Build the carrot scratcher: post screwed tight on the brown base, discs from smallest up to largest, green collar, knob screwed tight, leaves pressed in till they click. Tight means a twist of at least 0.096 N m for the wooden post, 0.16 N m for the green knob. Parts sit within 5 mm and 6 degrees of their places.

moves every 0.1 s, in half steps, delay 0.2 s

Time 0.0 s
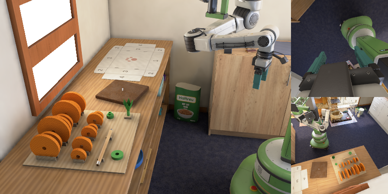C529 R628658564500600500556500583094e555618599

hold
B500502500
B501506501
B501511502
B501517503
B502523504
B503528505
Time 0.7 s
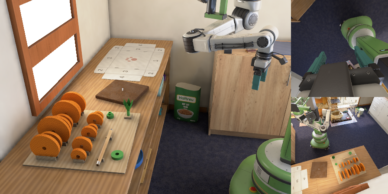C529 R625658560500600500556500583094e552618594

B503532505
B503537506
B504541507
B504545507
B504548507
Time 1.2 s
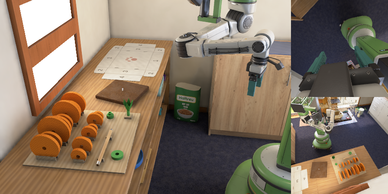C529 R613658541500600500554500584094e541618576

B504551508
B505553509
B505554509
B504554509
B504554509
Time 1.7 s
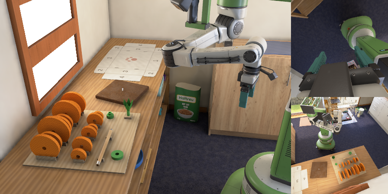C529 R597658516500600500551500586094e524618549

B505554509
B505553509
B504552509
B504549508
B504546507
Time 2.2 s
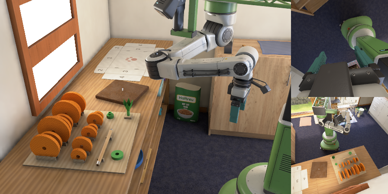C529 R583658491500600500548500588094e508618519

B504543507
B504539507
B503535506
B503530505
B502525504
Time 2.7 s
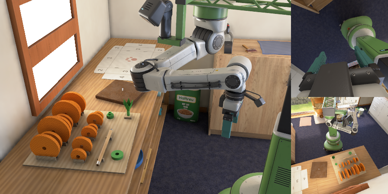C529 R572658470500600500546500589094e496618496

B502520503
B501515502
B501509501
hold
hold
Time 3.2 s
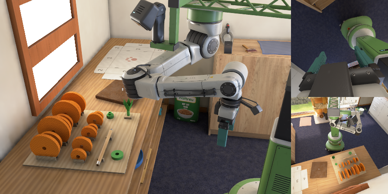C529 R567658461500600500545500589094e490618486

hold
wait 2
E498500
E484500
E460499
E430499
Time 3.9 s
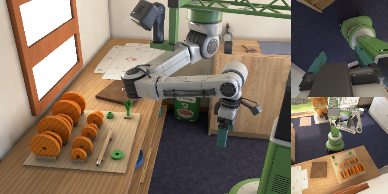C529 R567658461500600500545500589094e490618486

E400499
E375498
E356498
E344498
E341498
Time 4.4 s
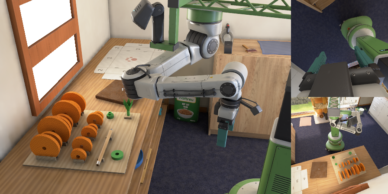C529 R567658461500600500545500589094e490618486

E346498
E360498
E381498
E409499
E442499
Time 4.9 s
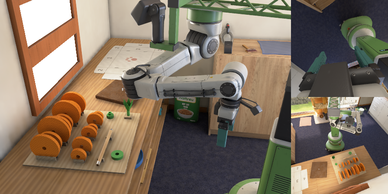C529 R567658461500600500545500589094e490618486

hold
hold
hold
hold
hold
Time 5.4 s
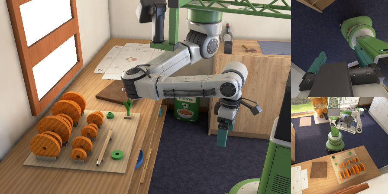C529 R567658461500600500545500589094e490618486

hold
R498498499500500500460
R484494488495502497460e484484514
R467488472487504494460e465482534
R443478456480506490460
R426470441474506489460
R416468434470508488461e443488579
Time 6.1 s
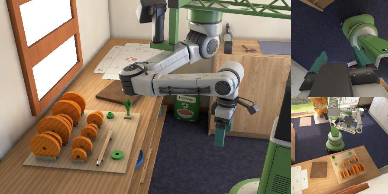C529 R562657457503600494546504588078e484615493

R415466433470508488500e446498583
R413466437470510485500
R415464438470510485500
R413464441469510487500
R410462442469508487500
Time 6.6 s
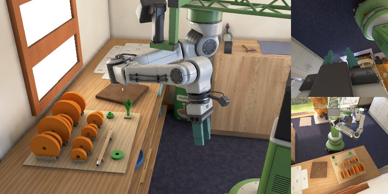C529 R540648440514593467555520581034e471617514

R409460446467510486500
R410460451465510485500
R411460458465510485500e498552553
R410458465467510486500e503554544
R411458472467510486500
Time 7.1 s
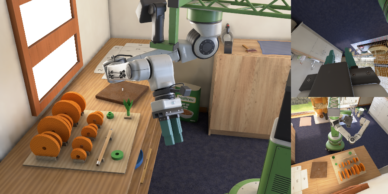C529 R515637426521577440565535568034e468627529

R414458480465510485500
R415456487465510485500
R416456494467510486500
R417456501468510484500
R419456511466510483500
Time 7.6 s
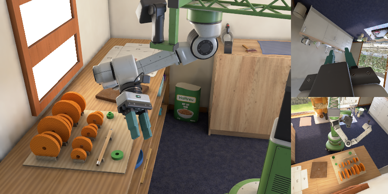C529 R490625420524549416577544547034e471640539

R421456519465510485500
R421456528467510486500
R422456535467510486500
R422456544467510486500
R425456552465510485500e531546509
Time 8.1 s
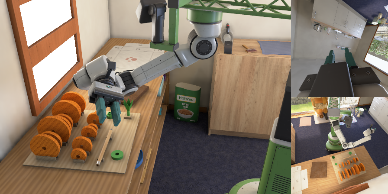C529 R470614425521521405585544528034e476652546

R427456558466510483500e530544506
R428456565468510484500e528538507
R428454574467510486500
R430456579467510486500
R433458581467508486500
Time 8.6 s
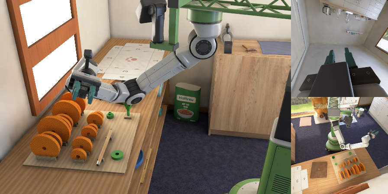C529 R450602440513488402593536508034e483662548

R436458584467508486500
R437460587470508485500
R438460590470510485500
R440460591469510487500
R441460589470508488500
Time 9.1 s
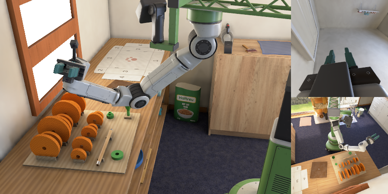C529 R432591463502459409597523491034e487667550

R443462588473508487500
R456472572477506488500
R469480549484506492500
R484490523
R496496509
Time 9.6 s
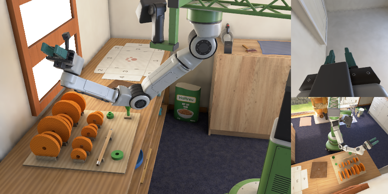C529 R417582486489438422598508480034e488667550

R502500501497500501500
hold
hold
R500498500
hold
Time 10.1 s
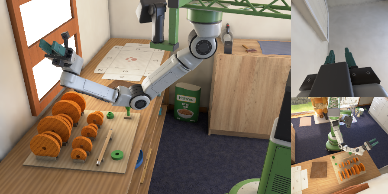C529 R416582487488437423597508479034e488668550

R501498498
R501498498
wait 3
R500498500
R498494499499500497500
R496486496498502495500
R492476494496504494500e497496483
R490466493493504492500e495494473
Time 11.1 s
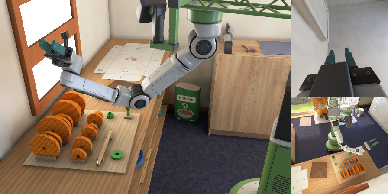C529 R416581487488437424598506479034e487667550

R487458494488506488500e494492471
R485448495485508486500e494490466
R481442497481508484500e495488460
R479438501477508480500e496488454
R480434508472508475500e499486448
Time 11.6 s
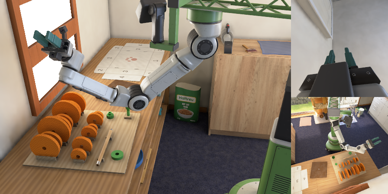C529 R412568485475430432596492473034e486664541

R481430515466508474500e500484442
R481430524461510472500e502484436
R481436533455508469500e508482430
R483444547449508468500e512480426
R482460558442506465500e518480422
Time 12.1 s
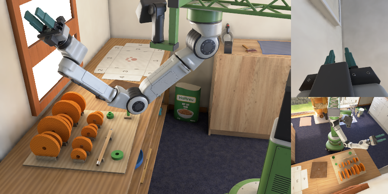C529 R407552489455422456589464473034e486660526

R482480567434504463500e525480418
R482504573428500460500e532480418
R480534577420498458500e539480417
R479566574414496457500
R479600570407496458500
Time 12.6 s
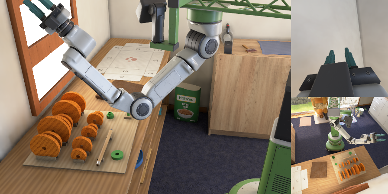C529 R402547506428430501570429505034e493655505

R484630559402498458500e552482427
R495658542401502458500e557482430
R509678522398506458500e560484436
R524690505400512459500e561484443
R540694491406520460500e561486450
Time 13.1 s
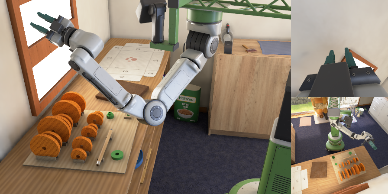C529 R398579521410483540542440568034e507651487

R558690477412526461500e561486454
R570682466421530461500e557488461
R580666459429534463500e554488467
R588648457440538464500e550488471
R591630456450538466500e545490476
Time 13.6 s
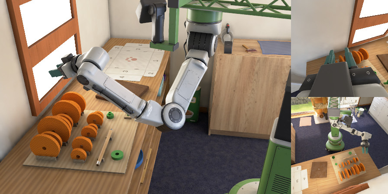C529 R414634515429554544551496586034e523649476

R590614458458538468500
R587596460463536471500
R580580464471534472500
R573566469478530476500
R564554474484526479500
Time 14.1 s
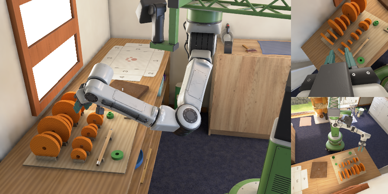C529 R436661505459583537575507566034e535648472

R555542478486524482500
R545532482489518486500
R533522487494512490500
R521512493496508494500
R509504495
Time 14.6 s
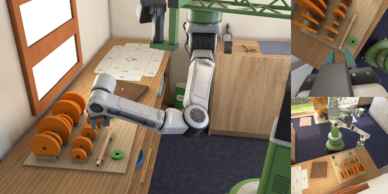C529 R451674498481593532588501548034e540647470

hold
hold
hold
hold
R498514526493504496500
R494528553485510495500
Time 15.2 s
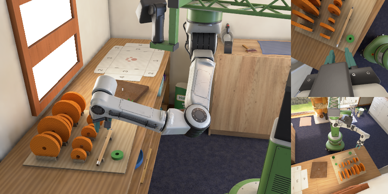C529 R453675498484593532589500545034e540647470

R490532575479514494500
R487528581473516491500
R486528582471518490500
R487528581471518490500e415460514
R491528578471518490500e410448516
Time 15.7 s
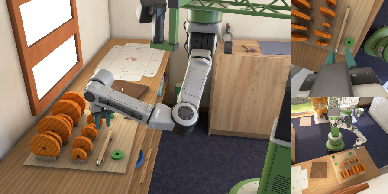C529 R450682516493599514594502533034e526645473

R493528577470518492500e408456528
R497532574470520494500e408458537
R498534568469520496500e411462545
R499538564470520497500e419480556
R502542563472520497500e420480563
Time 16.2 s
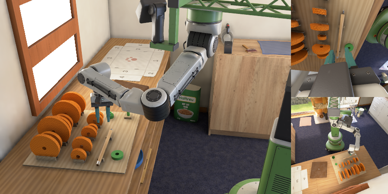C529 R448692538500599483599502514034e502633481

R505542558471520499500e421474570
R507542555470520498500e427484575
R508544546472520497500e434484579
R508550533474518498500e448492574
R505550518480512499500e467506557
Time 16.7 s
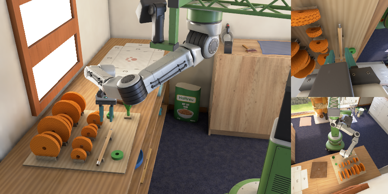C529 R450704552496590458600501495034e482629500

R505550509486508497500
R502538501
R502524501
R500510500
hold
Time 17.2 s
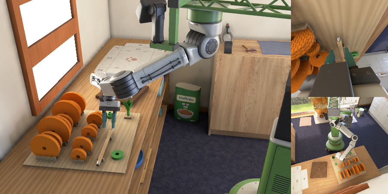C529 R450714553495586450599500490034e477632510

hold
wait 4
R503508499
R504520497
R504532496
R504536496
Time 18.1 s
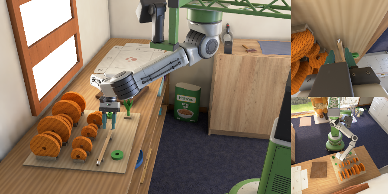C529 R451716553495587450599500490034e478633510

R504530497
R502518501
hold
R500502500
R500500500500500500473
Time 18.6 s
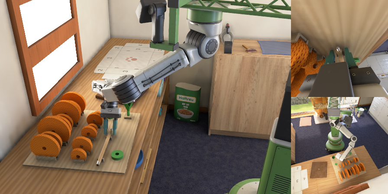C529 R451723553495587450599500490034e479637511

hold
hold
hold
hold
hold
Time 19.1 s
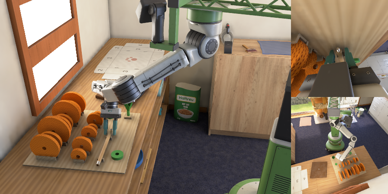C529 R451723553495587450599500490025e479637511

hold
hold
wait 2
R500472500
R501444503503500499500
R499422520513500500500
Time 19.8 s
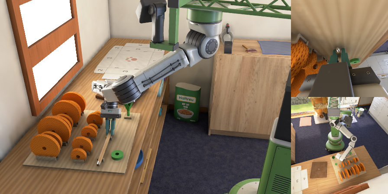C529 R451723553495587450599499490014e478636510

R499416542523500498500e498460477
R501416565529500496500
R502422581531500495500
R502428590533502496500
R502430595533502496500
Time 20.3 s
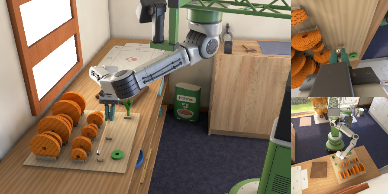C529 R451702563497594467599500490014e478628506

R504432600536500495500
R504434600536500495500
R506436601538500496500e489506526
R507438604538500496500e488504530
R506440606538500496500e488510534
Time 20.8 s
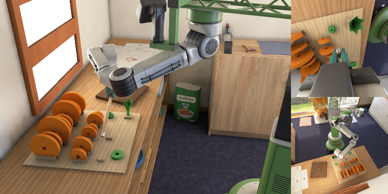C529 R452683589500600498599500489014e475629512

R506442606538500496500e489514537
R508442606538500496500
R507444608538500496500
R507448608538500496500
R509452609539500497500e495524547
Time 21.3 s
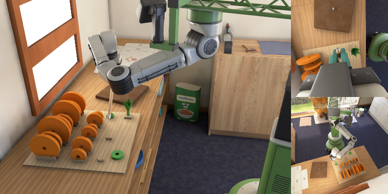C529 R454668618504595532599500489014e472633523

R509454609540500495500e498528548
R509458609540500495500e501530552
R510460610539500497500e504534555
R511464608539498497500e506536556
R509476600538498496500e513544551
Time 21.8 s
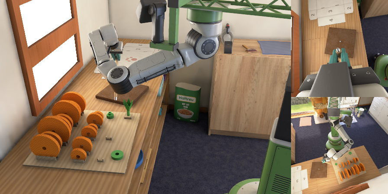C529 R456655647508577563599500488014e471640537

R507492586536498495500e521550544
R505514558530498497500
R505532531523500498500
R501534512513500500500
R501524503504500500500
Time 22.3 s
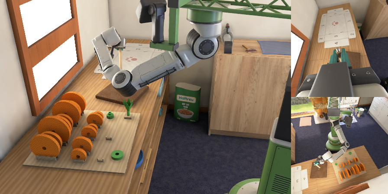C529 R458653669509553584599500489014e477653546

R501512498
hold
hold
hold
R500502500
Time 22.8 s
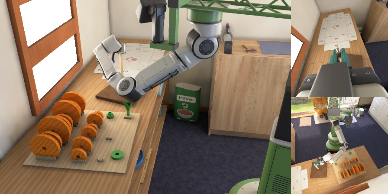C529 R458658670510550586599500489014e479656546

R501504498
R501506498
R501506498
R501508498
R501508498
R501508498
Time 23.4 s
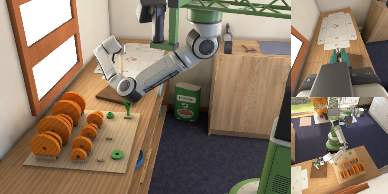C529 R458659669510550586599500489014e480657546

R500510500
R500508500
R500506500
R500504500500500500514
hold
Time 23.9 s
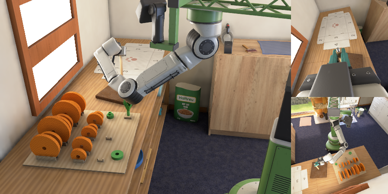C529 R458662669510550586599500489014e481659546

hold
R500498500
hold
hold
R500500500
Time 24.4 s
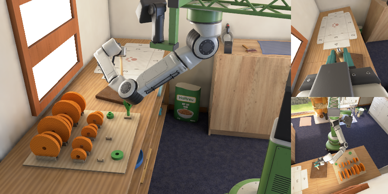C529 R458662669510550586599500489028e481659546

hold
R500500500497500501500
R500500500490500502500
R503502499483500503500
R503504499474500503500
R501504498465500503500
R499504497462500504500
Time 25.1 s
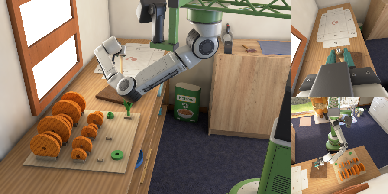C529 R458662669509558581599500489028e477653548

R499504497462500504500
R499504497462500504500
R499504497462500506500
R499504497462500506500e480430550
R502504496462500504500
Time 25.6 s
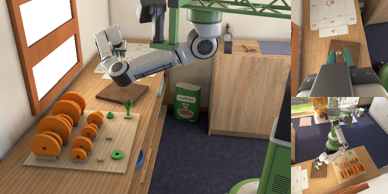C529 R458664669507582557599500489028e468635558

R502504496462500504500
R502504496462500504500
R499504497462500506500
R499504497462500506500
R501504498462500504500
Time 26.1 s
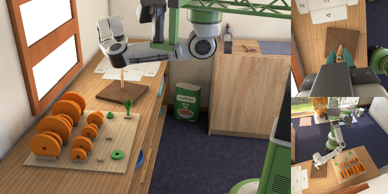C529 R458665668503597525599500489028e467620574

R500502496468486502500
R501500498482448500500e511484532
R500500500496412500500
R498500499500396500500
R500500500500394500500e500504500
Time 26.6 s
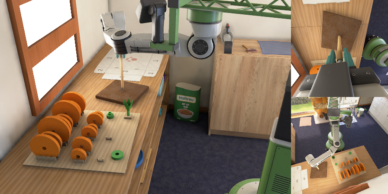C529 R458666667500600500599500515028e470615586

R502498501500392500500
R500498500500392500500
R500500500500394500500e502508501
R501500498500394500500
R503500499500394500500
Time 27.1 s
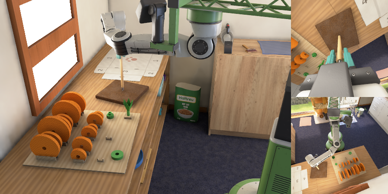C529 R458666667500600500543500590028e470617586

R500500500500392500500e502508501
R500500500500392500500
R500498500500394500500e502506501
R502500501500394500500
R502498501500402500483
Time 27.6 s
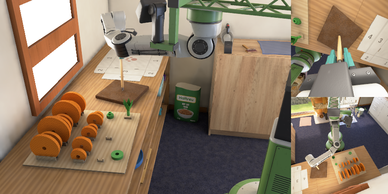C529 R458666667500600500440500580028e471619586

R500500500500430500500e500502500
R500500500500458500500
R498498499500480500500
R500498500
hold
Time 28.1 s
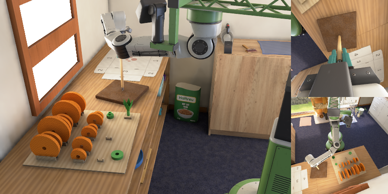C529 R458666667500600500406500535015e471620587

R500498500500502500495
hold
hold
R500500500500514500500
R500502500500532500500
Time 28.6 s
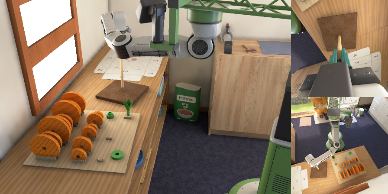C529 R458666667500600500407500537015e471620587

R500502500500564500500
R500502500500592500500
R500502500500606500500e497488496
R500502500500610500500
R500502500500610500500
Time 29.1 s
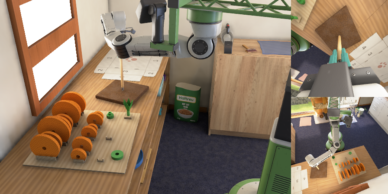C529 R458666667500600500446500584015e471619586

R500502500500610500500e498492499
R500502500500610500500
R500502500500610500500
R500502500500610500500e498492495
R500502500500610500500
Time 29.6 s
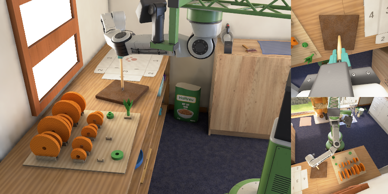C529 R458666667500600500543500590015e470617586

R500502500500608500500
R500502500500608500500e499494497
R501502498500610500500
R500502500500610500500e498488495
R500502500500610500500
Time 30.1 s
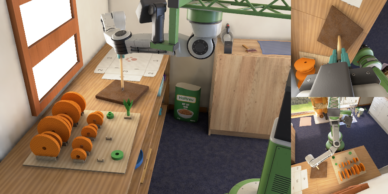C529 R458666667500600500600500501015e470614586

R500500500500610500500
R500500500500610500500
R500500500500610500500e499492497
R500500500500610500500
R498500499500610500500
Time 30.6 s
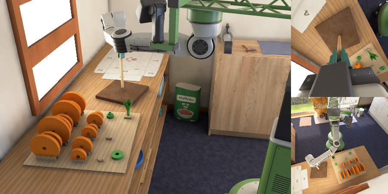C529 R458666667500600500562500422015e470612586

R498500499500610500500
R498500499500608500500e499494497
R500500500500608500500
R500500500500604500510
R500500500500580500509e499494497
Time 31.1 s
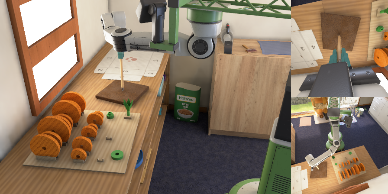C529 R458666667500600500458500409015e470611586

R500500500500548500500
R498500499500522500500
hold
hold
hold
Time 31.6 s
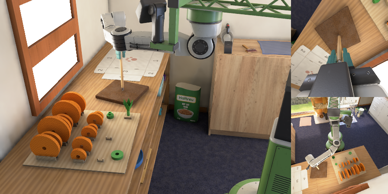C529 R458666667500600500432500427024e469611585

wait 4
R502500501
hold
hold
hold
R501500498500454500500
R501500498500408500500
R500500500500390500500e501504498
R499498502500388500500
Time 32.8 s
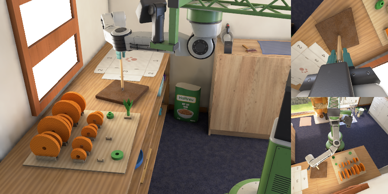C529 R458667667500600500459500409024e469612585

R500498500500388500500
R502500501500388500500e500500500
R502500501500388500500
R500498500500388500500
R501500498500388500500
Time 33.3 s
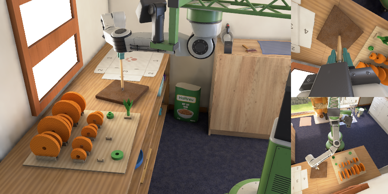C529 R458667667500600500557500418024e470612586

R501500498500388500500e500504500
R500500500500386500500
R500498500500386500500
R500500500500388500500e501504503
R500498500500388500500
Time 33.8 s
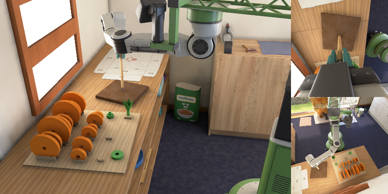C529 R458667667500600500600500508024e470615586

R500498500500388500500
R500500500500388500500e502508501
R500500500500388500500
R500500500500388500500
R503500499501388498500e501508503
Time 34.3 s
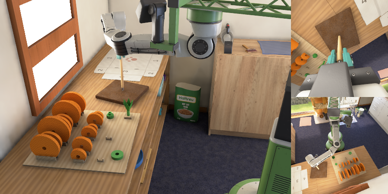C529 R458667667500600500544500590024e470616586

R503498499500388500500
R500498500500388500500
R500500500500388500500e502508501
R500500500500388500500
R500498500500392500487
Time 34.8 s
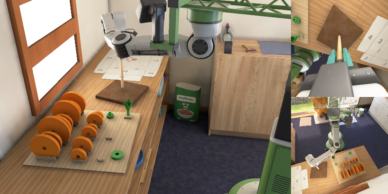C529 R458667667500600500445500584024e471619586

R502500501500420500500e502504501
R500500500500452500500
R500498500500478500500
hold
hold
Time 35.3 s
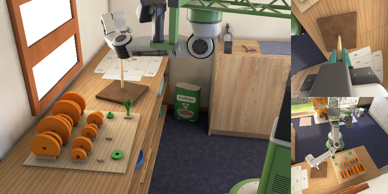C529 R458667667500600500407500536015e471620587

hold
R500500500500500500496
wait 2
R500500500500546500500
R500500500500592500500
R500500500500610500500e496488494
R500500500500612500500
R500500500500612500500
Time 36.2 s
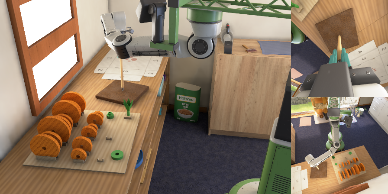C529 R458667667500600500430500571015e471619586

R500500500500612500500e498490499
R500500500500612500500
R500500500500612500500
R500500500500612500500e498490499
R500500500500614500500
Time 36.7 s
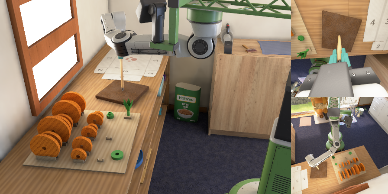C529 R458667667500600500535500594015e470617586

R500498500500614500500
R500498500502612501500e497492496
R500498500502612501500
R500498500500612500500
R500498500500612500500e498488499
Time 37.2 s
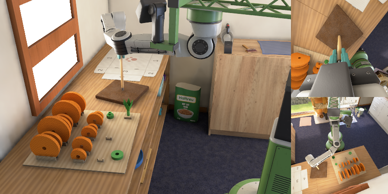C529 R458667667500600500596500527015e470615586

R500498500500612500500
R500498500500612500500
R500498500500612500500
R500498500500614500500e499490497
R500498500500614500500
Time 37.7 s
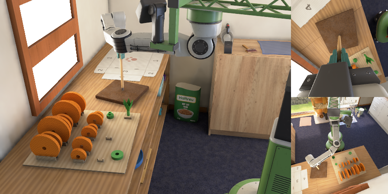C529 R458667667500600500573500431015e470613586

R500498500500612500500
R500498500500612500500
R500498500500612500500e499492497
R500498500500606500510
R500498500500580500509
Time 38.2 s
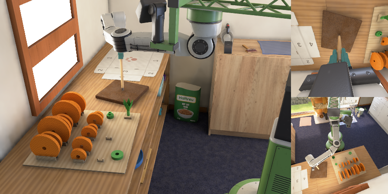C529 R458667667500600500477500403015e470612586

R500498500500550500500
R500498500500522500500
R500498500500506500500
hold
hold
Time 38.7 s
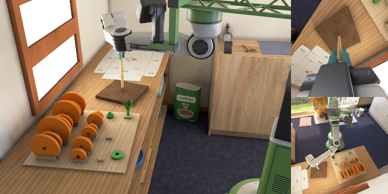C529 R458667667500600500432500427024e470611586

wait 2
R501500498500454500500e499498497
R501500498500408500500
R500498500500390500500
R502498501500388500500e501504498
R500498500500388500500
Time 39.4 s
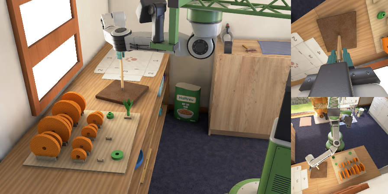C529 R458667667500600500478500402024e470612586

R500500500500388500500e500502500
R500500500500388500500
R500498500500388500500
R501498498500388500500e500504500
R501500498498386499500
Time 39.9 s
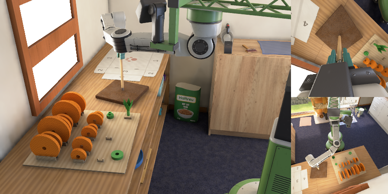C529 R458667667500600500573500431024e470613585

R500500500498386499500
R502500501500388500500e501504503
R502498501500388500500
R500498500500388500500
R500500500500388500500e500504500
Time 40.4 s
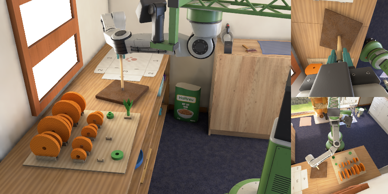C529 R458666667500600500596500528024e470615586

R500500500500388500500
R500498500500388500500
R500500500500388500500
R501500498500388500500e501506503
R501498498500388500500
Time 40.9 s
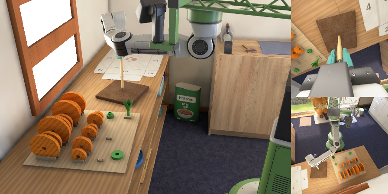C529 R458667667500600500515500599024e470617586

R500498500500388500500
R502500501500388500500e502506501
R500500500500386500500
R500500500500392500487
R500500500500420500500
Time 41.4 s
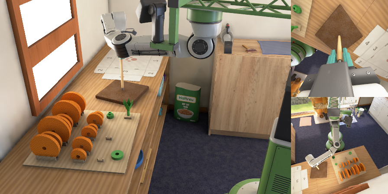C529 R458666667500600500429500571024e471619586

R500498500500452500500
R500498500500478500500
R502500501
hold
R500500500
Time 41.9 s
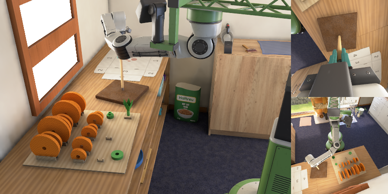C529 R458667667500600500407500535015e471621587

R500500500500500500495
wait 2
R500500500500546500500e497490496
R500500500500592500500
R500500500500610500500
R500500500500612500500e496486498
R500500500500614500500
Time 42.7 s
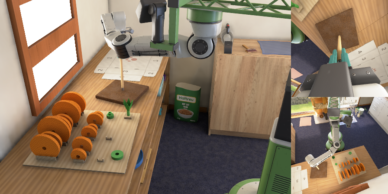C529 R458667667500600500430500571015e471619586

R500500500500612500500
R500500500500612500500
R500500500500612500500e497486496
R500500500500612500500
R500500500500612500500
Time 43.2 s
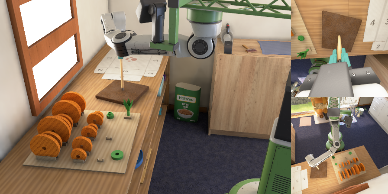C529 R458667667500600500526500597015e470616586

R500500500500614500500
R500498500500614500500e499492497
R500498500500612500500
R500498500500612500500
R500498500500612500500e498488495
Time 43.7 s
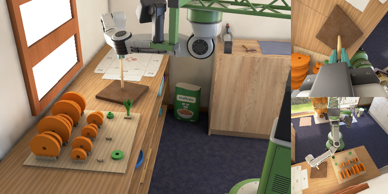C529 R458667667500600500596500527015e470615586

R500498500500612500500
R500498500500612500500
R500498500500612500500
R500498500500612500500e499492497
R500498500500612500500
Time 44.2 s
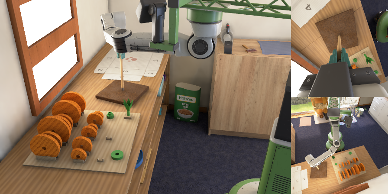C529 R458667667500600500573500431015e470613586

R500498500500614500500
R500498500500614500500e499492502
R500498500500612500500
R500498500500606500510
R500498500500580500509
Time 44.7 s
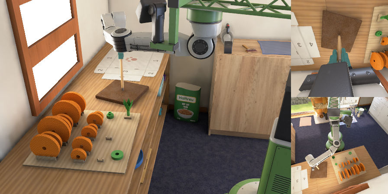C529 R458667667500600500477500403015e470611586

R500498500500548500500e499490497
R500498500500522500500
hold
hold
R501500498500500500500
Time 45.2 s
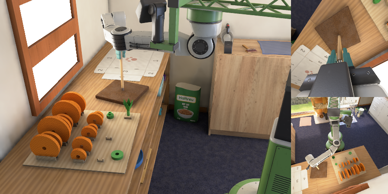C529 R458667667500600500432500427024e469610586

hold
hold
hold
R500498500500454500500
R500498500500408500500
R500500500500390500500
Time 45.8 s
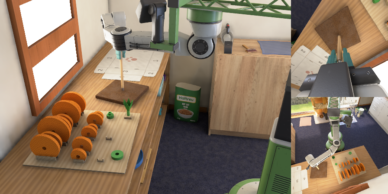C529 R458667667500600500442500419024e469611585

R502500501500388500500e501504503
R502500501500388500500
R500498500500388500500
R500500500500388500500e500500500
R500498500500386500500
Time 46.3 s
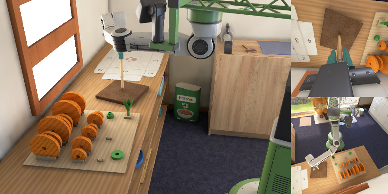C529 R458667667500600500529500404024e470613586

R500498500500386500500
R501500498500388500500
R503500499500388500500e500504500
R500500500500388500500
R500498500500388500500
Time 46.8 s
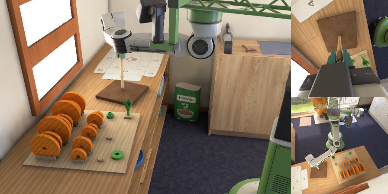C529 R458667667500600500597500477024e470614585

R500500500500388500500e502508501
R500498500500388500500
R500500500500388500500e501502503
R500500500500388500500
R500498500500388500500
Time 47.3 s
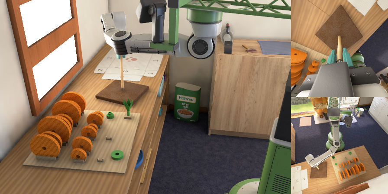C529 R458667667500600500562500579024e470616586

R503500499500388500500e502508501
R503500499500388500500
R500498500500388500500
R500500500500386500500e502508501
R500500500500386500500
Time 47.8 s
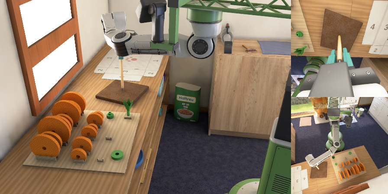C529 R458667667500600500474500597024e471618586

R500498500500394500487
R500500500500420500500
R500500500502452501500
R500498500502478501500
R500498500
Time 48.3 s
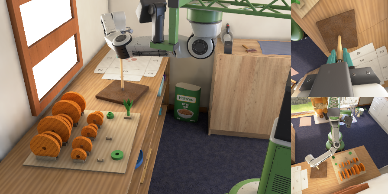C529 R458667667500600500409500541019e471621587

hold
R500498500500500500496
Re498492499
hold
hold
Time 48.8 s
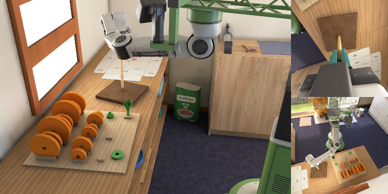C529 R458667667500600500407500535015e471620586

R500498500500546500500
R500498500500592500500
R500498500500612500500e497488501
R500498500500612500500
R500498500500612500500
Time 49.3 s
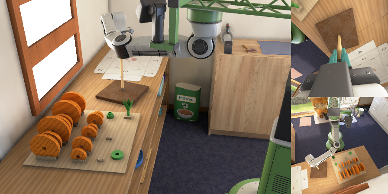C529 R458667667500600500430500571015e471619586

R500498500500612500500e497486496
R500498500500612500500
R500498500500612500500
R500498500500612500500
R500498500502614501500e496488498
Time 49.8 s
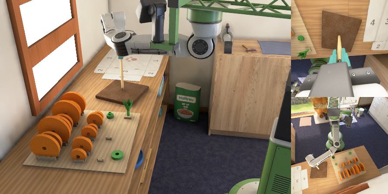C529 R458667667500600500525500597015e470616586

R500498500502614501500
R500498500500612500500
R500498500500612500500e499490497
R501498498500612500500
R500498500500612500500
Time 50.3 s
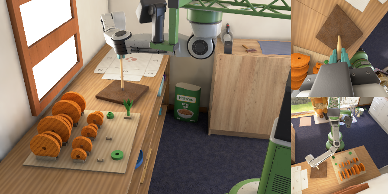C529 R458667667500600500599500517015e470614586

R500498500500612500500
R500498500500612500500e499490502
R500498500500612500500
R500498500500612500500
R500496500500614500500e499492497
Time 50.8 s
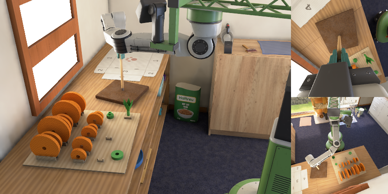C529 R458667667500600500573500431015e470613586

R500496500500614500500
R500496500500612500500
R500496500500612500500e499492497
R500496500500606500510
R500496500500580500509
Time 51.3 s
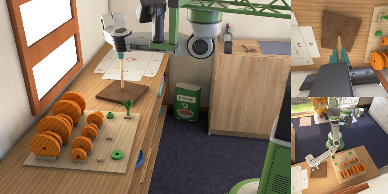C529 R458667667500600500478500403015e470612586

R500496500500550500500
R500496500500522500500
R501500498500506500500
hold
hold
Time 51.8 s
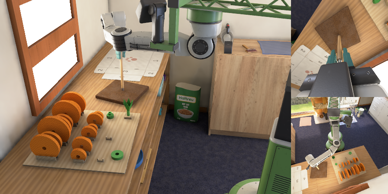C529 R458666667500600500432500427024e469611586

hold
hold
R500500500500454500500e500496500
R500500500500410500500
R500500500500392500500
R502500501500390500500e501504503
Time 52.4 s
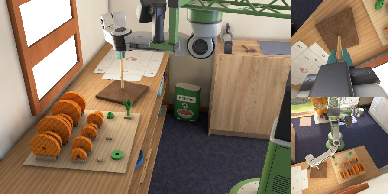C529 R458667667500600500459500409024e469611585

R500498500500388500500
R500498500500388500500
R500500500500390500500e500502500
R502498501500390500500
R500498500500388500500
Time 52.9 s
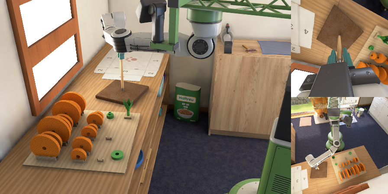C529 R458667667500600500556500417024e470613586

R500500500500388500500
R501500498500390500500e500502500
R501500498500390500500
R500498500500390500500
R502500501500390500500e501504503
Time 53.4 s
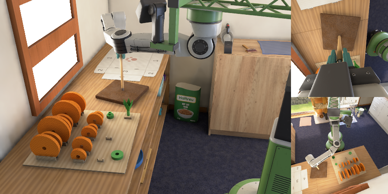C529 R458667667500600500599500515024e470614585

R500498500500388500500
R500498500500388500500
R500500500500390500500
R500500500500390500500e501502503
R500500500500390500500
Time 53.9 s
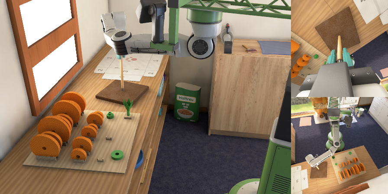C529 R458667667500600500548500588024e470616586

R500498500500388500500
R503500499500388500500
R501498498500390500500e501506498
R500498500500390500500
R500498500500390500500
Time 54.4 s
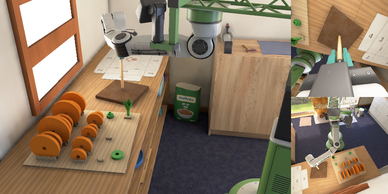C529 R458667667500600500450500587024e471618586

R502500501500390500500e503510499
R500500500500394500483
R500500500502420501500
R500500500500452500500
R501498498500478500500
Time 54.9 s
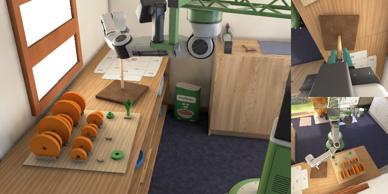C529 R458667667500600500401500512024e471621587

hold
hold
hold
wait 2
R500500500500542500500e497490501
R500500500500586500500
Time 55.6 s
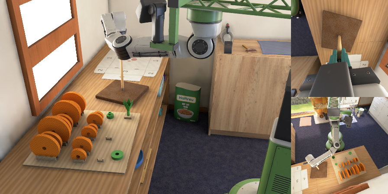C529 R458667667500600500400500502015e471621587

R500500500500604500500
R500498500500606500500e497488496
R500498500500606500500
R500498500500606500500
R500498500500606500500e498490499
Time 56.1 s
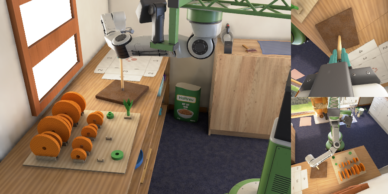C529 R458667667500600500439500579015e471618586

R500498500500606500500
R500498500500606500500
R500498500500606500500e498490499
R500498500500606500500
R500498500500606500500
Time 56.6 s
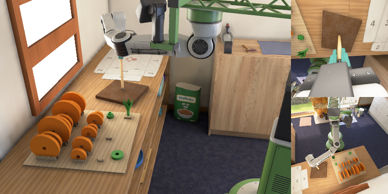C529 R458667667500600500522500597015e470616586

R500498500500606500500e498490499
R500498500500606500500
R500498500500606500500
R500498500500606500500e499492502
R500498500500606500500
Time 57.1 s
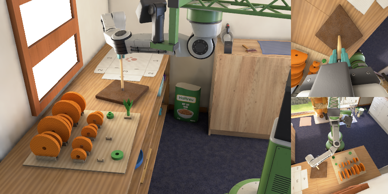C529 R458667667500600500593500536015e470615586

R500498500500606500500
R500498500500606500500e499494497
R500498500500606500500
R500498500500606500500e499492497
R500498500500606500500
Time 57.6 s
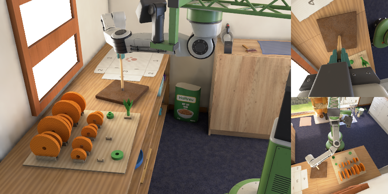C529 R458667667500600500582500443015e470613586

R500498500500606500500
R500498500500606500500e499492502
R500498500500606500500
R500498500500600500500
R500498500500576500500
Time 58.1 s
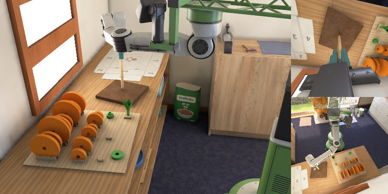C529 R458667667500600500498500400015e470612586

R500498500500548500500e499490502
R500498500500524500500
hold
hold
R501498498500500500515
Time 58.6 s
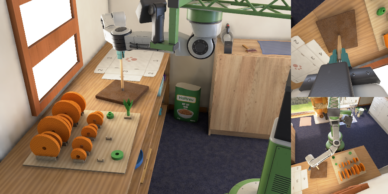C529 R458667667500600500451500413015e469611585

hold
hold
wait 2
R500498500
R500494500
R502466501
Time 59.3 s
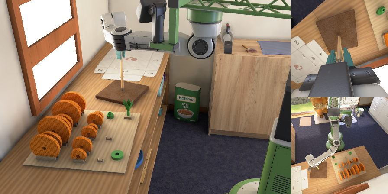C529 R458667667500600500451500413030e469611585

R500438500
R500426500500494500500
R500430496501484498500
R497438483504464497500
R492450467504444497500e486476464
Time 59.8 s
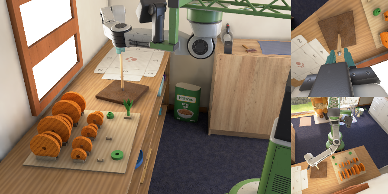C529 R458654667500600500454500411030e469604585

R486462446503434495500
R485474430503432495500
R481486417501432494500
R479492412501432494500e483506407
R479498407501432494500
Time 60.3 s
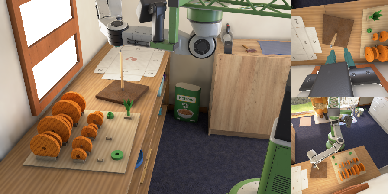C529 R455644654502600504506504400030e464602569

R477504406500432496500
R477510406500430496500
R477516406500430496500e503522408
R478522404500432496500e508520406
R476526404501432498500e515518402
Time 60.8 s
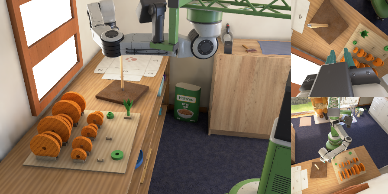C529 R449645629503600507565504424030e463606544

R475530401501432498500
R477530402501432498500
R478530400503432499500
R480526396502432501500
R483520394502432501500e543520412
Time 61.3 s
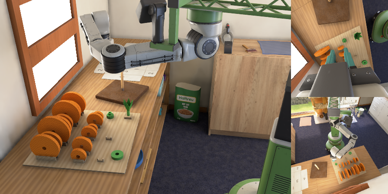C529 R443652603499599510597503477030e469614518

R486516393502432501500e548512412
R489514392504432502500e553514415
R489516392504434502500e557520421
R488524394504436502500e563528426
R488540398504438502500e562532437
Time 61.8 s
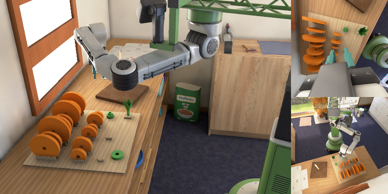C529 R439657574491599510592504540030e483619495

R487560409504444502500
R486574420503452504500
R483584431503458504500
R483592440503462504500
R483598449503464504500e539554493
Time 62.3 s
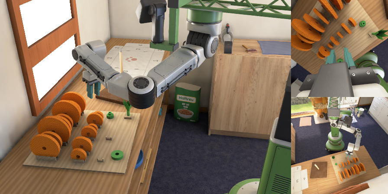C529 R435672550484598508560503580030e498631483

R483600454504464502500e534550499
R482598460502464501500
R483594467502466501500
R486580478502468501500
R488564483502472501500
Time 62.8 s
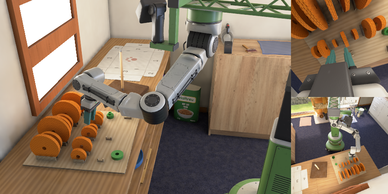C529 R430701536480598504527501596030e507645484

R491544491502480501500
R495528497502488501500
R499512502
hold
R500498500
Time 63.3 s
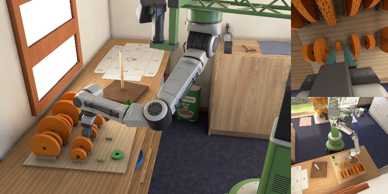C529 R428712534480598503511499599030e509652487

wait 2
R496508500
R492516498
R492520498e493500505
R496520500500500500484
R496514500
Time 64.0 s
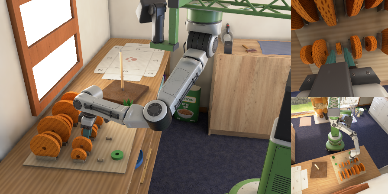C529 R426715534479598503511500599030e508652488

R497508501
R500502500
hold
hold
R500500500
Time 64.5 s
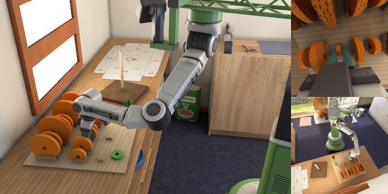C529 R426717534479598503511500599016e508653488

hold
R500500500500500500497
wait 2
R501468503502498501500
R502434505507496504500
R503408517515492505500
R506402529521490508500e509482482
R510400543521488508500
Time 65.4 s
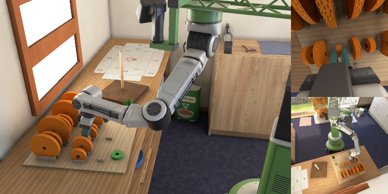C529 R426708535478597506509496600016e509651486

R513402551521488508500
R514408563521488508500
R516414571522488509500e488498505
R520426581522488509500e486502511
R523438589525488508500e486512520
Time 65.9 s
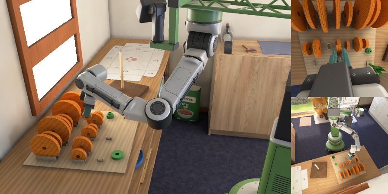C529 R429682548469593521499477597016e508648484

R525450599525488508500e482522531
R526460602525488508500e482528536
R526466606527488509500e482532540
R527470607527488509500e483534543
R528468605527488509500e482532549
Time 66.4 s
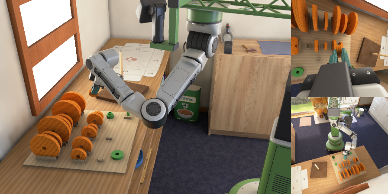C529 R436667576458582538490454588016e504654492

R527466603527490509500e481530553
R530464602527490509500e479530556
R532464603528490507500e479530561
R533460601529490510500e482528564
R533462601529488510500e484530568
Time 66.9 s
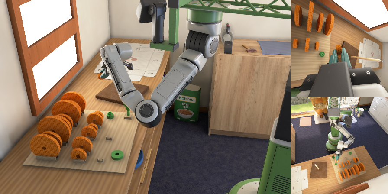C529 R444658604447567552486433572016e498662507

R535462600530488511500e491532573
R536464598532490511500e498536577
R538466599532490511500e505540580
R537470601534490512500e512540584
R534472602534492512500e522540582
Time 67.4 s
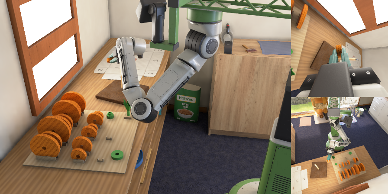C529 R453649631436546562486414549016e496671527

R528478601534492512500e529540581
R520488599536492513500e537538574
R515498592536492513500e546538565
R509510576534492512500e559542552
R506524556530492511500e569542536
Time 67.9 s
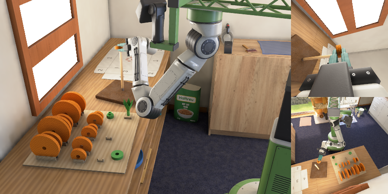C529 R459644655428520567493403522016e503680548

R501538530522492509500e571538515
R501544512514496507500e564532501
R499538502507498504500e546522496
R500526500
R500512500
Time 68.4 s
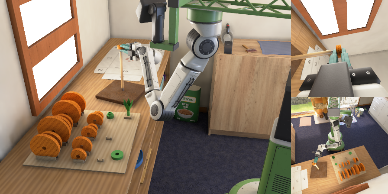C529 R460652666424500565500400500016e519689552

hold
hold
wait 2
R495502497
R493506496
R495514497
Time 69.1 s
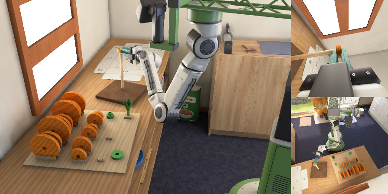C529 R460655665424500564500400500016e521690552

R498524499
R498544499
R498564499e545516495
R498586499e558518495
R498604499e570518499
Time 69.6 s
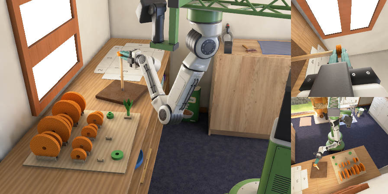C529 R459664665424500565500400500016e528693551

R498612499e565514503
R498610499e549508504
R500598500e533504505
R500582500498500499540
R500560500498500499540
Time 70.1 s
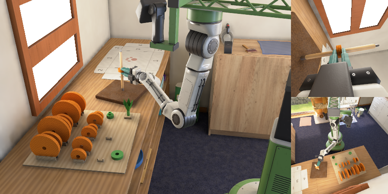C529 R459691665424499565501400500016e542696551

R500540500500500500540
R500520500501500498540
R502506501501500498540
R500500500500500500540
R500498500500498500540
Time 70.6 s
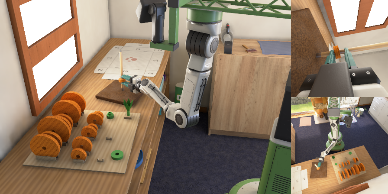C529 R459701665424500565500400499042e545696552

R500498500500498500540
R500500500500500500538
hold
hold
hold
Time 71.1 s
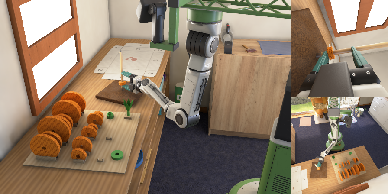C529 R459701665423500564500400500088e545696552

hold
hold
R517498484496502500500
R534498468490504497460
R532496453479504494460
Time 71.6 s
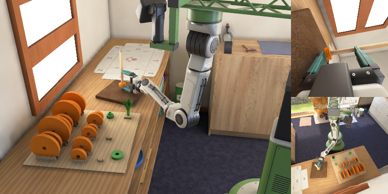C529 R461700664424501565500400501094e543696549

R526494452470506489460
R510488447465508489500
R496482440462506490460
R485478435461506489460
R483476431461506488462
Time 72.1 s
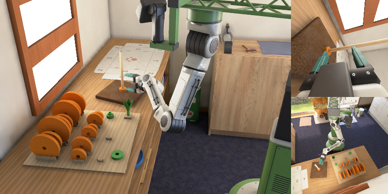C529 R465698650428524565493404527068e523687528

R479476425463508489500
R479480420463510489500e417422441
R476482417464510487500e420412440
R475484414464512487500
R473486411464512487500
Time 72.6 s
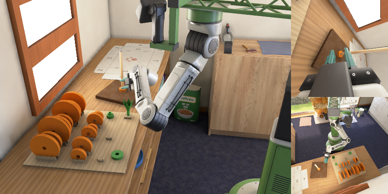C529 R460693630436552557486420558030e502669513

R470486407464512487500e450394444
R469486404464514487500e457388443
R467486399464514487500e469388445
R467482395466514488500e484388443
R469478391469514487500e496390445
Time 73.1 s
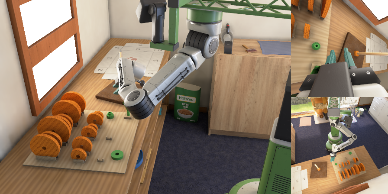C529 R452690605450575542487445582030e490642497

R474476389470514488500e509398446
R474476389472514489500e519414452
R473484388471514490500e530448457
R468496393472516489500e534490468
R463522413471516486500e514512489
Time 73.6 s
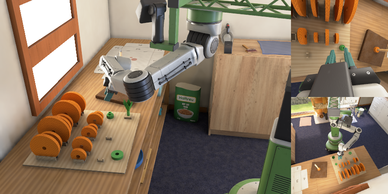C529 R445685575463589525494471595030e494618483

R458550437471518486500
R456576467475518488500
R458588486478516489500
R467582499483510494500
R477564502487506496500e472522539
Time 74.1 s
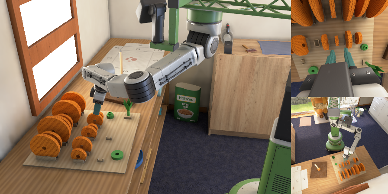C529 R434699560477597508507493600030e490623487

R487544503492504498500e480510528
R495528502
hold
R500502500500500500500
hold
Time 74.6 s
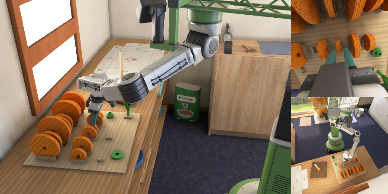C529 R431710561479598503511500599030e486627494

hold
hold
R494510499
R490520497
R492526498
R496522500500500500483
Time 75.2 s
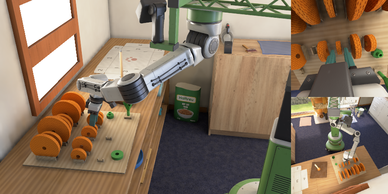C529 R430713561479598503511500599030e486628494

R497516501
R499510502
hold
hold
hold
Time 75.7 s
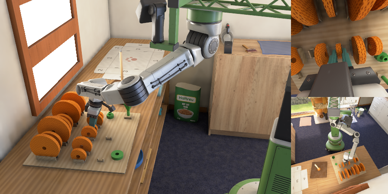C529 R429716561479598503511500599016e486631496

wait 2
R500468500502500501500
R501434503505498503500
R505410509517492506500e518464464
R511402519526486511500e531472455
R518400536530482512500e534484459
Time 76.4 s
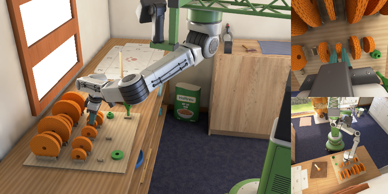C529 R429705561477597507508494600016e488626491

R522410551531482513500e528494469
R524422568531484513500e516504486
R525432584532486511500e504516502
R526444596532486511500e492524516
R526452602532488511500
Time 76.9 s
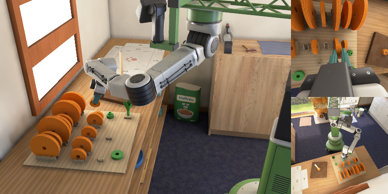C529 R435682577463588529495467594016e493625485

R525454604531488509500
R525454604531488509500
R525454604533490510500e479542548
R526452602533490510500
R527450598535488511500
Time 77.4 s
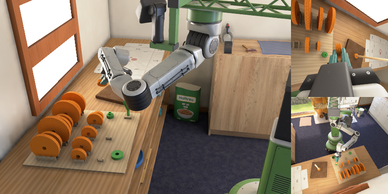C529 R441669604451573548490440579016e488635495

R528448596535488511500e488560565
R527448594534488512500e487556572
R528450592534490512500e491556576
R529452590535490511500e499560580
R528454588535490511500e505560585
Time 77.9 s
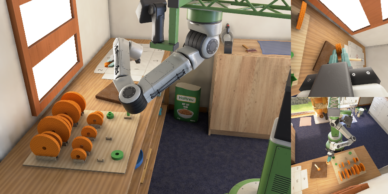C529 R449656630439550562490417556016e484650513

R530458588535490511500e512562588
R528462588537490511500e520562590
R526472587537490511500e530560588
R525482581535488511500e541560585
R522500569533488510500e555562569
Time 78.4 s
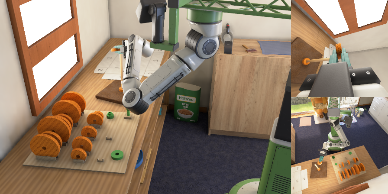C529 R456646654430522568494403525016e488666537

R516518553531490509500e566562548
R510534529523492507500e565554521
R505542512515496505500e556542503
R501536503507498504500e538528494
R500526500e521514495
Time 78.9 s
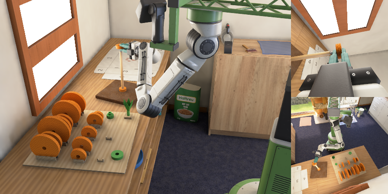C529 R459652665424500565499400500016e503680548

Re506504496
R500504500
R500500500
hold
hold
hold
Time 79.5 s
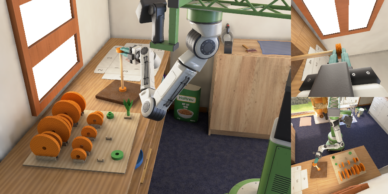C529 R459654665424500564500400500016e506682547

R500502500
R498506499
R498514499
R500524500
R500544500e524512492
R500564500e532516489
R500586500e544522488
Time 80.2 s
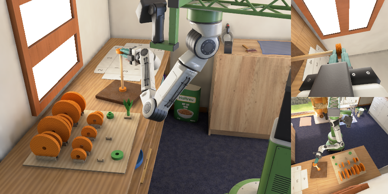C529 R459658665424500565500400500016e509684546

R500604500e554528491
R500610500e556526494
R500608500
R500596500e570526512
R500582500500500500540e579526521
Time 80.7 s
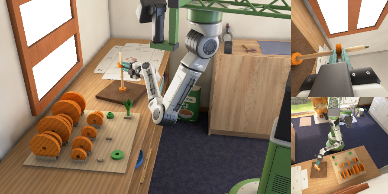C529 R459683665424500564500400500016e523690544

R500558500500500500540e559518520
R500538500500500500540
R500518500500500500540
R500506500498500499540
R500500500498500499540
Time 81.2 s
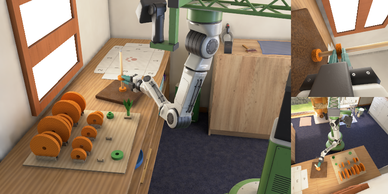C529 R459700665424499565500400500024e536695548

R498498499500500500540
R500498500500500500540
R500498500500500500538
hold
hold
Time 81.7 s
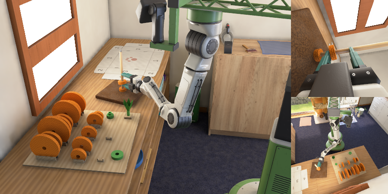C529 R459700665424500565500400500069e535694548

hold
hold
hold
R520500483498500499500
R537500467495502497460
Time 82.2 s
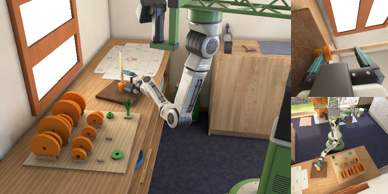C529 R459700665424500565500400500094e536694548

R537498456482504496460
R528498458470508492460
R511494459463508489500
R498490459461508489500
R489488459461508489460e407444463
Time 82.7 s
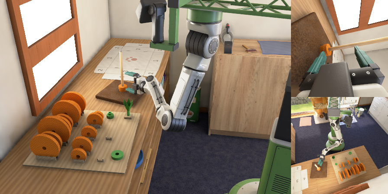C529 R467700656427513566496401515089e522688532

R481490457462508490460e409438468
R477492455463510489464
R477494451463510489500
R476496448463512489500
R476498446463512489500e429418472
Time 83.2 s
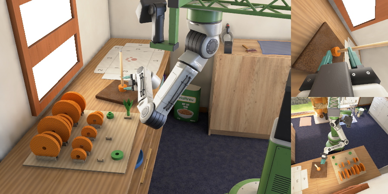C529 R462698644434543562489413549044e499672523

R473498442466512488500e434412472
R472500439466512488500e442410473
R469500436466514488500
R467498435464516487500
R465500431464514487500
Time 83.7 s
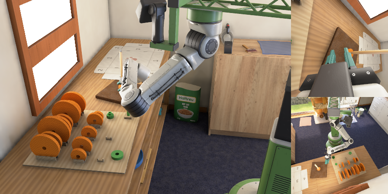C529 R456697629447568550488435575030e483649515

R466502430466514488500e469414482
R465506427467516486500e475418483
R461506425467516486500e481428488
R460506422467516486500e487438489
R461508421469518487500e492446489
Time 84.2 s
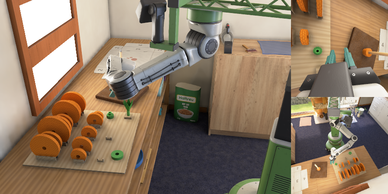C529 R446698610462587532495464593030e475627510

R462514423469518487500e493458496
R463520430470516488500e491474509
R471530450474514489500e488488519
R480536468479510492500
R489532486487506496500
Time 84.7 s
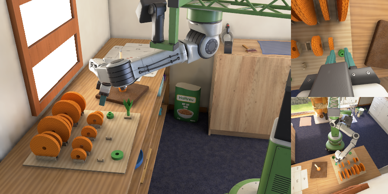C529 R435703589477597509508493599030e473618511

R496522496492502498500
R498512499
hold
hold
hold
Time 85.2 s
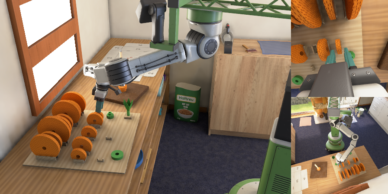C529 R434708587479598502510500599030e472620514

hold
R496510500
R492522498
R492530498
R494528499500500500483
R496520500
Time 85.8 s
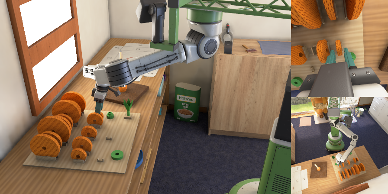C529 R432711587479598503510500599030e472622515

R497510501
hold
R500502500
hold
hold
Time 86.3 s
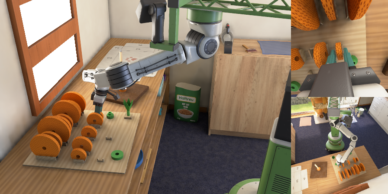C529 R432715587479598503510500599019e472624516

hold
hold
R500470500e496474494
R501438503504498502500
R505414518515494505500
R510408534527490509500
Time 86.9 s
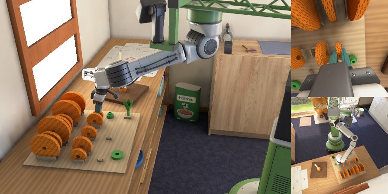C529 R432709588479598504510499599016e472620514

R515408550532488511500e513474464
R521412562533488510500
R524416570533488510500
R524422570535488511500
R522428569535488511500e503506499
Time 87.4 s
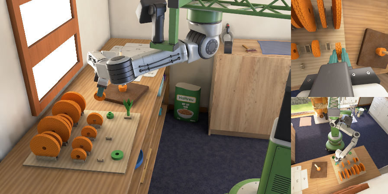C529 R436685601468591527501472596016e474615507

R521432566535488511500e502510501
R521436566535488511500e501518503
R522440564533488510500
R521444566533490510500
R522446564536490509500
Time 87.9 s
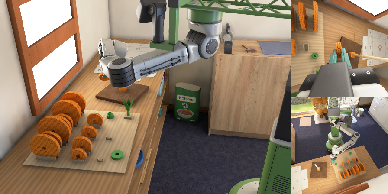C529 R442666621455573551495441580016e475619508

R520448563536488509500e500550527
R520452563535488511500e499552533
R522456564533488510500e500560540
R523458562534488508500e506568547
R523462562536488509500e510572552
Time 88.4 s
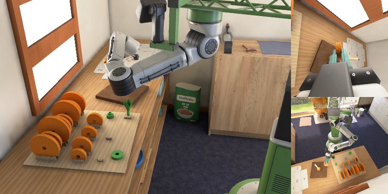C529 R447654636444552565493420559016e475633516

R524466561536488509500e515574556
R526470560534486508500e518576563
R526474560533486510500e526578569
R528480561533486510500e533580572
R528488561534486508500e542578574
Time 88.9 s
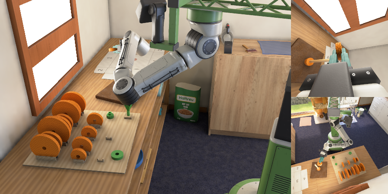C529 R453646653433526570494405530016e479652532

R525504553534486508500e553578564
R521520539530486508500e562576546
R514536522521490506500e560562523
R506544510515494505500e549546504
R502538501
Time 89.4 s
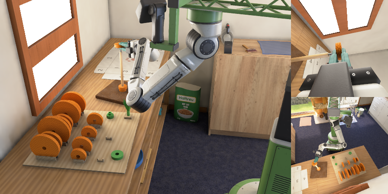C529 R459650665424502565499400502016e492672546

R503524499
R500510500
hold
hold
hold
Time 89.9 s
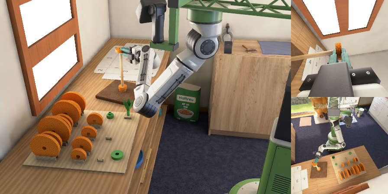C529 R460654665424500565500400500016e497676545

hold
R499502497
R499506497
R498514499
R500524500
R500544500e520514492
R498562499e527518491
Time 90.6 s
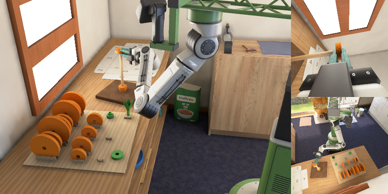C529 R459657665424500565500400500016e499677544

R498584499e556536490
R498602499e583552494
R500612500500498500497e606558503
R500608500e614554514
R500596500e600540518
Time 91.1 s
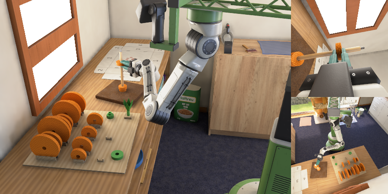C529 R459681665424500565500400500016e516687543

R501580498500500500540e583528521
R500558500500500500540e558518518
R500538500498500499540e541510516
R500518500498500499540
R500504500500500500540
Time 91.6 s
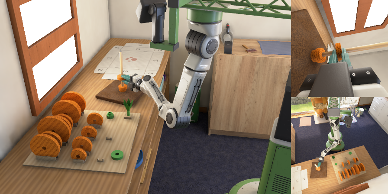C529 R459700665424500565500400500026e536694548

R500500500500500500540
hold
hold
hold
hold
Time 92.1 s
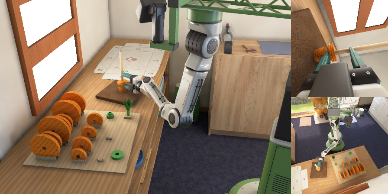C529 R459700665424500565500400500071e537695548

hold
R520498483
R539498466496500498460
R538498454485502495460
R528498453471504490460
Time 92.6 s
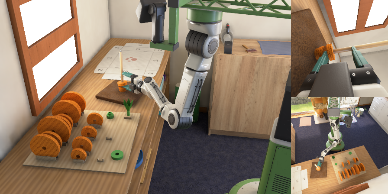C529 R463700661424501565500400501075e535694542

R510492447466504488460
R500484442462502486466
R485478435462500486500e422452450
R479476429462500486500e423448453
R472474421463500484500e428442451
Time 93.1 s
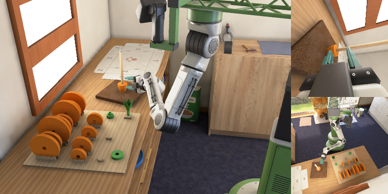C529 R465698647426528562489405530037e516684526

R469474413463502484500e432434448
R466474405463504484500e435422441
R467476399464504482500e441412435
R467476395467506481500e450406429
R465478391469508482500e463400426
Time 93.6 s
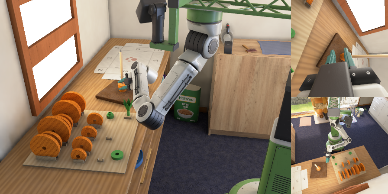C529 R457691623434557549477423560030e499665510

R465482391470510485500e477400424
R465484391471512486500e489398428
R465486389474512485500e501400429
R468486388476512486500e510402434
R470490389477510488500e519412438
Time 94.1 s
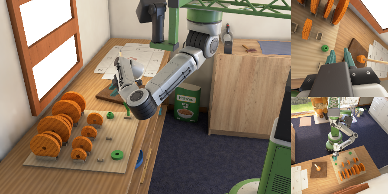C529 R449687594447577536475445580030e494639491

R473492388478510489500e527420444
R475490387480512490500e535424448
R475490387482512491500e539432452
R477490388484510492500e543444459
R480490387484510492500e545454462
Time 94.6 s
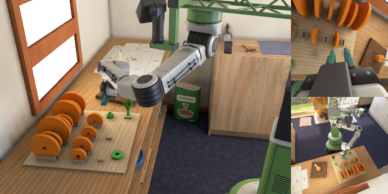C529 R441684560459588524480466592030e502618476

R481492386485512495500e545458468
R481494386485512495500
R481498386485514495500
R480508387484516492500
R475522392484518492500e512496495
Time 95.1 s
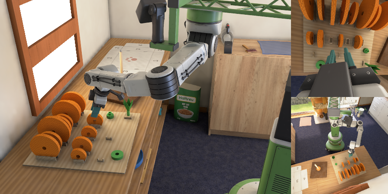C529 R436683533466593517488478597030e514608468

R471538401482520491500e500506500
R468558420482522491500e481522511
R468574442482522491500e465532521
R472576466486518493500e458534526
R478564485487512494500
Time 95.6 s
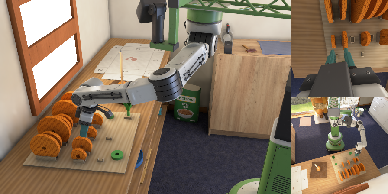C529 R429695509476597507505494600030e512612469

R488546496490506497500
R494528499
R498512499
hold
hold
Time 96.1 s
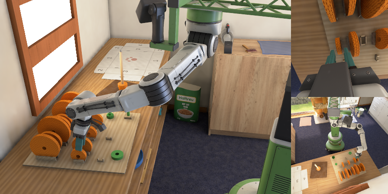C529 R425706507479598502511500599030e507617473

hold
hold
R496512500
R489524499
R488532501
R493528501500500500483
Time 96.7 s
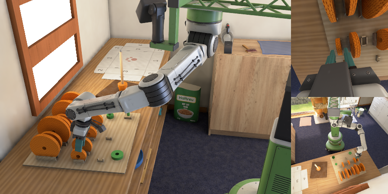C529 R424709507479598502510500599030e506619474

R495520502
R497510501
R500504500
hold
hold
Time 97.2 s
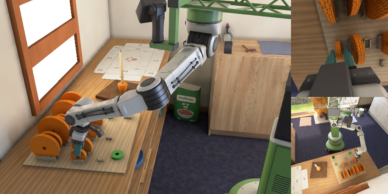C529 R423714507479598502511500599025e505623476

hold
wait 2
R500466500
R501430503502500501500e507456486
R502404510511494505500e520448477
R505396521518488509500e534456472
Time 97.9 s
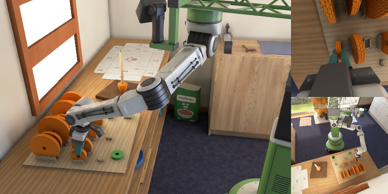C529 R423709507479598502510500599016e505618474

R508392533521486512500e541462471
R510396547522486515500e542464474
R516406563522486513500e531470482
R517416578522486513500e521474488
R519434592523488512500e509486495
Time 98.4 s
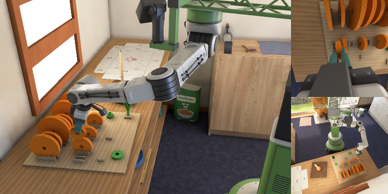C529 R425682516468593515500484599016e515608467

R521450602523490512500e504494497
R524464610526492511500e494506504
R524472614527492509500
R524478614525492508500
R523480616525494508500e468526520
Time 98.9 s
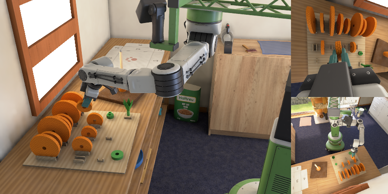C529 R431667542456584531493463593016e515607467

R524480614526494506500e464526523
R522478613526494506500e463538524
R525474613528494507500e463548531
R525472613528494507500e458550535
R526468611528494507500
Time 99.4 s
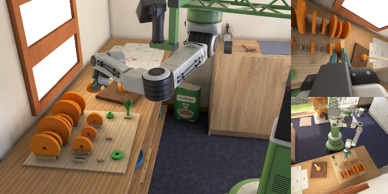C529 R437661576448571548491440579016e505616474

R526464609528494507500
R529462608530492508500e459574560
R531462609530492508500e458574571
R532462607530494508500e460576581
R532464607530494506500e463578589
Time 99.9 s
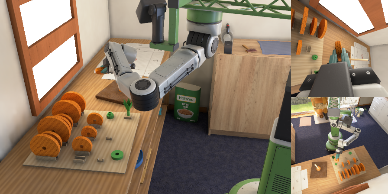C529 R444653602441554560491422562016e493633489

R532466607530492506500e469580599
R534468608530492508500e476578607
R532476607530492508500e488578615
R532482607530492508500e500578618
R529490608530490508500e513574618
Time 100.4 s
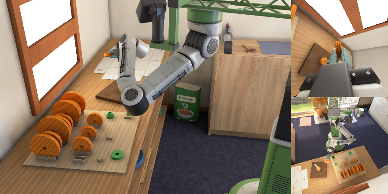C529 R452644631434533568493408538016e486654516

R527500607530490508500e527572616
R524514601531488509500e545574603
R519530588531488509500e560574586
R512546557525492508500e566562548
R506554528515494505500e560548514
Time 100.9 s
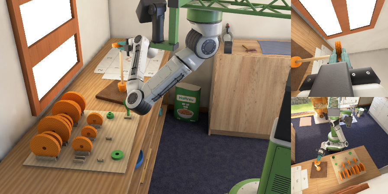C529 R459644659426509567497401510016e494673545

R501542507507498504500
R501528503
R498514499
R500504500500500500500
hold
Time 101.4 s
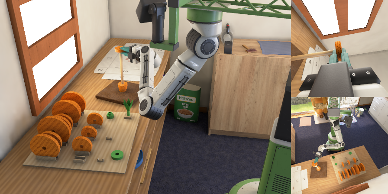C529 R460654665424500565500400500016e504680546

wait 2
R498502499
R497506501
R497514501
R500524500
R500544500e522514491
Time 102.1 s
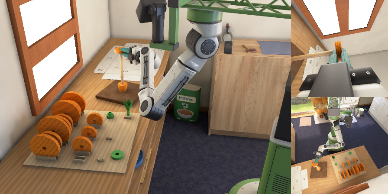C529 R460655665424500565500400500016e505681546

R498566499e529518490
R498588499e541524489
R500604500e551526492
R500610500
R500608500e581536507
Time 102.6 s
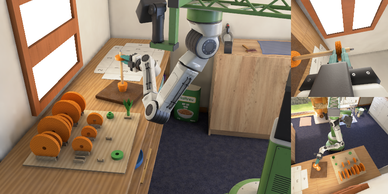C529 R460672665424500565500400500016e514687543

R500598500e596538518
R500580500500500500528e581528522
R500558500
R500538500e533508514
R500520500
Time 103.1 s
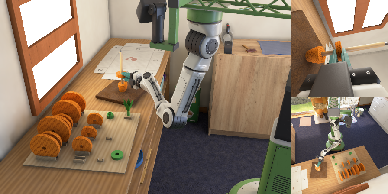C529 R460697665424500565500400500016e534694546

hold
hold
hold
hold
hold
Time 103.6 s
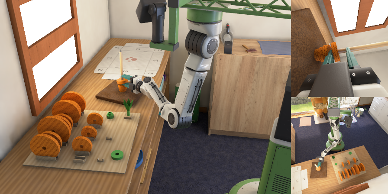C529 R460701665424500565500400500044e536694547

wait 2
R520498483498500499500
R539498466496500498486
R540498455485502495500
R532498458473504491500
R517494457465506489500
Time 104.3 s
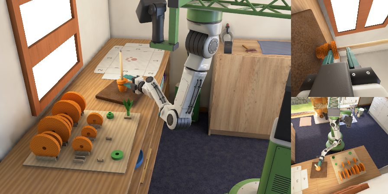C529 R465700660424502565499400502044e531692538

R502490454463504489500
R487484449461502488500
R482484446461502488500
R476486441461504488500e425448467
R473488438462504486500e426440465
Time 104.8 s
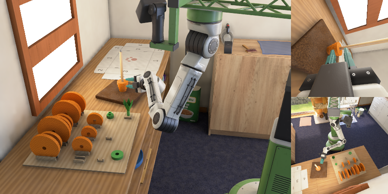C529 R466698647428530562490406534030e513682525

R471490432464506487500e430432461
R471492428465508485500e435426455
R467494419465510485500e440420450
R465494413465512485500e447412445
R461494407465512485500e456404440
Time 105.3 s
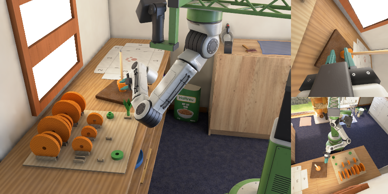C529 R459695629436558551482425563030e495664514

R459494402466514483500e465400440
R457496396468516484500e477398438
R459498393470516485500e487400440
R460500391471516486500e496406445
R461502389470518488500e504416451
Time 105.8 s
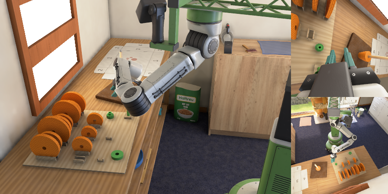C529 R449694603452580537483451585030e487638498

R464504388472518489500e511426456
R465506389475518488500e514436462
R465506389477518488500e520450465
R467504390477518488500e526482470
R468512393477518488500e525500477
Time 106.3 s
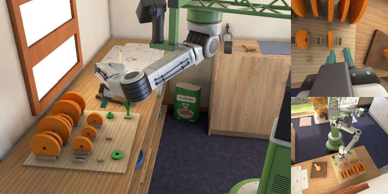C529 R439695574466592522494475597030e491619486

R470520403477518488500e514494485
R475528425478516491500e494488504
R481534453481514493500
R486530478487508496500
R494524490492502498500
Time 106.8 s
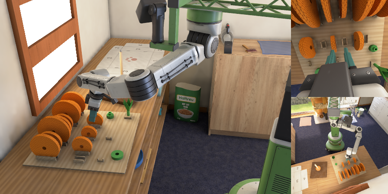C529 R431700549478597506508495600030e493618484

R498512499
hold
hold
hold
hold
R494512499
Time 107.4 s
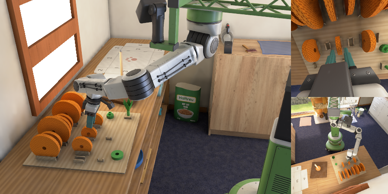C529 R430704547479598502510500599030e491619486

R489524499
R491532500
R493530501500502500483
R495520502
R497510501500500500500
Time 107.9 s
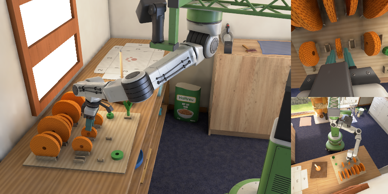C529 R428710547479598502511500599030e490623487

hold
hold
hold
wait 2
R500468500e498476495
R501434503502498501500e503458486
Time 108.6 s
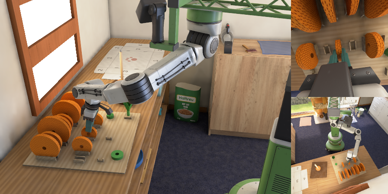C529 R427712547479598502511500599015e490624488

R505412521513494504500
R512410544525490508500e533504469
R516414566529488510500e529520477
R520422581530488511500e513512491
R522428591530488511500
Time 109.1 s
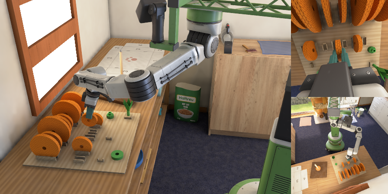C529 R430691556474595515505486599015e495620483

R524432592530486511500
R526436597530488511500
R526436597530488511500e488516516
R526438600533488510500e483516521
R526440600535488511500
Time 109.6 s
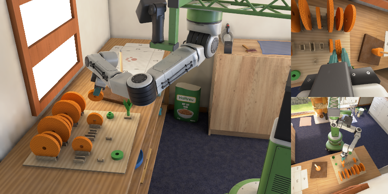C529 R436673581462585536496459591015e494623485

R526442600535488511500
R527444603535488511500
R529448604535488511500e474548552
R528452601538488510500e477552560
R527454598538488510500
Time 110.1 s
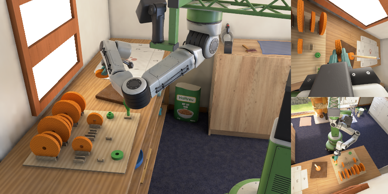C529 R443658608449566556492432573015e488634495

R527458598536488509500
R530464597535488511500e491574585
R531470596537488511500e500574589
R532474594538488510500e509578594
R532478594536488509500e519580601
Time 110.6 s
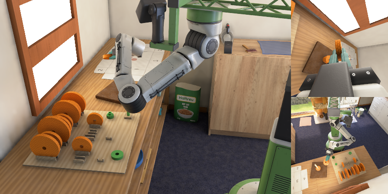C529 R451647634438540567492411545015e484652516

R532482594535486511500e531580604
R533490592535486511500e543576602
R531506582535486511500e560576586
R524522565533486510500e573572565
R516540539525490508500e573562534
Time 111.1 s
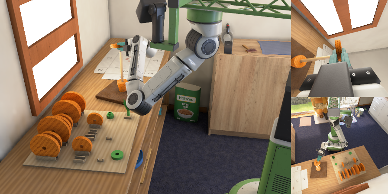C529 R459644659427512567496401513015e493672542

R507548517515494505500
R503540504507498504500
R502528501
R500514500
hold
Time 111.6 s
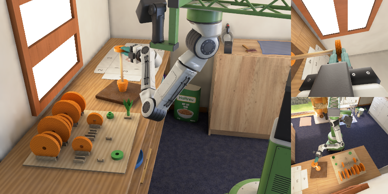C529 R461654664424500565500400500015e507683546

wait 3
R498502499
R496506498
R498514499
R500524500e510506494
R500542500e520510492
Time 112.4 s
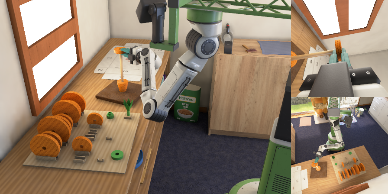C529 R460655664424500565500400500015e508684545

R498560499e530516488
R498584499e544522488
R498602499e552524490
R500608500e552522494
R500606500e549520500
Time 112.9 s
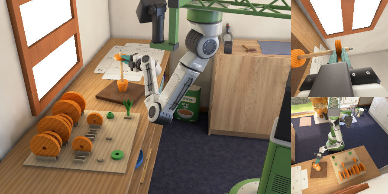C529 R461671664424500565500400500016e518688542

R500594500e552520508
R500580500500500500506e562522515
R500558500e550516516
R500536500
R500518500
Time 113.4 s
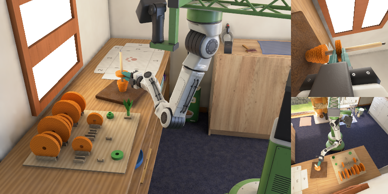C529 R460697664424499565501400500015e532693544

hold
hold
hold
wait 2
R522498482498500499500
R540498464495500497508
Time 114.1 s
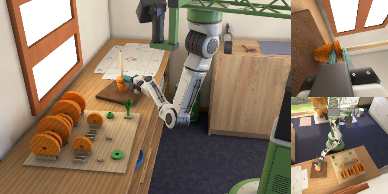C529 R460699664424500565500400500022e533694545

R541500453483502494500
R531500455472506493500
R512498457464506491500
R496496458461506489500
R486494455461506488500
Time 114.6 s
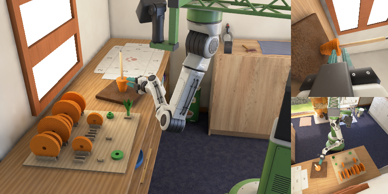C529 R469699654426512566496401515025e521688530

R479492452461506488500e419444469
R476490450461506488500e418438471
R475490447463508489500e422432473
R473492442463510489500e426428468
R471492437464510487500e432420466
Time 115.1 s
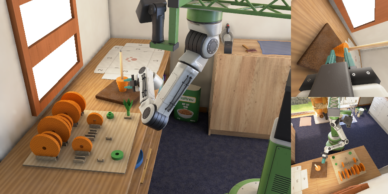C529 R464697641432543560488413549030e501672521

R468490433464510487500e437412465
R467490430464512487500e443406463
R466494425465514485500e452404463
R463494421465514485500e459402462
R460494418467516486500e469402463
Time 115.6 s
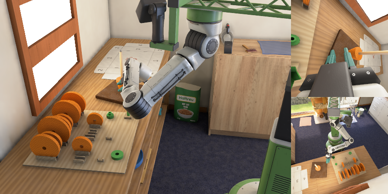C529 R456695624444568547486436575030e485649511

R459496415467516486500e477404464
R461500412467518486500e485410468
R462502410467518486500e491422473
R459500406468518484500e496430476
R458500404468520484500
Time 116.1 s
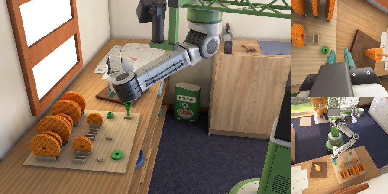C529 R444695599462588528494467594030e479625502

R461506407470520485500e509480482
R465514418471518486500
R473526442474516489500
R479532465479512494500
R488530483487506496500
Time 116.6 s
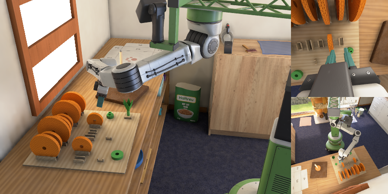C529 R435697576477597508507493599030e480617499

R495522493493502496500
R498512499
hold
R500498500499500502500
hold
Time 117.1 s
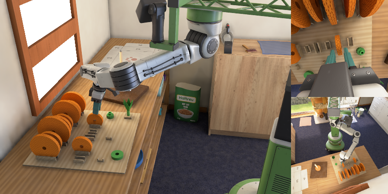C529 R433703574480598502510500599030e478619502

hold
hold
R496512500
R492524498
R491532500
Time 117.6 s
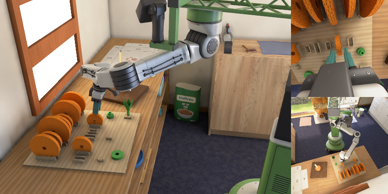C529 R433703574479598502510500599030e478619502

R493530501500500500483
R496520500
R497510501
hold
hold
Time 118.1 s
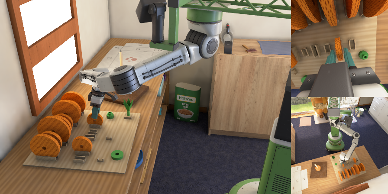C529 R431709574479598502510500599023e478624504

R500500500
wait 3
R500468500e499478493
R502438501502500501500e497458487
R502424510512496504500
R505430522521492506500
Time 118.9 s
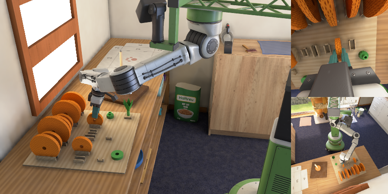C529 R431705574479598502510500599015e478619502

R509434540529488510500
R515440559532486511500e514500480
R519444574532486511500
R521446579532486511500
R524448583534486512500
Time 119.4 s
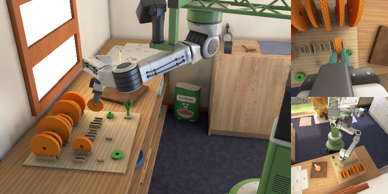C529 R433688584471593521502478598015e481618497

R523446580534486512500e500526509
R521446579535486511500e498528513
R521446580535488511500e497536519
R524446579535488511500e497542525
R524444579535488511500e496546531
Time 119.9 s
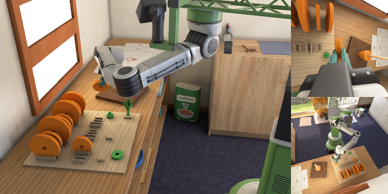C529 R439673606457579544494449586015e481625500

R524444579535488511500e495552538
R525446577535488511500e496556545
R524446574535488511500e498560550
R523448571535488511500e499560555
R524450570535488511500e504562560
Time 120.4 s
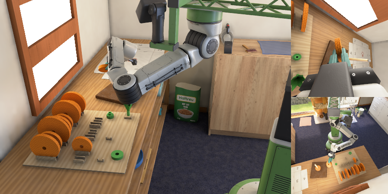C529 R446657629443555561491422562015e480639511

R524450568535488511500e508564564
R528456570537488511500e516568572
R532462571537488511500e520570577
R535472573536488509500e530574584
R540484573536488509500e542576586
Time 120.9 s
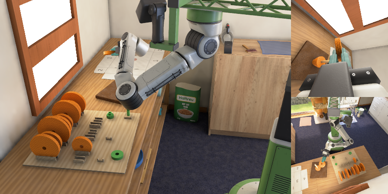C529 R452646646433530568494407535015e482656529

R539506566533488510500e558580573
R532524552531488509500e571578555
R521540530523492507500e570564526
R509546513515494505500e559546502
R501540503e538528494
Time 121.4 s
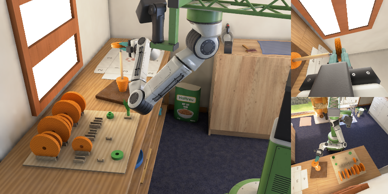C529 R461647663425505566498400505015e497676545

R502526501504500502500e519514494
R501512498
hold
hold
hold
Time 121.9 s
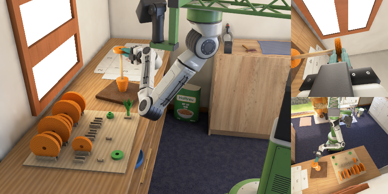C529 R461654663424500565500400500015e503680544

hold
R499502502
R499506502
R500512500
R500520500
R500538500
R498554499e522514491
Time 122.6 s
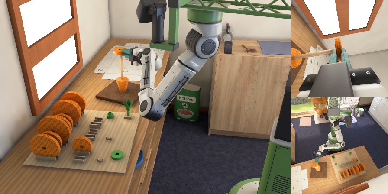C529 R461657663424499565500400499015e504681544

R497574501e530516488
R497592501e541522489
R497602501
R500600500e569534501
R500586500e574534508
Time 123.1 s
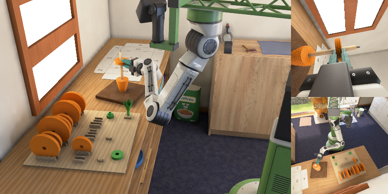C529 R461677663424499565501400499016e514686541

R500570500498500499510e572528513
R500550500498500499507
R502534501
R500516500
R500504500
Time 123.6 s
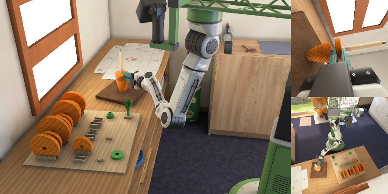C529 R461695663424500565500400500025e529692543

R500500500
hold
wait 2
R520498483
R539498466496500498507
R539498457487502496500
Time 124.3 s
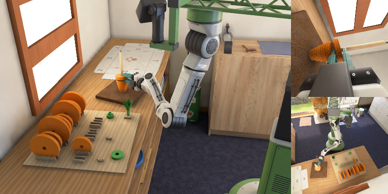C529 R462695663424500565500400500023e529692541

R528500456475504492500
R512498453466504488500
R500492451464502487500
R488490447464500487500
R481488444462500486500e435454470
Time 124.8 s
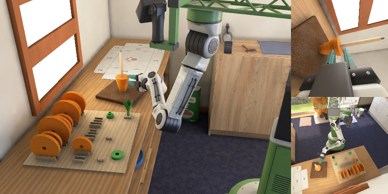C529 R469695651426518565493402520030e517685528

R475486438462500486500e431448468
R473486433464502487500e435442465
R469488427465504485500e438436458
R467488421466506483500e442426451
R465488413466508483500
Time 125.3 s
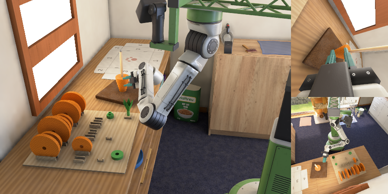C529 R463692635430547554482415550030e500671518

R464488406466510483500
R460490400468512484500e467402430
R460492396470512485500e475396428
R459494393471512486500e490400426
R461494394474514485500e501408434
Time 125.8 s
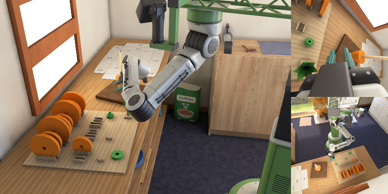C529 R454689611443571542478438575030e490646501

R464496393476514486500e511414441
R464500393477514488500e519422444
R466502392478514489500e522426451
R469504391478514489500
R469506391480516490500
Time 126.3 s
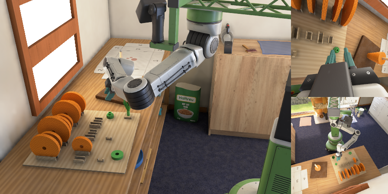C529 R444688582457585530482460590030e494624485

R471508392480516490500e540488464
R473508393481516493500
R473508393483516494500
R474508391483516494500
R474510391484516492500
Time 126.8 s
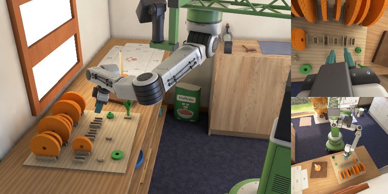C529 R436690553468593519493478597030e503618475

R476514395484516492500e515482487
R476520404481516493500e505484494
R479528425482514496500e494496504
R483536449485512495500e483504512
R488532474488508496500e483504512
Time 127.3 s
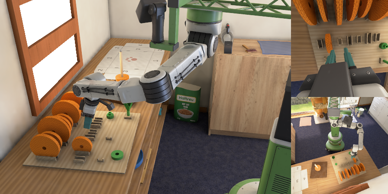C529 R430694525477597508506493600030e506615473

R494524490e489508508
R498512499e496508504
R500502500498500499500e496502503
hold
hold
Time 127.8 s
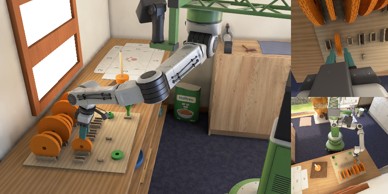C529 R427701520479598503511500599030e504616475

hold
R500500500
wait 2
R496512500
R490524497
R491530500
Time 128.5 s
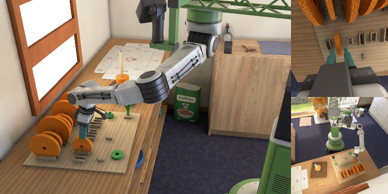C529 R427701520480598502511500599030e503617475

R493526501500500500483
R497520501
R498510499
R500504500
hold
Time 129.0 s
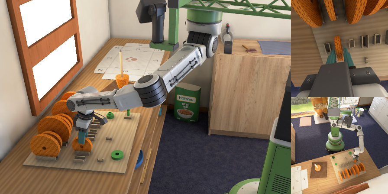C529 R425707520480598502511500599018e502621477

hold
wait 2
R500470500
R501438503502498501500e505464489
R501422512509496504500e515462483
R506426529517492506500e523474480
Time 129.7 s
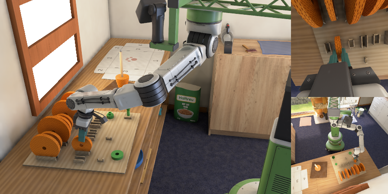C529 R425701520479598503510499599015e503617476

R511436559525488508500e521488484
R517444587528486511500
R522452600528486511500
R522458605526488511500
R522464605525488508500e492512507
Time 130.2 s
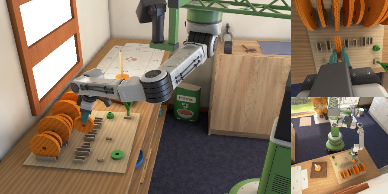C529 R429685538470593520501479598015e507615472

R522462605525488508500e486508511
R522460605527488509500e485516513
R524458605527490509500e484524514
R525458604527490509500e482530518
R523456603527490509500e478532522
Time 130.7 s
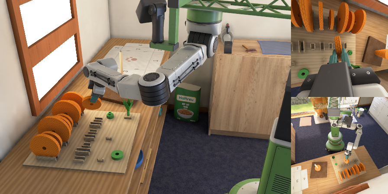C529 R435674566460583537493457590015e504619475

R523458603529490510500e474536530
R525458604529490510500e472542535
R526458602530490508500e470550543
R526456602530490508500e468556551
R526456602530490508500e468562560
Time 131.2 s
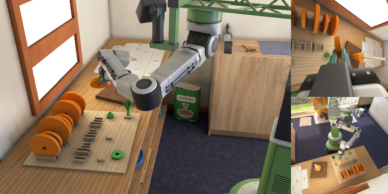C529 R442662596448566554490432573015e497629484

R528456601530490508500e468564569
R529456599531490509500e474568576
R531454600532490511500e478572585
R531456600532490511500e483574592
R534460599533490510500e491574600
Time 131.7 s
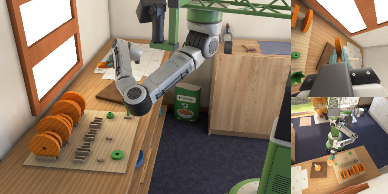C529 R448651620439547564490415552015e489647503

R534464599533490510500e500574605
R535472600533490510500e510574610
R535484600533490510500e524572610
R535494600533490510500e537570605
R530512588530490511500e556570590
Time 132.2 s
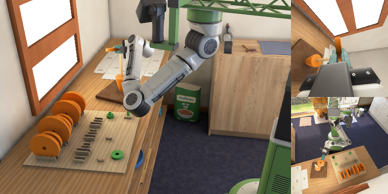C529 R457643647430521568494403524015e489666531

R524528570529490510500e570570566
R515542541523492507500e569558532
R507546517515494505500e559542507
R501538503
R502526501
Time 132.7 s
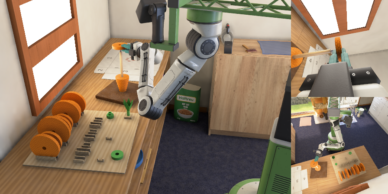C529 R462652663423500564499400500015e505681546

R500514500
hold
hold
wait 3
R500502496
R502506492
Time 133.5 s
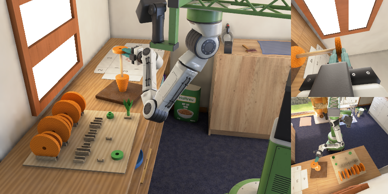C529 R462654663423500564500400500015e508683545

R501512494
R501518498
R500530500e513508491
R500544500e520510487
R500566500e531516486
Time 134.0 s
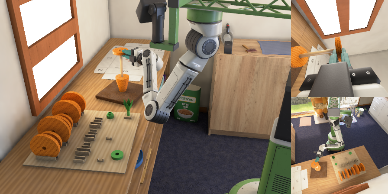C529 R463659662424500564500400500015e511685543

R500584500e540518486
R500592500e541518489
R500590500500500500500e539516493
R500578500e533514496
R500562500500500500507
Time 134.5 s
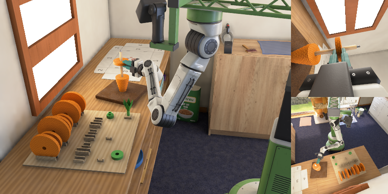C529 R462678662424500564500400500015e520689540

R500546500
R500530500e524508505
R500514500e518506504
R500504500
hold
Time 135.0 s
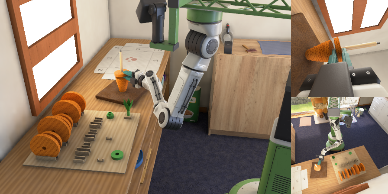C529 R462691662424500564500400500022e527691540

hold
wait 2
R520498483
R537498467496502498500
R534498459485504495500
R522500460473506491508
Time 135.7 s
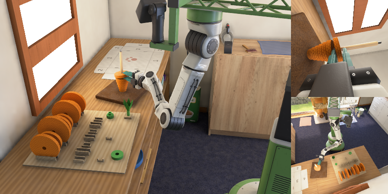C529 R466691658424501565500400501022e526691536

R503496457467506490500
R485490453465504489500
R471486450463504489500
R460482445461504488500e414432466
R454480439463504489500e412422466
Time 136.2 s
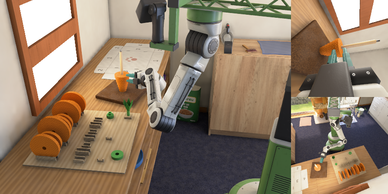C529 R467690647427523565492404526026e509680524

R451480436464504487500e418414462
R450480430464506487500e427404457
R450480426464508487500e434394452
R446482420467510486500e445390448
R445484417467510486500e456386449
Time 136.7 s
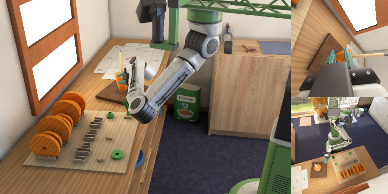C529 R454685630435552555484419557030e489655513

R441484415467512486500e466384452
R439486412467512486500e477386457
R438486409469512487500e488396461
R441486408470512488500e496406467
R443486407472512489500e508436466
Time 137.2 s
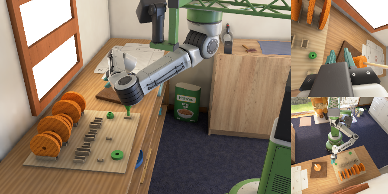C529 R439681607447574541483443580030e481626500

R447484405474512489500e519472467
R452480403478512491500e526498466
R455480402478512491500e523498471
R455480402478512491500e520504478
R452484403478512491500e512494486
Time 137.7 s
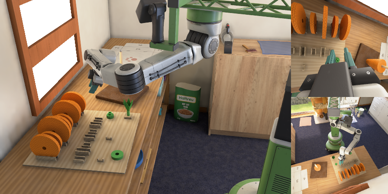C529 R424676582459587527488465593030e486617491

R446498411478514491500e497490501
R438510427476516490500e483504521
R435534461477518488500e465520548
R434558494479518488500e449516571
R439572519482516491500e445518584
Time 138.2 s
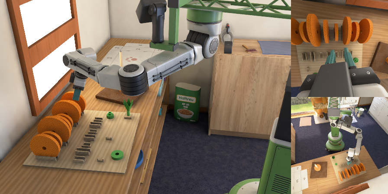C529 R410676559470595513498486599030e484619494

R448574528485512495500e455524583
R462570528489508495500e466524573
R476560522493506496500
R487542513496504500500
R493526505
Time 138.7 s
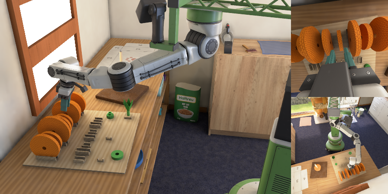C529 R396694563480598504509498600030e473624513

R496512503
hold
hold
hold
hold
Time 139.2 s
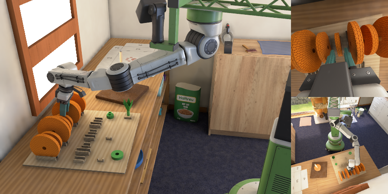C529 R395699565479598503511500599030e473626515

R496512500
R491524500
R490530502
R493528501500500500483
R497520501
R498510499
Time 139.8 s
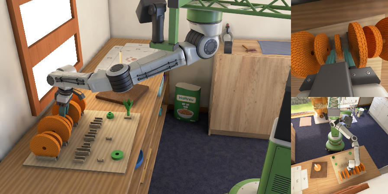C529 R393704565479598503511500599030e472629519

hold
hold
R502500501
hold
hold
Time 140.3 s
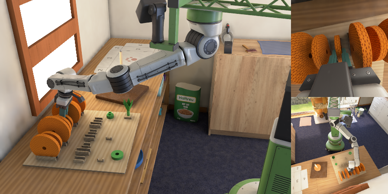C529 R392706565479598502511500599015e472630519

R500500500500500500497
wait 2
R500468500
R502434501
R504410500507496504500e505458462
R513404497515492505500e513460446
R523398494519488507500e524464434
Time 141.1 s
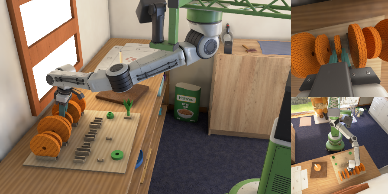C529 R393697565479598503510499599015e472625515

R535396497522486511500e535470426
R545400504523486512500e541478426
R553406519525486512500e537482438
R556420545528484511500e532494453
R558436569531484513500e522508473
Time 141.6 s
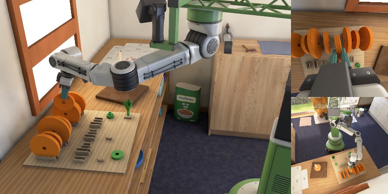C529 R401670565469593518500481598015e481617497

R555456587532486511500e512518488
R552468597532488511500
R551474601531490509500
R551476601533490510500e495536520
R553476600533490510500e494534521
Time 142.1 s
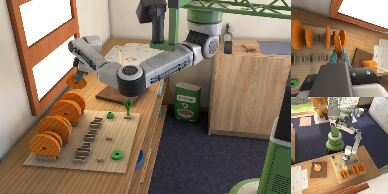C529 R416657586455581537491454588015e484622494

R554474598533490510500
R554474598533490510500
R554474598533490510500e488554547
R555474596535490511500e490558556
R556474595535490511500e493566564
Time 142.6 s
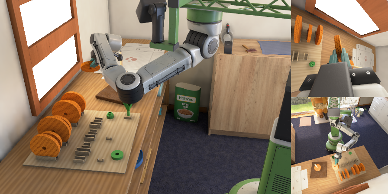C529 R430650612444562555489429569015e482634503

R556476595535490511500e499574575
R557478593535490511500e505578580
R559482592538490510500e516582586
R562488591538490510500e526586591
R566494588535492511500e539588593
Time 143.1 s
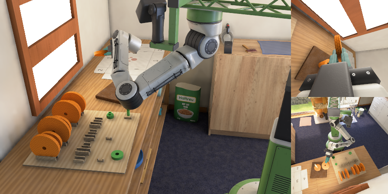C529 R445644638434537565491410542015e482653524

R564502583535492511500e555588587
R555516569535490511500e572586571
R545530553533490510500e583580550
R528540529525492508500e576564522
R511544510515494505500e562544501
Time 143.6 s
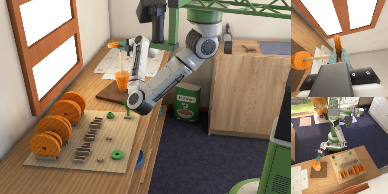C529 R461645659426509567497401510015e497676544

R502536501507496504500
R500526500
hold
R500504500
hold
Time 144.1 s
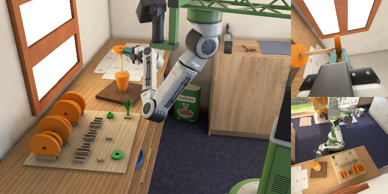C529 R463654662423500564500400500015e507683544

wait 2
R499502502
R499506502
R500514500
R500522500
R500540500e516508490
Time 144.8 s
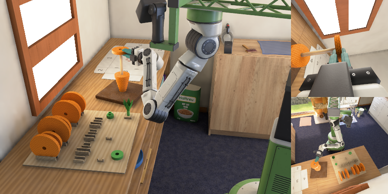C529 R463656662423500564500400500015e508683544

R500558500e522512486
R498580499e537518485
R500596500e545520486
R500592500e540518491
R500578500500500500507e531514495
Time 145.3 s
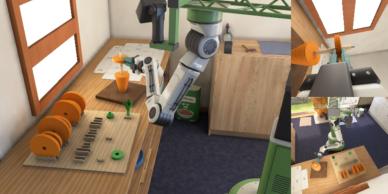C529 R463673662423500564500400500015e516687540

R500556500e522510500
R500538500
R500518500
hold
R500500500
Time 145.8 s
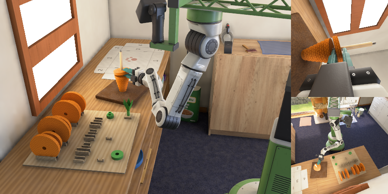C529 R463687662423499564500400499022e522690540

hold
hold
R500498500
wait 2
R520498483498500499500
R539498466494502499507
R536498458485504495500
R519498456473506491500
R501494449466504488500
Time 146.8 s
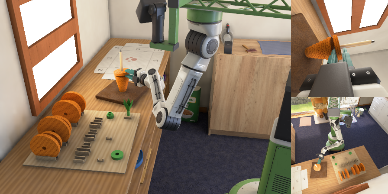C529 R468687657424503565499400503022e520688533

R484488443464502487500e426444457
R469482436463502484500e420434458
R458478428461502483500e421426457
R449476419463502484500e426418450
R445474413463502484500e429406445
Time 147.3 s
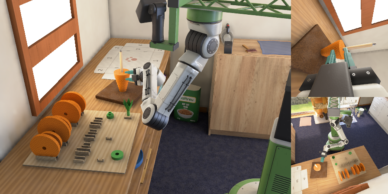C529 R465684642428531562488407533029e501673520

R444474405465504485500e440396437
R445474404467506486500e453390432
R444478401468508484500e468388429
R445482399470508485500e483388431
R446484397473508487500e495390433
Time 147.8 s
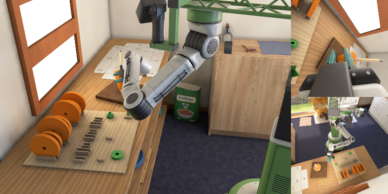C529 R451678618436559550478424562029e487646503

R446486397474510489500e505398440
R445488399474510489500e510406447
R445490399477510488500e518422455
R446492397478510489500e529462459
R449492395478510491500e531480464
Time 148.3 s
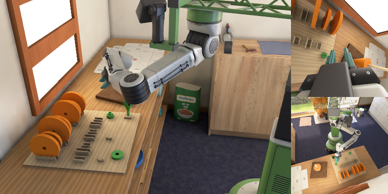C529 R436674591448577538477445580029e489620488

R454490395479512492500e534498468
R457488394481512493500e532496471
R459488393483510494500e530502475
R462484392483510494500e525504481
R464484393485510495500e522496482
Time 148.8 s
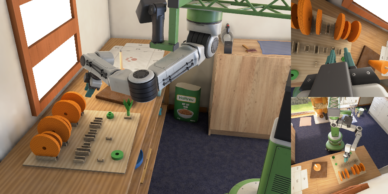C529 R422671560458587526482464592029e498618479

R465484391485510495500e517480484
R464486393483510494500e509484491
R459490393483512494500e503504499
R454504404483514494500
R448520416481516493500
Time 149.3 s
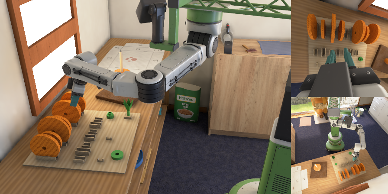C529 R414668534465592518489477597029e502616476

R440544450480518490500
R436568484480520490500
R440582513484518492500
R449586526486514493500
R462578528489510495500e450520565
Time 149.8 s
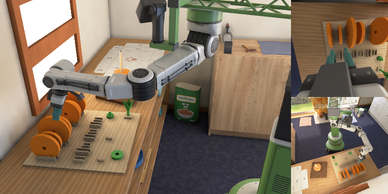C529 R397681520476597508505493600029e489620488

R474564525492508498500
R484544514494504499500
R492528507
R497514501
R500504500
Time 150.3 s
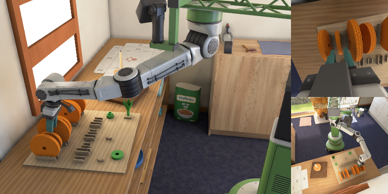C529 R391695524480598503511500599029e481624500

hold
hold
hold
R496512500
R491524500
R490530502
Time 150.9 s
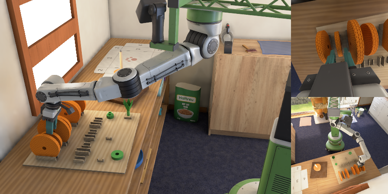C529 R390697524480598502511500599029e480625501

R492528503499500502483
R496520503
R498510499
hold
hold
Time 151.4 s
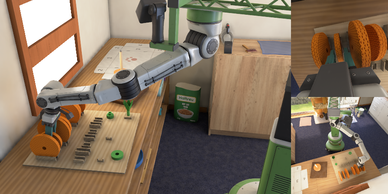C529 R388704524479598502511500599029e479629504

hold
hold
hold
R500468500
R502434501
R505410498505498503500
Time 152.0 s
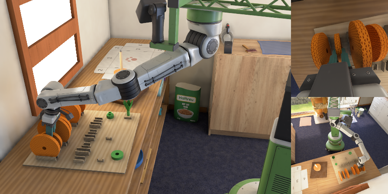C529 R388703524479598502511500599015e479628504

R512404495510494503500e519456456
R522398491513490506500e530454444
R535398493513490509500
R547400501515488510500e554486435
R554406513517486511500e556496441
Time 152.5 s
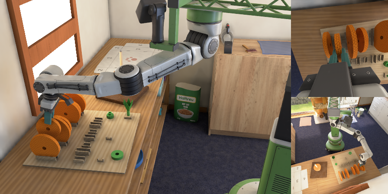C529 R393676523474596509505493600015e486617491

R555420538519484512500
R553434564523486512500
R550454589526488511500
R545470603527490509500e515520492
R540482609525492508500
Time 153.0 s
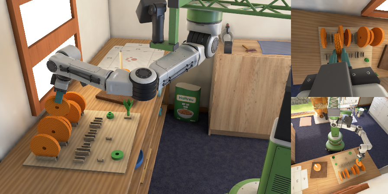C529 R406657533463591520495476597015e498618479

R538488608525492508500
R538490608526492506500
R540488609526492506500e493532514
R540486609525492508500e488528519
R542486605525494508500e487530522
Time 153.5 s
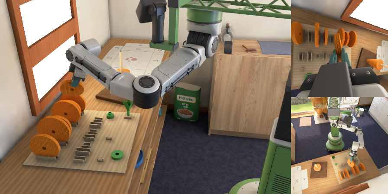C529 R416653562454581537489454588015e497626482

R543484606525494508500e484534528
R544482604527492509500e482536531
R547480604528492507500e481540539
R548480602528494507500e480544546
R545480603529494510500e478548554
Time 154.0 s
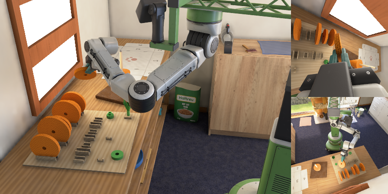C529 R428649590445567551488434574015e493635490

R545480603529492510500e478554563
R548480602530492508500e481558571
R548482602530492508500e484562577
R549486600530494508500e491566585
R551488601530494508500e500570591
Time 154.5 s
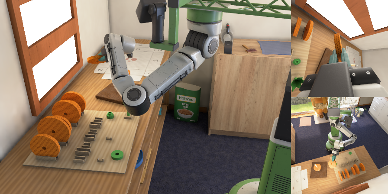C529 R440644618437547562489416553015e487649507

R551492599530492508500e510572597
R554496598530492511500e523572598
R555502596530492511500e537574596
R555508592531492509500e551574592
R548520579531490509500e571576577
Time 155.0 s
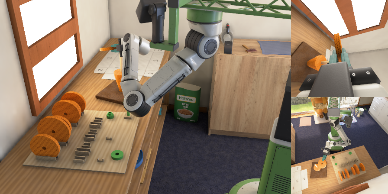C529 R454642645430524567493404527015e491668533

R540534564530490511500e585574558
R523544538525492508500e582560527
R510546516515494505500
R501536503507498504500
R502526501
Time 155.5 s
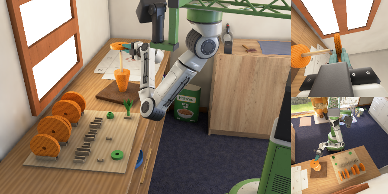C529 R463650661424502565499400502015e510685546

R500512500
R500504500
hold
hold
hold
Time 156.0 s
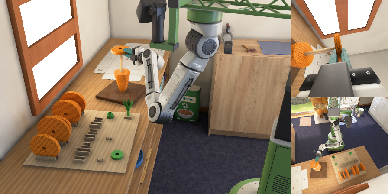C529 R464654661424500565500400500015e513686545

R500502500
R500506500
R500512500
R500520500
R500534500500498500500e517508493
R500548500e523510489
R498570499e534514486
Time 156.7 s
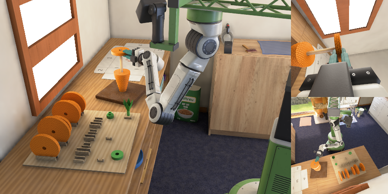C529 R464659662424500565500400500015e516688544

R498584499e540516486
R500582500e537512489
R500568500500500500507e528508494
R500550500
R500534500
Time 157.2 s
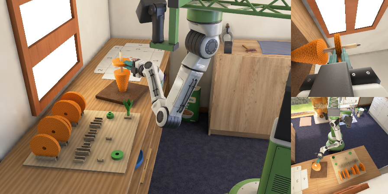C529 R464677662424500565500400500015e525691541

R500516500
hold
hold
hold
hold
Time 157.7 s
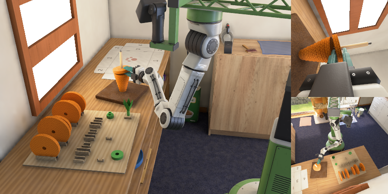C529 R464683662424500564500400500022e527691540

R520500483498500499500
R537500465496502498500
R535498457486504497500
R520498459474506494508
R495496460467508490500
R471492459463508489500e408444461
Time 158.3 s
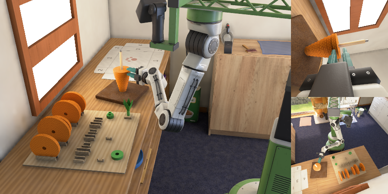C529 R470683655425506566498400507022e521687530

R455486460463510489500
R449482459465510489500
R446480456465510489500
R444480455465510489500e408400470
R443482452465510489500e415390469
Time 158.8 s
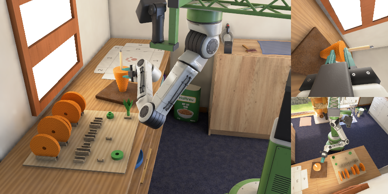C529 R461680644432534565491408539030e497669521

R443484449465512489500e428386469
R440484446465512489500e441386471
R436486444466512488500e451386473
R436486444466512488500e460388478
R434484443468514489500e469392482
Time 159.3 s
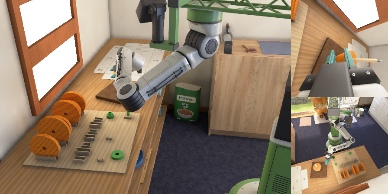C529 R445676630443560556489427567030e479639513

R434478439468514489500
R435474437468514489500
R438474436468514489500e491444496
R438480436468516489500e494472504
R433498436468516489500e494498513
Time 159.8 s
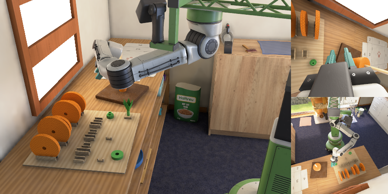C529 R427670614456580541492452587030e473616510

R430520439468516489500e490512524
R431548446470516488500
R432564453472514489500
R439574461473512491500
R448578470475512492500
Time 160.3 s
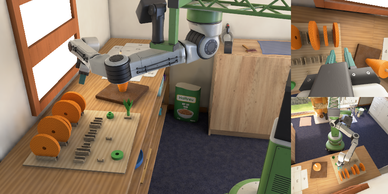C529 R409675598471593521502478598030e470618517

R463568480477510493500
R478552487480508495500
R487536494487506498500
R493524496493502501500
R497510501
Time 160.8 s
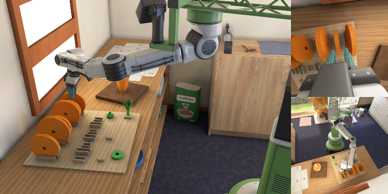C529 R398692592480598504510498599030e467622530

hold
R500500500500500500500
hold
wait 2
R496510498e500500504
R492522498e499504511
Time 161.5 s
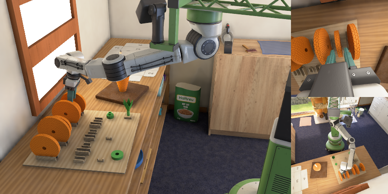C529 R398695592479598502511500599030e467623532

R494530499
R495530502500500500482
R496520503
R497510501
hold
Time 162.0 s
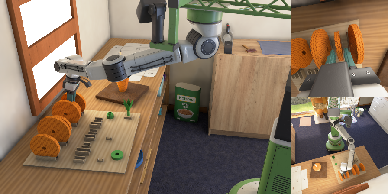C529 R396701591479598502511500599030e467626535

R501500498
hold
hold
hold
hold
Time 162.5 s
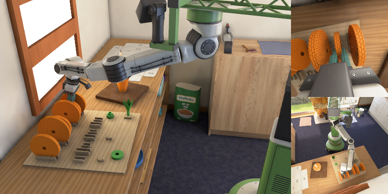C529 R396702591479598502511500599015e467626535

R500468500
R500436500
R503412499504498502500
R511406501510496503500e499452462
R522398500514492507500
R537400503518490509500
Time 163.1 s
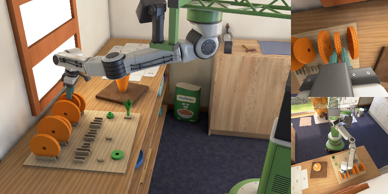C529 R397685591478597505509497600015e466618529

R549406513522488511500e522492433
R558412527526488511500e523504440
R561426548530488512500
R563438567534488512500
R561452579535488511500
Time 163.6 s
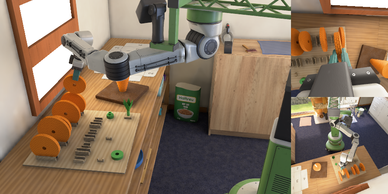C529 R410661597466591523500476597015e471614513

R559462583535490511500e504524500
R558466582535490511500e503524504
R557468579536490509500e502530510
R553470573536490509500e502538514
R552470570536490509500e502540514
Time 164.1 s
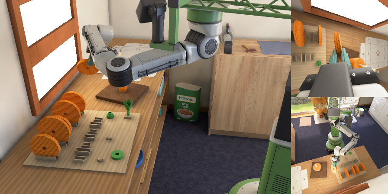C529 R426651618454576546494446584015e473621512

R550472565536490509500e503544521
R549474562536490509500e505552525
R549476560536490509500e507560530
R547480559535490511500e510566538
R547486559535488511500e514572545
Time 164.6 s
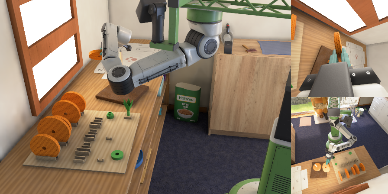C529 R439643636444554563493421561015e474633519

R548488557536488509500e520578550
R553492555537488507500e529586554
R556498554536488509500e540590560
R560506554536486509500e551594563
R560514550534486508500
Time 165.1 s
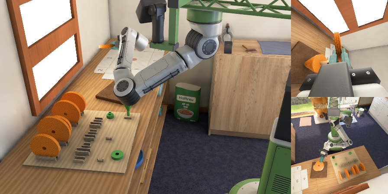C529 R452641651433527569495405532015e480655533

R551524541534486508500
R539534528531488509500
R523542516523490507500e575564510
R508544506515494505500e555542498
R502536501e533524492
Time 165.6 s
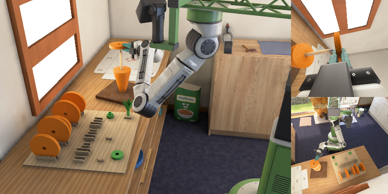C529 R464649661424503565499400503015e500678543

R501524498502498501500e517512493
R500512500
R498504499
hold
hold
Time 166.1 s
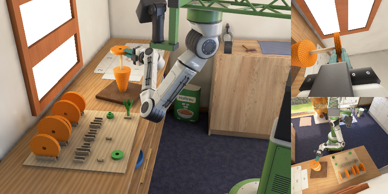C529 R465655661423500564500400500015e505681542

hold
R500502500
R502506501
R502512501
R500518500
R500528500
R500540500
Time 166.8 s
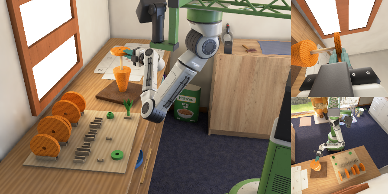C529 R465657661423500564500400500015e506682542

R500558500e522512486
R500572500e525512486
R500570500
R500558500500500500507
R500542500
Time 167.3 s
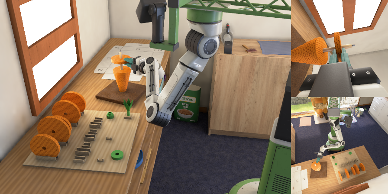C529 R465672661423500564500400500015e513685539

R500528500
R500514500
R500504500
hold
hold
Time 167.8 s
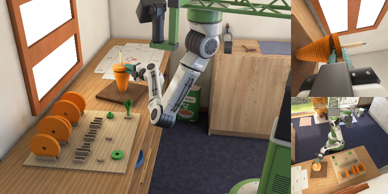C529 R465679661423500564500400500022e516687538

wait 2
R520500483
R537500467496502498500e498492463
R536500460485504495500e473478455
R519502461475506492508
R500502460467506490500
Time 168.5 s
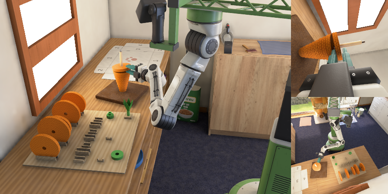C529 R469679656424502565499400502022e514685532

R481500457463504489500
R464500455464504487500e427440471
R451500454464504487500e425430472
R445498448464504487500e426422470
R444498446464506487500e432414466
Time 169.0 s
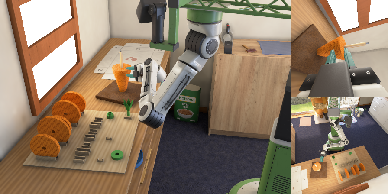C529 R466680645429529564490406532030e497671523

R442498440464508487500e439406461
R441498435466508488500e445400457
R438500427467510486500e456396454
R435502423467512486500e465392454
R433502420467512486500e474392454
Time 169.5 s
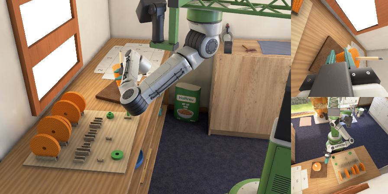C529 R450680629437556554483423561030e482646512

R432502417469512487500e483400463
R431502414470512488500e491408464
R432504413472514489500e496418471
R433506414472514489500e504454478
R434506412472514489500e510484480
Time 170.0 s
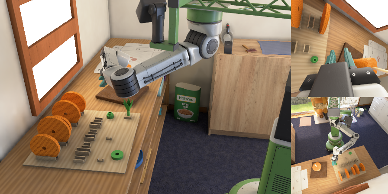C529 R432680607450577540484446583030e478620502

R436508413474516489500e508486484
R437508411476518490500e504494491
R438508409476516490500e505508494
R441510408478516491500e500504500
R442508409478516491500
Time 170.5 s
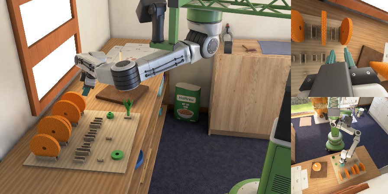C529 R414682583464589527492469595030e480618499

R443508407478516491500
R446514411478516491500
R450522417478514491500e483494525
R461528438479512492500
R474532463482510496500
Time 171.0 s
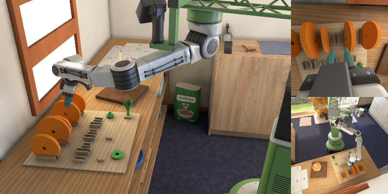C529 R398686556476596511506490599030e478616502

R486530482488506496500
R493520492492502498500
R498510499
hold
hold
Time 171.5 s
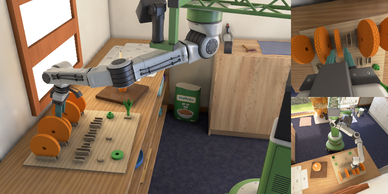C529 R394692551480598502510500599030e475618507

R500498500
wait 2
R496512500
R491524500
R491532500
R493528501500500500482
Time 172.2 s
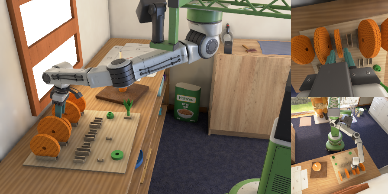C529 R393694551479598502510500599030e474620509

R496520500
R500510500
R500504500
hold
hold
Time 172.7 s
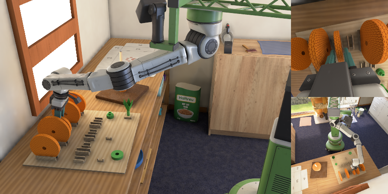C529 R392700551479598502510500599024e474623511

hold
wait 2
R500466500
R502434501502500501500e500456482
R503412504507498504500e504456473
R509406509512496504500e515476465
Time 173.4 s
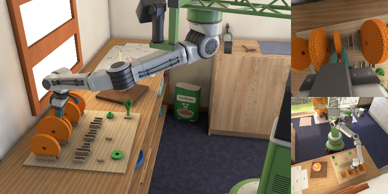C529 R392693551479598503510500599015e474618509

R522402524520492505500e523498458
R534404539524488510500e531504451
R546410552528486511500
R550418561528488511500
R554430571528488511500
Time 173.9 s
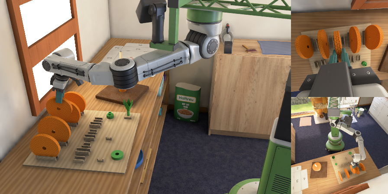C529 R397671558472595516504485599015e480616498

R556438581529488510500e518502478
R555448587530488511500e514508485
R554458594532490511500e506516496
R555466596533490510500
R557468597534490508500
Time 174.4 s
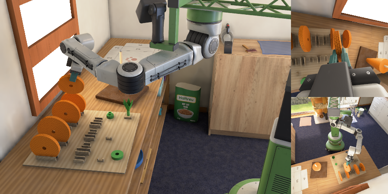C529 R412654578459584536496459591015e485617492

R557470597534490508500
R557474597536490509500e495536520
R559474598536490509500e492542530
R559476598536490509500e489554539
R560480596536490509500e490566551
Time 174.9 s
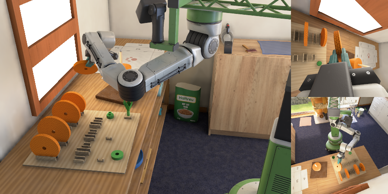C529 R426646604449566555493432573015e484627497

R560484595536490509500e495576560
R561486593536490509500e500586572
R561490593536488509500e507594581
R562494591536488509500e518598589
R563498589536488509500e531600596
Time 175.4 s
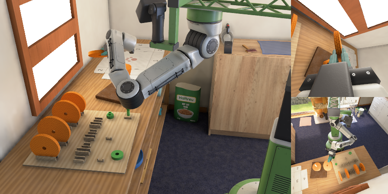C529 R443641630438541568493412547015e483648515

R567504586533486510500e544600600
R566510584533486510500e558596600
R559520574534486508500e576592585
R549534560531486509500
R531544537523490507500
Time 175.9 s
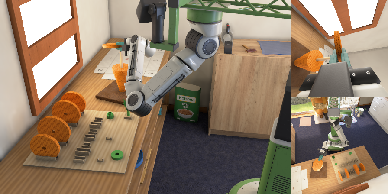C529 R460642653428514568496401516015e496674540

R514548516515494505500e569544505
R502540501
R502528501
R500514500
hold
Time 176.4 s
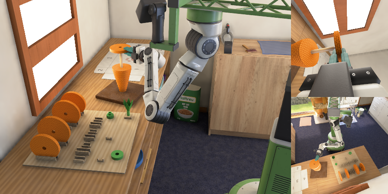C529 R465654660424500565500400500015e511685543

hold
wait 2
R500502500
R498506499
R498512499
R500520500
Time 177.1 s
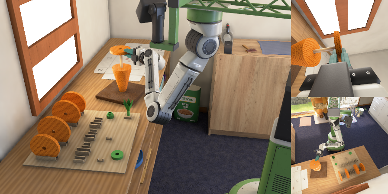C529 R465655660424500565500400500015e512685543

R500540500e519510489
R500556500e524510487
R500566500e529512486
R498566499500500500507e529512487
R498554499e521508493
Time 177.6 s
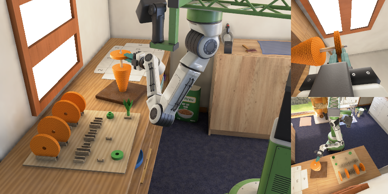C529 R465665660424500565500400500015e517688540

R500536500e513504495
R500518500500498500500e507502499
Re502502501
R500500500
hold
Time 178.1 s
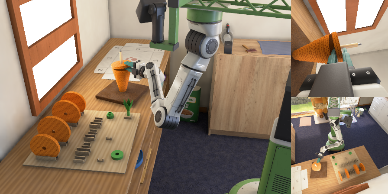C529 R465675660423500564500400500022e521689539

hold
hold
R520500483
R539500466496502498500
R535500457485504495500
R519502458473506491508
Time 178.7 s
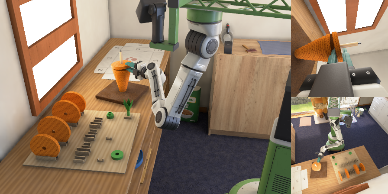C529 R469675657424501565500400501022e521689535

R499502453468506489500
R480500446466506488500e428446456
R461496438464506487500e420434454
R448496434462504486500e420424454
R442496427465504485500e427416448
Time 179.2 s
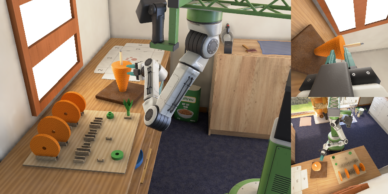C529 R467676643429527565491405529030e505676522

R439498421465506485500e435406441
R437500415465506485500e443396434
R438500414467508486500e455390433
R438502409469510487500e471390432
R440502405470510488500e483392436
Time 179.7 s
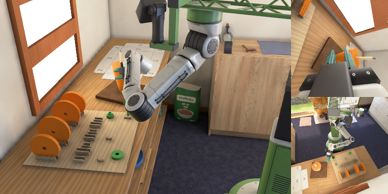C529 R451675622437555555482421558030e489651506

R442504405472510489500e493398443
R442504405475510488500e499404453
R442504405476510490500e504412460
R442504405476510490500e508424466
R445506404478510491500e517456470
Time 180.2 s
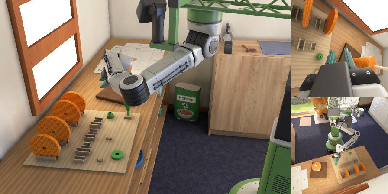C529 R435676596448574544481440578030e488624491

R445506404479510492500e520478474
R448508403479512492500e520492478
R446508402479512492500e520510483
R448508403479512492500
R449512401480512495500
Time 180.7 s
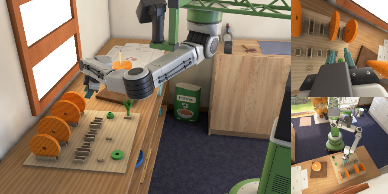C529 R419678567459586532486460590030e493618484

R449508401480514495500
R450508402481514493500e498486499
R450506402481514493500e493492505
R449508399483512494500e493512510
R451508400483512494500e488514514
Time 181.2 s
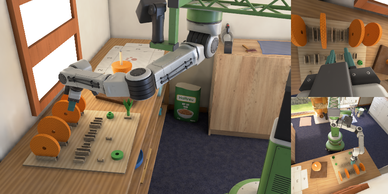C529 R407680543468592522495475597030e493617483

R453510401483514494500e480502519
R453512405481514493500e471496528
R455518411481514493500e468492533
R462528432480512495500
R472534453482510496500
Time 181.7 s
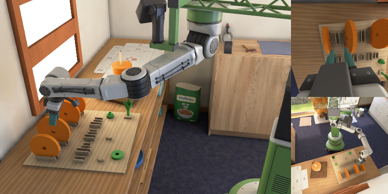C529 R394684517476597511506490599030e487618490

R483530476487506496500
R491522491492502498500
R498512499
R500504500
hold
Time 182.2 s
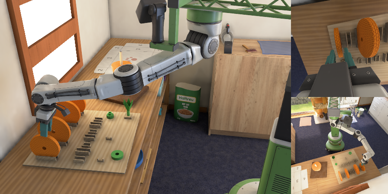C529 R390691511480598503511500599030e482620496

hold
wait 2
R496512500
R491524500
R490530502
R493528501500500500482
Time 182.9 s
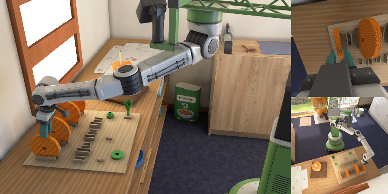C529 R388694511479598502510500599030e481621498

R497520501
R497510501
hold
hold
hold
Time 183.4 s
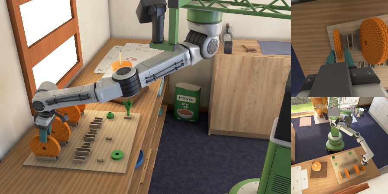C529 R387698511480598502510500599022e480624501

hold
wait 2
R500468500
R502434501
R503410504504498502500e511450472
R507406508510496503500e516458468
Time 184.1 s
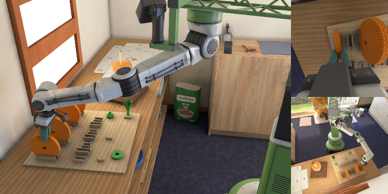C529 R387694511479598502511500599015e480620499

R518402522515494505500e529484459
R531402537518492509500e540498451
R539404548518490509500e542510456
R544410555518488509500
R547422568518488509500
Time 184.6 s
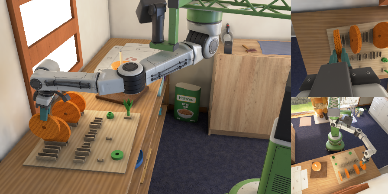C529 R392668517474596512506489599015e488616488

R550430578520490510500
R550444589522492509500
R549458595523492507500e518514486
R548472602523490507500e512518493
R548482606525490508500e506526501
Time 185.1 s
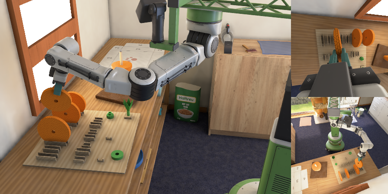C529 R406649540463589527497470595015e495618481

R546488610525492508500e504536506
R547492608525494508500e498538513
R547492608525494508500e497540514
R545492607528492507500e493538519
R546490605528492507500e490538524
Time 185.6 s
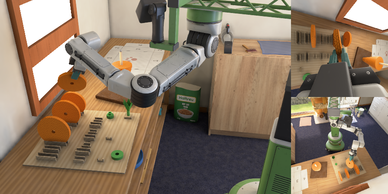C529 R417645565455579541493451587015e496626483

R549490604528494507500e488540530
R551488605528494507500e485542535
R549488604528494507500e481546542
R549488604530492508500e481550553
R551488604530492508500e482554558
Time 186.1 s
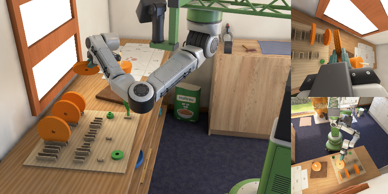C529 R430643594446564556492431571015e492637492

R551488604530492508500e484562568
R551488601532492507500e490566575
R553492600532492507500e497572583
R555494601532492507500e504574591
R556498599530490508500e515578597
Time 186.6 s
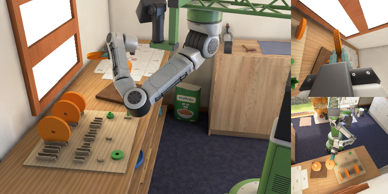C529 R445640624437540567493412546015e488654511

R557502597530490508500e528580601
R559508594530490508500e544582600
R556516590530488508500e560580595
R550528580531488509500e583580581
R541540565531488509500e600576560
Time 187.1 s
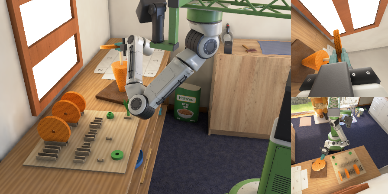C529 R460642650429517568496402519015e497675537

R528546538523490507500e594560531
R514546518515494505500e577540507
R503538504510496503500e549524495
R500528500e524512492
Re509504495
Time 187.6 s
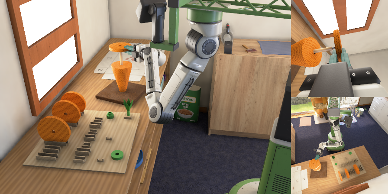C529 R466652660424500565500400501015e518689545

R500504500
hold
hold
hold
hold
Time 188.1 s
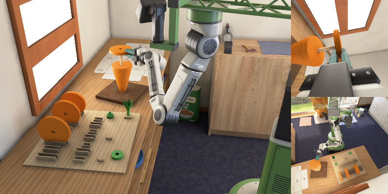C529 R466654660423500564500400500015e520689545

R498502499
R498506499
R498512499
R500518500
R498532499
R498542499
R498550499
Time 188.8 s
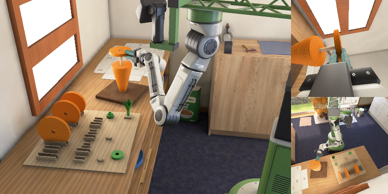C529 R466658660424500564500400499015e522690543

R498554499500500500507e514504485
R498544499e508502488
R500530500
R500516500498498499500
hold
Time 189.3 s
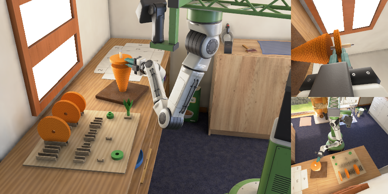C529 R466671659424499565500400499021e526691540

hold
hold
hold
R520500481498502499500
R540500464495502497508
R534502454484504497500
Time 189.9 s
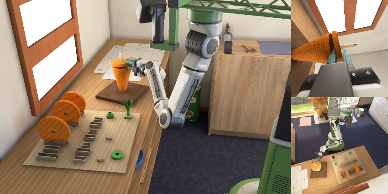C529 R466671659423500564500400500022e526691538

R516504459472510493500
R488506461465512489500
R467506463462512490500e411442463
R449506464462512490500e403430466
R440504464464512491500e402420467
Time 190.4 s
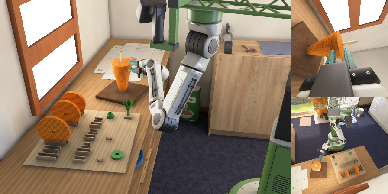C529 R469673647430522568494403525030e511681525

R437504465464512491500e408412470
R438506463463512489500e413404473
R437506460463512489500e421398474
R434506458465512489500e431396477
R431504459465514489500e439394483
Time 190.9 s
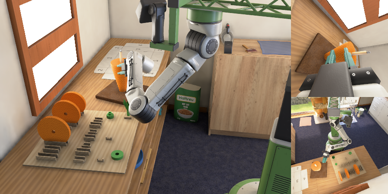C529 R454674638439547564491416554030e488658517

R431506459463514489500e447398490
R429506458465514489500e456404498
R430508457466512488500
R428508456466512488500
R430510457465514489500
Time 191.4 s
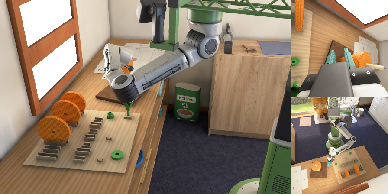C529 R435676627452572550492439579030e474632515

R428510456465516489500
R429510454464516487500e476452535
R429510454466514488500e478460540
R429512454466514488500e481470548
R434518456466516488500e483482556
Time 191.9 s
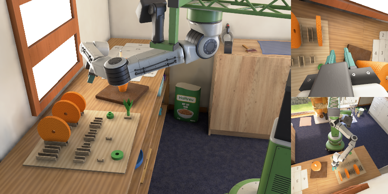C529 R416679615466589530498468595030e468618523

R443524463467514490500e485490562
R460530473472512493500e487494558
R475532483479510494500
R487528491487506496500
R493522496492502498500
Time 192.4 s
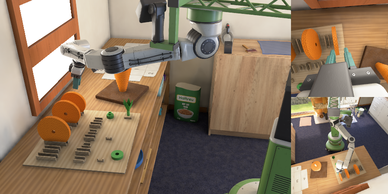C529 R401685606478597507509495599030e464616538

R498512499
R500504500
hold
hold
hold
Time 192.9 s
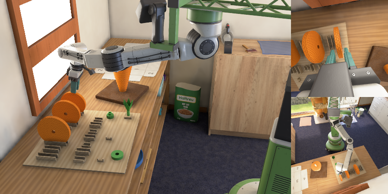C529 R400689605480598502511500599030e464617541

R496512498
R492524498
R491530500
R493528501500500500482
R497520501
R498510499
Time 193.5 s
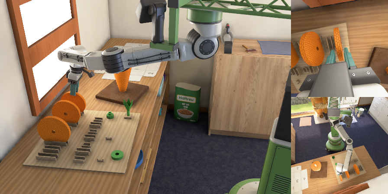C529 R398694605480598502511500599030e464621543

hold
hold
hold
hold
hold
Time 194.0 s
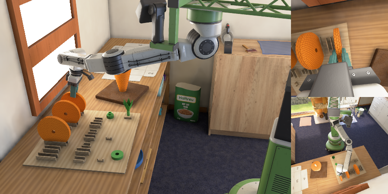C529 R398696605480598502511500599015e465622544

hold
R502466501
R502432501502500501500e494460486
R501412503505498503500e496454476
R504414506510496503500e500460469
R518418518521492506500e503472453
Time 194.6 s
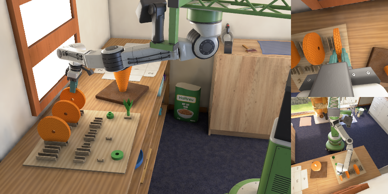C529 R398685605479598504510499599015e464615541

R531424531530488511500e509480437
R544432542534488512500e510486438
R554440549535488511500
R557444552537488511500e515518452
R557450552537486511500e516540463
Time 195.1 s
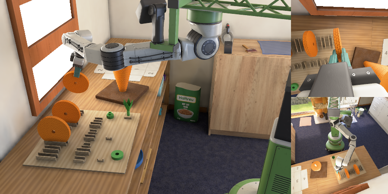C529 R407665614469591526502474596015e466610527

R556454550538486510500
R556456550536488509500
R554458549535488511500
R554460549537488511500e510526485
R554462549538488510500
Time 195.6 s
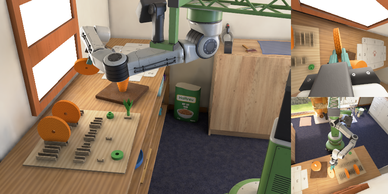C529 R422653627456575549495443582015e470619519

R556466550536490509500
R557470548536488509500
R556472545536488509500
R556476545538488510500e516572526
R557480546538488510500e521578535
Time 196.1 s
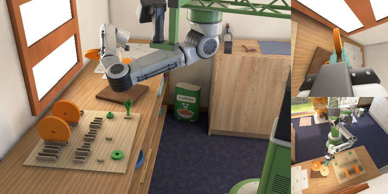C529 R438643641442548566494417555015e472632521

R560486545536486509500e527588545
R565492545536486509500e537598552
R570498543536486509500e549604558
R575506542536484509500e563608562
R571520537534484508500e580608555
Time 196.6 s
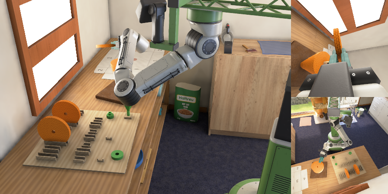C529 R453641652432523570495404527015e481656533

R561534530532486507500e591602541
R540544518525488508500e585578517
R519548507517492506500e568552498
R504540500e541528489
R500528500e520514492
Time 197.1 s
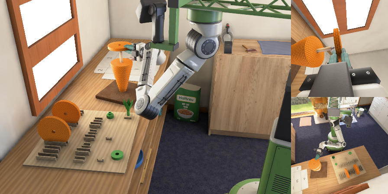C529 R467651659424501565500400501015e502679541

R500514500500500500500e506504496
hold
hold
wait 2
R497502501
R497506501
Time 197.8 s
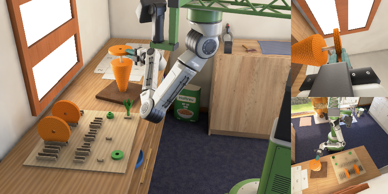C529 R467654659424500564500400500015e504680540

R500514500
R500522500
R500540500
R498548499500500500510e517510488
R498546499500500500507e513508491
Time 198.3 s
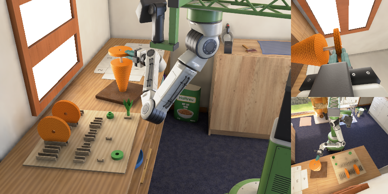C529 R467658659424500565500400500015e507682539

R498536499e512506495
R500520500e509504500
Re504500502
hold
R500500500
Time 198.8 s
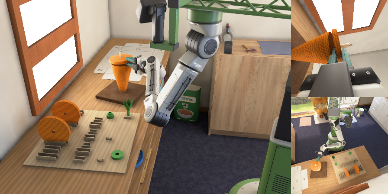C529 R467667659424500565500400500022e510683537

hold
hold
R521500484498500499500
R539500466494500499500
R535500457484504497500e483480458
R516504459473508491508e453462459
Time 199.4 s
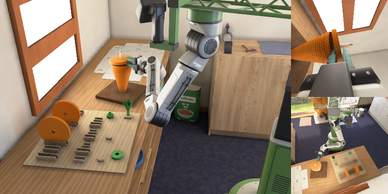C529 R470668657424501565499400501022e511683534

R491508460465508489500e437448465
R470508461463508489500e433440469
R452508461461508488500e427428471
R443508458461506488500e425418472
R440506455463508489500e429410467
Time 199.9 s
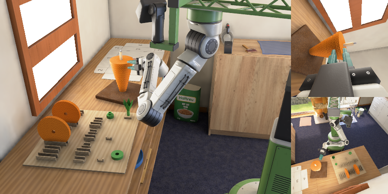C529 R467670645430528565491406532030e496669524

R440506450463510489500e438404463
R435506446464510487500e448400461
R434508443464510487500e456396463
R431510437464512487500e465394463
R428508433464514487500
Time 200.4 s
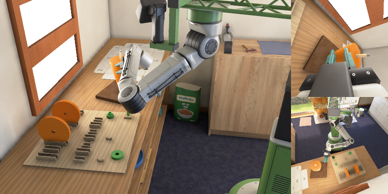C529 R452671632438554558486421559030e480644515

R425508430464514487500
R425510427464514487500e484410479
R424512424466516488500e488418483
R423512422466516488500e493442492
R421510421466516488500e498484499
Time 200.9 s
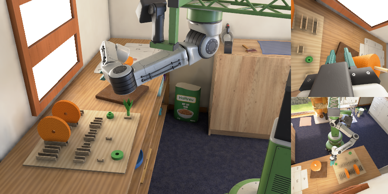C529 R432674614452577542488446584030e475619507

R422512419467518486500
R424514415469520487500
R423512417468520489500e490502520
R429518423468520489500e483506534
R438524431469518487500
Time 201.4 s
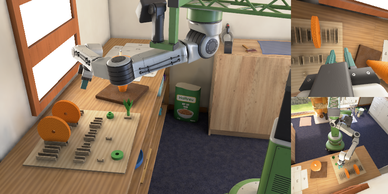C529 R411677592468592523498475597030e473616509

R453528450473514491500
R469534472479510494500
R482532487486506497500
R492522494492504498500
R498512499
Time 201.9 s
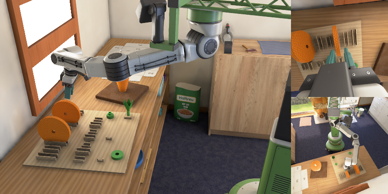C529 R398684578479598505510498599030e469616519

hold
hold
hold
hold
R496510500
R489522499
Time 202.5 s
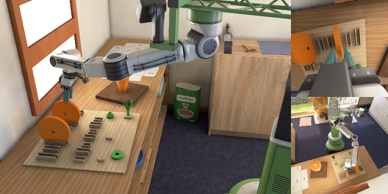C529 R397687578479598503511500599030e469617520

R490530502
R493530501500500500482
R496522500
R498510499
hold
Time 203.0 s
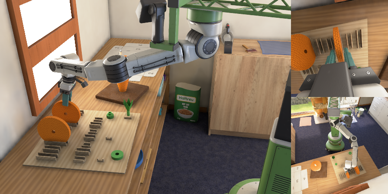C529 R395694578479598503511500599029e469621523

hold
R500500500
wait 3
R502470501
R502438501e496462489
R500418500502498501500e495452488
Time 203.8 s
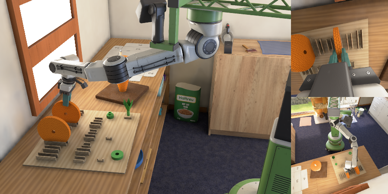C529 R395692578480598503511500599015e469621523

R501420503504498502500e501468485
R510426516515494505500e511496470
R521434530525490508500e516504459
R533444545530486511500e520510454
R545450562532486511500e520512459
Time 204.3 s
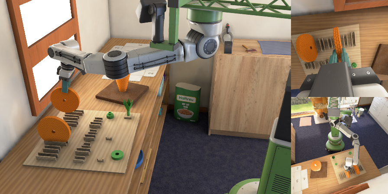C529 R397672581476596511507490599015e470615516

R555458569534486512500e520518463
R556460572535486511500e516516472
R558460573533488510500
R558460573533488510500
R557460570535488511500
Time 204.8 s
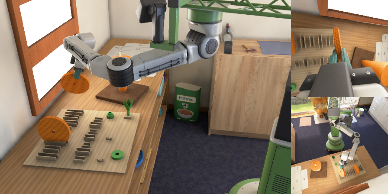C529 R411660599463586535497461592015e475618508

R558462569535488511500
R558462569533488510500e506528501
R558462571533488510500e503530508
R559464569535488511500e504542515
R560466568536488509500e505552527
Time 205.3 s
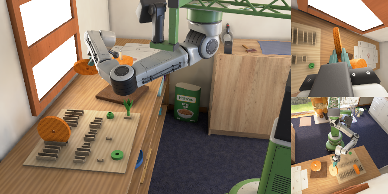C529 R426650618450567555492434574015e477627508

R558466567536490509500e506558534
R558470564533490510500e506564543
R558474562533488510500e509572549
R561474561536488509500e516576557
R564480561536488509500e524584563
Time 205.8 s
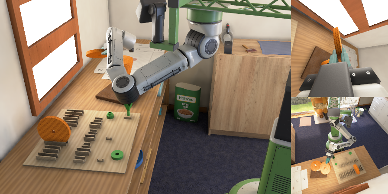C529 R442642636438543566493413549015e478643518

R566490561534488508500e533590570
R569502563533488510500e547596577
R573514560533488510500e566600575
R566530551534488508500e586600560
R554544540531488509500e596592541
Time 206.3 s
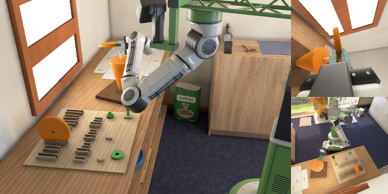C529 R460641652429516568496402518015e489667537

R533550523523490507500e586568516
R513550509513494504500e563544498
R502538501e538522490
R500526500502500501500e517510493
R500512500e504502496
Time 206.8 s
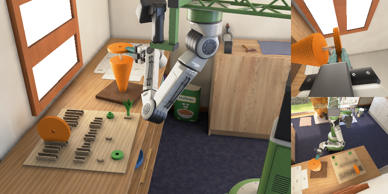C529 R468653658424500565500400500015e508683541

Re501500498
hold
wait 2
R498500499
R498504499
R498512499
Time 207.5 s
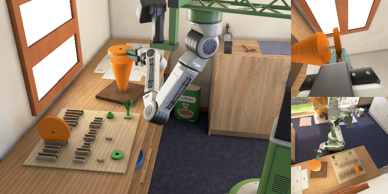C529 R468655658424500565500400500015e509683540

R500518500
R500526500
R500530500500498500510e510504494
R500530500500498500507e508504493
R500524500e507504495
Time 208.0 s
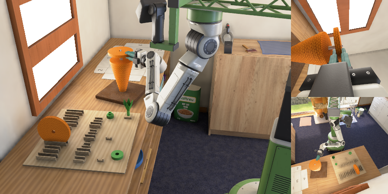C529 R467659658424500565500400500015e511684538

R500512500e506502496
Re503500499
R500500500
hold
hold
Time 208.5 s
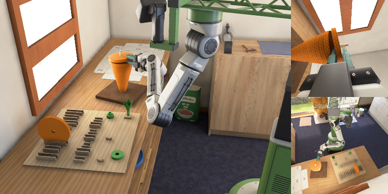C529 R467663658423500564500400500022e512685538

hold
R520498483498502499500
R537500465496502498500
R535502457487504496500
R519504458475506492508
R494506454465508489500
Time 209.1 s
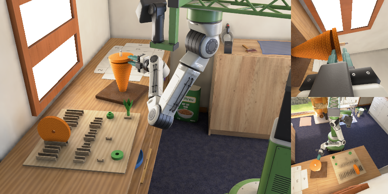C529 R473664651425506566498400507022e512684532

R473508451463508489500e427440457
R454508444463506489500e425426454
R444506441464506487500e428418451
R436504435464506487500e436408444
R434506430464508487500e445400439
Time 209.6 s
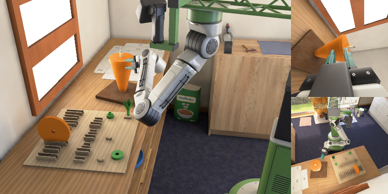C529 R463666637431536564489409539030e495667519

R436508422464510487500e457394434
R436508417464510487500e467392432
R433508414466510488500e478390436
R434510412469512487500e491394442
R433510409469512487500e499404448
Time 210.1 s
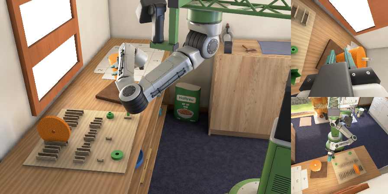C529 R447668617441560554485426565030e485639502

R435510410470512489500e502410456
R435510410471512490500e504418464
R435510410473512491500e511454472
R436510408474512489500e515486478
R439514407474512489500e512494484
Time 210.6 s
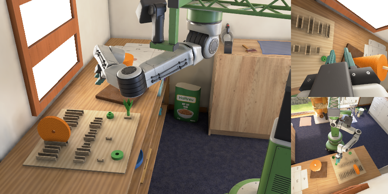C529 R430670593453578541487447584030e486618491

R437512406475514492500e509504491
R439512407475514492500e504504497
R441514406476514490500e497492501
R440512405476514490500e493488505
R440510404477514493500e489506513
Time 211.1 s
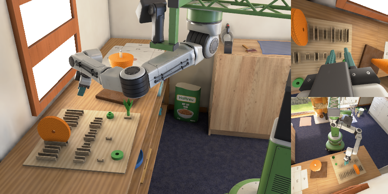C529 R411674565466591526495471596030e487617489

R441510406477516493500
R444518410476516490500
R445522417476514490500
R457530438478512491500
R470534461480510495500
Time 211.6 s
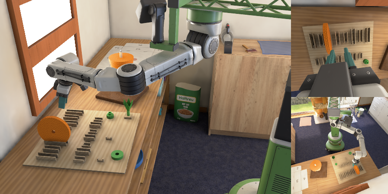C529 R397678543476596512505489599030e483617495

R485530481486508497500
R493522492
R498510499496500500500
hold
hold
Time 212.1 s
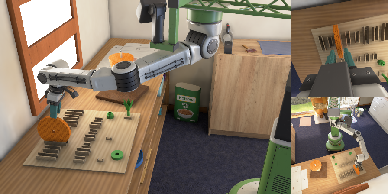C529 R393685538479598502511500599030e479618500

R500500500
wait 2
R496512500
R489524499
R489530499e493512514
R493528501500500500482e494508513
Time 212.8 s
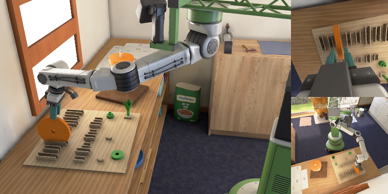C529 R392687537479598502510500599030e478619502

R496520500
R497510501
R500504500
hold
hold
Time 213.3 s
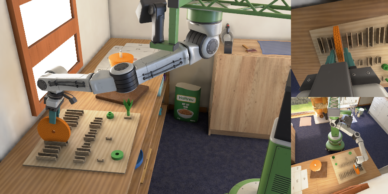C529 R391692537479598502510500599021e477621504

R500498500
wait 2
R500468500
R500436500
R502418501502500501500
R502418505504498502500e504476487
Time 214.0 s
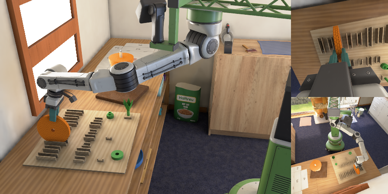C529 R391686537479598502511500599015e478618502

R508424520513494504500
R520436541525490508500
R535450564530486511500
R546460583532486511500e531522464
R551468595530486511500e528522471
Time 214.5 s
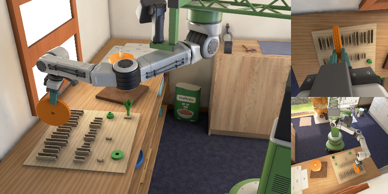C529 R395667546473595515504485599015e482616495

R554472598529486510500e520524481
R554474598529488510500e518526486
R555472596529488510500e516528490
R556470595529488510500e510528498
R555470596531488509500e508532502
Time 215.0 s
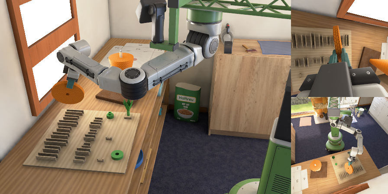C529 R409660571461585535495459591015e487622490

R555468596531488509500e503532508
R556468595531490509500e499534515
R559470594529490510500e497538521
R559470592530490508500e493540528
R559470594531490509500e490546538
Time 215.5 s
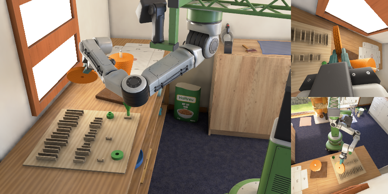C529 R424652597449569552490435576015e488631493

R558470591531490509500e489552544
R560470590533490510500e491558554
R563470589533490510500e493564564
R563470589533490510500e499572575
R563474589534490508500e505578585
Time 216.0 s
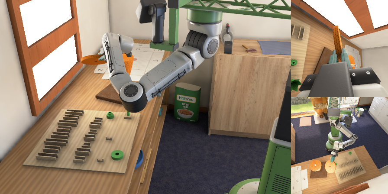C529 R442643624438544565491414550015e485645506

R566480588536490509500e516582590
R567490586533490510500e527584594
R568500583530490511500e543586595
R566512579530490511500e559586589
R560528572531488509500e579588575
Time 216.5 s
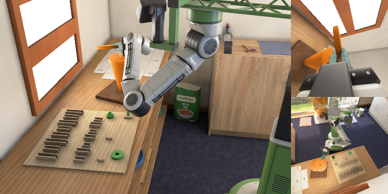C529 R457640645430521568494403524015e490667531

R549542558530488508500e594582553
R531550536523492507500e590564522
R513550515515496505500e568542498
R503540504507498504500e540522491
R502526501e520508492
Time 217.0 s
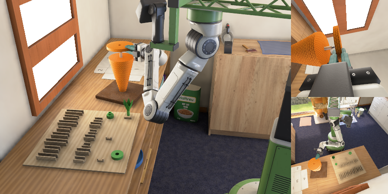C529 R468651658424501565499400501015e511685542

R501512498e506502496
Re501500498
hold
hold
hold
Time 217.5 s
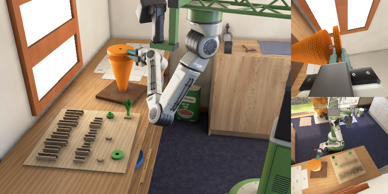C529 R468654658424500565500400500015e514686541

R500502500
R499506502
R499512502
R500516500500500500510
R501520498500500500507
R500518500
R500510500
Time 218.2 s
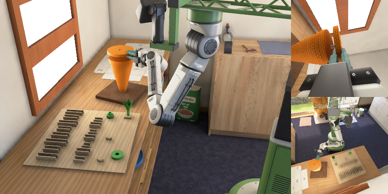C529 R468657658424500565500400500015e516687540

hold
hold
hold
hold
R520500481498500499500e503498484
R539502461496498496540e506496465
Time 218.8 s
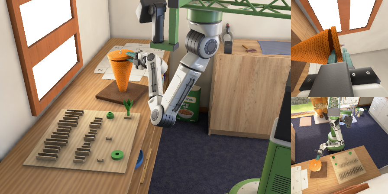C529 R468659658424500565500400500022e516687539

R535512448489498486540
R515528443481500475540
R490542435477500471540
R469550427475498470540
R459554415473498469539e465458431
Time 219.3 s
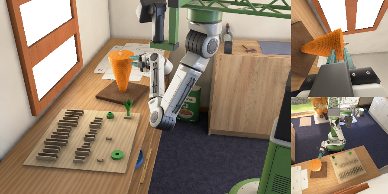C529 R473665644425519563485402512035e514683528

R459554406473498469500e467450423
R467550399473498469500e475444419
R475544392475498470500e488442416
R482540388477498471500e496440413
R487536386478498471500e507438414
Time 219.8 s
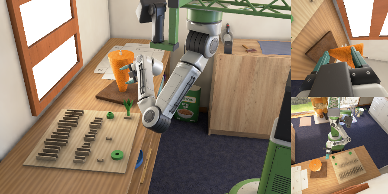C529 R465678619434553553459415533074e508670507

R491534386478498473500e512434417
R492532385478498473500e518434422
R494532386479498474500e525434427
R497532385481498475500e529434432
R497532385480498477500e533436438
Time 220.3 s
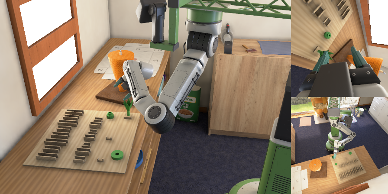C529 R462687588449577539440436547074e512653485

R499532386480498477500e533438447
R501532385481498475500e535442452
R501530385483498476500e534446459
R503530385482498478500e531448464
R504528384482498478500
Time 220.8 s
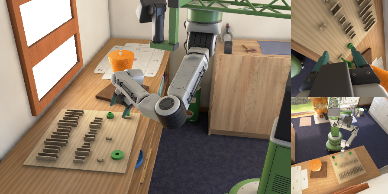C529 R462696557467591524427459555074e522637471

R506528385483498476500
R505528386485500477500
R507532392484500479500e513468487
R508538399484500479500e504476493
R506546425484498479500e485494504
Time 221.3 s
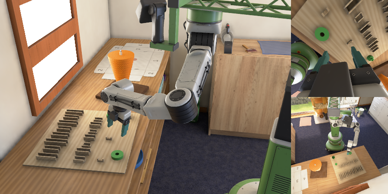C529 R464704527487599510421484559074e529627465

R506550456487498480500e472506511
R503540481490500488500
R501526494
hold
R500504500
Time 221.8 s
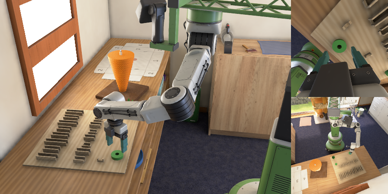C529 R465715515500600500419500559074e525628466

hold
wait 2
R498508499
R497520496
R497530496
R496532498
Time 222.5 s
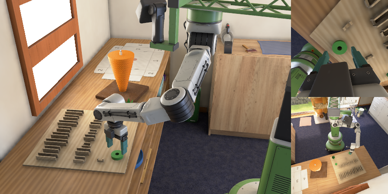C529 R464717515500600500419500559074e525629467

R498530499
R500526500500500500476
R500518500
R502510501
hold
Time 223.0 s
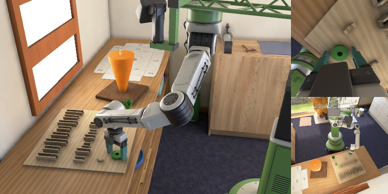C529 R464725515500600500419500559074e524634469

R500500500
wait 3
R500500500500500500494
hold
hold
R501468503
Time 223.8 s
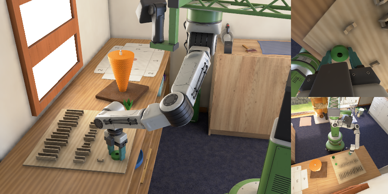C529 R464725515500600500419500559055e524634469

R499438511e497462487
R495426538e478460496
R491432569e455470509
R489442590497502501500
R489450599
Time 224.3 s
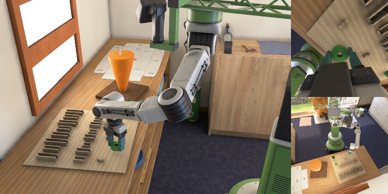C529 R463711523500600500419500559055e520627468

R489456604499500502500
R491458605e423494547
R491456605
R490454602499502502500
R490452602
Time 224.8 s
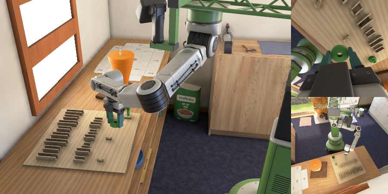C529 R460699550499600498419500559055e500625480

R492452603e426486573
R492452601e430480575
R492452601e434480579
R494450602e440480582
R494450602
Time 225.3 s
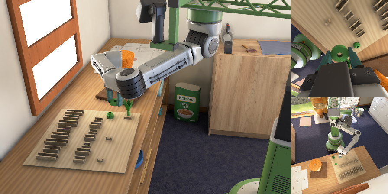C529 R457686577498600498420500560055e480622499

R495450600
R497450601
R497448601502500501500e462470591
R500448600
R500444598
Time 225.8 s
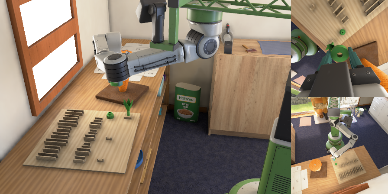C529 R456673605498600498420500560055e467616524

R500444598502500501500
R500442598
R503444597e492464592
R503444597502500501500e498460595
R504448600503500499500e501464597
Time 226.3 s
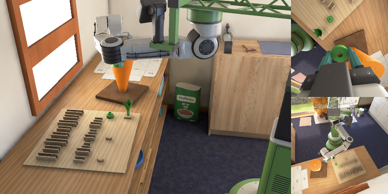C529 R456658631498600499420499560055e463607550

R504456605e512472602
R506464606503500499500e518472603
R507484599501498498500
R505500589
R503528562
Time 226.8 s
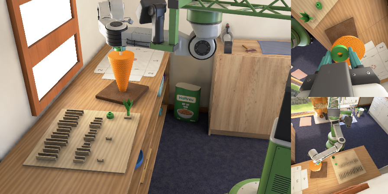C529 R458647661500600500419500559055e466600577

R500544531
R500542509
R501528503
R500514500
hold
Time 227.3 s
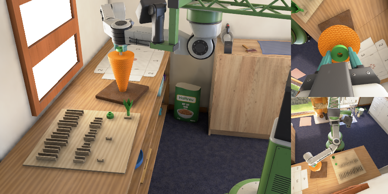C529 R458656667500600500419500559055e469604586

hold
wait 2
R500500496
R498502495
R498506495
R499510497
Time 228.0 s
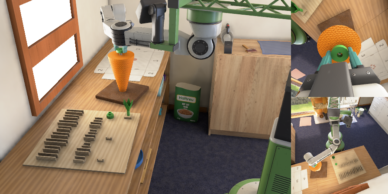C529 R458657667500600500419500559055e469605585

R500516500
R500518500500500500510
R502512501
R500506500
hold
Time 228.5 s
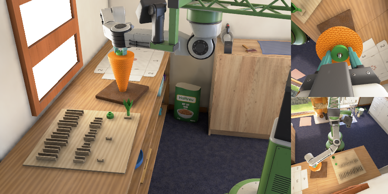C529 R458660667500600500419500559055e469607585

hold
hold
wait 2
R501468498
R501438498
R497434487e496456494
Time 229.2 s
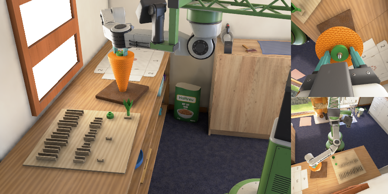C529 R458660667500600500419500559065e469606585

R493450474500500500491
R482480446
R476510426
R471532410
R471542405e481522408
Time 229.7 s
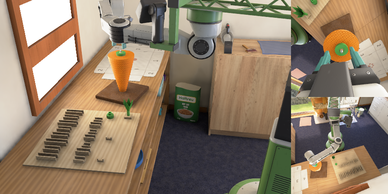C529 R455649658499600500419499559061e466601575

R473552406497500501500
R477556411
R483566416
R486574420
R490580426e508544430
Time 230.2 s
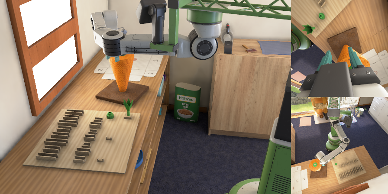C529 R448662634499600500419499559056e463610551

R492582429501500498500e512542430
R494584430e515544438
R494586430e518546440
R499584430
R502584432
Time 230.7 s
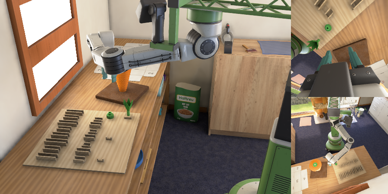C529 R446684614500600500419500559056e466622533

R505584440
R506584447e525538459
R504574464
R503562481
R501544494
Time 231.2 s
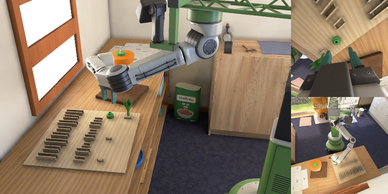C529 R447707598500600500419500559056e473634521

R501526498
R500510500
hold
hold
hold
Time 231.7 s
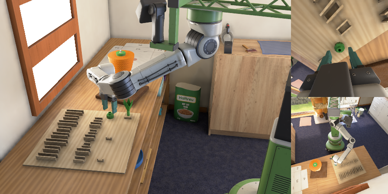C529 R447715597500600500419500559056e474638521

hold
R498508499
R499520497
R499530497
R499534497
R499532497e502508505
R500526500500500500477e502506505
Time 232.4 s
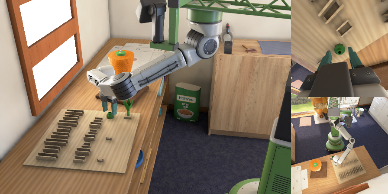C529 R446720596500600500419500559056e475641522

R500516500
R500510500
hold
hold
hold
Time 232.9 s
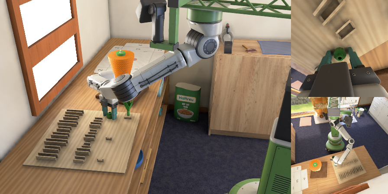C529 R446725596500600500419500559053e476642523

hold
hold
hold
R501466503
R501430507500498500500
R502408523499496502500e478454505
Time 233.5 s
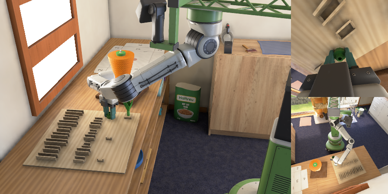C529 R446725596500600500419500559036e475641523

R506404543498494504500e472452524
R507404559498492504500e470452543
R506408565498492504500e471450550
R507410568498492504500
R508410569498492504500
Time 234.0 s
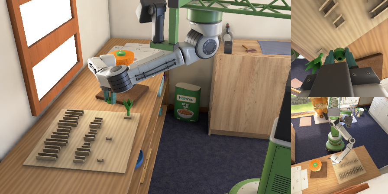C529 R447700606497600499416498555036e469629529

R507410568500490504500
R507408566501492503500e482448563
R507408566502492501500e486448560
R509410567500492500500e490450564
R510412570500492500500e494450571
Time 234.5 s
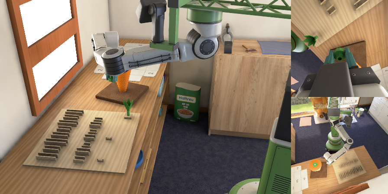C529 R449676624494600498412496548036e464616546

R512416575502492501500e499450571
R516424581503492499500
R519430588504492497500
R522440591502494496500
R523450589502494496500
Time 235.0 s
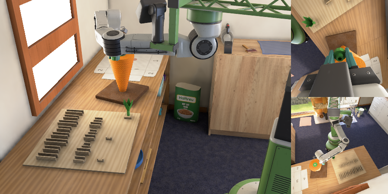C529 R452654645495600499409496541036e464604566

R521468579502494496500e523478580
R518488563502494496500e521486562
R511516541502496496500
R505538521501498498500
R501538507
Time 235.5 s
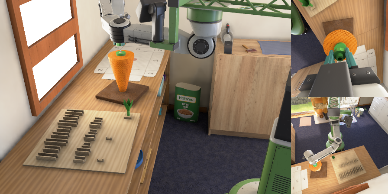C529 R458646665499600500407500536036e469600585

R502526501
R500512500
R500504500
hold
hold
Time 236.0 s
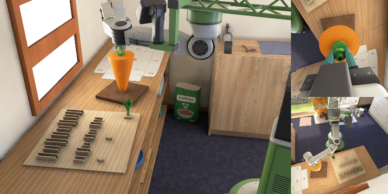C529 R458653667500600500406500535036e469604586

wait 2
R499500497
R499502497
R501506498
R500508500
R500508500
R500508500
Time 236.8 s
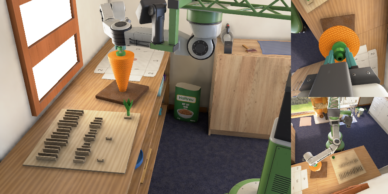C529 R458654667500600500406500535036e469605585

R500510500
hold
R501502498
hold
hold
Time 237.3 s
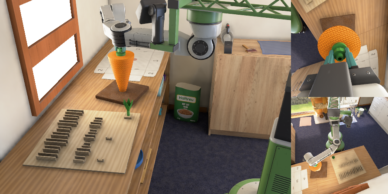C529 R458656667500600500406500535036e469606585

R500502500500546500500
R500502500500592500500e500496500
R500502500500610500500
R501502498500612500500
R501502498500612500500
R501502498500612500500e498492499
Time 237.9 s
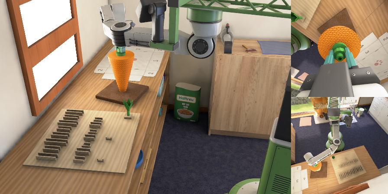C529 R458656667500600500445500584036e469605585

R501502498500612500500
R502502496500614500500
R502502496500614500500e497494496
R502500496498612499500
R503500495498612499500
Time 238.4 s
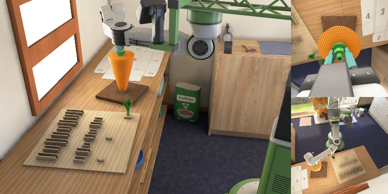C529 R458656667500600501544499590036e469604585

R503500495500612500500
R501500494497612501500e498496499
R501500494497614501500
R499500493497614501500
R499500493497612501500e498496499
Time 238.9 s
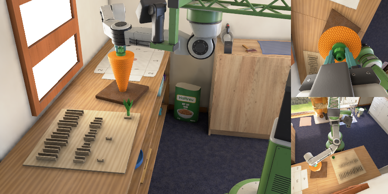C529 R458656668500600501600500508036e469604585

R499500493499612502500
R498500495499612502500e497496496
R496500494499612502500
R496500494499612502500e497496496
R496500494499612502500
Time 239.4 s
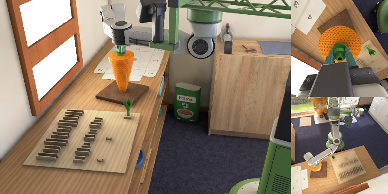C529 R458656667500600500557500418036e469604585

R496500496499612502500
R496500496499612502500e498496499
R497500496500606500510
R497500496500580500500
R496500498500548500500
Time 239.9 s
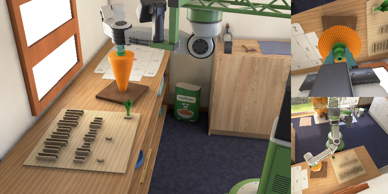C529 R458656667500600500459500409036e469603585

R496500498499522502500
hold
hold
hold
hold
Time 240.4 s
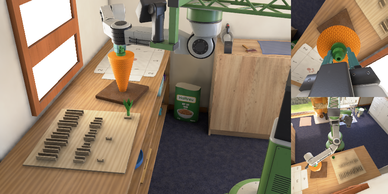C529 R458656667500600499432499426046e469603585

hold
R500498500500454500500
R500498500502408501500e497496496
R500500500502390501500
R501500498500388500500e498498499
R501500498501388498500
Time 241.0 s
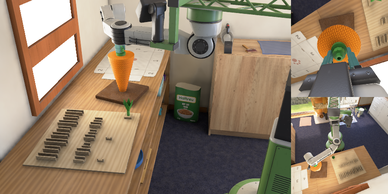C529 R458656667499600500479500402046e469603585

R500498500500388500500e499500502
R500498500500388500500
R502500501500388500500e499500502
R501500498500388500500
R500498500500388500500e499498502
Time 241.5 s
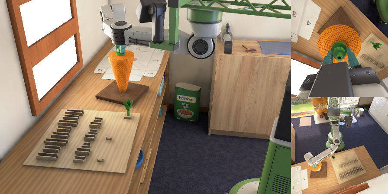C529 R458656667500600500573500432046e469604585

R500498500500388500500
R500500500500386500500
R502500501500386500500e500502500
R502500501500388500500
R500498500500388500500e500498500
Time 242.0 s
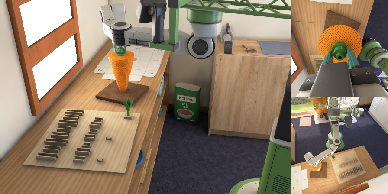C529 R458656667500600500596500529046e469604585

R500500500501388498500
R500498500500388500500
R501500498500388500500e499500497
R500500500500388500500
R500500500500388500500
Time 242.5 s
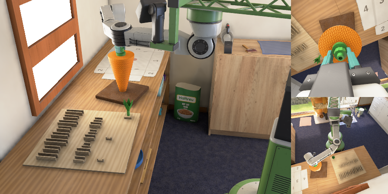C529 R458656667500600500524500597046e469605585

R502500501500388500500e500500500
R501498498500388500500
R499498497500388500500
R500500500500392500486e500500500
R500500500500420500500
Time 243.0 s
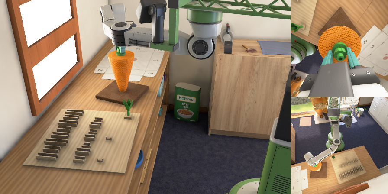C529 R458656667500600500429500570046e469605585

R500498500500452500500
R500500500500478500500
hold
hold
hold
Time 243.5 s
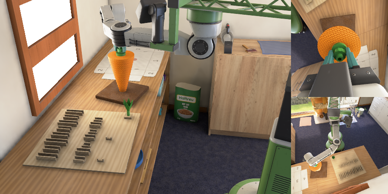C529 R458656667500600500406500535038e469605585

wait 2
R500498500500546500500
R500498500500592500500
R502498501500610500500e500496500
R503498499500612500500
R501498498500612500500e499496497
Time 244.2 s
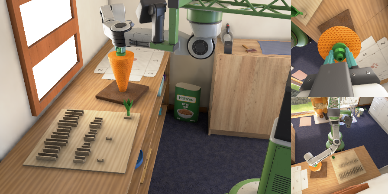C529 R458656667500600500437500578037e469605585

R503498499500612500500
R504498497500612500500
R504498497500614500500e498494499
R504498497500614500500
R503498495498612499500
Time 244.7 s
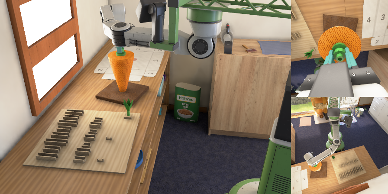C529 R458656667499600500545500590037e469605585

R503498495498612499500e497494496
R503498495498612499500
R501498494498612499500
R501498494498612499500e497498496
R501498494498612499500
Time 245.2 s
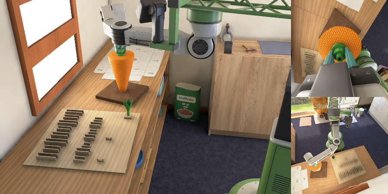C529 R458656668500600501598500518037e469604586

R499498493498612499500
R499498493497612501500e497496496
R497498492499612502500
R496498494499612502500e497494496
R496498494499612502500
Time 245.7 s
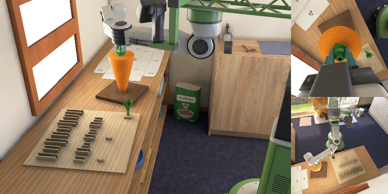C529 R458656667500600501565500424037e469604585

R496498494499612502500
R496498496499612502500e498494499
R496498496499612502500
R495498497499606502510
R495498497500580500509e498496499
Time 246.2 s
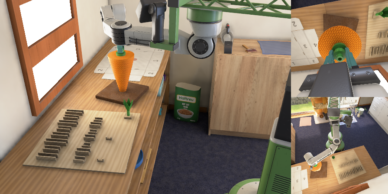C529 R459656667500600500468500405037e469603585

R495498497500548500500
R496498498499522502500
R502498501
hold
hold
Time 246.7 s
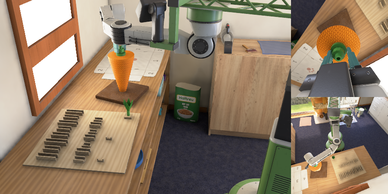C529 R458656667500600499432499426046e469603585

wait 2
R500500500500454500500
R500500500500408500500
R501500498500390500500e497500496
R501498498502388501500
R500498500502388501500e498498499
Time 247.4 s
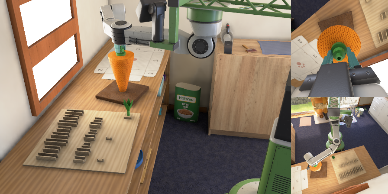C529 R458656667500600499469499405046e469603585

R500500500500388500500
R500498500500388500500
R500498500500388500500e499500502
R500500500500388500500
R500500500500386500500e499498502
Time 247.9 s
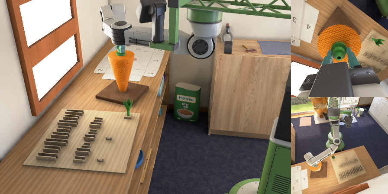C529 R458656667500600500566500425046e469604585

R500500500500386500500
R500498500500388500500
R502498501500388500500e500500500
R503500499500388500500
R501498498500388500500e499500497
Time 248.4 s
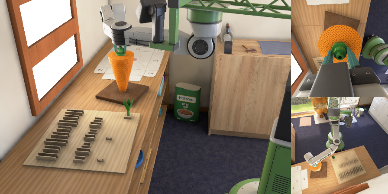C529 R458656667500600500598500519046e469604585

R498500499501388498500
R500498500500388500500e500500500
R502500501500388500500
R502498501500388500500e500498500
R500500500500388500500
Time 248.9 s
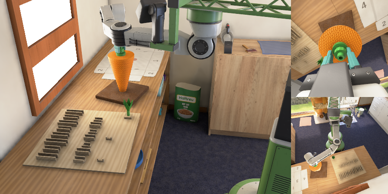C529 R458656667500600500534500594046e469605585

R500500500500388500500
R500500500500388500500e500500500
R500498500500388500500
R501498498500392500487
R501500498500420500500
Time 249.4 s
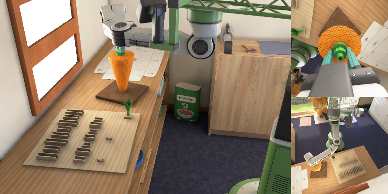C529 R458656667500600500437500577046e469605585

R500500500500452500500
R500500500500478500500
hold
R500498500
hold
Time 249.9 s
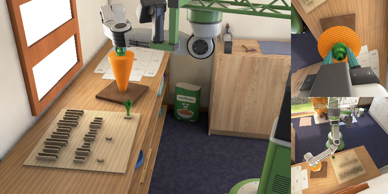C529 R458656667500600500406500535037e469606585

hold
R500498500502500501496
hold
hold
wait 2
R500498500500546500500e499490497
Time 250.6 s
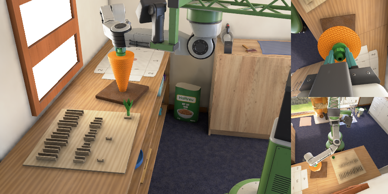C529 R458656667500600500406500535036e469606585

R500498500500592500500
R500498500500610500500
R502498501500612500500e500496500
R503498499500612500500
R503498499500612500500
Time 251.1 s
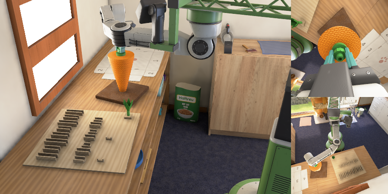C529 R458656667500600500454500589036e469605585

R504498497500612500500e498494499
R504498497500614500500
R504498497500614500500
R503498495498612499500e499498497
R503498495498612499500
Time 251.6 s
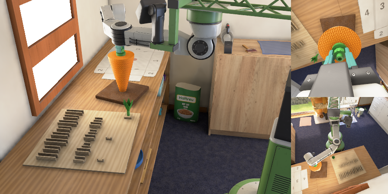C529 R458656667499600500553500585036e469605586

R503498495498612499500
R501498494498612499500e497496496
R502498492498612499500
R500498491498612499500
R499498493498614499500e498496499
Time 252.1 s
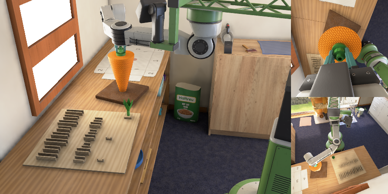C529 R458656668500600501600500497036e469604585

R499498493497612501500
R497496492497612501500
R496496494497612501500e496494498
R496496494499612502500
R496496494499612502500
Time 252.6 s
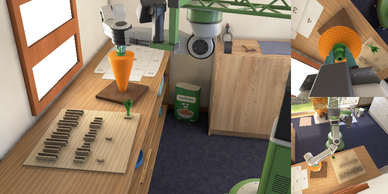C529 R459656667500600500548500412036e469604585

R494496495499612502500e498494499
R496496496499612502500e498492499
R496496496499606502510
R495496497499578502500
R495496497499548502500
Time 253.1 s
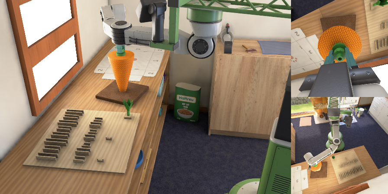C529 R458656667501600500450500413036e469603585

R495496497499522502500
hold
R500498500500500500500
hold
hold
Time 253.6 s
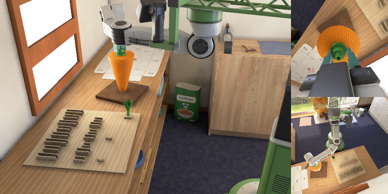C529 R458656667500600500433500426046e469603585

hold
R500500500500454500500
R500500500500408500500
R500500500500390500500e498492499
R503498499500388500500
R501498498499388502500
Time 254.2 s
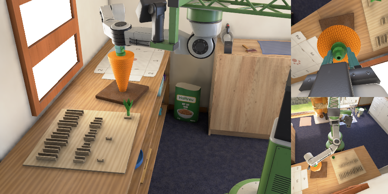C529 R458656667501600500479500402046e469604585

R500500500500388500500e498500499
R500500500500388500500
R500498500500388500500
R502500501500388500500e499500502
R500498500500388500500
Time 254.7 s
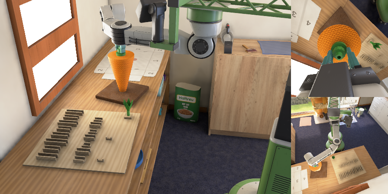C529 R458656667500600500573500432046e469604585

R498498499500386500500
R500498500500386500500e499498502
R503500499500388500500
R501500498500388500500
R500500500500388500500e500502500
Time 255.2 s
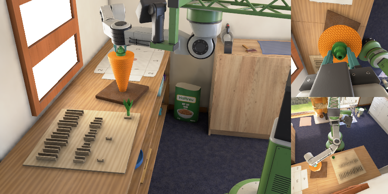C529 R458656667500600500596500529046e469604585

R500500500500388500500
R500498500500388500500
R500500500501388498500
R502498501501388498500
R501500498500388500500e499492502
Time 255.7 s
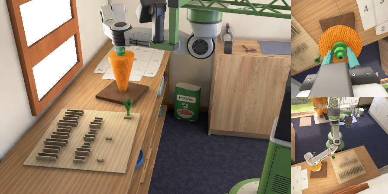C529 R458656667500600500514500599046e469605585

R500500500500388500500
R500498500500388500500
R500500500500388500500e500500500
R501500498500392500486
R501498498500420500500
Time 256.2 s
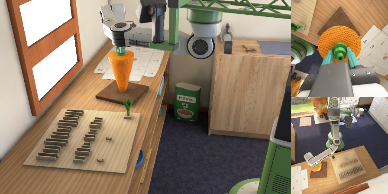C529 R458656667500600500429500570046e469605585

R500498500500452500500
R500500500500478500500
R500500500
hold
R500500500500500500500
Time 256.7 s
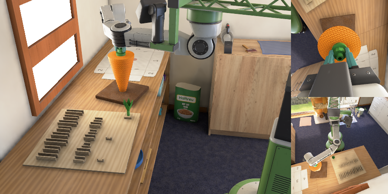C529 R458656667500600500406500535037e469606585

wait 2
R500500500500546500500
R500500500500592500500e499492497
R502500501500610500500
R503500499500612500500
R503500499500612500500e499498497
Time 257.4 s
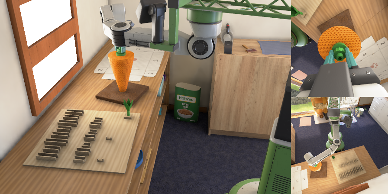C529 R458656667500600500445500584037e469605585

R503500499500612500500
R504498497500614500500
R504498497498614499500e500496500
R504498497498612499500
R503498495498612499500
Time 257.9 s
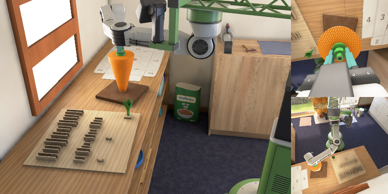C529 R458656667500600500535500594037e469604585

R503498495498614499500e499496497
R503498495498612499500
R501498494500612500500
R501498494500612500500e497496496
R500498491497612501500
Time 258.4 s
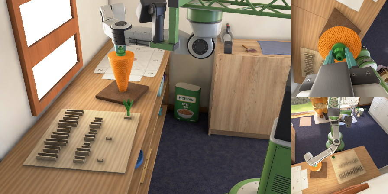C529 R458656668500600501598500518037e469604586

R499498493497612501500
R499498493497612501500e498496499
R497498492499612502500
R496498494499612502500e497494496
R496498494499612502500
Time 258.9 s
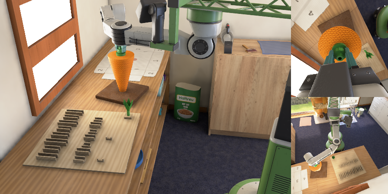C529 R458656667501600501565500424037e469604585

R496498494499612502500
R496498496499612502500
R496498496499612502500
R495498497501606503510e497490496
R495498497502580501509
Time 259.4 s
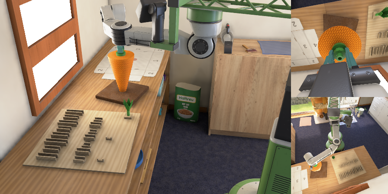C529 R459656667501600500468500405037e469604586

R495498497500548500500
R496498498500522500500
hold
R500498500
hold
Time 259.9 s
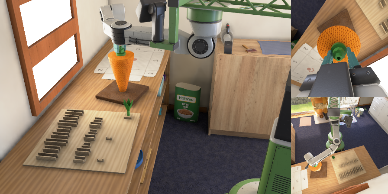C529 R458656667500600500432500426046e469603585

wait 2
R502498501500456500500
R500498500499410502500
R500500500499390502500e498496499
R500500500500390500500
R501498498500390500500e498498499
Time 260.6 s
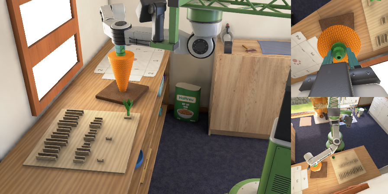C529 R458656667500600500478500402046e469603585

R501500498500388500500
R500498500500388500500e498498499
R500500500500390500500
R500500500500390500500
R502500501500390500500e499500502
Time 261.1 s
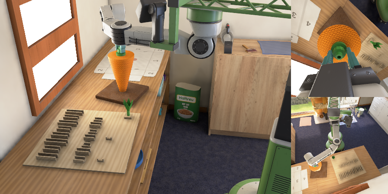C529 R458656667500600500572500431046e469603585

R500498500500390500500
R500498500500390500500
R500500500500388500500e499498502
R503500499500388500500
R501498498500390500500
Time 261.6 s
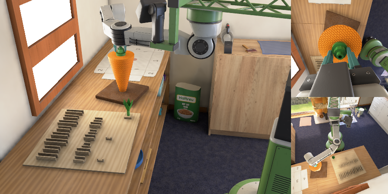C529 R458656667500600500597500525046e469604585

R500498500500390500500e500502500
R500500500500390500500
R500500500500390500500
R500500500500388500500e500500500
R502498501500388500500
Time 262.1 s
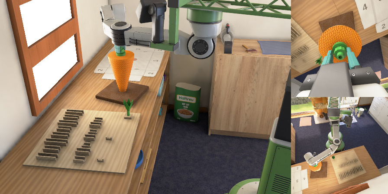C529 R458656667500600500529500596046e469605585

R500498500500390500500
R500500500501390498500e499502497
R500500500500390500500
R501498498500390500500
R502498501500390500500e500500500
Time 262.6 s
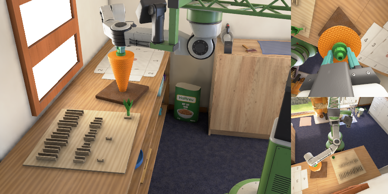C529 R458656667500600500434500575046e469605585

R501500498500394500487
R500500500500420500500
R500500500500452500500
R500500500500478500500
hold
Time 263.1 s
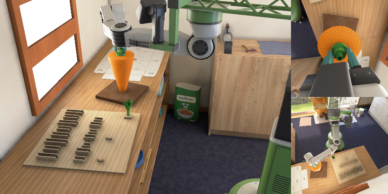C529 R458656667500600500400500505043e469606585

hold
hold
R500498500500500500496
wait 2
R500498500500546500500
R500498500500592500500e500492500
R500498500500610500500
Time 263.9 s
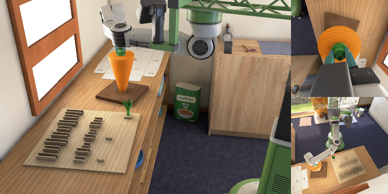C529 R458656667500600500401500515036e469606585

R500498500500610500500
R501498498500610500500e499496497
R501498498500610500500
R501498498500612500500
R503498499500612500500e499494497
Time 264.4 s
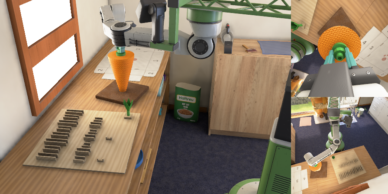C529 R458656667500600500470500595036e469605585

R504498497500612500500
R502498496500610500500
R502498496500610500500e497496496
R502498496500612500500
R503498495498612499500
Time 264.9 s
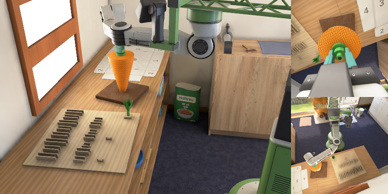C529 R458656667500600500557500582036e469604585

R503498495498610499500e498496499
R501498494498610499500
R501498494498612499500
R499498493498612499500e498496499
R499498493498610499500
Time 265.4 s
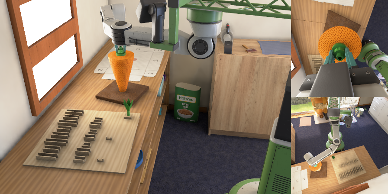C529 R458656668500600501600500493036e469604585

R499498493497610501500
R499498493499610502500e498496499
R496498494499610502500
R496498494497610501500
R496498494499612502500e498494499
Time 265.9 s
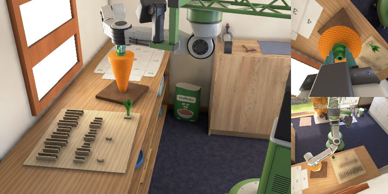C529 R458656667500600501546500411036e469604585

R496498496499606502500
R496498496499578502500
R496496496499548502500
R496496496499524502500
hold
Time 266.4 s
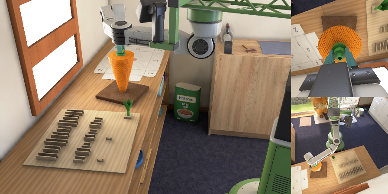C529 R458656667501600500470500405036e469604585

hold
R500498500500500500500
hold
hold
hold
R500500500
hold
hold
hold
R500500500500500500516
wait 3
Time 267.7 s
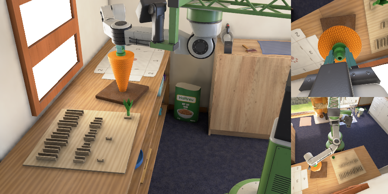C529 R458656667501600500466500406036e469604585

hold
R501478498
R497448496
R497434492502494496500
R499442484505484489484
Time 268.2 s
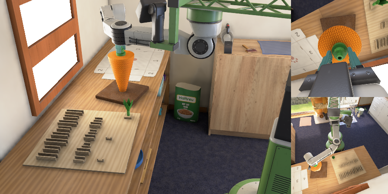C529 R458651667500600500466500406052e469601585

R500464464508476484500
R499488439508472479500e476516426
R496512422509470478500
R496528413509470478500
R498542410510470476500
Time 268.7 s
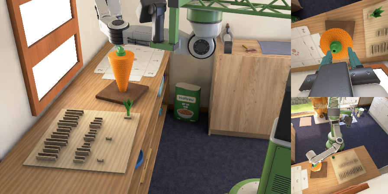C529 R458644657512599507485509402051e465603570

R498550410510470476500e497566389
R497556411509470478500
R500560415509470478500
R501564416507470477500
R501562416506470479500e536572404
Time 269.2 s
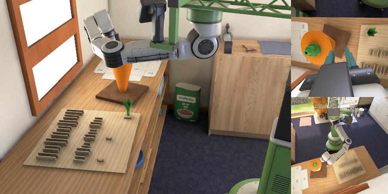C529 R457656633528593522516518403036e465622541

R503564417508470479500e544568406
R504564415508472479500
R506564416508472479500
R506564416508470479500
R507564419508468479500
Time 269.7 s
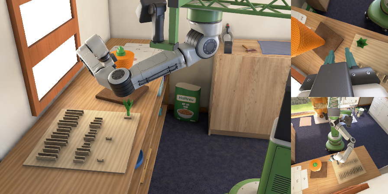C529 R458673611538584538545519413036e478642516

R509564424508470479500e577560440
R511566432508470479500e578556450
R515572438508468479500e581558462
R519576452508468479500e584560475
R523580467510470480500e581560489
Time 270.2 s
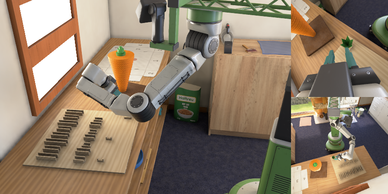C529 R460693589539572558574513434036e500659501

R525578486509470482500
R525572503507470481500
R525556517506474483500
R521538526506480487500
R514520527504486491500
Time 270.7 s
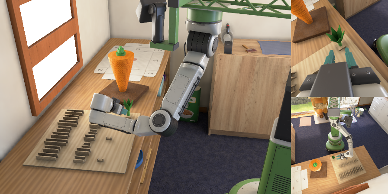C529 R466712586533561572590504456036e520674502

R509512522
R505506513
R504502506500498500500
hold
R500498500500500500500
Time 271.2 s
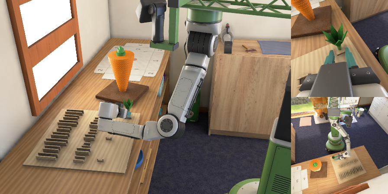C529 R469716591530557576593500463036e524678505

hold
hold
hold
R503502508
R507506517
R511508523
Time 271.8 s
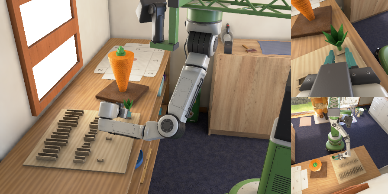C529 R469716591530557577593500464036e524678506

R512510526e499504506
R511508523
R507506517500500500464
R504504511
R502502505
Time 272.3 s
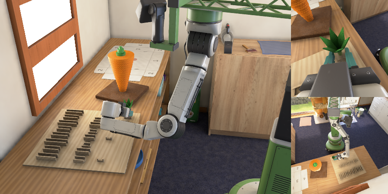C529 R472718597530557576593500464036e524679508

R501500503
hold
hold
hold
hold
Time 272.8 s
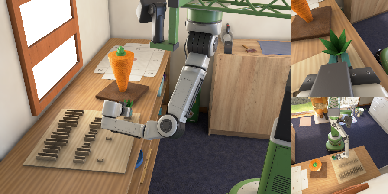C529 R472719598530557576593500464015e524680508

hold
R500472500500498500500
R498442504500496500500
R495420520500490500500
R490410538500484500500
R487408554499480502500e473486500
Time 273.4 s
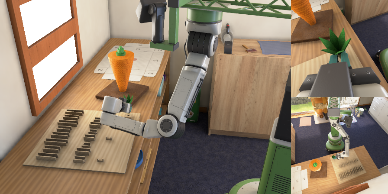C529 R472709600527557577595500467014e523678507

R484410564499480502500e460482505
R486412569499480502500
R486412569499480502500
R486410569502478501500
R486412569502478501500
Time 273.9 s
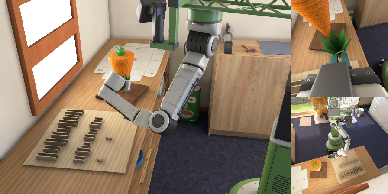C529 R468685617512559580599501485014e511674509

R486412569502480501500
R486412569502480501500e426454533
R486414569502480501500e425450539
R485416571502478501500e427448549
R485420575504478500500e429446558
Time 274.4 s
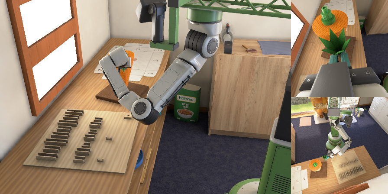C529 R464661635496559581600502504014e492663518

R485422580504478500500e433442567
R484426581503478499500
R485432584501476498500
R485446580501476498500
R487462572501476498500
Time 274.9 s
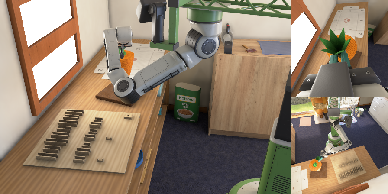C529 R460641657480557580597501524014e475647537

R490494551500478500500
R495522529500482500500
R496530512500490500500
R498524504500496500500
R500512500
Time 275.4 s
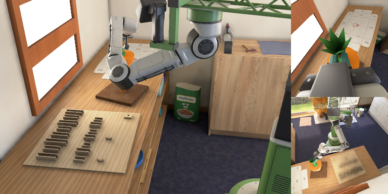C529 R457641669467557575592500540014e472643550

R501504498
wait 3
R500500500
R501504498
R501508498
R500508500
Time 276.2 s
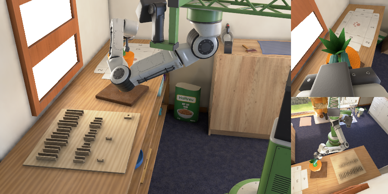C529 R457643668467557575591500540014e472645550

R500510500
R500510500
R500510500
R500510500
R501508498
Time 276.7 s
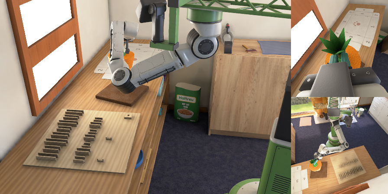C529 R457645669467557575592500540014e473647549

R501504498e497496496
hold
hold
hold
R500508500
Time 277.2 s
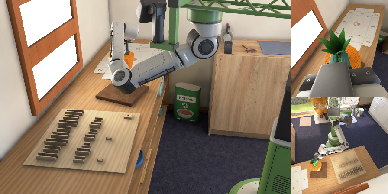C529 R457646669467556576592500540014e473647549

R500514500
R500520500
R500528500
R500532500
R500534500
hold
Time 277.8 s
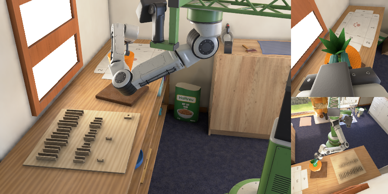C529 R457646668467554577592499540014e474649548

hold
R500526500
R500520500
R500510500
R500500500
R500496500
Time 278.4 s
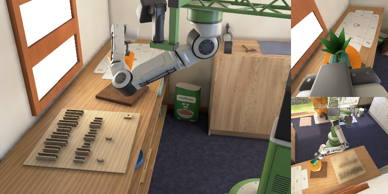C529 R457646669467555577592500540014e474649548

R500492500
hold
hold
R499496497
R499500497497500501531
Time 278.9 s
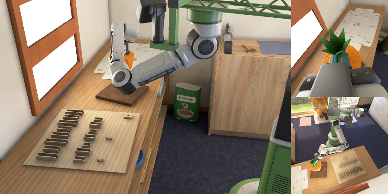C529 R457646669467556576591500540014e474648549

hold
hold
hold
hold
R502502501498500499500
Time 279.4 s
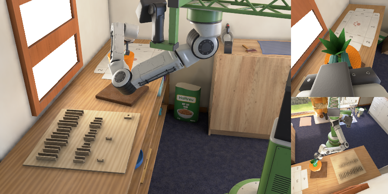C529 R457646668467557575591500541025e474647549

hold
hold
R501498498
R506496487
R512492475
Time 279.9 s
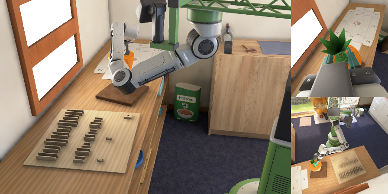C529 R457646668467557575591500541045e474647549

R519484458
R526474444e502494456
R528466434
R531460433
R532456431
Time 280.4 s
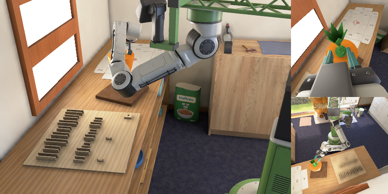C529 R463641656467557575591500541045e474647540

R529454432
R525460441
R520468454
R515476470
R509486482
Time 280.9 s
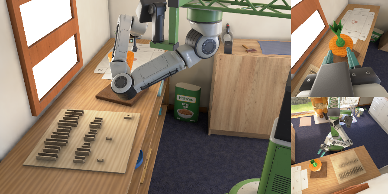C529 R470630639467557575591500541045e475644529

R504494491
R502498496
hold
hold
hold
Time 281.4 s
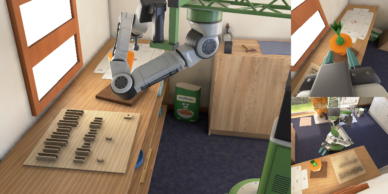C529 R471629637467557575591500541045e475643528

hold
hold
hold
hold
hold
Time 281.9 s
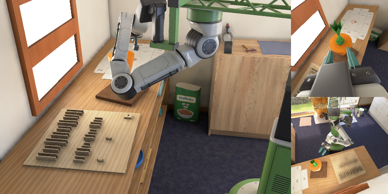C529 R471629638467557575591500541045e475643528

hold
hold
hold
hold
hold
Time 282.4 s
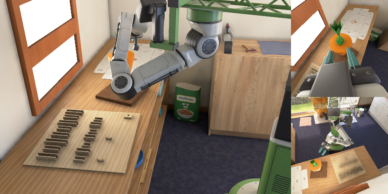C529 R471629638467557575591500541045e475643528

done
